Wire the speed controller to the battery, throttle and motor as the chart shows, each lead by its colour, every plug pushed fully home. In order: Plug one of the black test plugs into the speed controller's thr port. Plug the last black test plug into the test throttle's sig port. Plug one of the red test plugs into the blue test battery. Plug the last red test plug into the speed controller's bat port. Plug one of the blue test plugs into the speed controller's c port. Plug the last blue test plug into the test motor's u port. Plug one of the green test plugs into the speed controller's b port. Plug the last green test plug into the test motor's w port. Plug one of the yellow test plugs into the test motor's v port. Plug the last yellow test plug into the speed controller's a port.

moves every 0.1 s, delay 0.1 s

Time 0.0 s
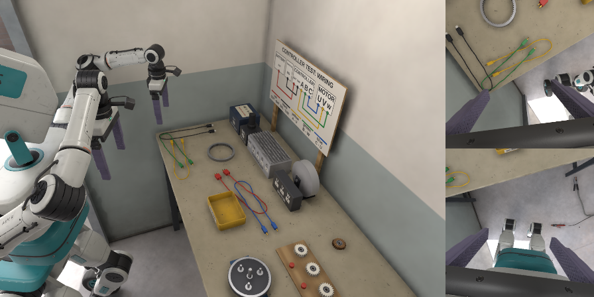C538 R419655429500600500494500400128e416618361 L439678534500600500494500400128e368630549

hold
B503500498
B512500494
B525500488
B537499482
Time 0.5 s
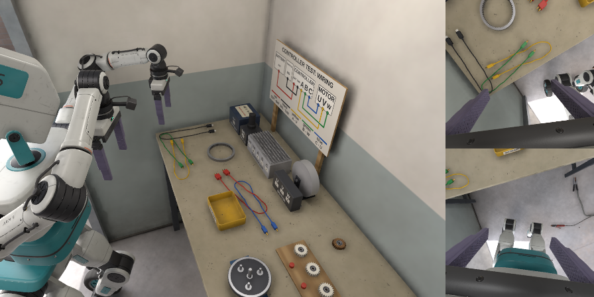C538 R422655428500600500493500400128e418618360 L444678532500600500493500400128e371630548

B547499477
B554499474
L501500499 B559499471
B562498469
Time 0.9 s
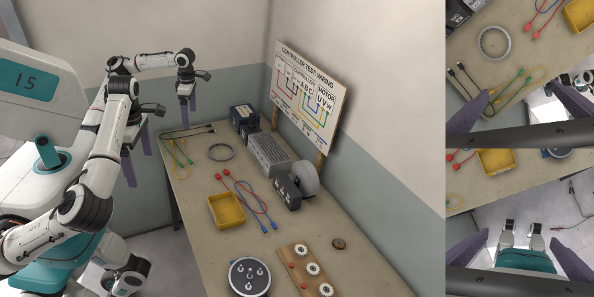C538 R445655420500600500485500401128e433618354 L473678523500600500485500401128e399630545

B563498469
R500500499 B561498470
B556499473
B549499476
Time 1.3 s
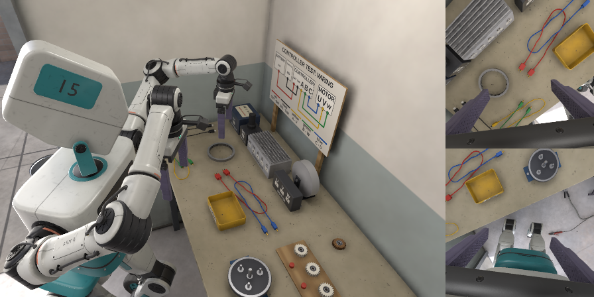C538 R472655408500600500476500403128e454618342 L510678507500600500476500403128e439630535

B540499480
B530499485
L499499501 B518500491
B507500498
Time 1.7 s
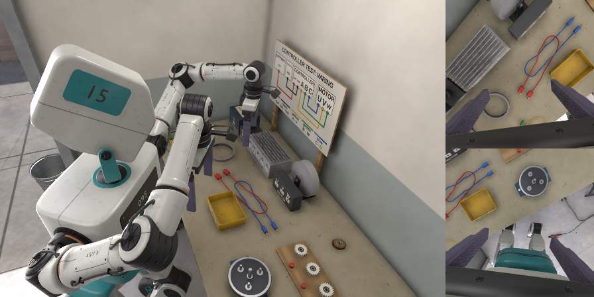C538 R488655399500600500471500404128e467618334 L531678495500600500471500404128e464630527

B500500507
B499500520
R500500501 L499500501 B500500533
B501500545
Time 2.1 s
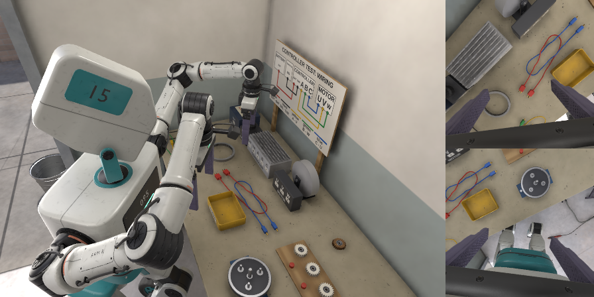C538 R488655402500600500474500403128e470618334 L528678500500600500474500403128e463630528

L499501501 B501500555
B500500563
B500500569
B500500573
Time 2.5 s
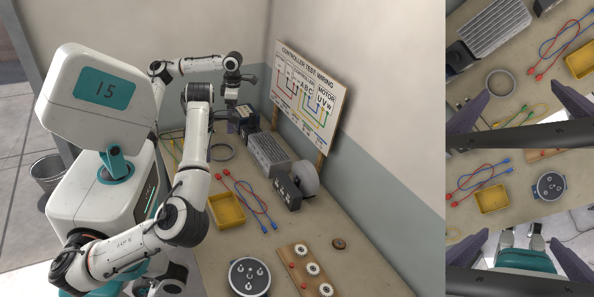C538 R488655415500600500492500400128e481618345 L510678519500600500492500400128e442630535

R500500501 L500500501 B500500574
B500500573
B500500569
B500500563
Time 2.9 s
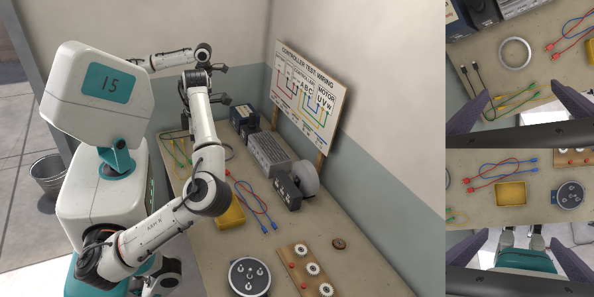C538 R484655433500600500514500401128e494618363 L482678539500600500514500401128e413631539

R500500499 L500500499 B500500555
B500500546
B500500534
L501499499 B500500521
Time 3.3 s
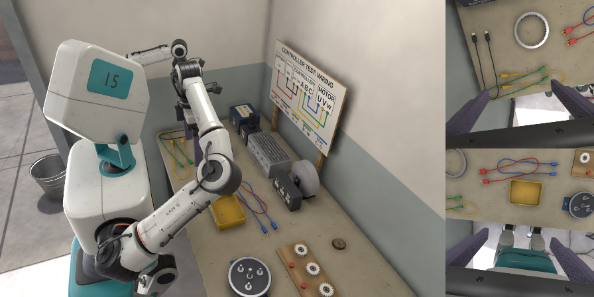C538 R479655444500600500530500405128e500618377 L460678548500600500530500405128e390631537

hold
R501500499 L502500500
hold
L500500500
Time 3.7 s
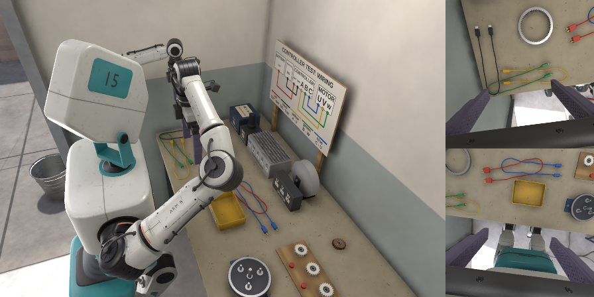C538 R478655445500600500532500405128e501618381 L457678549500600500532500405128e385630536

hold
hold
hold
R511508489e506498483 L498500514506498494460e485507499
R523516478500500499500e510496465 L495501527512496488460e471521500
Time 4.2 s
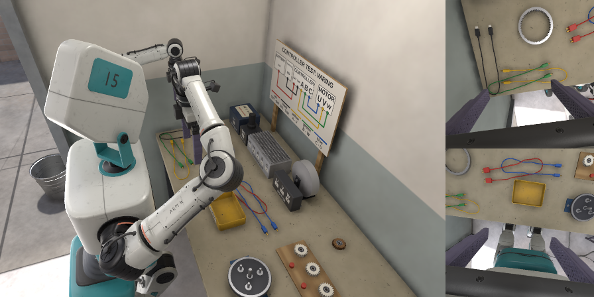C538 R478655445500600500532500405128e501618380 L457678549500600500532500405128e385630536

R527518473501500498500e509495459 L494501527513497486460e469527499
R526518474e506496460 L495503524511498487500e470518494
R528520473500500499500e509504463 L495505521509498488500e467505485
R531522470500500499500e513514464 L494507520509498486460e463500478
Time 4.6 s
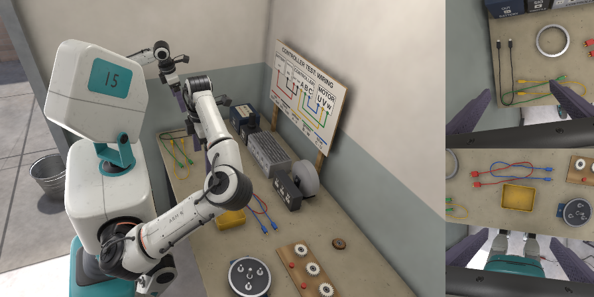C538 R489663434502600501532500405128e505617364 L455679560519597517537509408111e372639535

R533523468500500498500 L497510516508499484460e462503476
R533523468500500498500 L501513510506501483465
R533523468500500498500 L507515504505503482500
R533523468500500498500 L515514497504504481500
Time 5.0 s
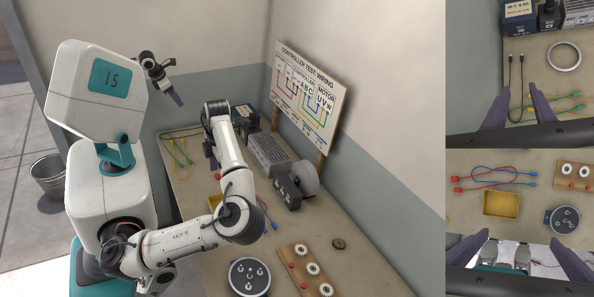C538 R503673421504600502532500405128e510624347 L454683567541587528540510409036e356640525

R533523468500500498500 L523511488503505479500
R533523468 L530508480502507478500
R533523468500500498500e497518467 L531512486499507486500
R533523468e494516468 L527524506497503501500
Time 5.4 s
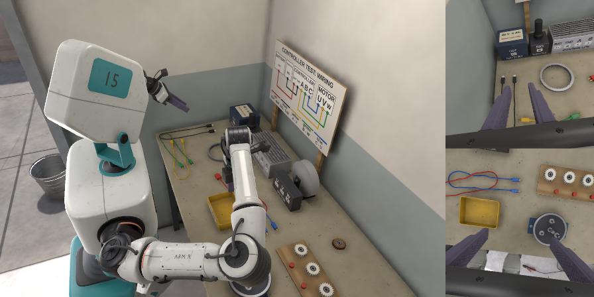C538 R518683406506600503533500405128e512635332 L464689562568568527535502406036e347646518

R533523469500500498500 L524533520495501513500
R534523469500500498500 L522536524494500516500
R533523468500501498500 L521535524495500516500
R533523467500501498500 L521534524495500516500
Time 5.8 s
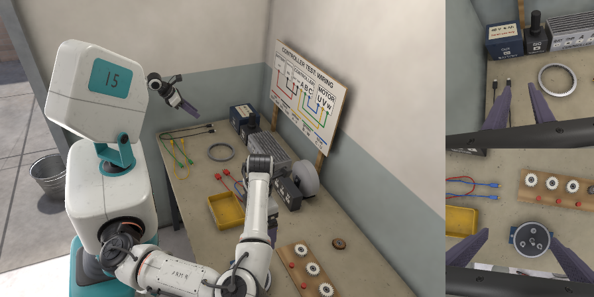C538 R532693392508600503533500406128e509643319 L475701568561577520532499405036e362650532

R533523468501500498500 L521535525495500516500
R533523468501500498500 L521536525495500516500
R533523468500500497500 L520534523496499515500
R533523468 L519530521497499513500
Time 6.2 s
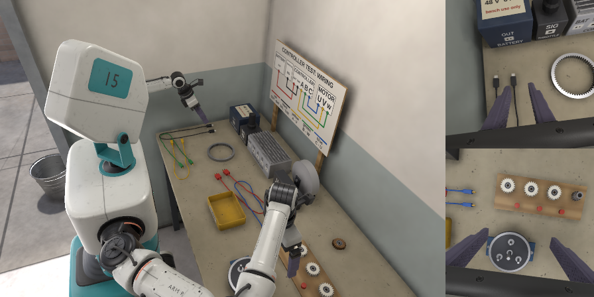C538 R545702379510599504533501405128e505650309 L483715578543589513531499405036e387664544

R532522470500500498500 L514521515498500509500
R529520472 L506510507
R520515479500501498500
R509506491
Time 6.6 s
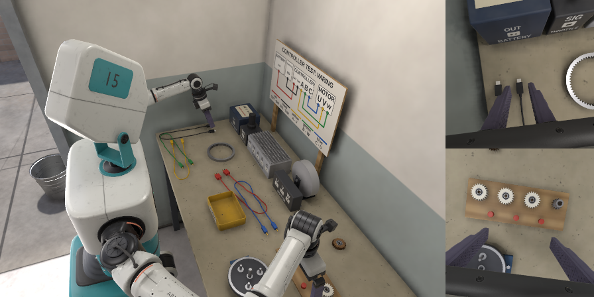C538 R561714364513599505533500406128e503656305 L490727585527596508531499405036e405673545

R502501498500500499500 L500499501
hold
hold
hold
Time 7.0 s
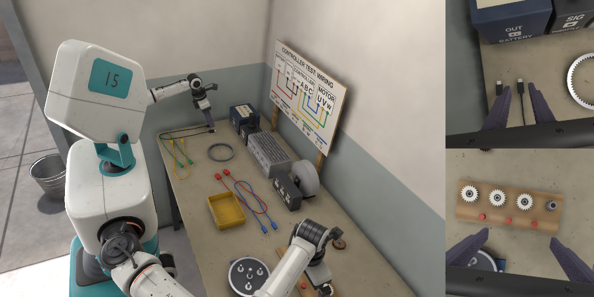C538 R563715362514599505533500405128e502656304 L490726585528596509531500405036e405673545

L498510499500504500500
L496520499500508500500
L497524500500506500500e496500500
L499521500e498500500
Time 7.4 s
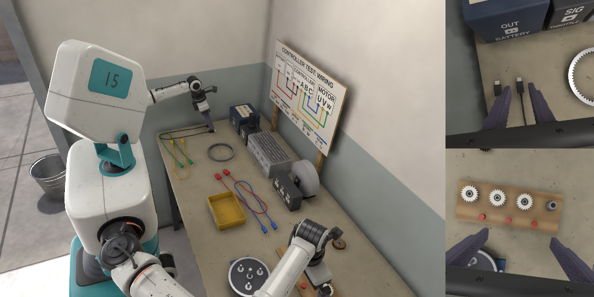C538 R563715362514599505532500405128e502656304 L489731585528596507525500403036e404673545

R500500500 L500512500
hold
hold
hold
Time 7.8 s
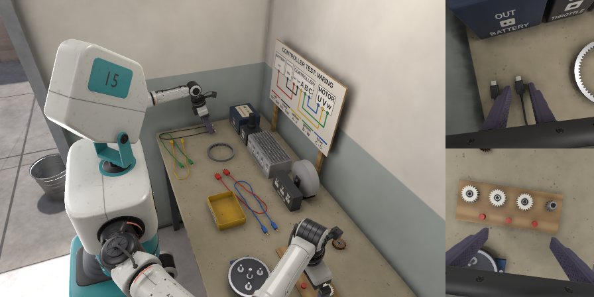C538 R563715362514599505532500405128e502656304 L489736585528596507524500403036e404674545

L500500500500500500464
hold
hold
hold
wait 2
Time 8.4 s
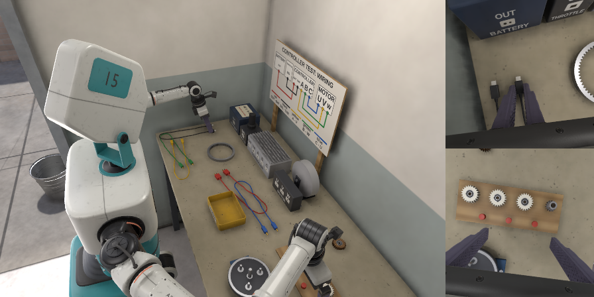C538 R563715362514599505532500405128e502656304 L489736585528596507524500403016e404674545

L500493500
L500479499
L500466498
L500458496500499500500
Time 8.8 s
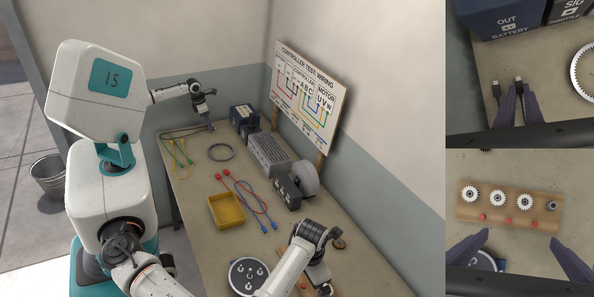C538 R563715362514599505532500405128e502656304 L489730585528596507524500403016e403673545

L501457491
L502457485500499500500
L502466475500499500500
L503480464500499500500
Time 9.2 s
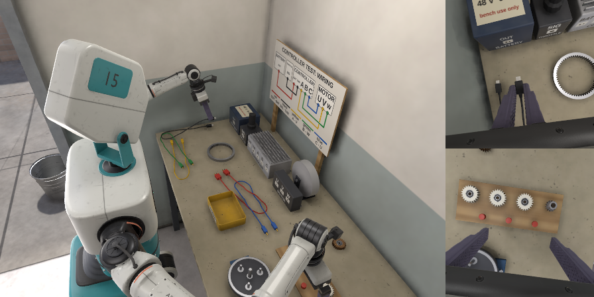C538 R563715362514599505532500405128e502656304 L489712579529595508525500403016e404669546

L504491457
L504497454499499501500
L504500453
L506501453499499500500
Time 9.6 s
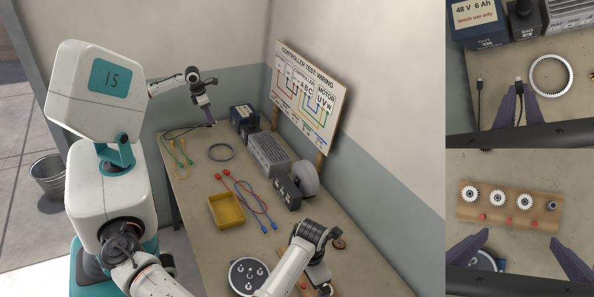C538 R563715362514599505532500405128e502656304 L491708561528596509527501404016e402668546

L509501454
L513501455499499500500e517502500
L520501458
L528500464499499500500
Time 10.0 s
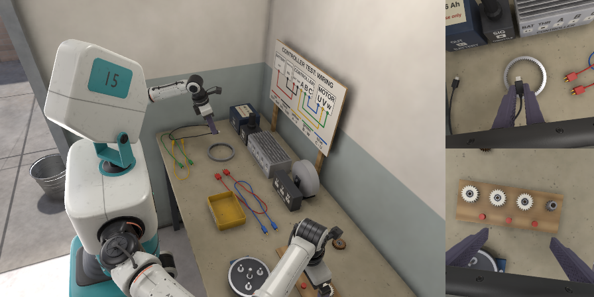C538 R563715362514599505532500405128e502656304 L495708541528596509529501404016e405669546

L535500474
L542500485500499500500
L544505493500499500500
L543514498500499499500
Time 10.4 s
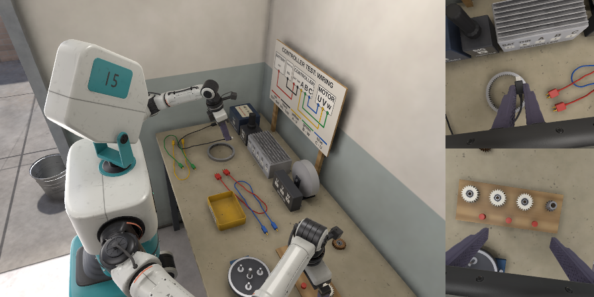C538 R563715362514599505532500405128e502656304 L512708530527596509530500405016e424672543

L536524501
L527533503501499499500
L519536503501498499500
L513534503500499499500
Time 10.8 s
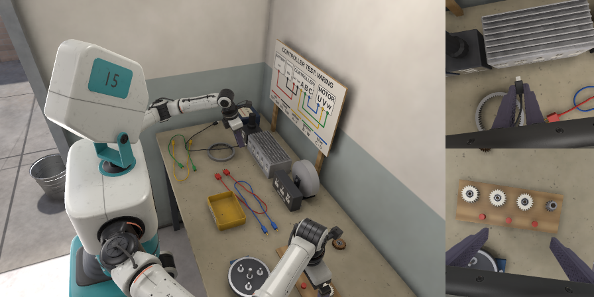C538 R563715362514599505532500405128e502656304 L526720531527596509532500405016e437676538

L507524503e499506499
L502511502
L500502501
hold
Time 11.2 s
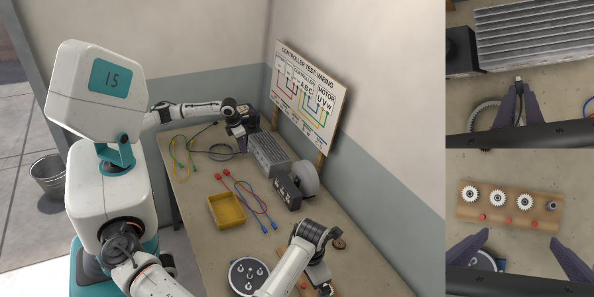C538 R563715362514599505532500405128e502656304 L529728531527596509532500405016e438679536

hold
L508499498
L515499497500499500500
L514500498
L509500501
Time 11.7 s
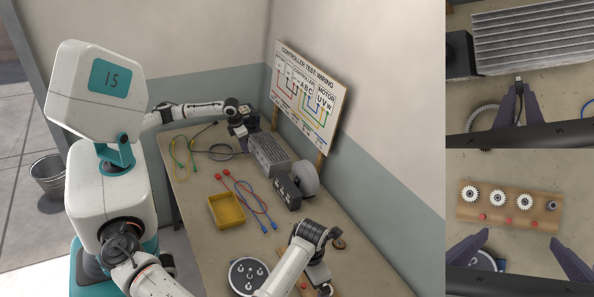C538 R563715362514599505532500405128e502656304 L532728531527596509533500406016e441679535

L507500503
L508500503
L510500504
L512500504
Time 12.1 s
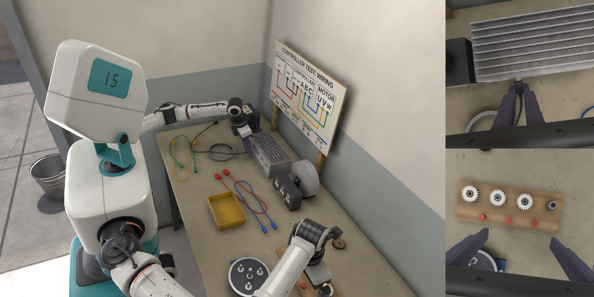C538 R563715362514599505532500405128e502656304 L535728531527596509533500406016e444679533

L511500504501500498500
hold
hold
hold
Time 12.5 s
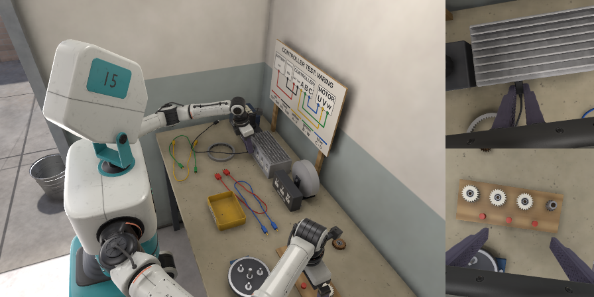C538 R563715362514599505533500405128e502656304 L536728532525596509533500406016e446678531

L503500501
L499500500
L498500499
hold
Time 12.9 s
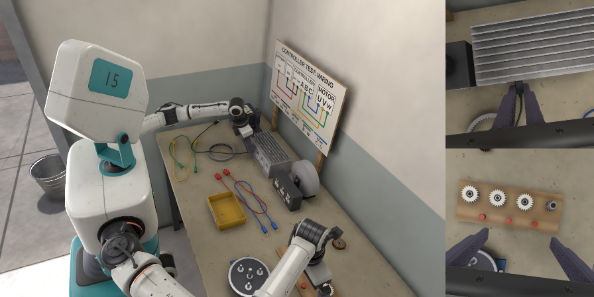C538 R563715362514599505532500405128e502656304 L536728532528596510533500406016e445679533

hold
hold
L499500499500500501520
hold
hold
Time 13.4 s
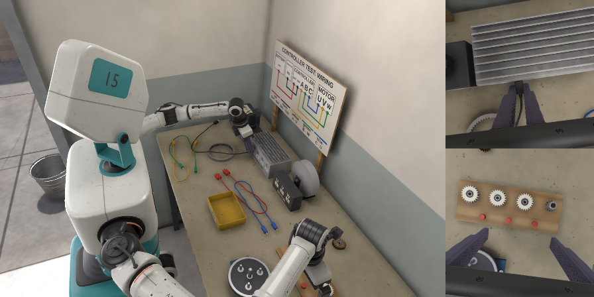C538 R563715362514599505532500405128e502656304 L536728532527596510533500406016e445679533

hold
hold
L499500500
L497497502500499500500
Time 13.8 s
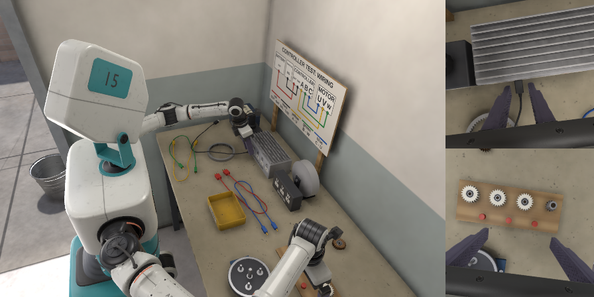C538 R563715362514599505532500405128e502656304 L536728532527596510533500406036e445679533

L490486507500496499500
L482478515500493498500
L477484530501489498500
L476494542501486499500
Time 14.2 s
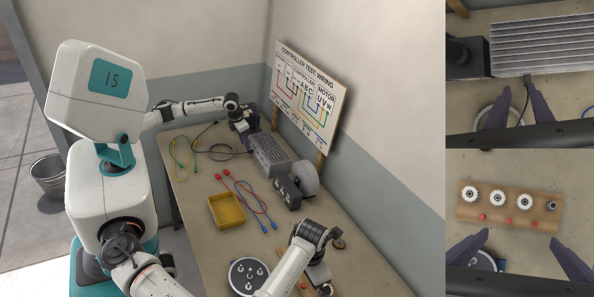C538 R563715362514599505532500405128e502656304 L531722537529595513540500409036e440677535

L475499548501485499500
L475500549501484498500e474494511
L475500548501484498500e476494509
L475499548502485498500
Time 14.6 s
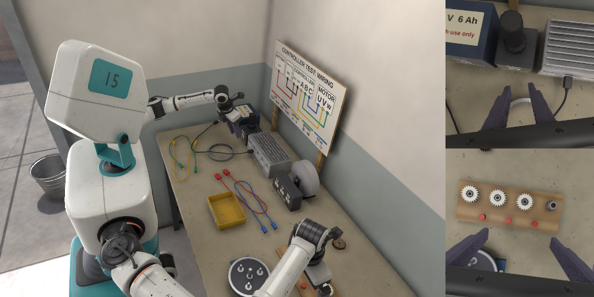C538 R563715362514599505532500405128e502656304 L520721558527594521561500421036e430676540

L476500548502485498500
L476500549502484498500
L475500549502484499500
L475500548503485499500
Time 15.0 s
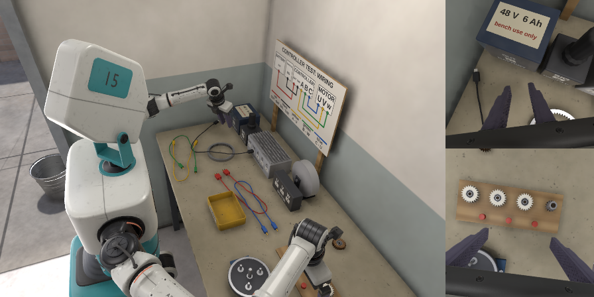C538 R563715362514599505532500405128e502656304 L509721579524593529578500437036e422674543

L476500548503485498500
L477503547503485499500
L480511540502487499500
L485516530502490499500
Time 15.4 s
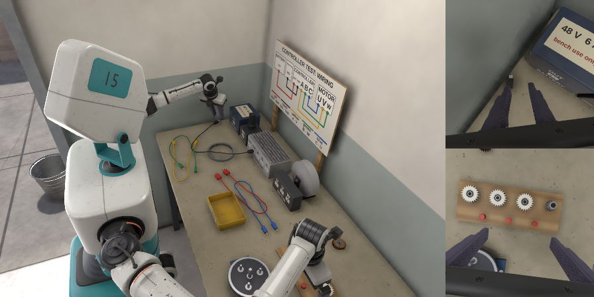C538 R563715362514599505532500405128e502656304 L499722598519591536589500454036e419674544

L492511516502494500500
hold
hold
L500500500
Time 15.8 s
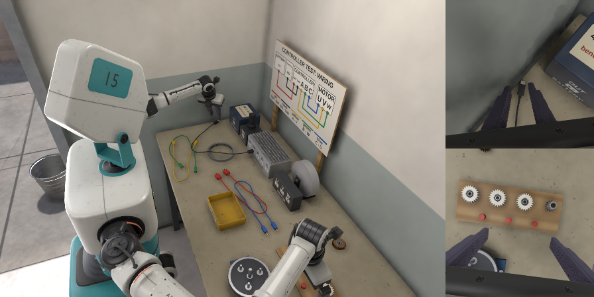C538 R563715362514599505532500405128e502656304 L495726606515591539593500463036e420675543

L500502500500501500500
L501508500500503500500
L501513500500504500500
L500516500500503500500e495503500
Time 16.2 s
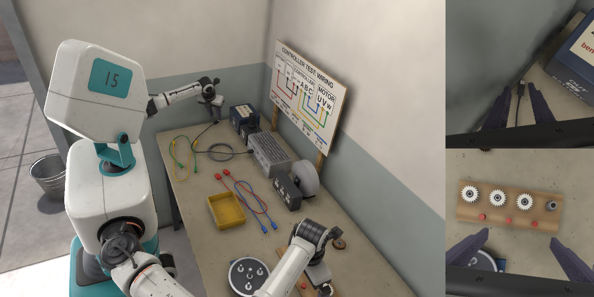C538 R563715362514599505532500405128e502656304 L496728606516591539592500461036e420675543

L500518500e497502500
L500518500
L500516500
L500509500
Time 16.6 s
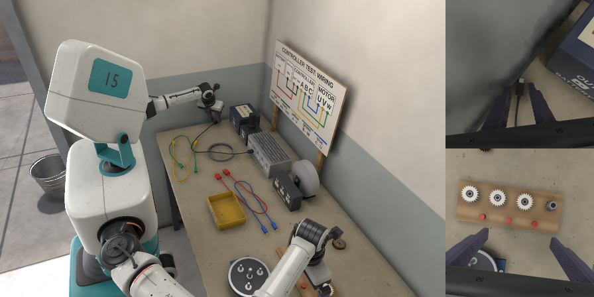C538 R563715362514599505532500405128e502656304 L496735606517591539591500459036e419677543

hold
hold
L500500500500500500464
hold
hold
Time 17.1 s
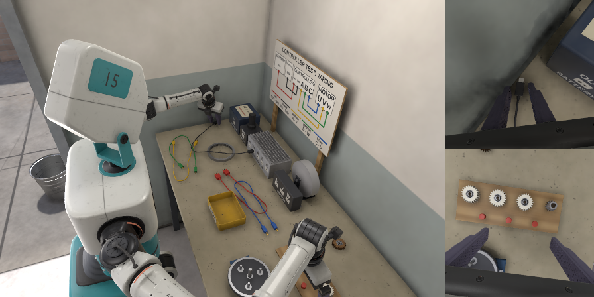C538 R563715362514599505532500405128e502656304 L496737606517591539591500459036e419678543

hold
hold
hold
L500497500
L500486500
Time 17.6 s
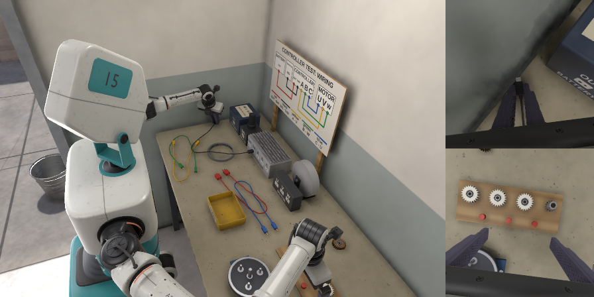C538 R563715362514599505532500405128e502656304 L496737606517591539591500459016e419678543

L500473499500501500500
L501464496500504500500
L504463490500508500500
L510473478500513500500
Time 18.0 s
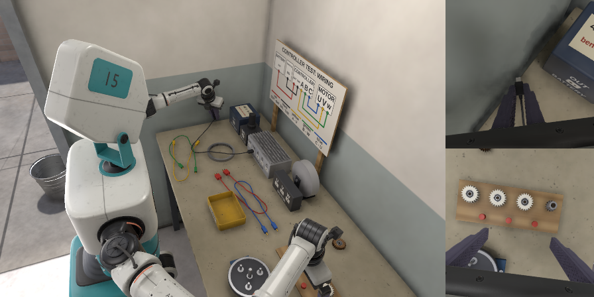C538 R563715362514599505532500405128e502656304 L496727605518591538590500456016e418675544

L515486466500517500500
L518494460500518500500
L518499459499518500500
L518501459499518500500
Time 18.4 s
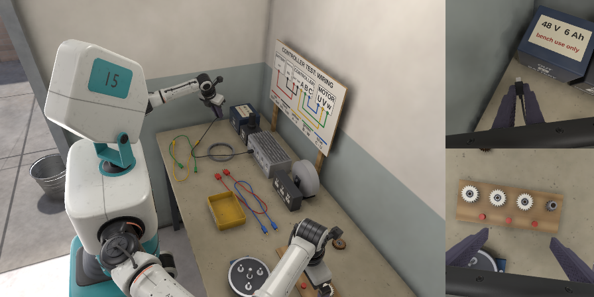C538 R563715362514599505532500405128e502656304 L502719592527590534577501437016e414673544

L518500459499518500500e498500500
L518500459499518500500e502499500
L519502460499518500500e505502499
L520510464500517500500e508506498
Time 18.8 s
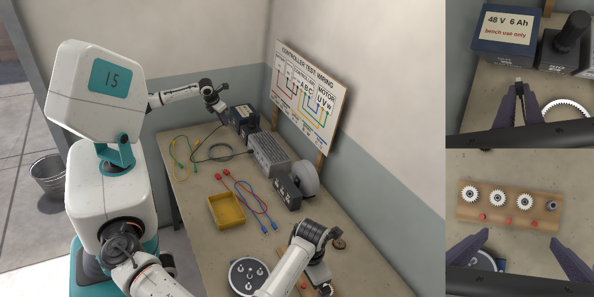C538 R563715362514599505532500405128e502656304 L510719574535590525557500418016e414674544

L520517472500516500500e509506498
L519522483500513500500
L514521494500509500500
L507514499
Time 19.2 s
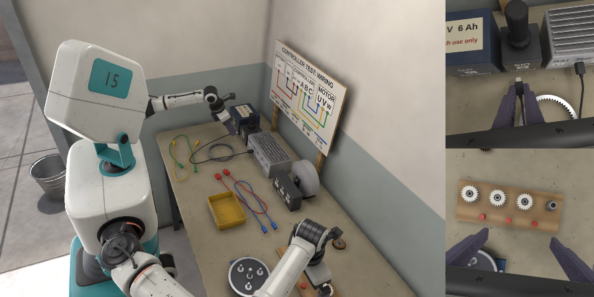C538 R563715362514599505532500405128e502656304 L517724562539591517538501408016e418676543

hold
hold
hold
L505500501
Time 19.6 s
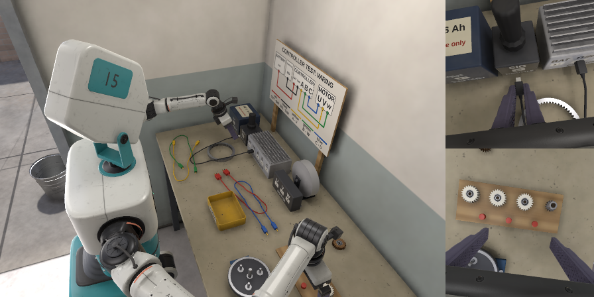C538 R563715362514599505532500405128e502656304 L520729561540591514533501406016e419678543

L510500501
L510500501
L508499502
L507499503
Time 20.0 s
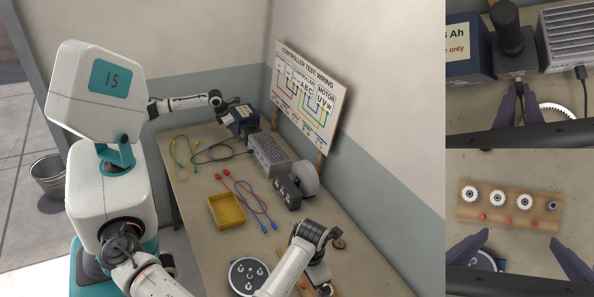C538 R563715362514599505532500405128e502656304 L523729561540591514533500406016e422678542

L508500503
L510500503
L512500504500500499500
L511500504
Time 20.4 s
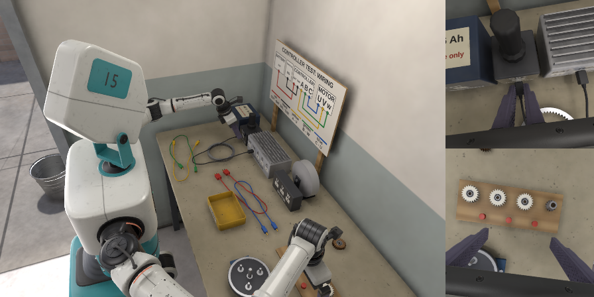C538 R563715362514599505532500405128e502656304 L525729562539591514533500406016e426678541

hold
hold
L503500501
L499500500
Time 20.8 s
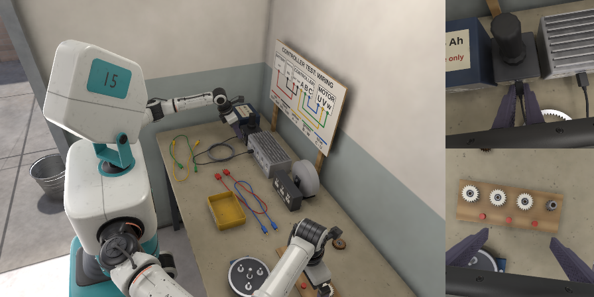C538 R563715362514599505533500405128e502656304 L526729562538592513533500406016e428678541

L498500499
hold
hold
L499500499500500500525
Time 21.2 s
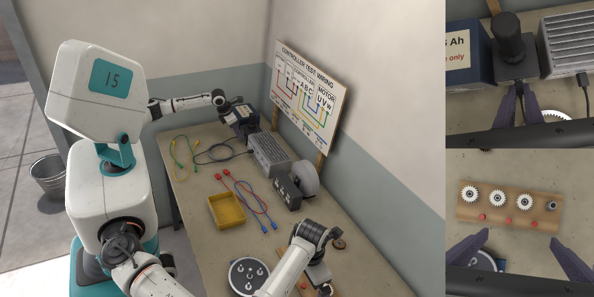C538 R563715362514599505532500405128e502656304 L526729562540591514533500406016e426678541

hold
hold
hold
hold
hold
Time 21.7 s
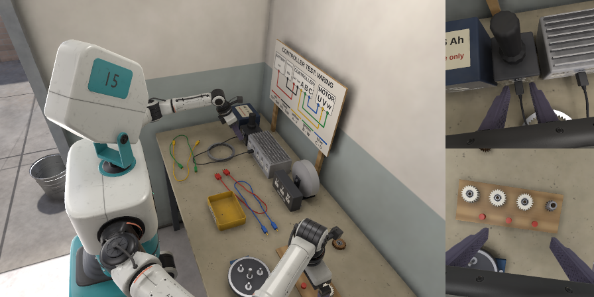C538 R563715362514599505532500405128e502656304 L526729562540590514533500406041e425678541

L498498499500499500500
L494489495500493500500
L490480488499486500500
L489482479499479501500
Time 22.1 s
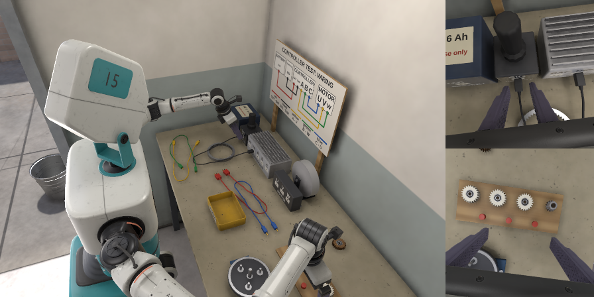C538 R563715362514599505532500405128e502656304 L524726561539591517540500408041e424678542

L490491472500473501500
L492497468500471501500
L492500467499471501500
L492500468498471501500
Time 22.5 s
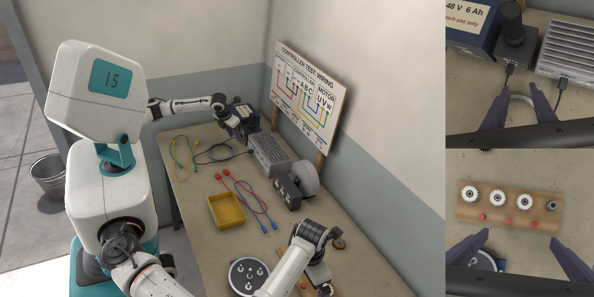C538 R563715362514599505532500405128e502656304 L520722548529591530573500431041e427678541

L492500468499471501500e526502489
L493500467499470501500e530501486
L493500467499470500500e528495487
L492501468499471500500e526488488
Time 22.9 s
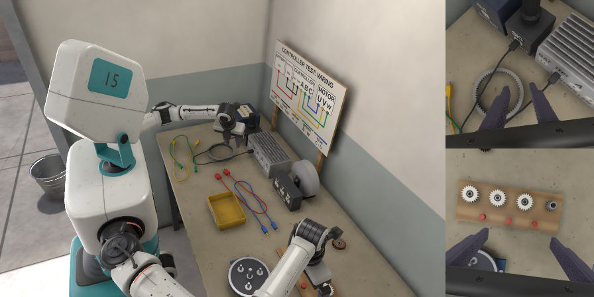C538 R563715362514599505532500405128e502656304 L516722534512592538595500470041e439679536

L492500468499471500500e525483488
L492501468498471500500e523481488
L492501468498470500500e522480487
L492501468498470500500e522482485
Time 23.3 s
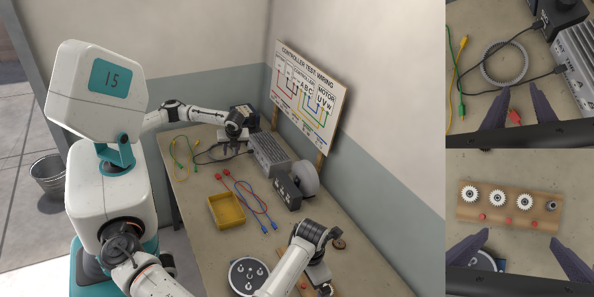C538 R563715362514599505532500405128e502656304 L512722520495592539599500514041e450673530

L492502468499471500500e518485486
L492508471499474500500e513487489
L494513476499478500500e510491491
L497510486499487499500e506495495
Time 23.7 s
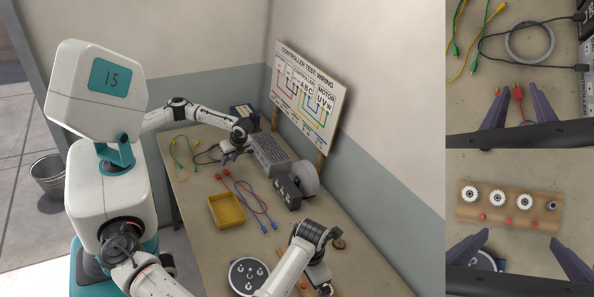C538 R563715362514599505532500405128e502656304 L509724508481592533587500550041e458666524

hold
hold
hold
L500512501500502500500e499498501
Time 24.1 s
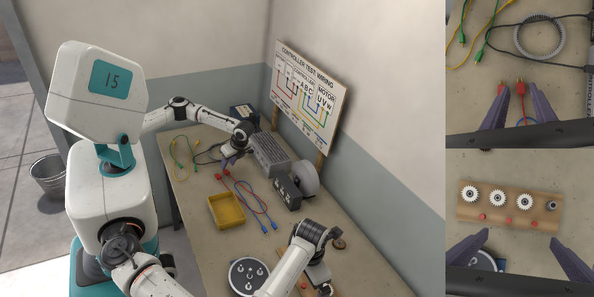C538 R563715362514599505532500405128e502657304 L508726504478593530581500559041e459664523

L499524502e499495502
L499527502500502500500e500497501
L499522501e500502500
L500512500499500500500
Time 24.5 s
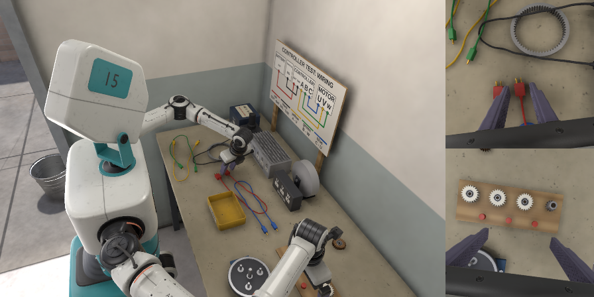C538 R563715362514599505532500405128e502656304 L508736505479593531582500557041e459663523

L500504500
hold
hold
L500500500500500500460
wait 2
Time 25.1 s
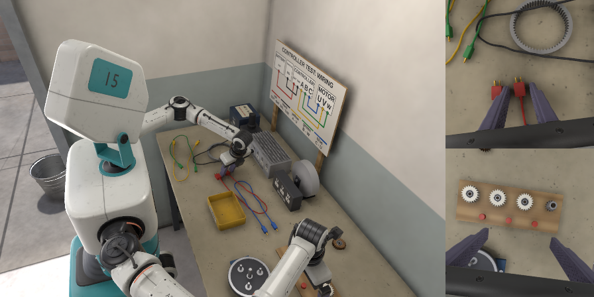C538 R563715362514599505532500405128e502656304 L508738505478593530582500557041e459664523

hold
hold
hold
L500497500500501500500
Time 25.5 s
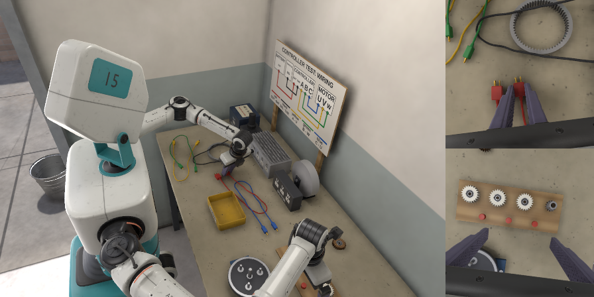C538 R563715362514599505532500405128e502656304 L508738505478593530582500557021e459664523

L500485500500504500500
L500472500500508500500
L500461502500514500500e494473504
L500455504500518500500e490458504
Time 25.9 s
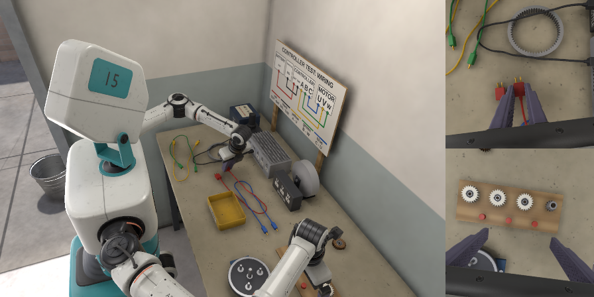C538 R563715362514599505532500405128e502656304 L508729505482593532587500549021e458661524

L499453508500519500500e486459505
L499456513500520501500e482465506
L499464523500520501500e478473509
L499473534500520500500e472485515
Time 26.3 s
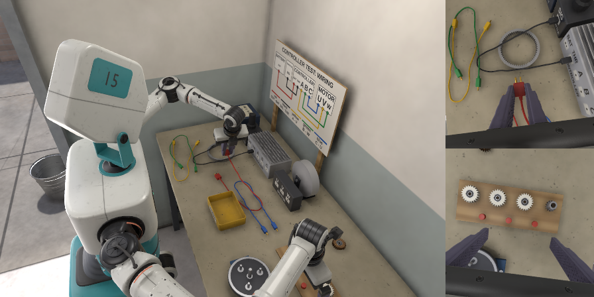C538 R563715362514599505532500405128e502656304 L508709510492593536598500521021e452644527

L498486542500520500500e469497519
L498496546501520500500e468505520
L499500548501520500500e468508519
L499500548501520500500e467509517
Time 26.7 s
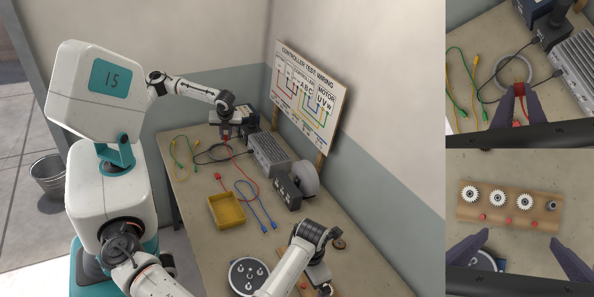C538 R563715362514599505532500405128e502656304 L507704528504593537600500490021e438642534

L499500548500520500500e468512515
L499500548500520500500
L498500548501520500500
L498499548501520500500
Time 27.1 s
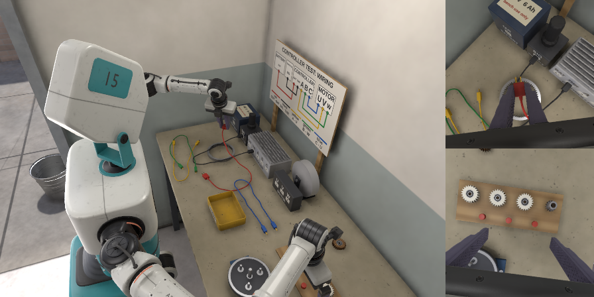C538 R563715362514599505532500405128e502656304 L507704550515593534592500461021e425646541

L499500548501520500500
L499501547501520500500
L499501547501520500500
L499504546501521500500
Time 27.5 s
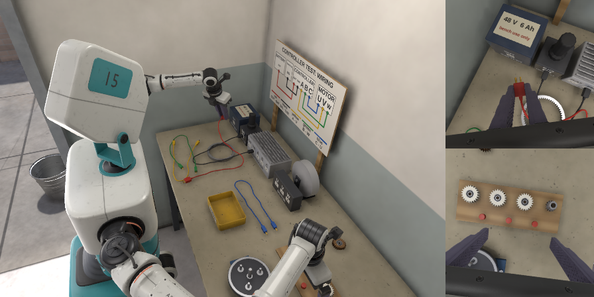C538 R563715362514599505532500405128e502656304 L506704571524593528576500435021e416651544

L501517540501521500500
L504530532501520499500e504509501
L507539521501520499500e506510500
L508541513501519500500
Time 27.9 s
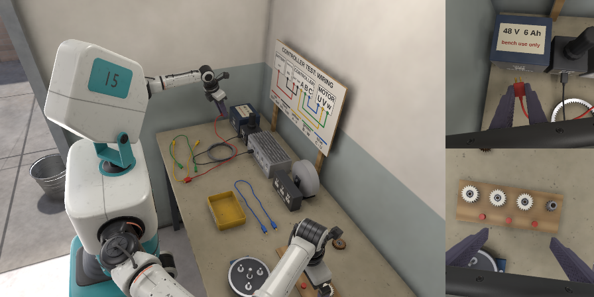C538 R563715362514599505532500405128e502656304 L507714587532593519552500415021e416654544

L507538507501515500500
L505532503500511500500
L503518500500506500500
hold
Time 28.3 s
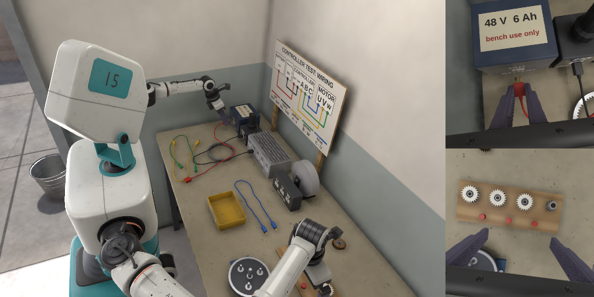C538 R563715362514599505532500405128e502656304 L510729590535593512533500406021e421660544

hold
L500500500
hold
L502500500
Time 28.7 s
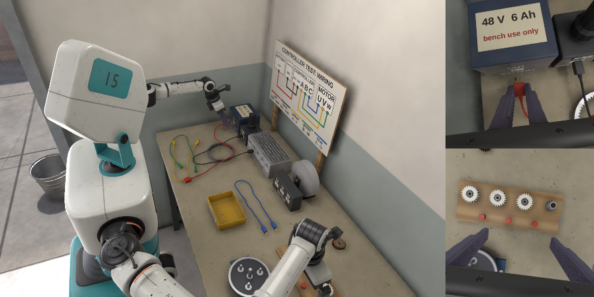C538 R563715362514599505532500405128e502656304 L510729590535593512533500406021e421661544

L506500501
L508500502
L508500503
L507500503
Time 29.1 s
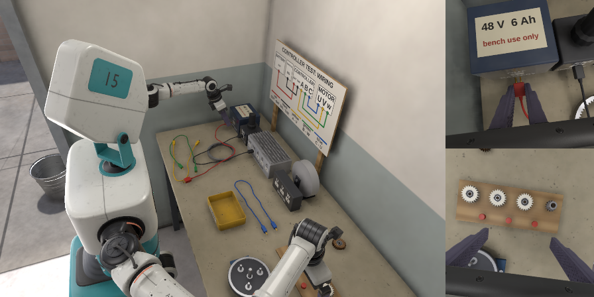C538 R563715362514599505532500405128e502656304 L513729591535593512533500406021e424661543

L509500503
L510500504
L512500505
L513500505
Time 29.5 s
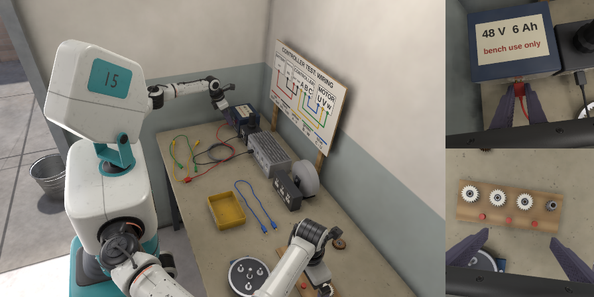C538 R563715362514599505533500405128e502656304 L515729592534593512533500406021e430662541

hold
hold
L503500502
L499500500
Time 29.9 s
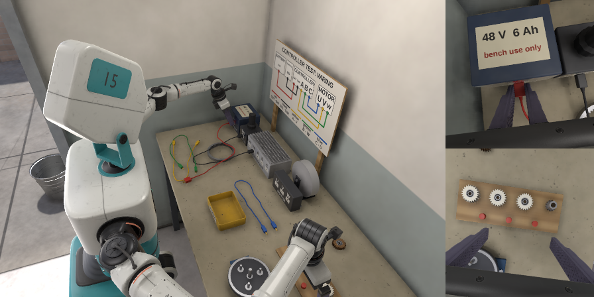C538 R563715362514599505533500405128e502656304 L517729592534593511533500405021e434662540

L499500500501500498500
L499500499
hold
hold
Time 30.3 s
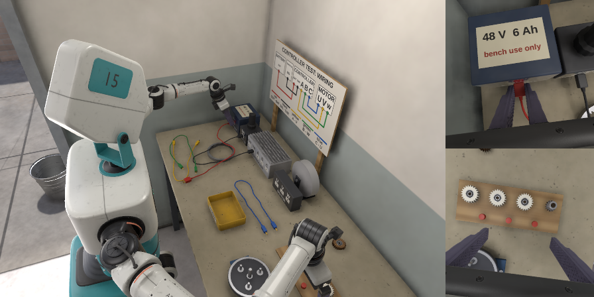C538 R563715362514599505532500405128e502656304 L517729592536592513533500406021e430662541

L499500499499500500520
hold
hold
L499500499500500501500
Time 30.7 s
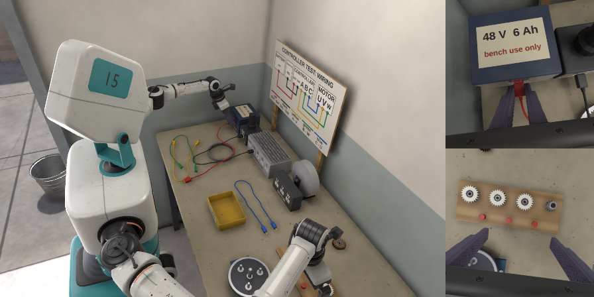C538 R563715362514599505532500405128e502656304 L517729592536592512533500406021e430662541

hold
hold
L499498499500502500500
L492488493500508500500
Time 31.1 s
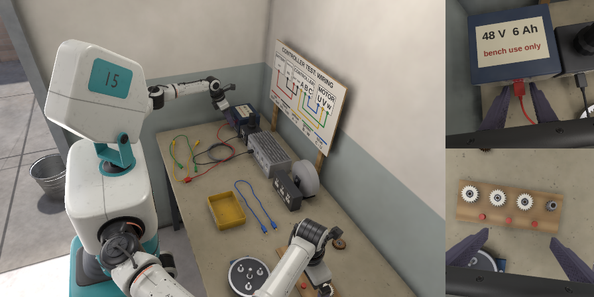C538 R563715362514599505532500405128e502656304 L516729592535593512533500406041e430662541

L485479485500515501500
L482482476500523501500e475492507
L482491467499529502500e477495505
L482498464499531502500e480499504
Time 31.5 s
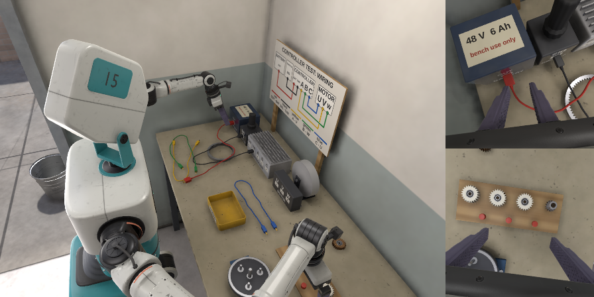C538 R563715362514599505532500405128e502656304 L511723586536593505511501401041e422659544

L483500463500532502500e484500503
L482500463500532502500
L482500463500531502500
L482501463500531502500
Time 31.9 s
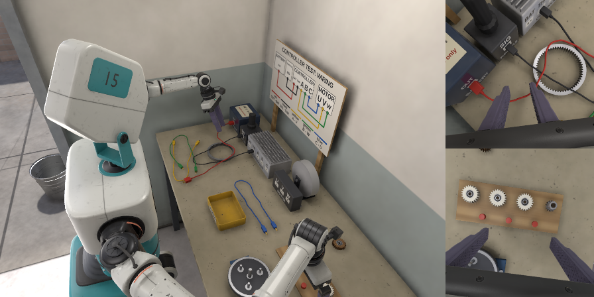C538 R563715362514599505532500405128e502656304 L502722568531594487459501409041e414659545

L482501463501531502500
L482500463501531502500
L483500463501531502500
L482500463501531502500
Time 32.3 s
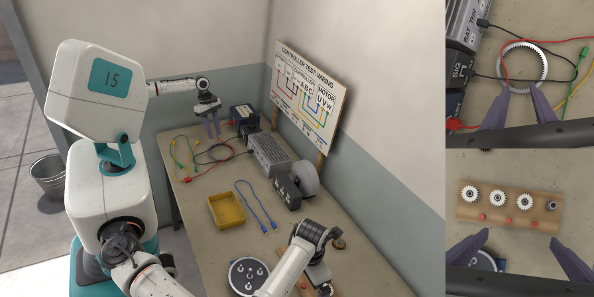C538 R563715362514599505532500405128e502656304 L494722551519595477421501438041e409660546

L482500463501531501500
L482500463501531501500e500498500
L482500464501531501500e502497500
L483500464501531501500e501498500
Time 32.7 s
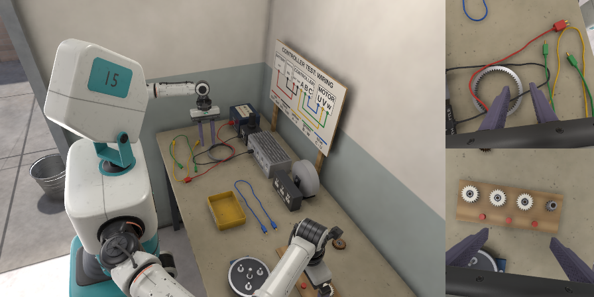C538 R563715362514599505532500405128e502656304 L486722535505596473402500482041e407660546

L483500463501530501500e501499500
L483500463501530500500e502499500
L483500463501531500500e506498499
L483500463501531500500
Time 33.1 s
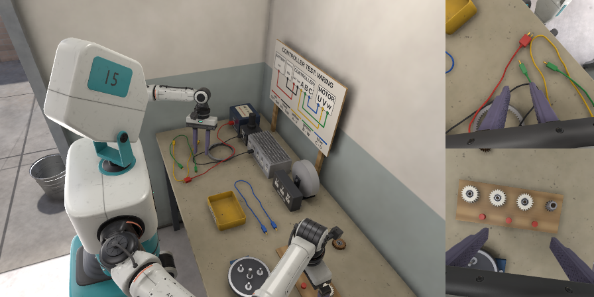C538 R563715362514599505532500405128e502656304 L478722519493597476404500529041e408659546

L482499464501531499500
L482500464501531499500
L483503464501530499500
L485509467501527499500
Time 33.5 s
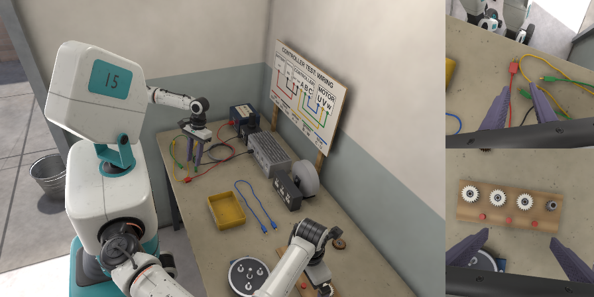C538 R563715362514599505532500405128e502657304 L470723503485598485428500570041e412659545

L486514472500523500500
L492510484499513500500
L498503495499504500500
hold
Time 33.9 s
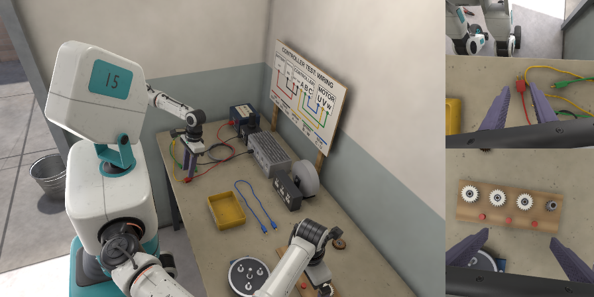C538 R563715362514599505532500405128e502657304 L466727493482598490450500587041e417659545

L500500500
L500501500500499500490
L499505501502500498500
L499510502503501496500
L500514501502500496500e495501501
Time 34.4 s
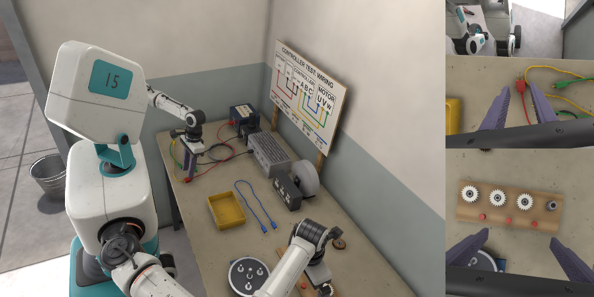C538 R563715362514599505532500405128e502657304 L466728493483598491450500587041e417660545

L500516500
L500518500
L500517501
L500510500
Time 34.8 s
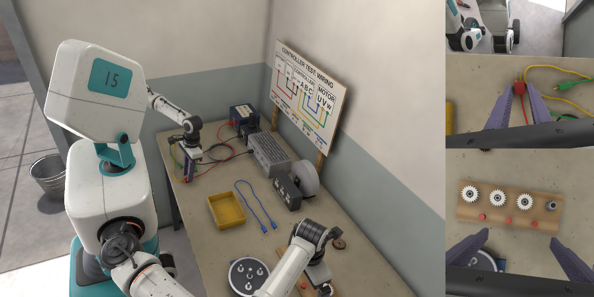C538 R563715362514599505532500405128e502656304 L465735493486599492450500587031e416661545

L500503500
hold
hold
L500500500500500500469
hold
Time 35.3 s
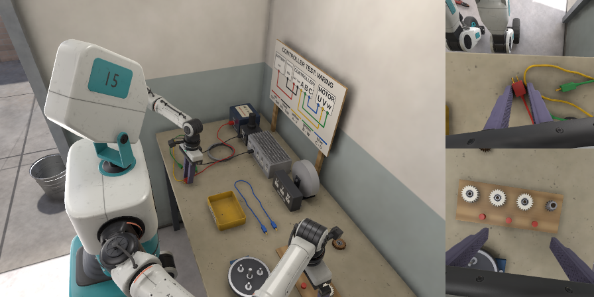C538 R563715362514599505532500405128e502656304 L465737493487599492450500587031e416662545

hold
hold
hold
hold
L501492500
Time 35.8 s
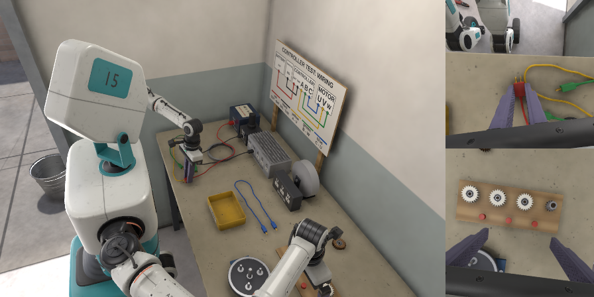C538 R563715362514599505532500405128e502656304 L465737493487599492450500587021e416662545

L501477501
L506467505
L514464511
L520470516499496501500
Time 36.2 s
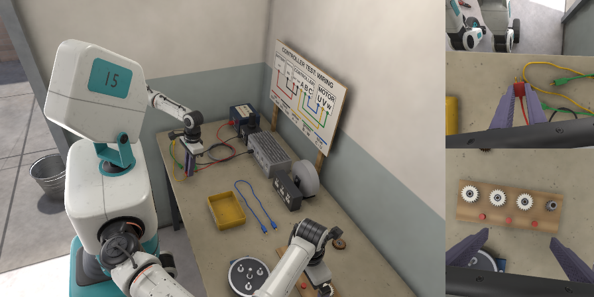C538 R563715362514599505532500405128e502656304 L467729494487599493450500587021e415660545

L522484518500489501500e506493499
L521495517501482500500e504494499
L518499514501478499500
L516500513500476499500
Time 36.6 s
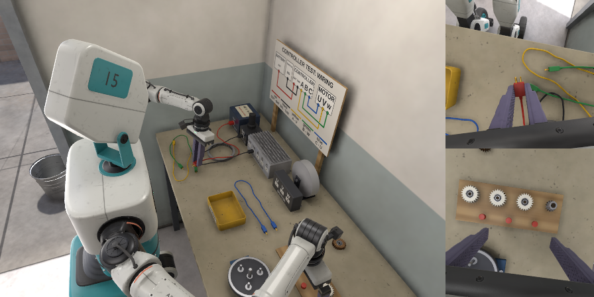C538 R563715362514599505532500405128e502656304 L477720502488599490434500575021e418656544

L515500513500475500500
L516500513500474500500
L516500513500475500500
L515500513501475500500
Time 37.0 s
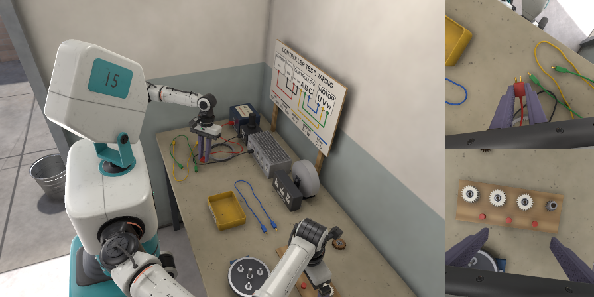C538 R563715362514599505532500405128e502656304 L483720507492599486413500549021e418657544

L516500513501475500500
L516500513500475499500
L516501513500475499500e500498500
L515500513501475500500e503495499
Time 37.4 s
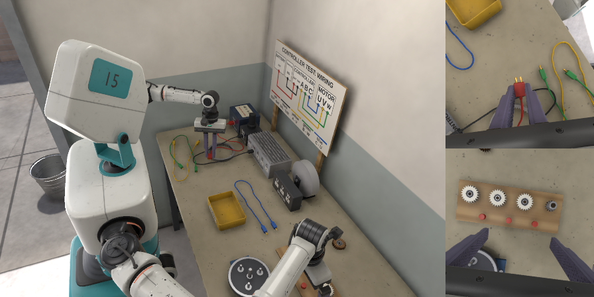C538 R563715362514599505532500405128e502656304 L490720513498599484401500512021e419657544

L516500512501476500500
L516500512500475499500
L516500513500475500500
L515500513500475500500
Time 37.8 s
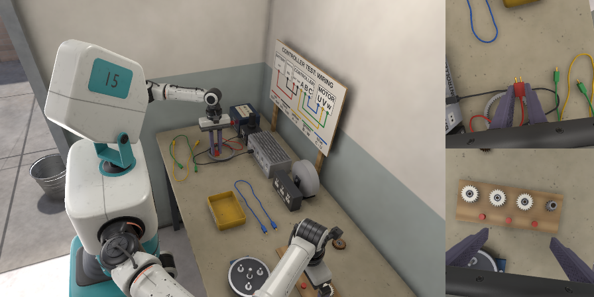C538 R563715362514599505532500405128e502656304 L497720518504599485404500474021e420656544

L516500512500475500500
L516500513500475499500
L516500513501475499500
L515500512501475500500e507496498
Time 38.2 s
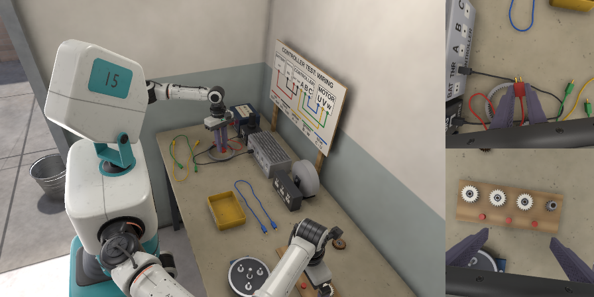C538 R563715362514599505532500405128e502656304 L505720525510599488424500435021e423656543

L515500512500475500500e510494497
L516500513500475500500
L516499513500475500500
L516500513500475500500
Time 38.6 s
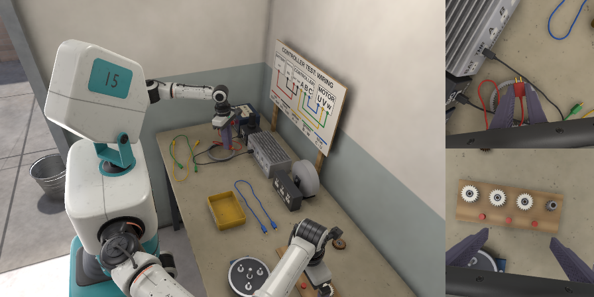C538 R563715362514599505532500405128e502656304 L511720530513599492450500414021e427655542

L515501513500475499500
L516503512501475499500
L516504512501475500500
L515507511500476500500
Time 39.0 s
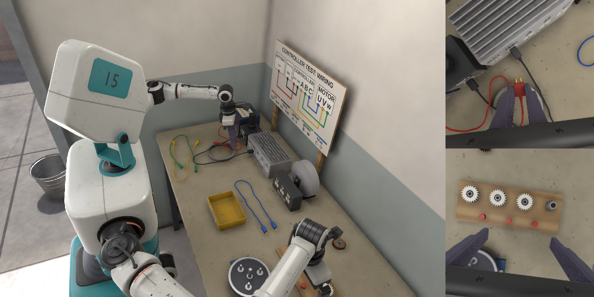C538 R563715362514599505532500405128e502656304 L518721535516599498486500401021e432655540

L514510509500475500500e513500494
L513513508500477500500e515499493
L514517507501483499500
L510515505501489499500
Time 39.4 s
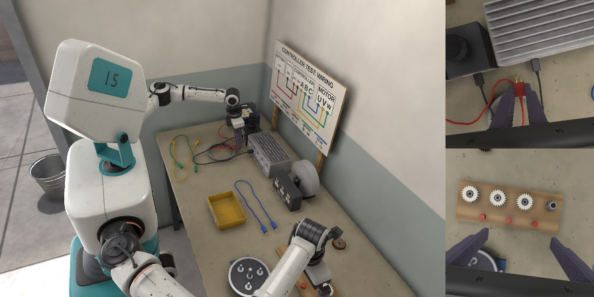C538 R563715362514599505532500405128e502656304 L525726540515599504526500404021e439655537

L504507502
hold
hold
L500500500
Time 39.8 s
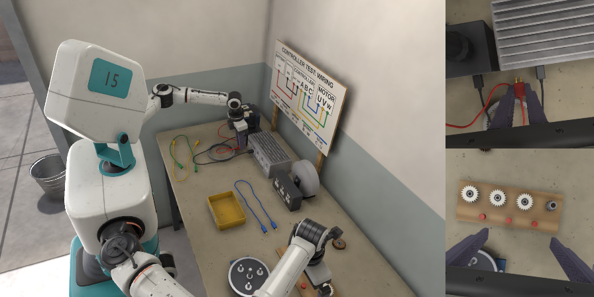C538 R563715362514599505532500405128e502656304 L527729541515599506533500405021e442656536

L503500501499500501500
L507499502
L509499502
L508500503
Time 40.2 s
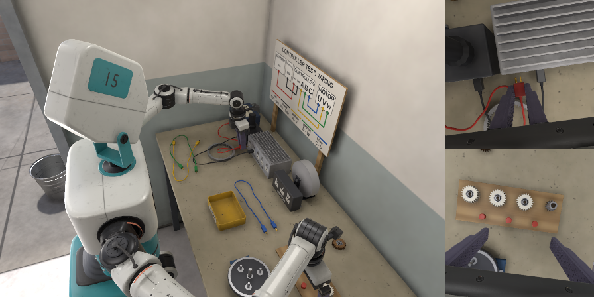C538 R563715362514599505532500405128e502656304 L528729541514599505533500405021e444657535

L508500503
L509499503
L511499503
L513499504
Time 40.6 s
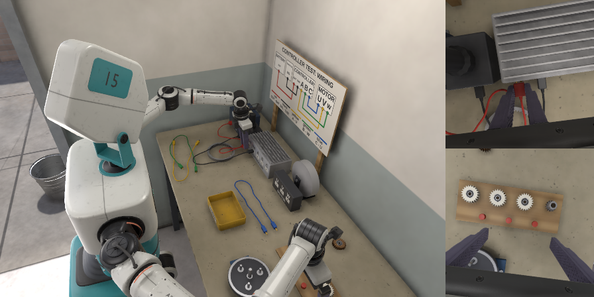C538 R563715362514599505532500405128e502656304 L532729542513599504533500405021e448657532

L512499504
hold
hold
L503500501501500497500
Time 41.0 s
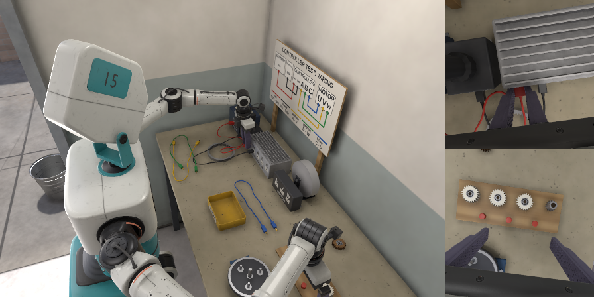C538 R563715362514599505533500405128e502656304 L533729543512599504533500406021e451658530

L499500500
L498500499
hold
hold
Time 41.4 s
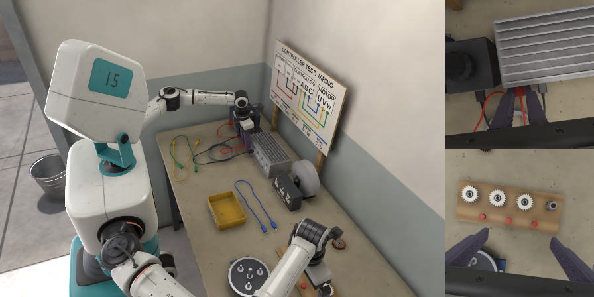C538 R563715362514599505532500405128e502656304 L533729543515599505533500406021e449658532

L499500499500500500519
hold
hold
hold
hold
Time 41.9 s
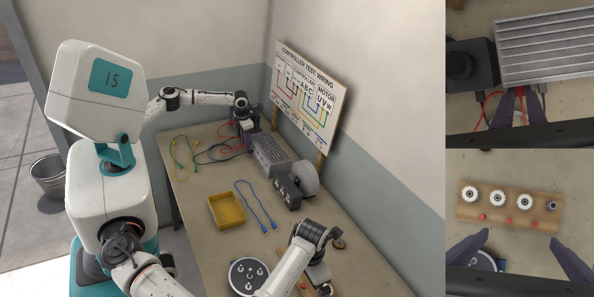C538 R563715362514599505532500405128e502656304 L533729543515599505533500406021e449658532

hold
L499498499499501500500
L497488492500504500500
L495478481500509500500
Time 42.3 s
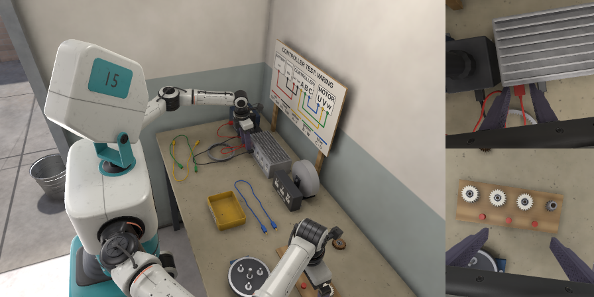C538 R563715362514599505532500405128e502656304 L533729543515599505533500406040e448658532

L499482467500514499500e495488502
L506492456500518498500
L509498450500520498500
L510500449500520499500
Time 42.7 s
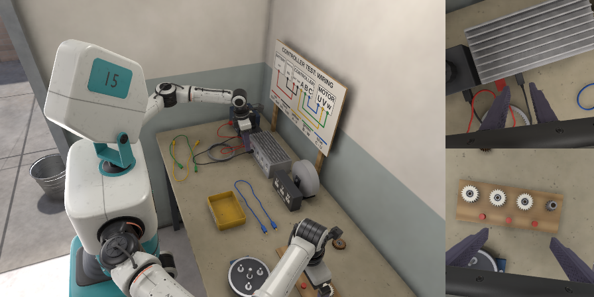C538 R563715362514599505532500405128e502656304 L533722529517598502513500401040e446654533

L510501450500520499500
L510500450499520498500e514499490
L510500450499520498500e515497488
L510499450499520498500
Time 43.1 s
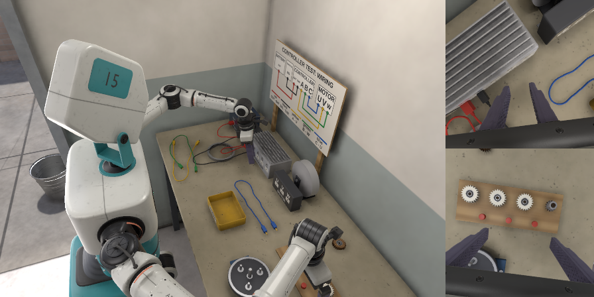C538 R563715362514599505532500405128e502656304 L537722507519598496482500402040e452654529

L511500450499520498500
L510500450499520498500
L510500450499520498500
L510500450499520499500e521502477
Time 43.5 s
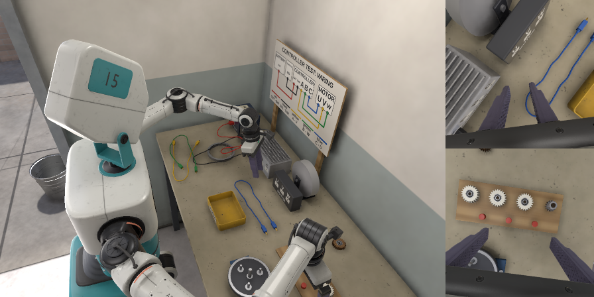C538 R563715362514599505532500405128e502656304 L541722487520597490457500410040e459655522

L511500450498520499500e522501474
L510500450498520498500e520503474
L510500450498520498500e519506472
L510500450498520498500e520506468
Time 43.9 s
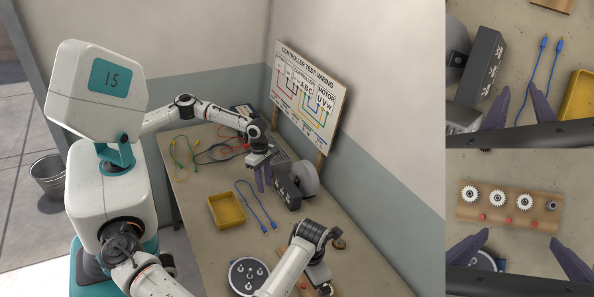C538 R563715362514599505532500405128e502656304 L546722462517597482428500430040e469656511

L510500450499519498500e519503464
L510502452499519499500
L509508458498517499500
L507514467498513499500
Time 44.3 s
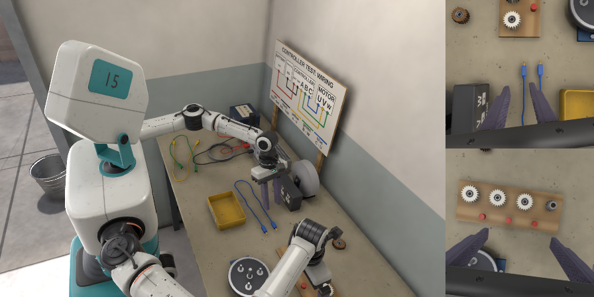C538 R563715362514599505532500405128e502657304 L550722440512596475411500455040e477658494

L504510482499507499500
hold
L501500500
hold
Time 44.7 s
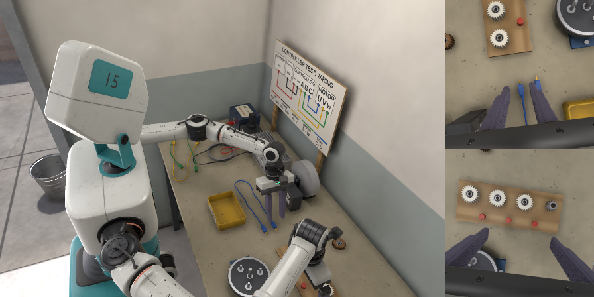C538 R563715362514599505532500405128e502657304 L552726431509596472406499467040e480662486

L500500500
L499502500500500500492
L499512502500499500500
L498523504500498500500
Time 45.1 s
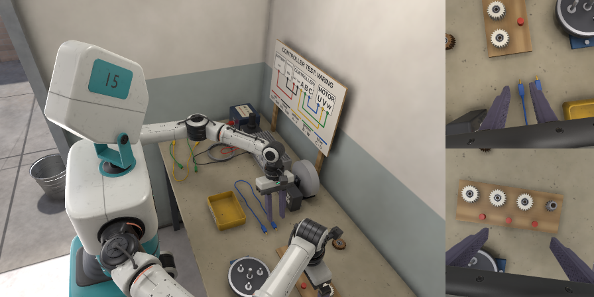C538 R563715362514599505532500405128e502657304 L552727431509596472406500467040e480662486

L498526503
L499522501e498509502
L500513500e499504500
Le499500500
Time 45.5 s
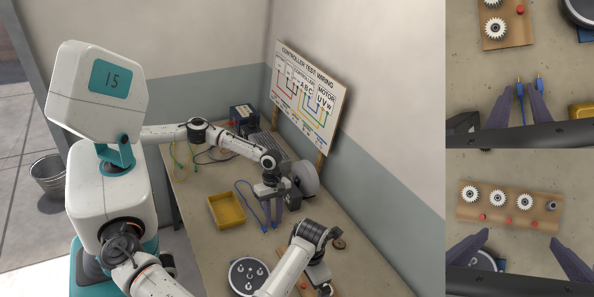C538 R563715362514599505532500405128e502656304 L551736432510596472406499465032e479667488

hold
hold
hold
L500500500
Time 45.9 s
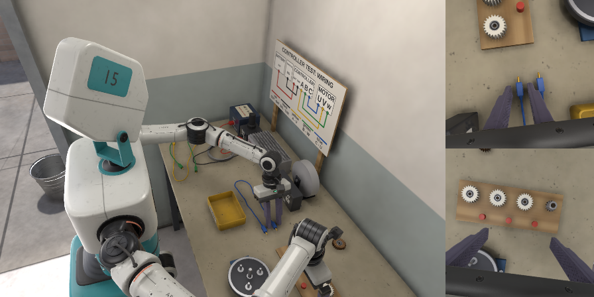C538 R563715362514599505532500405128e502656304 L551738432510596472406500465032e479667487

hold
hold
L500500500500500500468
hold
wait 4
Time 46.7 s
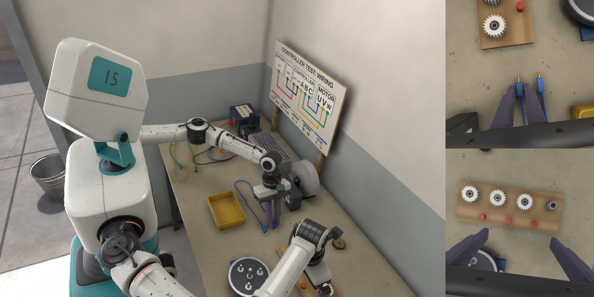C538 R563715362514599505532500405128e502656304 L551738432510596472406499465012e479667487

hold
hold
L500493502500497500500
L499480505500491499500
L497474513500485499500
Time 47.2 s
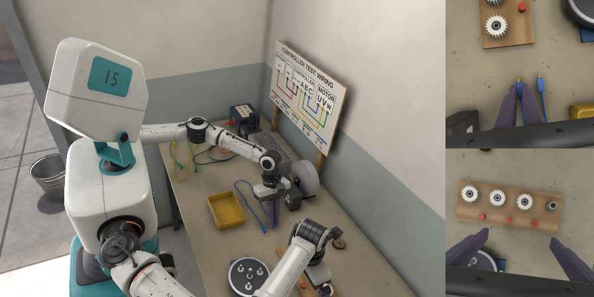C538 R563715362514599505532500405128e502656304 L551735433511596473408500462012e479666488

L494479524500479501500
L492489534500476501500e487487532
L491496537500476501500e484487532
L491499538500476501500
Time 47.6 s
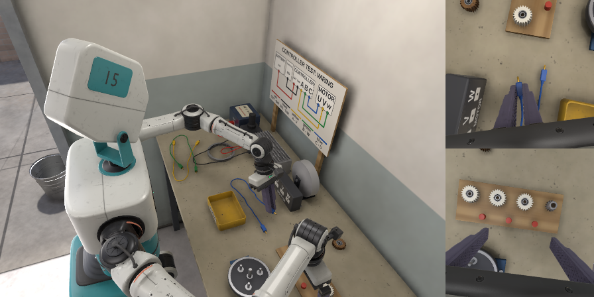C538 R563715362514599505532500405128e502656304 L549728444520596478425501434012e475660501

L492500538500476501500
L492500538500475500500
L491500538500475500500
L491500538500476501500
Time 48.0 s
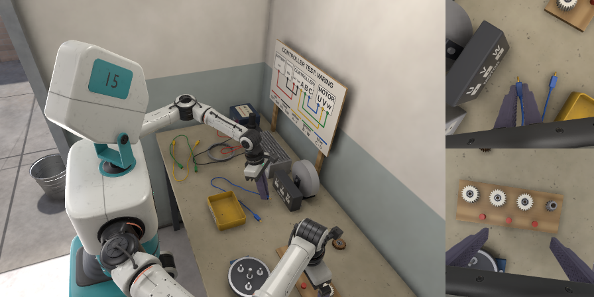C538 R563715362514599505532500405128e502657304 L546728459526595485450500413012e467657513

L491501538500476501500e485494517
L492500538500475500500e486493515
L492500538500475500500e487494513
L492501538500475501500e488495511
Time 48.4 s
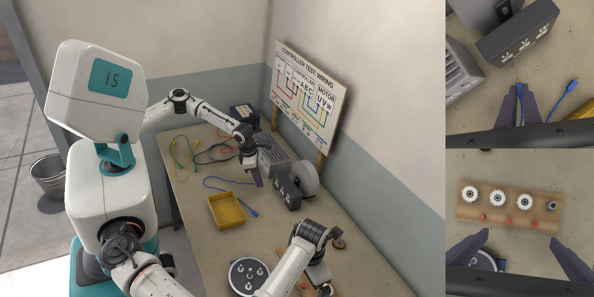C538 R563715362514599505532500405128e502656304 L542728476530595496486500401012e460654521

L493500538500476501500
L498501535500478500500
L505504531501482500500
L508505521501488500500
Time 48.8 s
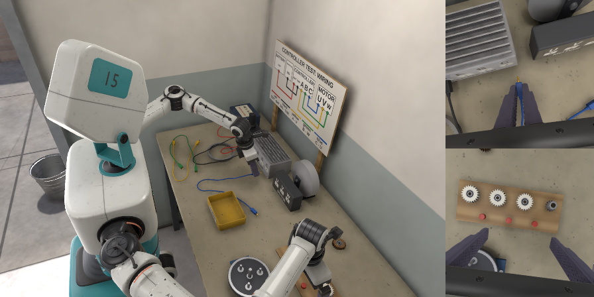C538 R563715362514599505532500405128e502656304 L540728494529596507526500403012e456653526

L505503509500495500500
L501500502500499500500
hold
hold
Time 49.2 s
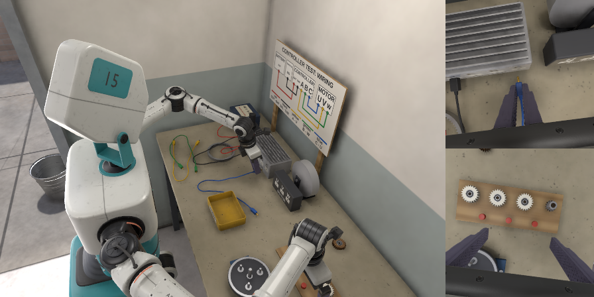C538 R563715362514599505532500405128e502656304 L542729498528596510533500406012e456654525

hold
L505500499
L510500500
L510500501
L508500502
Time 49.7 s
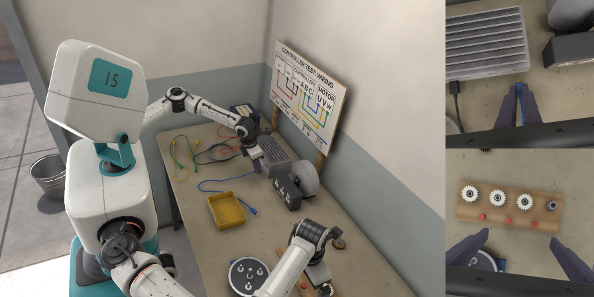C538 R563715362514599505532500405128e502656304 L543729498528596510533500406012e458654524

L508500503
L510500503
L512500504
L512500504
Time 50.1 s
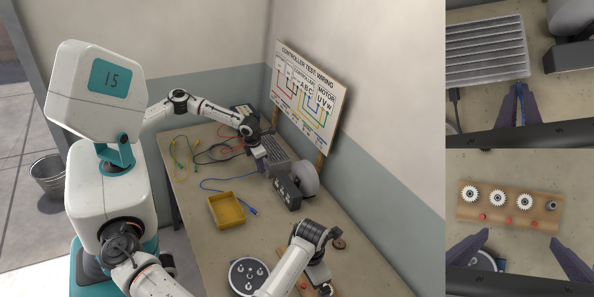C538 R563715362514599505532500405128e502656304 L547729499527596509533500406012e460655521

L511500504
hold
hold
L503500501
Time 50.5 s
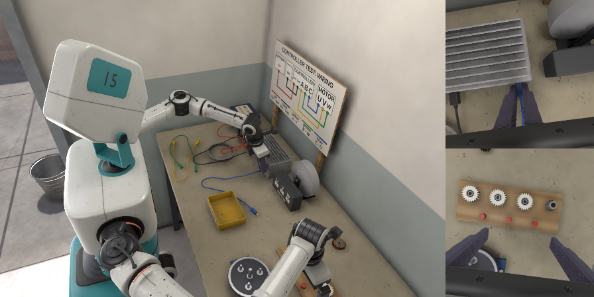C538 R563715362514599505533500405128e502656304 L549729499526596509533500406012e462656520

L499500500
L498500499
L499500499500500499500
Le499495500
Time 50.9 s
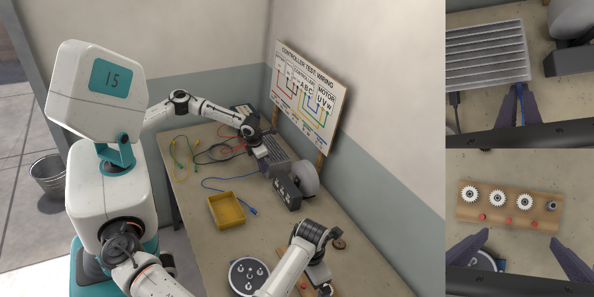C538 R563715362514599505532500405128e502656304 L549729499528596510533500406012e461656521

hold
hold
L499500499500500501520
hold
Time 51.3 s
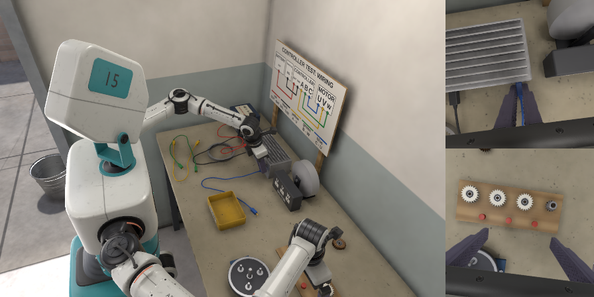C538 R563715362514599505532500405128e502656304 L549729499528595510533500406012e460654521

hold
hold
hold
hold
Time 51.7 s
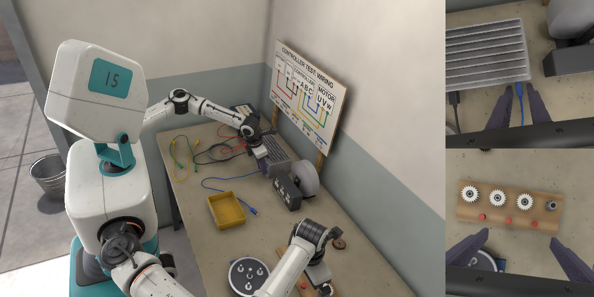C538 R563715362514599505532500405128e502656304 L548729499528596510533500406032e461654521

L498498499500501500500
L493487492500508500500
L489478482500516500500
L488482470500523500500
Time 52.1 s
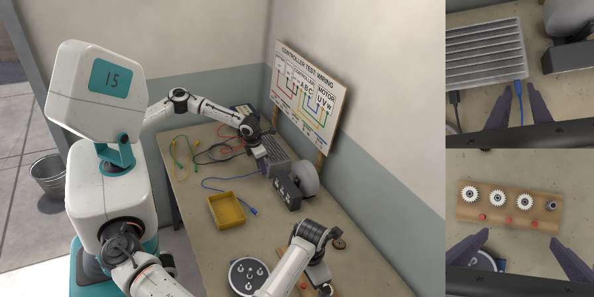C538 R563715362514599505532500405128e502656304 L547727498528596508528500404032e459653522

L489493461500528500500
L490498457500531500500
L490500455500531500500
L491500455500531501500e507501493
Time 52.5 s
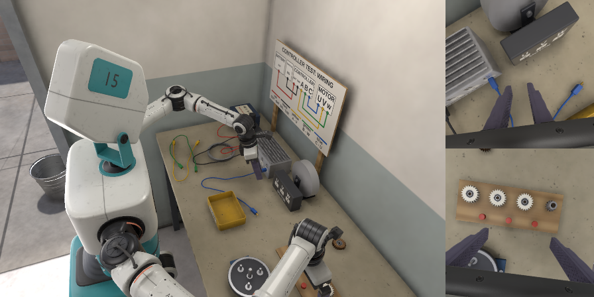C538 R563715362514599505532500405128e502656304 L542722484530595499494500400032e458652523

L491500455499531501500e510501490
L491500456499531500500e511503489
L490503457500531500500
L492508460500528500500
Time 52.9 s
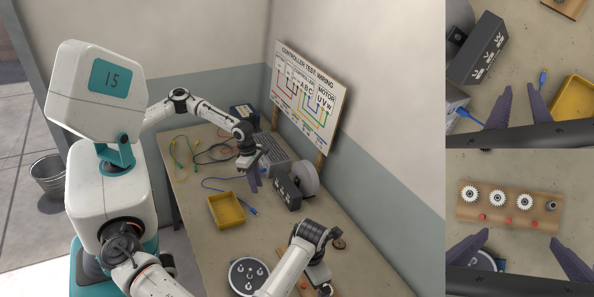C538 R563715362514599505532500405128e502656304 L538722462524596483443500418032e462653519

L493514467500523500500
L496510481500513500500
L499504494499504500500
hold
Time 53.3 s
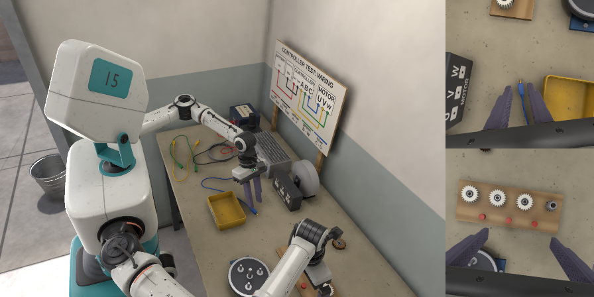C538 R563715362514599505532500405128e502656304 L535726448517596477419500441032e467657514

L500500501
L499502500
L498512502500499500500
L498523504
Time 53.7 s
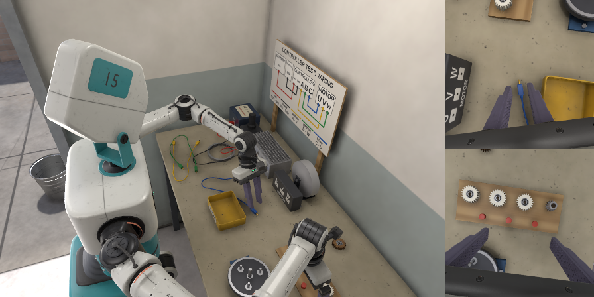C538 R563715362514599505532500405128e502656304 L535727448517595476419500441032e467658514

L499526503500499500500e500510501
L499522501e501507499
L500512500
L500504500
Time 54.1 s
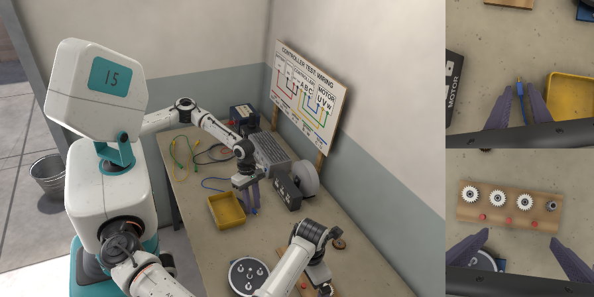C538 R563715362514599505532500405128e502656304 L534736449517596476420500440032e466662515

hold
hold
L500500500500500500468
hold
hold
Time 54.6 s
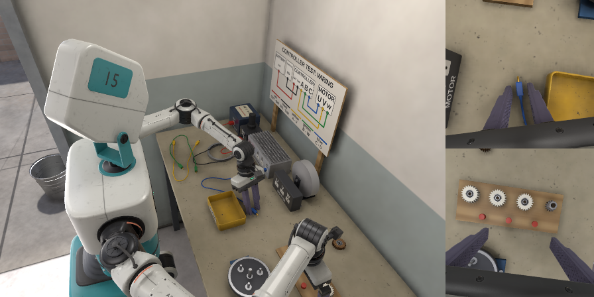C538 R563715362514599505532500405128e502656304 L534738449518596476420500440032e466662515

hold
hold
hold
L500498500
L500487500500499500500
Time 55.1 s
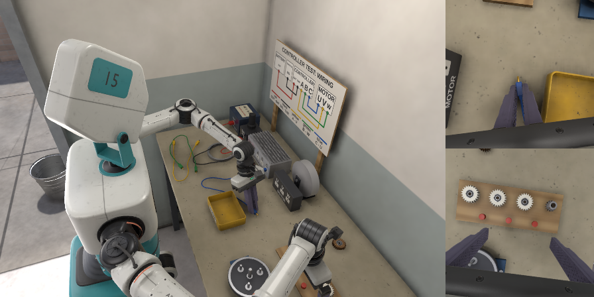C538 R563715362514599505532500405128e502656304 L534738449518596476420500440012e466662515

L501476501500496500500
L503477506500487500500
L505486512500479500500
L507492516500476500500
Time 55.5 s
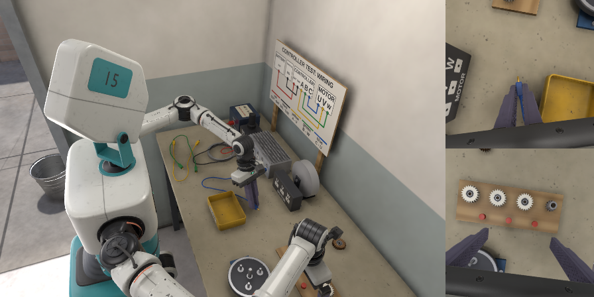C538 R563715362514599505532500405128e502656304 L534730450520595478426500433012e466659516

L508496518500476500500e498489501
L509498518500476500500e499491500
L509499518500475500500e500494499
L508500518500475500500
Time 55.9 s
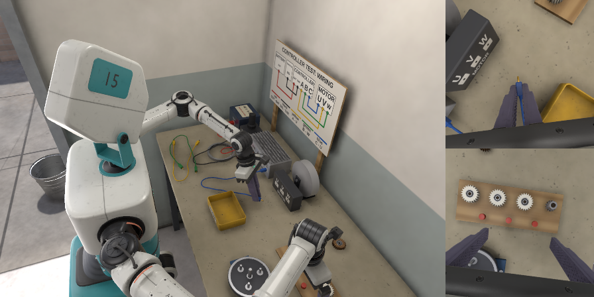C538 R563715362514599505532500405128e502656304 L537728457526595485451500413012e464655517

L508500518501476500500
L509500518501476500500
L509500518500475500500
L510501517500475500500
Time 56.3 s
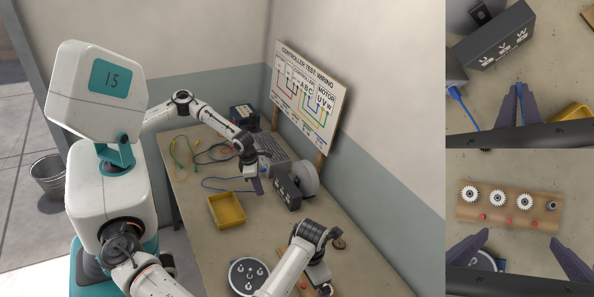C538 R563715362514599505532500405128e502656304 L542728466529596498492501400012e465653516

L511501517500477500500
L514503515500481500500
L515504514500485500500e508501489
L510503508500492499500e505499493
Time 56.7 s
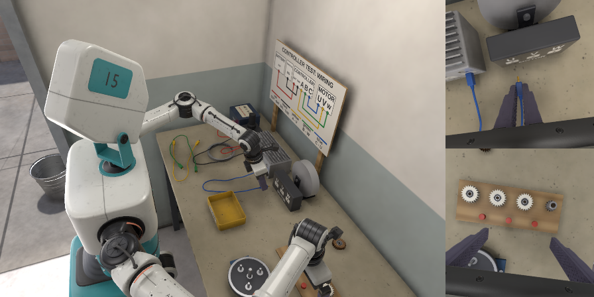C538 R563715362514599505532500405128e502656304 L547728473528596508526500403012e468654512

hold
hold
L500500500
L501500500
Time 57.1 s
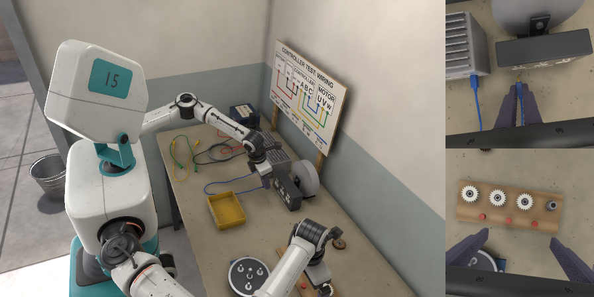C538 R563715362514599505532500405128e502656304 L549729475528595510533500406012e469653510

L505500500
L509500499
L510501500
L508501502
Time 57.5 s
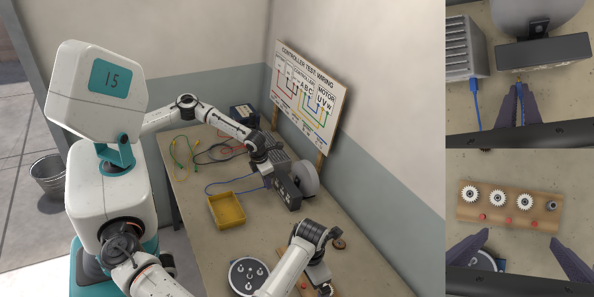C538 R563715362514599505532500405128e502656304 L551729475528595510533500406012e470654509

L508500503
L510499504
L512500504
L512500505
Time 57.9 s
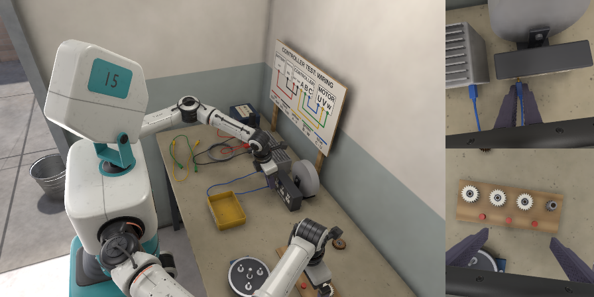C538 R563715362514599505532500405128e502656304 L554729476528596509533500406012e471655506

L511500505
hold
hold
L503500501
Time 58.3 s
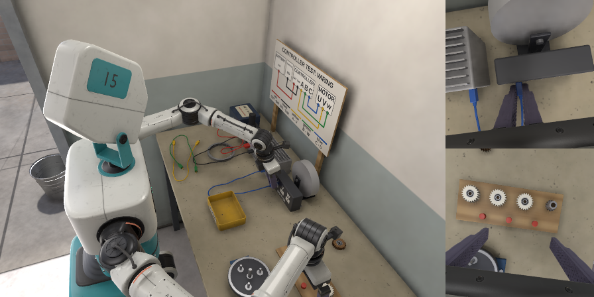C538 R563715362514599505532500405128e502656304 L556729477526596509533500406012e472656505

L499500500
hold
L499500500
hold
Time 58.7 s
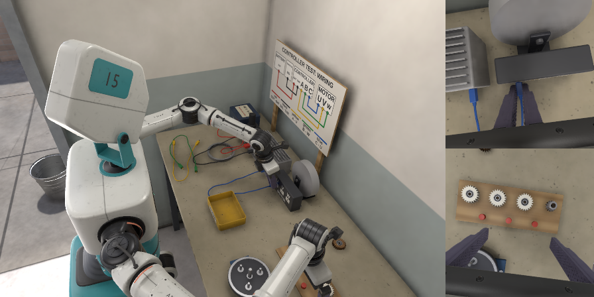C538 R563715362514599505532500405128e502656304 L556729477528595510533500406012e472656506

hold
L499500500500500501520
hold
hold
hold
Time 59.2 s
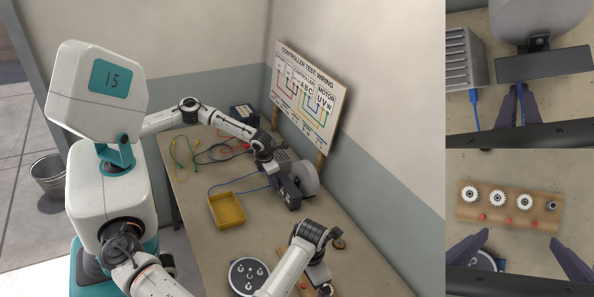C538 R563715362514599505532500405128e502656304 L556729477528596510533500406012e472656506

hold
L500500500
L494493500500502500500
L483481501500506500500
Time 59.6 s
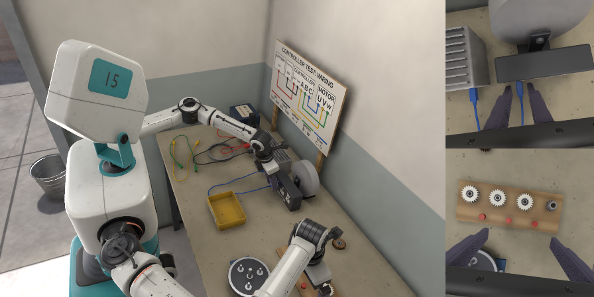C538 R563715362514599505532500405128e502656304 L556730477528596510533500406032e472656506

L470479506500510500500e478483529
L458488513500515501500e468488539
L451496518500518502500e461496543
L450499520499518502500e457500541
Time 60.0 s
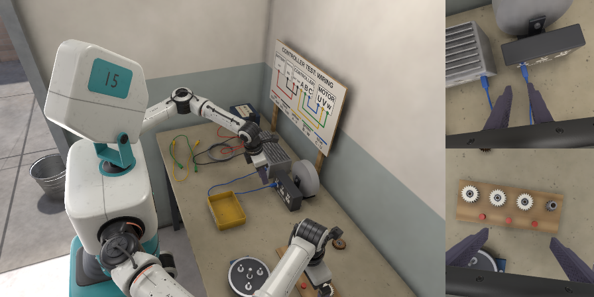C538 R563715362514599505532500405128e502656304 L544723479529595506518500402032e463650518

L450500520499518502500e455500536
L449501520500518502500
L449501520500519502500
L450501520500519502500
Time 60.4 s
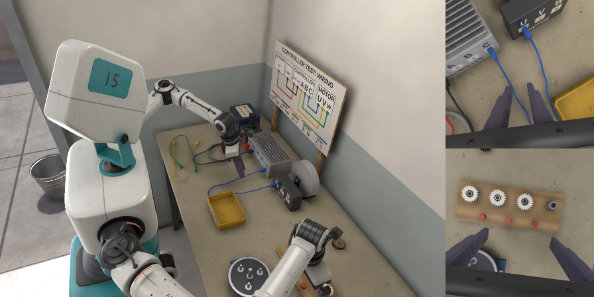C538 R563715362514599505532500405128e502656304 L522722488528596498491500400032e442651535

L450501521500518502500
L450501521501518502500
L449500520501519502500
L450500520500519502500
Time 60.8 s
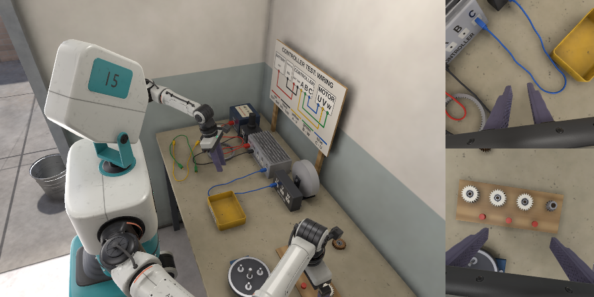C538 R563715362514599505532500405128e502656304 L500722497525596490464500407032e419655544

L450501520500518502500
L450501520501518502500
L450500520501519501500
L450500521500519501500
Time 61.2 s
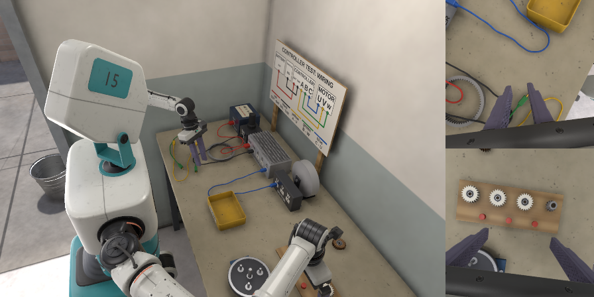C538 R563715362514599505532500405128e502656304 L481722505521597485442500419032e395660545

L453505519500517502500
L460513516501514502500
L472514511501510501500e475510488
L487507505
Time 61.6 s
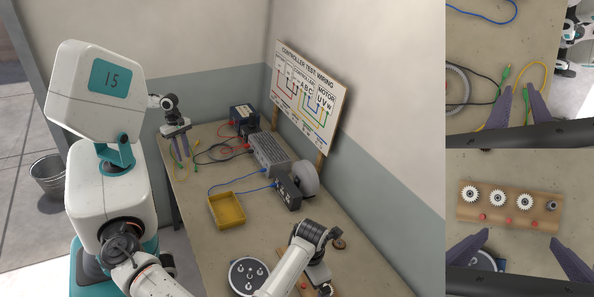C538 R563715362514599505532500405128e502656304 L458725514516597481421500438032e374665539

hold
hold
L500507501500498501494
L499514502500496501500
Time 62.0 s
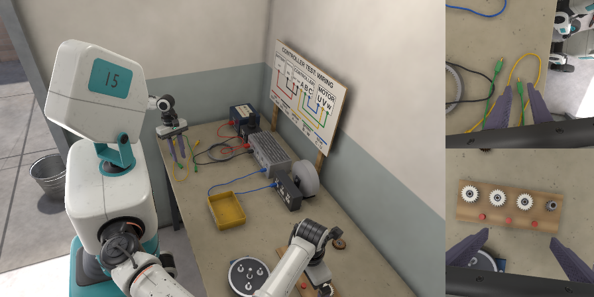C538 R563715362514599505532500405128e502656304 L455726515515597480419500442032e371667538

L499517501
L500517500
L500517500
L500516500
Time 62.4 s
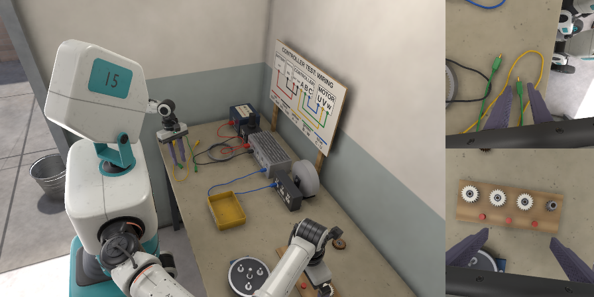C538 R563715362514599505532500405128e502656304 L455732516514597481421500439032e371666538

L500510500
hold
hold
hold
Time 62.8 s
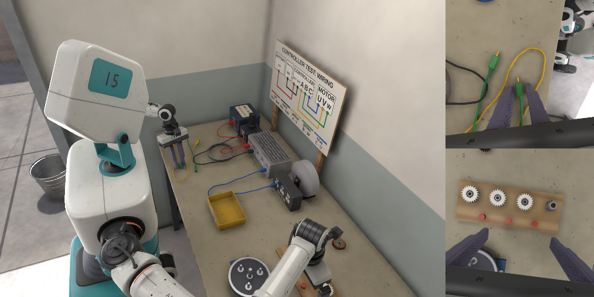C538 R563715362514599505532500405128e502656304 L455738516514597481421500439026e371666538

hold
hold
L500500500500500500474
hold
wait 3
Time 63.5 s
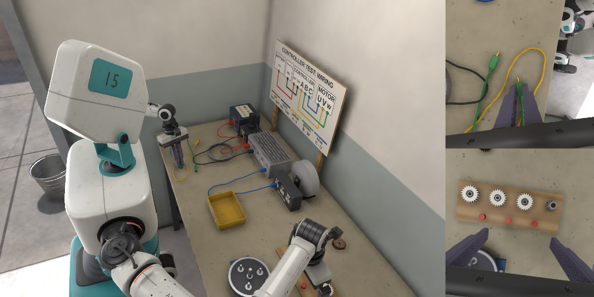C538 R563715362514599505532500405128e502656304 L455738516514597481421500439012e371666538

hold
L500492500500499500500
L500478501500496500500
L501466501500493500500
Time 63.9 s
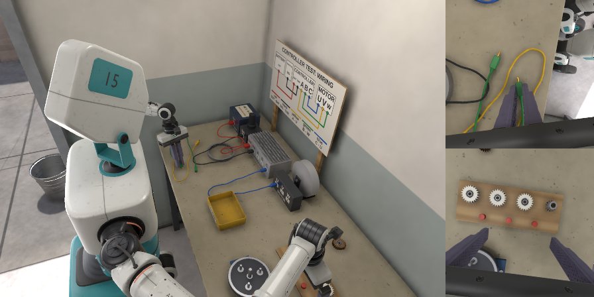C538 R563715362514599505532500405128e502656304 L455737516515597481421500438012e370666538

L501458502500491500500
L502454504500489500500
L503454505499488501500
L507456510499489501500
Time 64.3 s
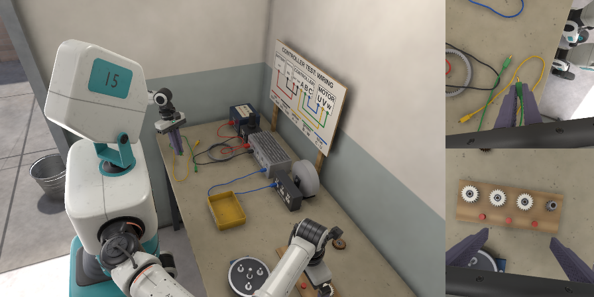C538 R563715362514599505532500405128e502656304 L455716517518597484432501427012e370666538

L512459517500489500500
L516469525500488500500
L521484534500488500500
L529496536500488500500
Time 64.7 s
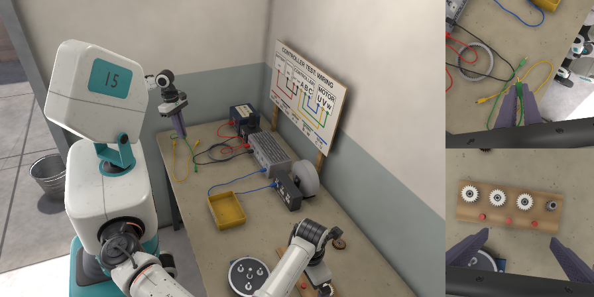C538 R563715362514599505532500405128e502656304 L460701524520597486444500417012e377664541

L536500530501488500500
L541501519502488500500
L545501505501488500500e537486506
L547501494501488499500e538485504
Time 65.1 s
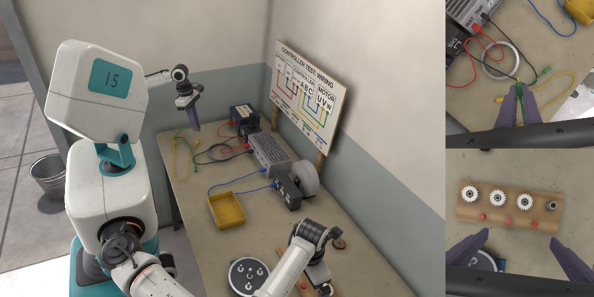C538 R563715362514599505532500405128e502656304 L477700537521597490462499407012e390660544

L547500487501488499500e538486502
L545501482501488499500e540486499
L543501478500488499500e539489497
L542500476500488499500e541489494
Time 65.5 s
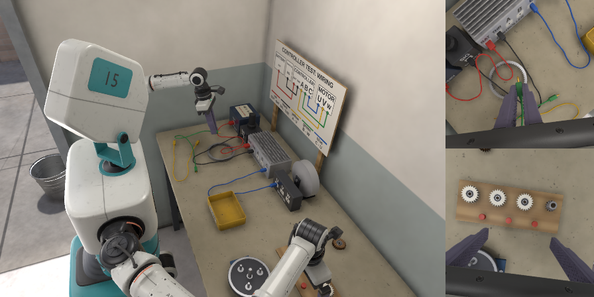C538 R563715362514599505532500405128e502656304 L497700530523597495480500402012e407653545

L541500475500489499500
L541499475500489499500
L540500475500488499500
L540503475500488499500
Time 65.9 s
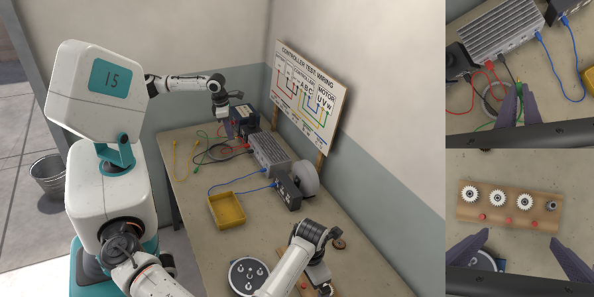C538 R563715362514599505532500405128e502656304 L515700519524597499498500400012e426648541

L539509476500489500500
L534520481500489500500
L527533488501488499500
L520541495501488499500e517511491
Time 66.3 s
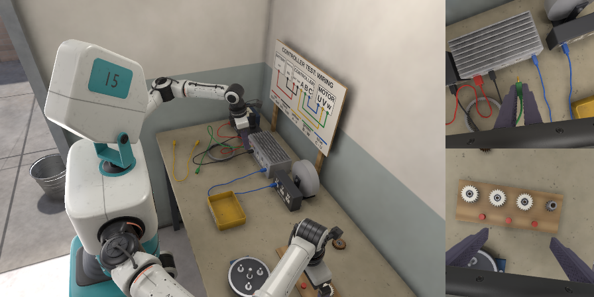C538 R563715362514599505532500405128e502656304 L531707510523597504515500401012e444647533

L514544498500489499500e512513494
L510541500500491499500e509515496
L506536501500493499500
L504525502
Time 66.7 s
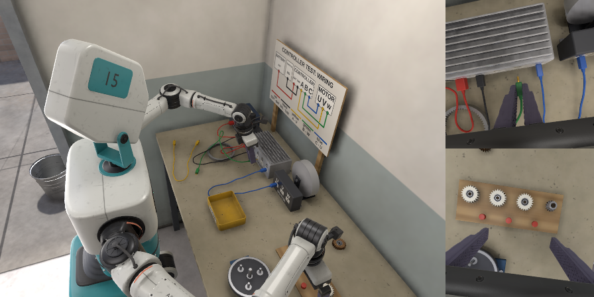C538 R563715362514599505532500405128e502656304 L537725509523597508531500405012e451653529

R500500500 L501511501500499500500
hold
hold
hold
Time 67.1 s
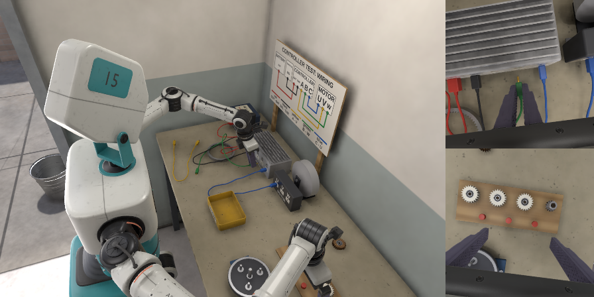C538 R563715362514599505532500405128e502656304 L538730509523597508533500406012e452656529

L505500500
L510500500
L510500500
L508500502
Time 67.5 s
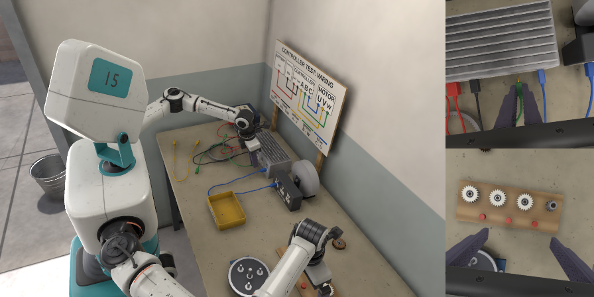C538 R563715362514599505532500405128e502656304 L541730509522597508533500406012e454657528

L508500503
L510500504
L512500505
L512500505
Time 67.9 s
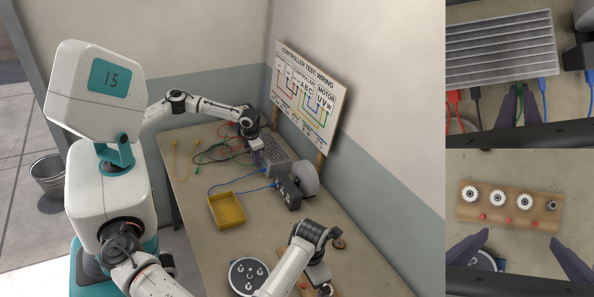C538 R563715362514599505532500405128e502656304 L544730510521597508533500405012e457657525

L511500504
hold
hold
L503500502
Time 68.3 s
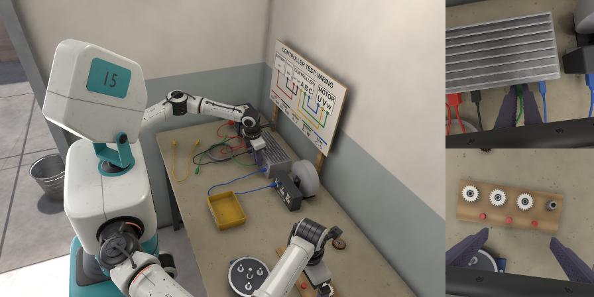C538 R563715362514599505533500405128e502656304 L545729510521598508533500406012e458658523

L499501501
L499500500
L499500500
hold
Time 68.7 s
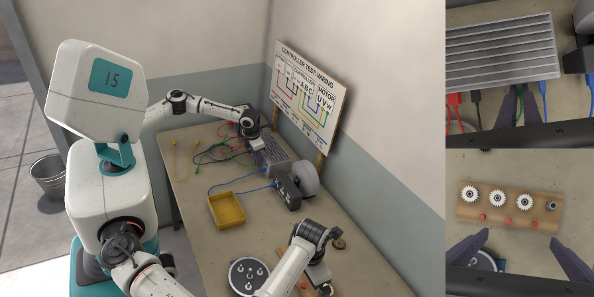C538 R563715362514599505532500405128e502656304 L545730510523597508533500405012e457658525

hold
L499500500500500500520
hold
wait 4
L496494499500503500500
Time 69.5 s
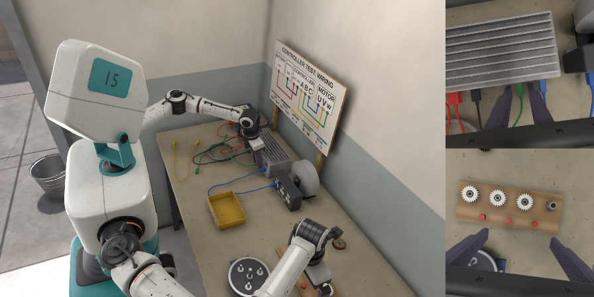C538 R563715362514599505532500405128e502656304 L544730510523597508533500405032e457658525

L488483497500510500500e486489510
L479480497500518500500
L471487498500524500500
L468495498500528500500
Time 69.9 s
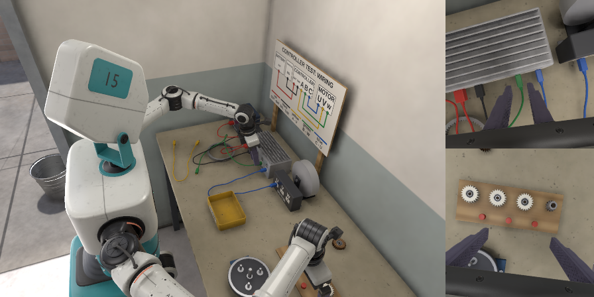C538 R563715362514599505532500405128e502656304 L539724509524597505518500402032e451655529

L467498498499529500500
L466500498499529500500
L466500499500529500500e470502514
L467501499500529500500e470501512
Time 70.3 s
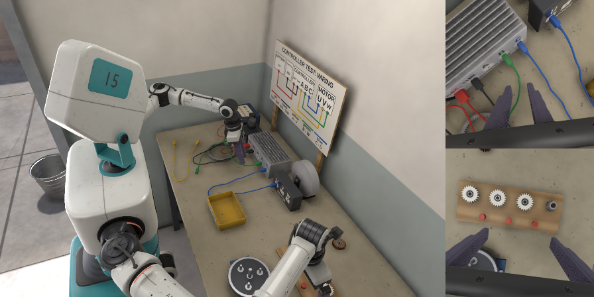C538 R563715362514599505532500405128e502656304 L525722509525597494475500403032e437656538

L467500498499529500500
L467500498499529500500
L467500499499529500500
L467501499499529500500
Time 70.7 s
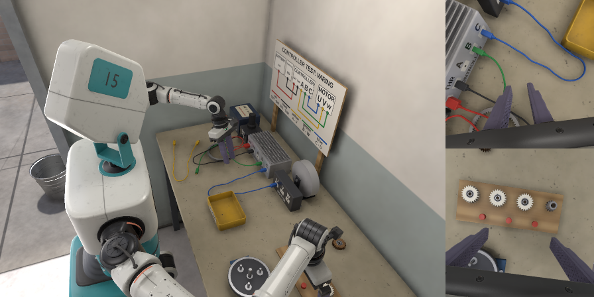C538 R563715362514599505532500405128e502656304 L510722508521596483436501423032e424658543

L467501499500529500500
L467500499500529500500
L466500499499529501500
L466501499499529501500
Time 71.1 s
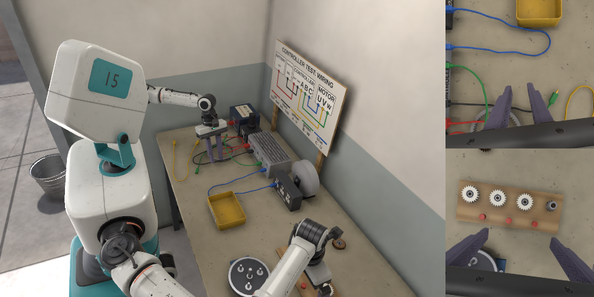C538 R563715362514599505532500405128e502656304 L495722508512596475409501459032e415660545

L467501498499529500500e485500501
L469505498499527500500e486500501
L472511499500524501500e488502501
L479512499500518501500
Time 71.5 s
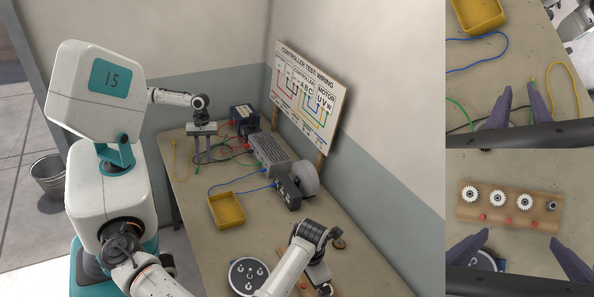C538 R563715362514599505532500405128e502656304 L481723507501596471400501501032e408660546

L490506500
hold
hold
hold
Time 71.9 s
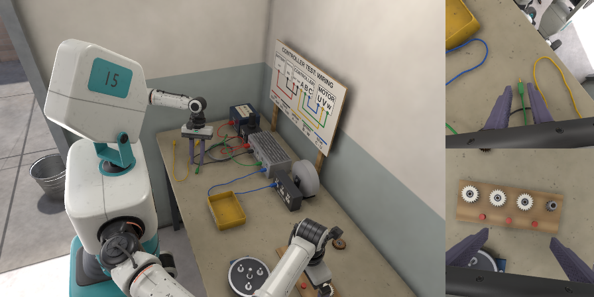C538 R563715362514599505532500405128e502656304 L475727507495596471401500517032e405661546

hold
L500512501
L499524502
L499526502
L500521501
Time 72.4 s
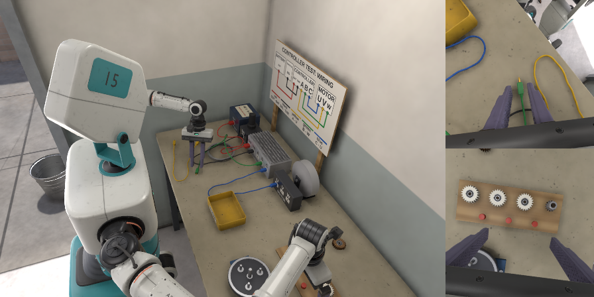C538 R563715362514599505532500405128e502656304 L475732507495596471401500516032e406662546

L500513500500501500500
hold
hold
hold
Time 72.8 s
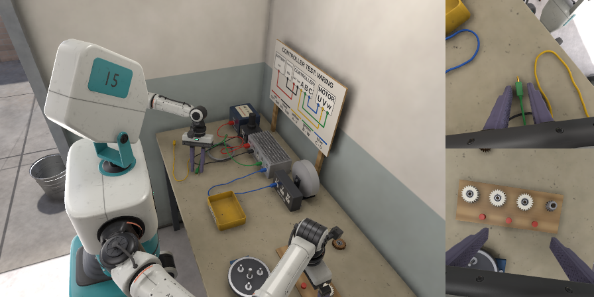C538 R563715362514599505532500405128e502656304 L475738508495596471401500517032e406664546

L500500500500500500468
hold
hold
hold
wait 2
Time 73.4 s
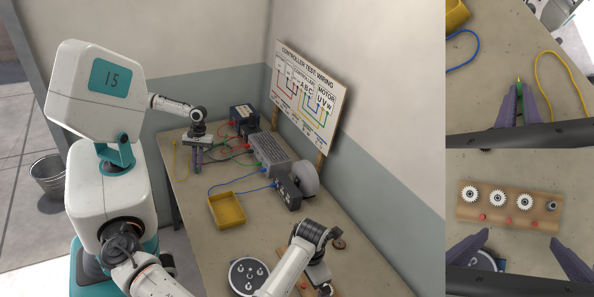C538 R563715362514599505532500405128e502656304 L475738508495596471401500517012e406664546

L501492499500497500500
L501478499500492500500
L504466497500486499500
L509459494500480500500
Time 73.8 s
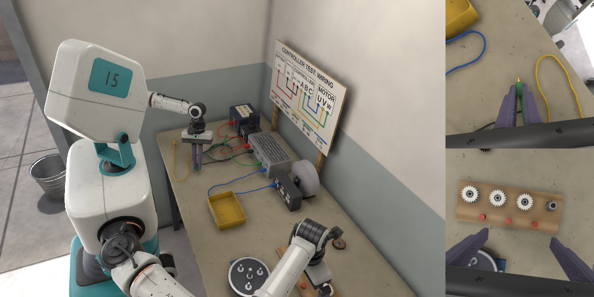C538 R563715362514599505532500405128e502656304 L475733507496596471401500512012e405663546

L518464488500476501500
L528476480499475500500e518490499
L535488475499476500500e528490498
L538496473500476500500e532491497
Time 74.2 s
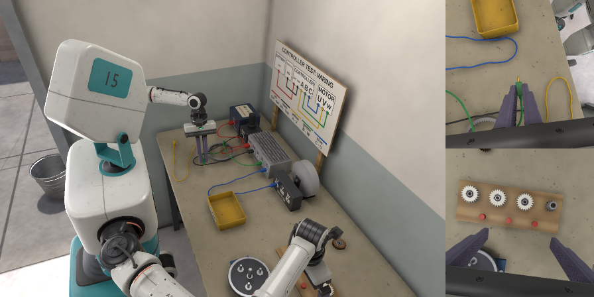C538 R563715362514599505532500405128e502656304 L485718501508596472404500473012e407659546

L539500473500475500500e535495495
L539500473500474499500e537495492
L539500472500475499500e537492490
L539500472500475499500e539493487
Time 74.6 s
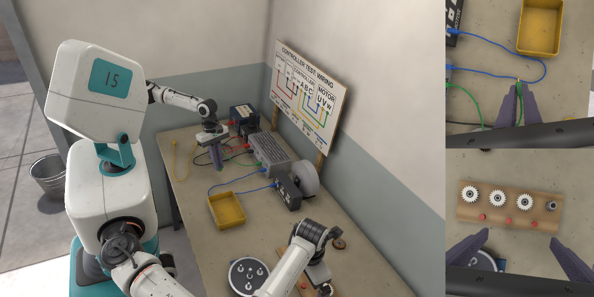C538 R563715362514599505532500405128e502656304 L502718488517596477421500439012e424656543

L539499473499475499500e540492483
L539500473499475500500e542494479
L539500473500475500500e542492475
L539500472500475499500
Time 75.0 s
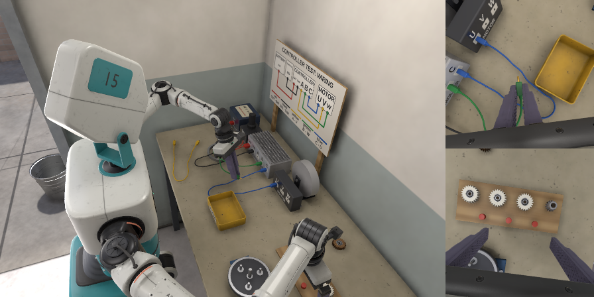C538 R563715362514599505532500405128e502656304 L519718476524596485449499414012e442653535

L539499473500475499500
L539500473500474499500
L539501473500474499500
L539501473500475499500
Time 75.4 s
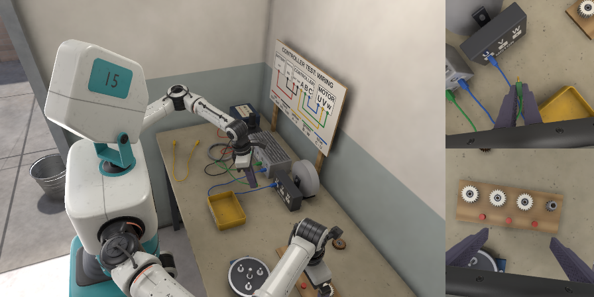C538 R563715362514599505532500405128e502656304 L536718464528596496485500401012e460650520

L538506476500476499500
L536515481500476499500
L531522488500479499500e521511459
L522526495500485499500e513512471
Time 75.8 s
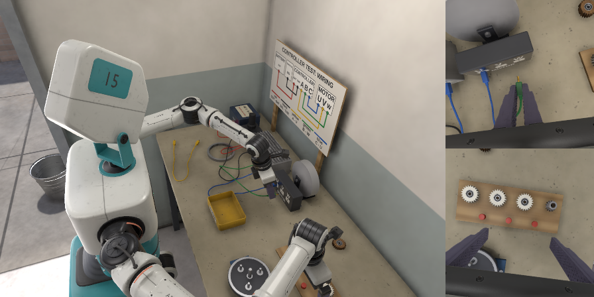C538 R563715362514599505532500405128e502656304 L553722454528596506522500402012e475652500

L513522500500491499500
hold
hold
L499500501
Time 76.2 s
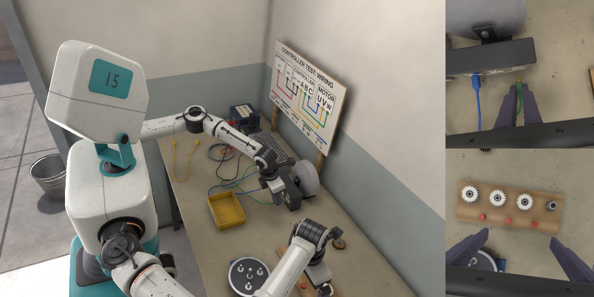C538 R563715362514599505532500405128e502657304 L557729453528596510533500406012e478656491

hold
L503501500
L508500500
L509500500
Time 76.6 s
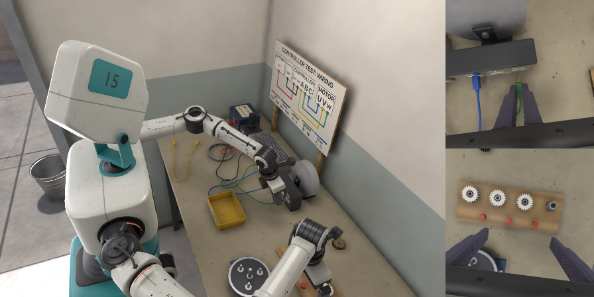C538 R563715362514599505532500405128e502657304 L558729454527596510533500405012e478656491

L508501501
L508500502
L509500503
L511500504
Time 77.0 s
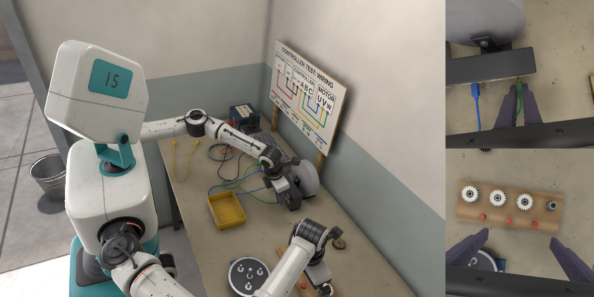C538 R563715362514599505532500405128e502657304 L562730454527596510533500405012e479658487

L513500505
L512500505500499498500
hold
hold
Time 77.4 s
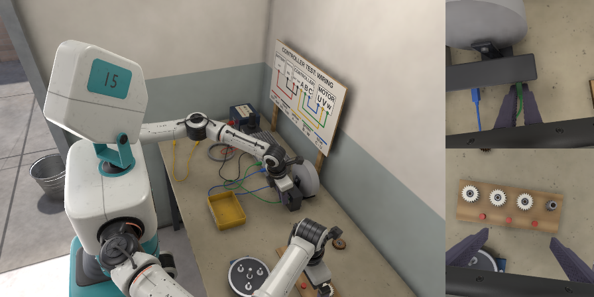C538 R563715362514599505532500405128e502657304 L564730455526596509533500406012e480659483

L504500502
L500500501
L499500500
L499500500
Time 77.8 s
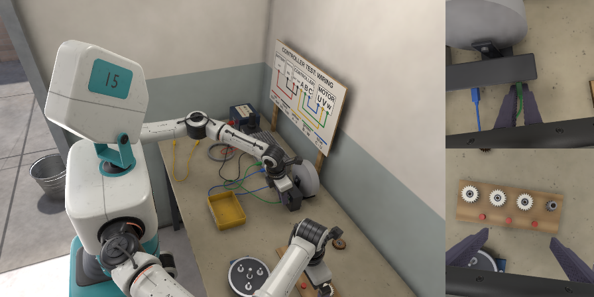C538 R563715362514599505532500405128e502657304 L564730455528596510533500406012e480659485

hold
hold
L499500500500500500520
hold
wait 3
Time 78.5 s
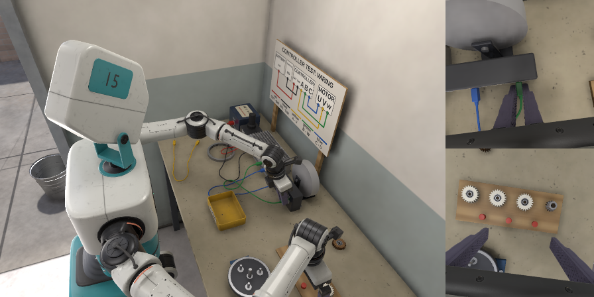C538 R563715362514599505532500405128e502657304 L564730455528596509533500406022e480659486

hold
L495493502500499501500
L486482506500497500500
L476479516500495500500e489480530
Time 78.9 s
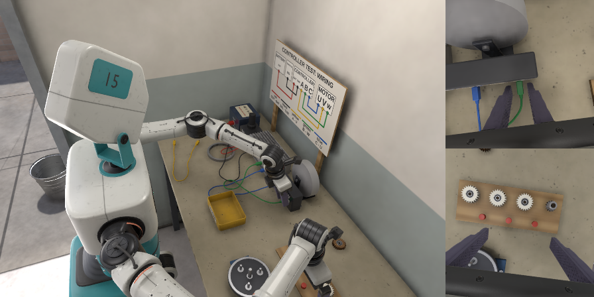C538 R563715362514599505532500405128e502657304 L563729455527596510534500406032e480658487

L470487529500492500500e484483539
L466496537500491501500e479488543
L465500540500491501500
L466500540500490501500
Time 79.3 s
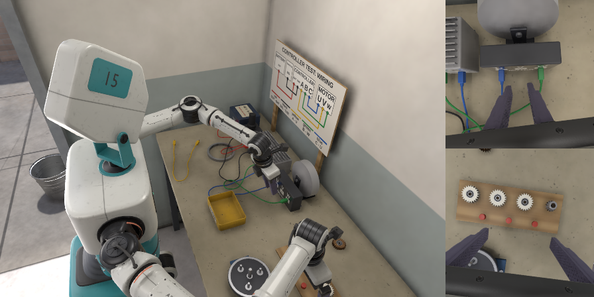C538 R563715362514599505532500405128e502656304 L551723466527595513544500410032e473651503

L466500540500490501500
L466501540500490501500
L466501541500490501500e470495531
L466501540500490501500
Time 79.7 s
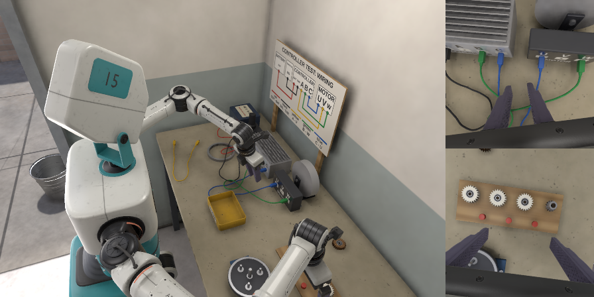C538 R563715362514599505532500405128e502656304 L538722481525595516555499416032e461649520

L466500539500490501500
L466500540500490501500
L466500540500491501500
L466501540500491501500e463500520
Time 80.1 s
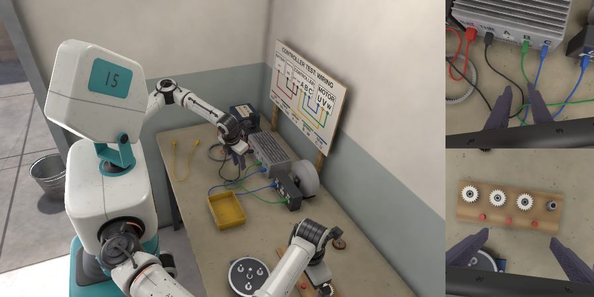C538 R563715362514599505532500405128e502656304 L521723501522595520568499427032e446649532

L467501539500490501500
L467500539500490501500
L466500540500490501500
L466500540501490501500
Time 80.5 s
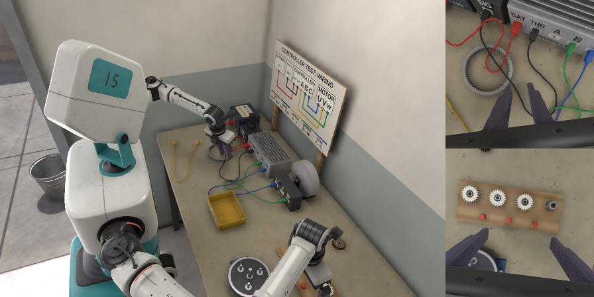C538 R563715362514599505532500405128e502656304 L506723519519596522578499437032e428650541

L467500539501491500500
L467500539500491500500
L467500540500490501500
L467500540500490501500
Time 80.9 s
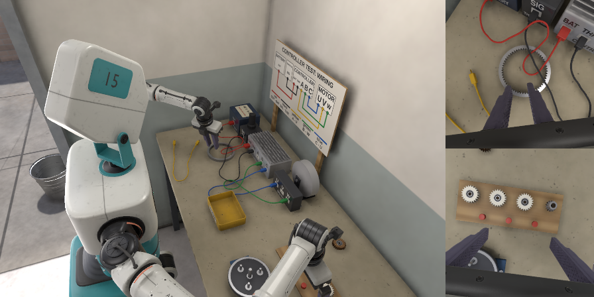C538 R563715362514599505532500405128e502656304 L491723537515596525586499449032e410655545

L467500539501490500500
L469504536501491500500
L473512531500493501500
L482513521500495501500
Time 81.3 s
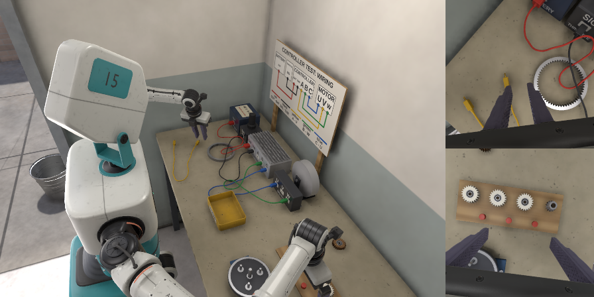C538 R563715362514599505532500405128e502656304 L479723552512596527592499461032e395660545

L492506509
L499501502
hold
hold
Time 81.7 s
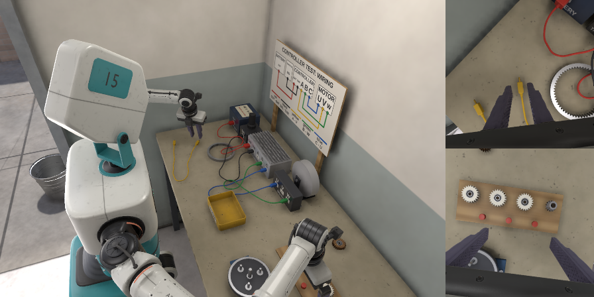C538 R563715362514599505532500405128e502656304 L472727559510596527594500466032e391661545

hold
L499512499
L499524499
L500526500
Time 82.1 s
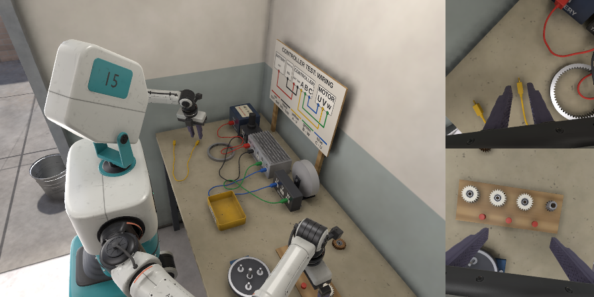C538 R563715362514599505532500405128e502656304 L472727559510596527594500466032e391661545

L500521500
L500513499
hold
hold
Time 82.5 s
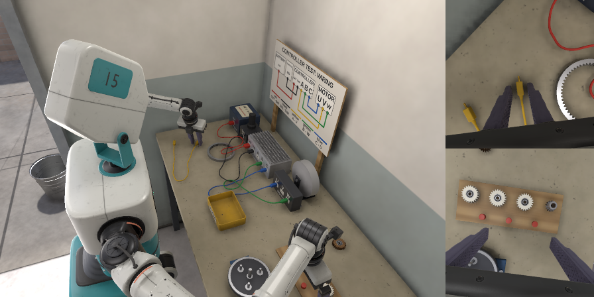C538 R563715362514599505532500405128e502656304 L472738559509596527594500467032e391662545

hold
hold
L500500500500500500468
hold
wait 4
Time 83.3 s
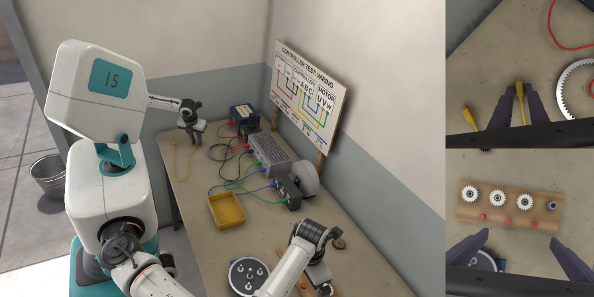C538 R563715362514599505532500405128e502656304 L472738559510596527594500466025e391662545

L500497500
L500485500500502500500
L501471499500504500500
L503461496500506500500
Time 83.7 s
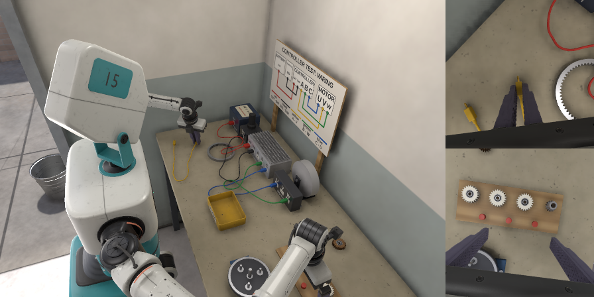C538 R563715362514599505532500405128e502656304 L472735559510596527594500465012e391662545

L506457492500507500500
Re499500500 L513463483500508500500e511488501
L521472474500508500500
L527484468500508500500
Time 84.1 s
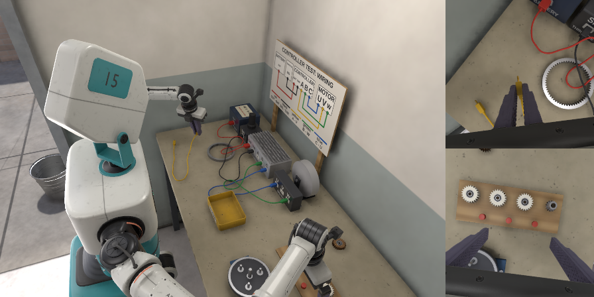C538 R563715362514599505532500405128e502656304 L475718555513596526590499455012e392659545

L529496464500508501500
L530500463500509500500
L531500462499509499500e532488498
L530500462499508500500e535487496
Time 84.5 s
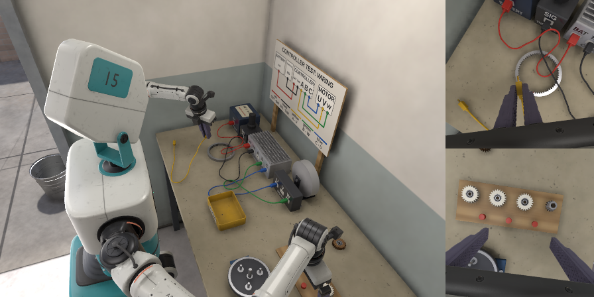C538 R563715362514599505532500405128e502656304 L486714542515596525584501446012e405654545

L530500463500508500500e536488494
L530500463500509499500
L530500463500509499500
L531500462499508500500
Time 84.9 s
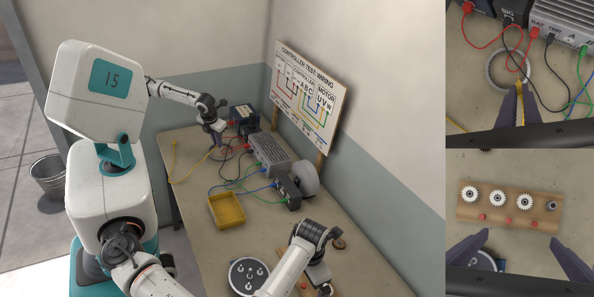C538 R563715362514599505532500405128e502657304 L499714525518596523576501436012e421649543

L531500462499508500500
L530500463500509499500e535492483
L530499463500509499500
L530499463500508499500
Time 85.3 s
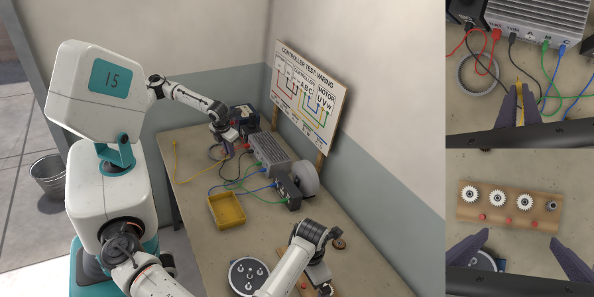C538 R563715362514599505532500405128e502657304 L513714508521596520568501426012e438646536

L530500462499508500500
L531500462499509500500
L531500463500509499500e530498474
L530500463500508499500e528497472
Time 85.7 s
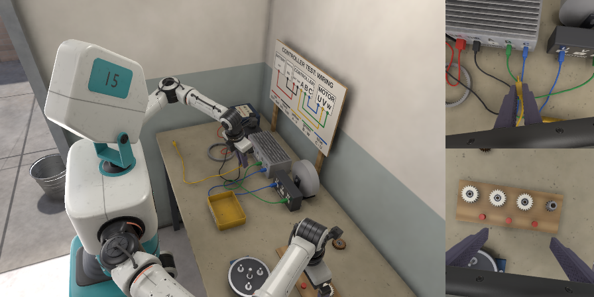C538 R563715362514599505532500405128e502656304 L528714489523596516556500417012e454645525

L530500463500508499500
L531502463500509499500
L530506465500509499500
L528518473500508499500
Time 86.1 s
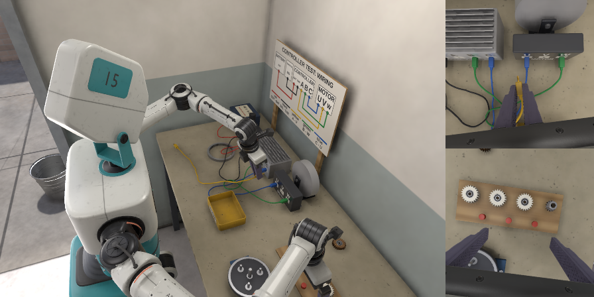C538 R563715362514599505532500405128e502656304 L540714475525596514546500411012e466645512

L525528483500508499500
L519532492500506499500e509518488
L512529499500504499500e505514494
L506517502e501508499
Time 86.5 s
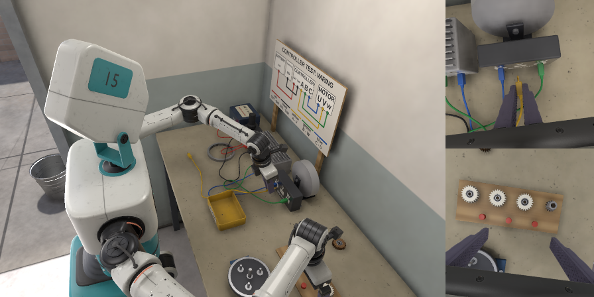C538 R563715362514599505532500405128e502656304 L552725464527596510535500406012e474653502

L501506501
hold
hold
L505500501
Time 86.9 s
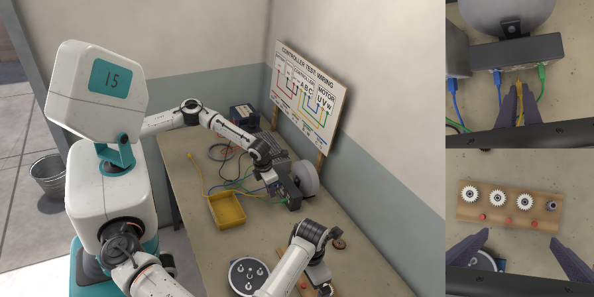C538 R563715362514599505532500405128e502657304 L553729464528596510533500406012e474655501

L510500501
L510500501
L508500501
L508500503
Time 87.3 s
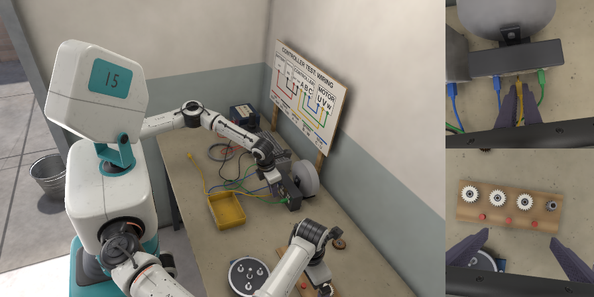C538 R563715362514599505532500405128e502657304 L556729465527596510533500406012e475656499

L510500503
L512499505
L512499505
L511500505500500498500
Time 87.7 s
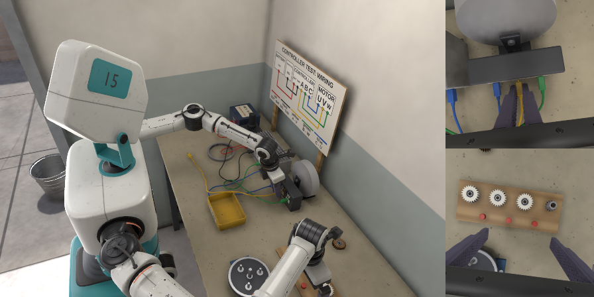C538 R563715362514599505532500405128e502657304 L559730465526596510533501406012e477657496

hold
hold
L503500502
L499500501
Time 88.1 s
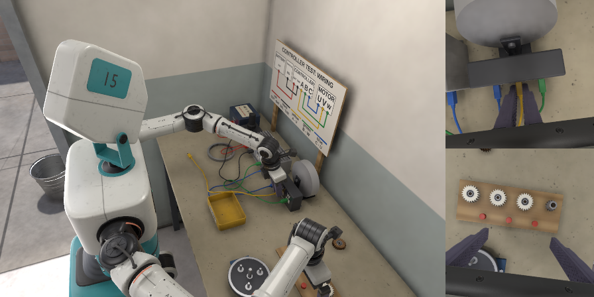C538 R563715362514599505532500405128e502657304 L560730466525596509533500406012e477658495

L498500500
hold
hold
L499499500500500500520
hold
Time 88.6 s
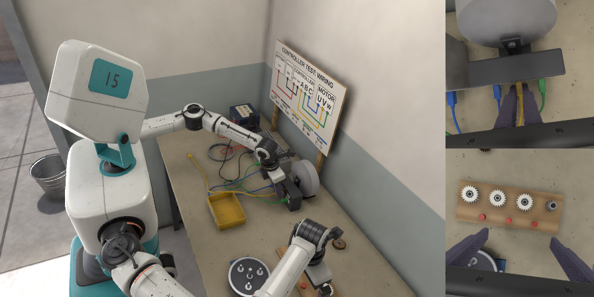C538 R563715362514599505532500405128e502657304 L560730466528596509533500406012e476657497

hold
hold
hold
hold
L498498501500499501500
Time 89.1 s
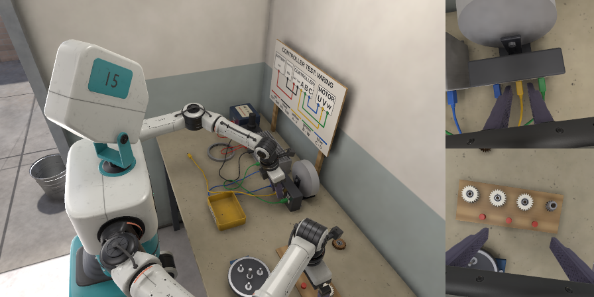C538 R563715362514599505532500405128e502657304 L560729466528596509533500405032e476657497

L489488503500495500500
L479479506500490500500e490480516
L468483516500484500500
L461492525500479501500
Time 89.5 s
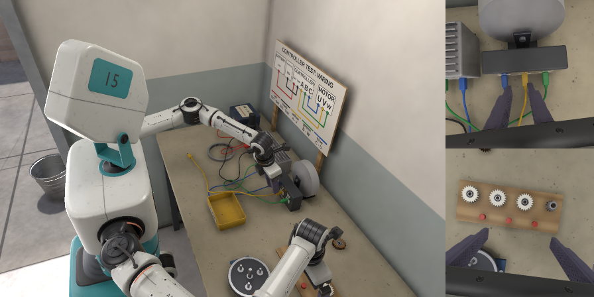C538 R563715362514599505532500405128e502657304 L555725467527596512540500408032e474653501

L458499530500477501500
L458500531500477501500
L457501531500477501500e478494527
L457501531500476501500e476493526
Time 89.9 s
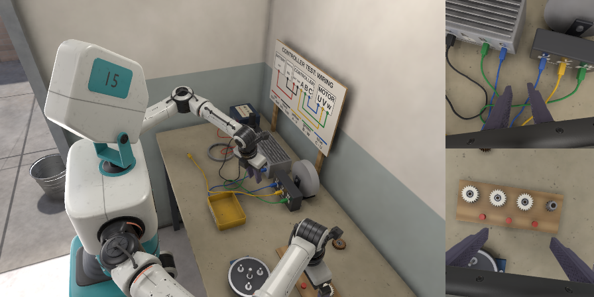C538 R563715362514599505532500405128e502657304 L535722481521595521571500429032e465648514

L457501532499476501500e475496525
L458501532499477501500e474498524
L457501531500477501500e473498522
L457500531500477501500e472497520
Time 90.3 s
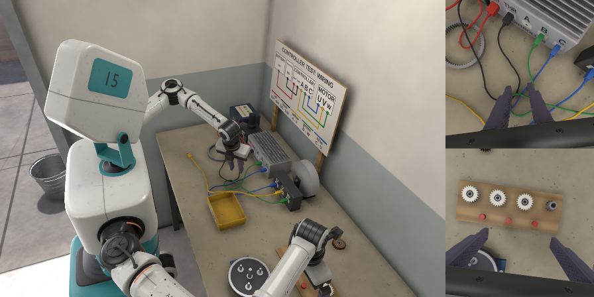C538 R563715362514599505532500405128e502656304 L517723495513596526591499458032e454646526

L458500531500477501500
L458500531500476501500
L458501531500476501500
L458501531500477501500
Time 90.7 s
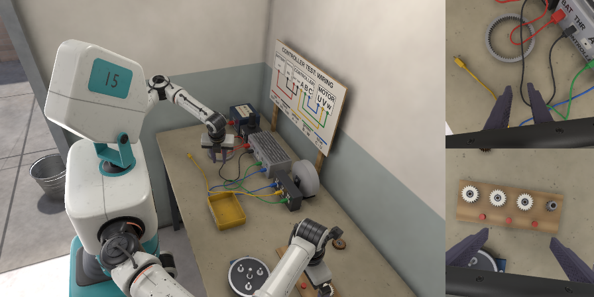C538 R563715362514599505532500405128e502657304 L498722509503596529600499493032e440646535

L458500531500477501500
L458500531500477501500
L458500531500477501500e461506510
L459502530500478501500
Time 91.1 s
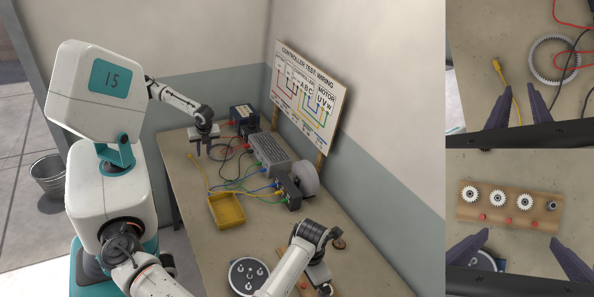C538 R563715362514599505532500405128e502657304 L479723523493596528596499528032e423650542

L464508526500481501500
L472513521501485501500
L484509512501492501500
L495503504
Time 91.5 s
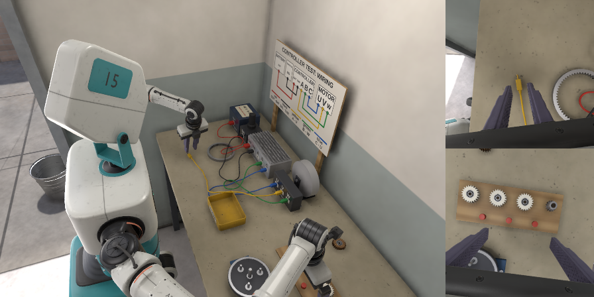C538 R563715362514599505532500405128e502657304 L465726533485596525585500552032e407654545

hold
hold
L500512500
L500524500
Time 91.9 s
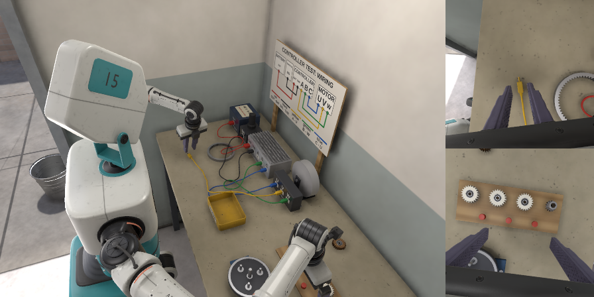C538 R563715362514599505532500405128e502657304 L465727533485596525585500552032e406655545

L500526501
L500522500
L500513500
hold
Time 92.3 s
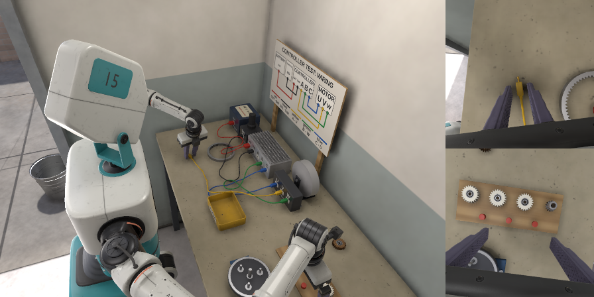C538 R563715362514599505532500405128e502657304 L465738533485596525585500552032e407658546

hold
hold
L500500500500500500468
hold
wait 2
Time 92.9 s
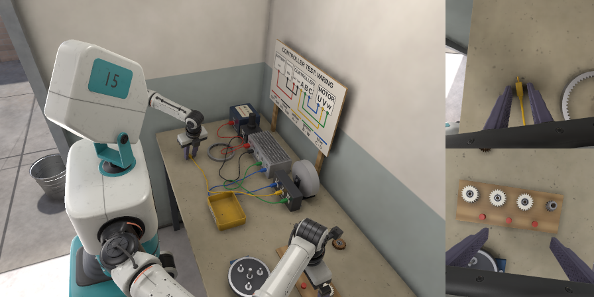C538 R563715362514599505532500405128e502657304 L465738534485596525585500552032e407658546

hold
hold
L500492500500503500500
L501478500500508500500
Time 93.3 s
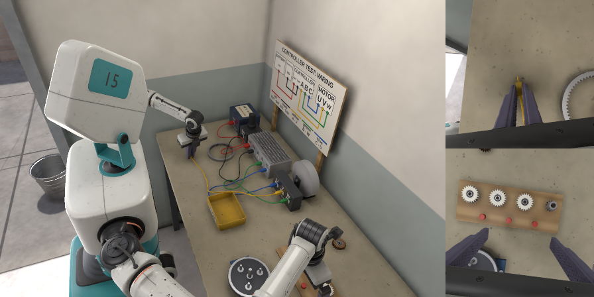C538 R563715362514599505532500405128e502657304 L465738534485596525586500552012e407658546

L503467499500514500500e494491499
L506462499500520500500e493490499
L513463497500523501500e500488499
L522469496500524501500
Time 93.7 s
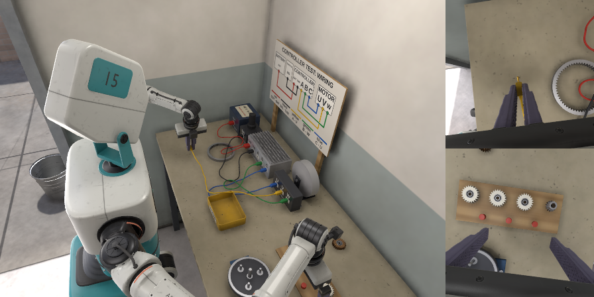C538 R563715362514599505532500405128e502656304 L467723533492596528596499529012e404655545

L532478495500524501500
L538490493500524500500
L541498492500524499500
L542500492500524499500
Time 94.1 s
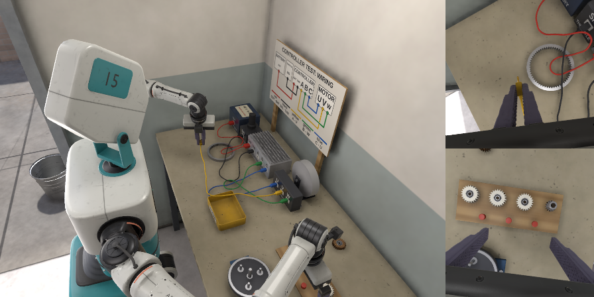C538 R563715362514599505532500405128e502657304 L479715531500596529600501497012e411650544

L542500493500524499500
L542500493500524499500e523494494
L542500492500524499500e523494493
L542500492500525499500e522497493
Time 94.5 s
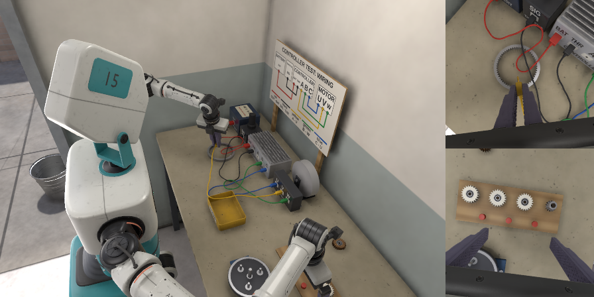C538 R563715362514599505532500405128e502656304 L498715527511596527592501461012e423647542

L541500492500525499500
L541500493500524499500
L542500493500524499500
L542502493500524499500
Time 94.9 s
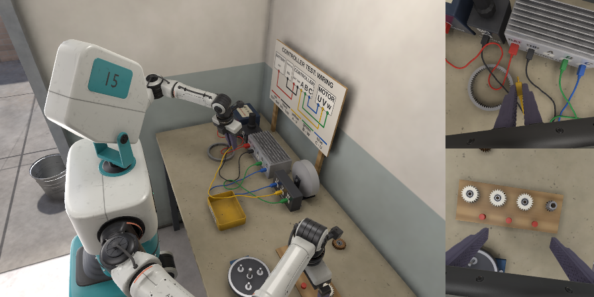C538 R563715362514599505532500405128e502657304 L516715524520596521571500430012e433647538

L537509493500524499500
L531520494500524499500e517509493
L521528497500519499500
L510531499500510499500
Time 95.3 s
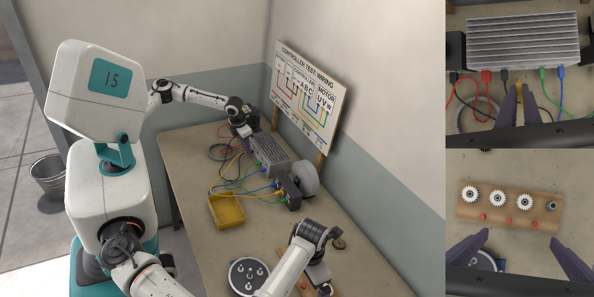C538 R563715362514599505532500405128e502656304 L534721520527596511538500407012e443650534

L502525500
hold
L499502500
hold
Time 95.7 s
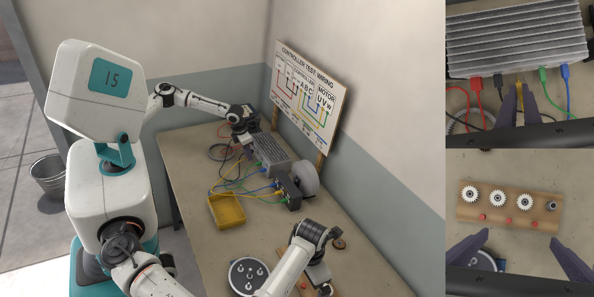C538 R563715362514599505532500405128e502656304 L535729520528596509533500406012e444654534

hold
L503501499
L507501499
L508500500
L507500502
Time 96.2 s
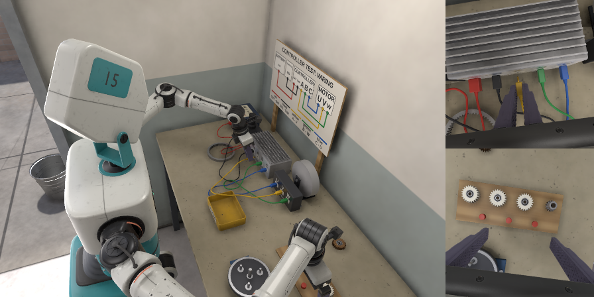C538 R563715362514599505532500405128e502656304 L536730520528596509533500406012e446655533

L508500503501500500500
L510499503
L512501505
L513500505
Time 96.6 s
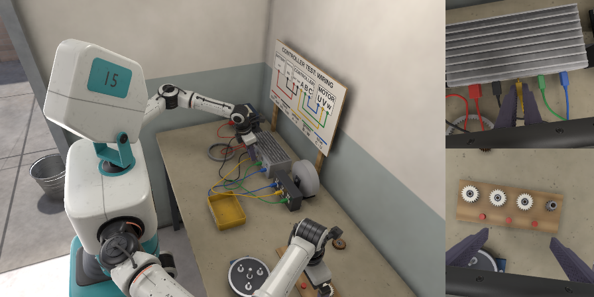C538 R563715362514599505532500405128e502656304 L539730521527596510533500406012e449655531

hold
hold
L503501502
L499500500
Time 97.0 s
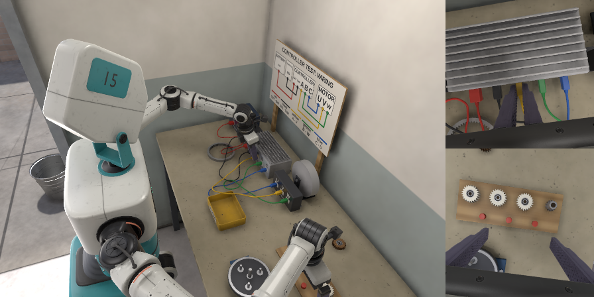C538 R563715362514599505533500405128e502656304 L541730521526596509533500406012e451656530

hold
L499500499
hold
hold
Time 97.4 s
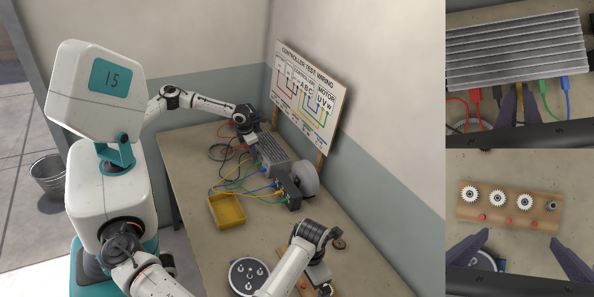C538 R563715362514599505532500405128e502656304 L541730521528596510533500406012e450655531

L499500499499500500528
hold
hold
L499500500
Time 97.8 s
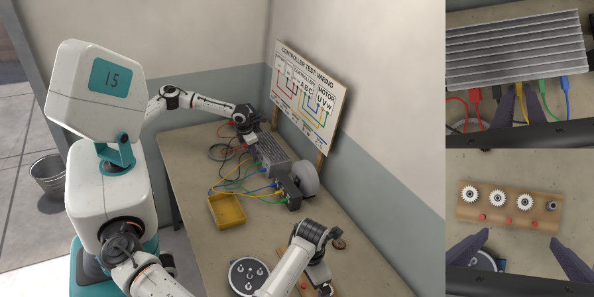C538 R563715362514599505532500405128e502656304 L541730521528596509533500406031e449656531

hold
hold
L495492501e496493502
L485479501e484486508
L473470505501500499500
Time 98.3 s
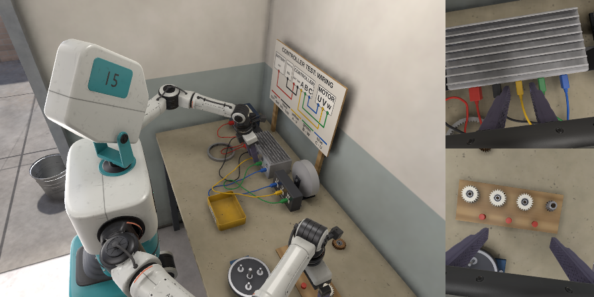C538 R563715362514599505532500405128e502656304 L540729521528596509533500406040e448654532

L462472512501500498500
L457476517
L455478519500500499500
L456480518501500499500
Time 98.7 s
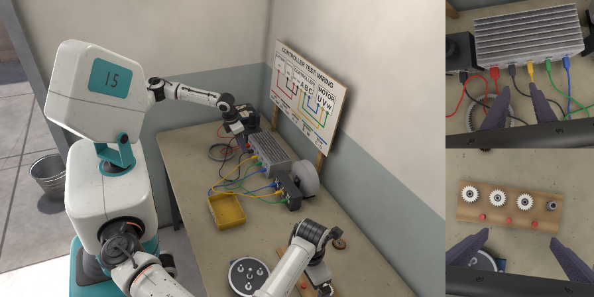C538 R563715362514599505532500405128e502656304 L525717526530595511533500406040e432650539

L459482517501500499500
L470487513
L486494506
hold
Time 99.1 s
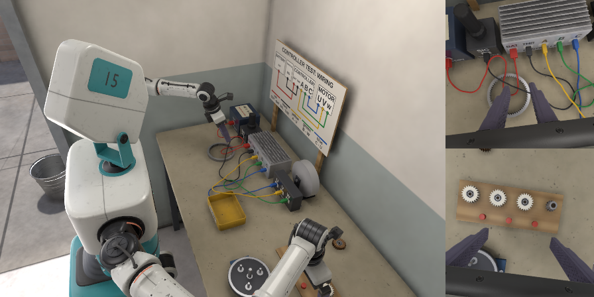C538 R563715362514599505532500405128e502656304 L508709533533594512533500406040e413651544

hold
L500500501500500500500
hold
hold
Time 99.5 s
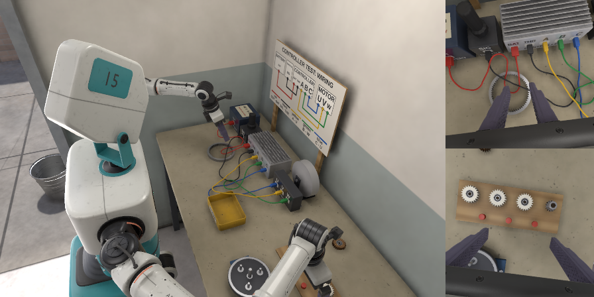C538 R563715362514599505532500405128e502656304 L507708533532594511533500406040e413651544

hold
hold
hold
hold
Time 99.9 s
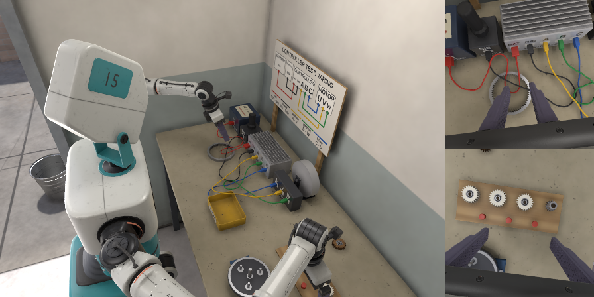C538 R563715362514599505532500405128e502656304 L507708533532594511533500406040e413651544

hold
hold
hold
hold
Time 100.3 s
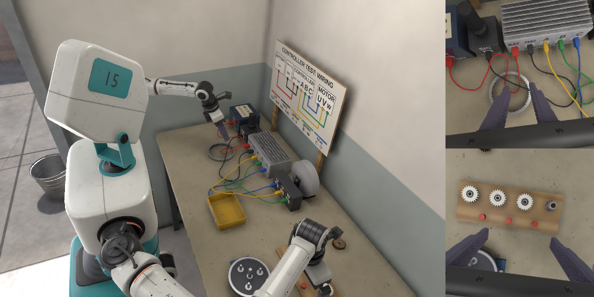C538 R563715362514599505532500405128e502656304 L507708533532594511533500406040e413651544

done
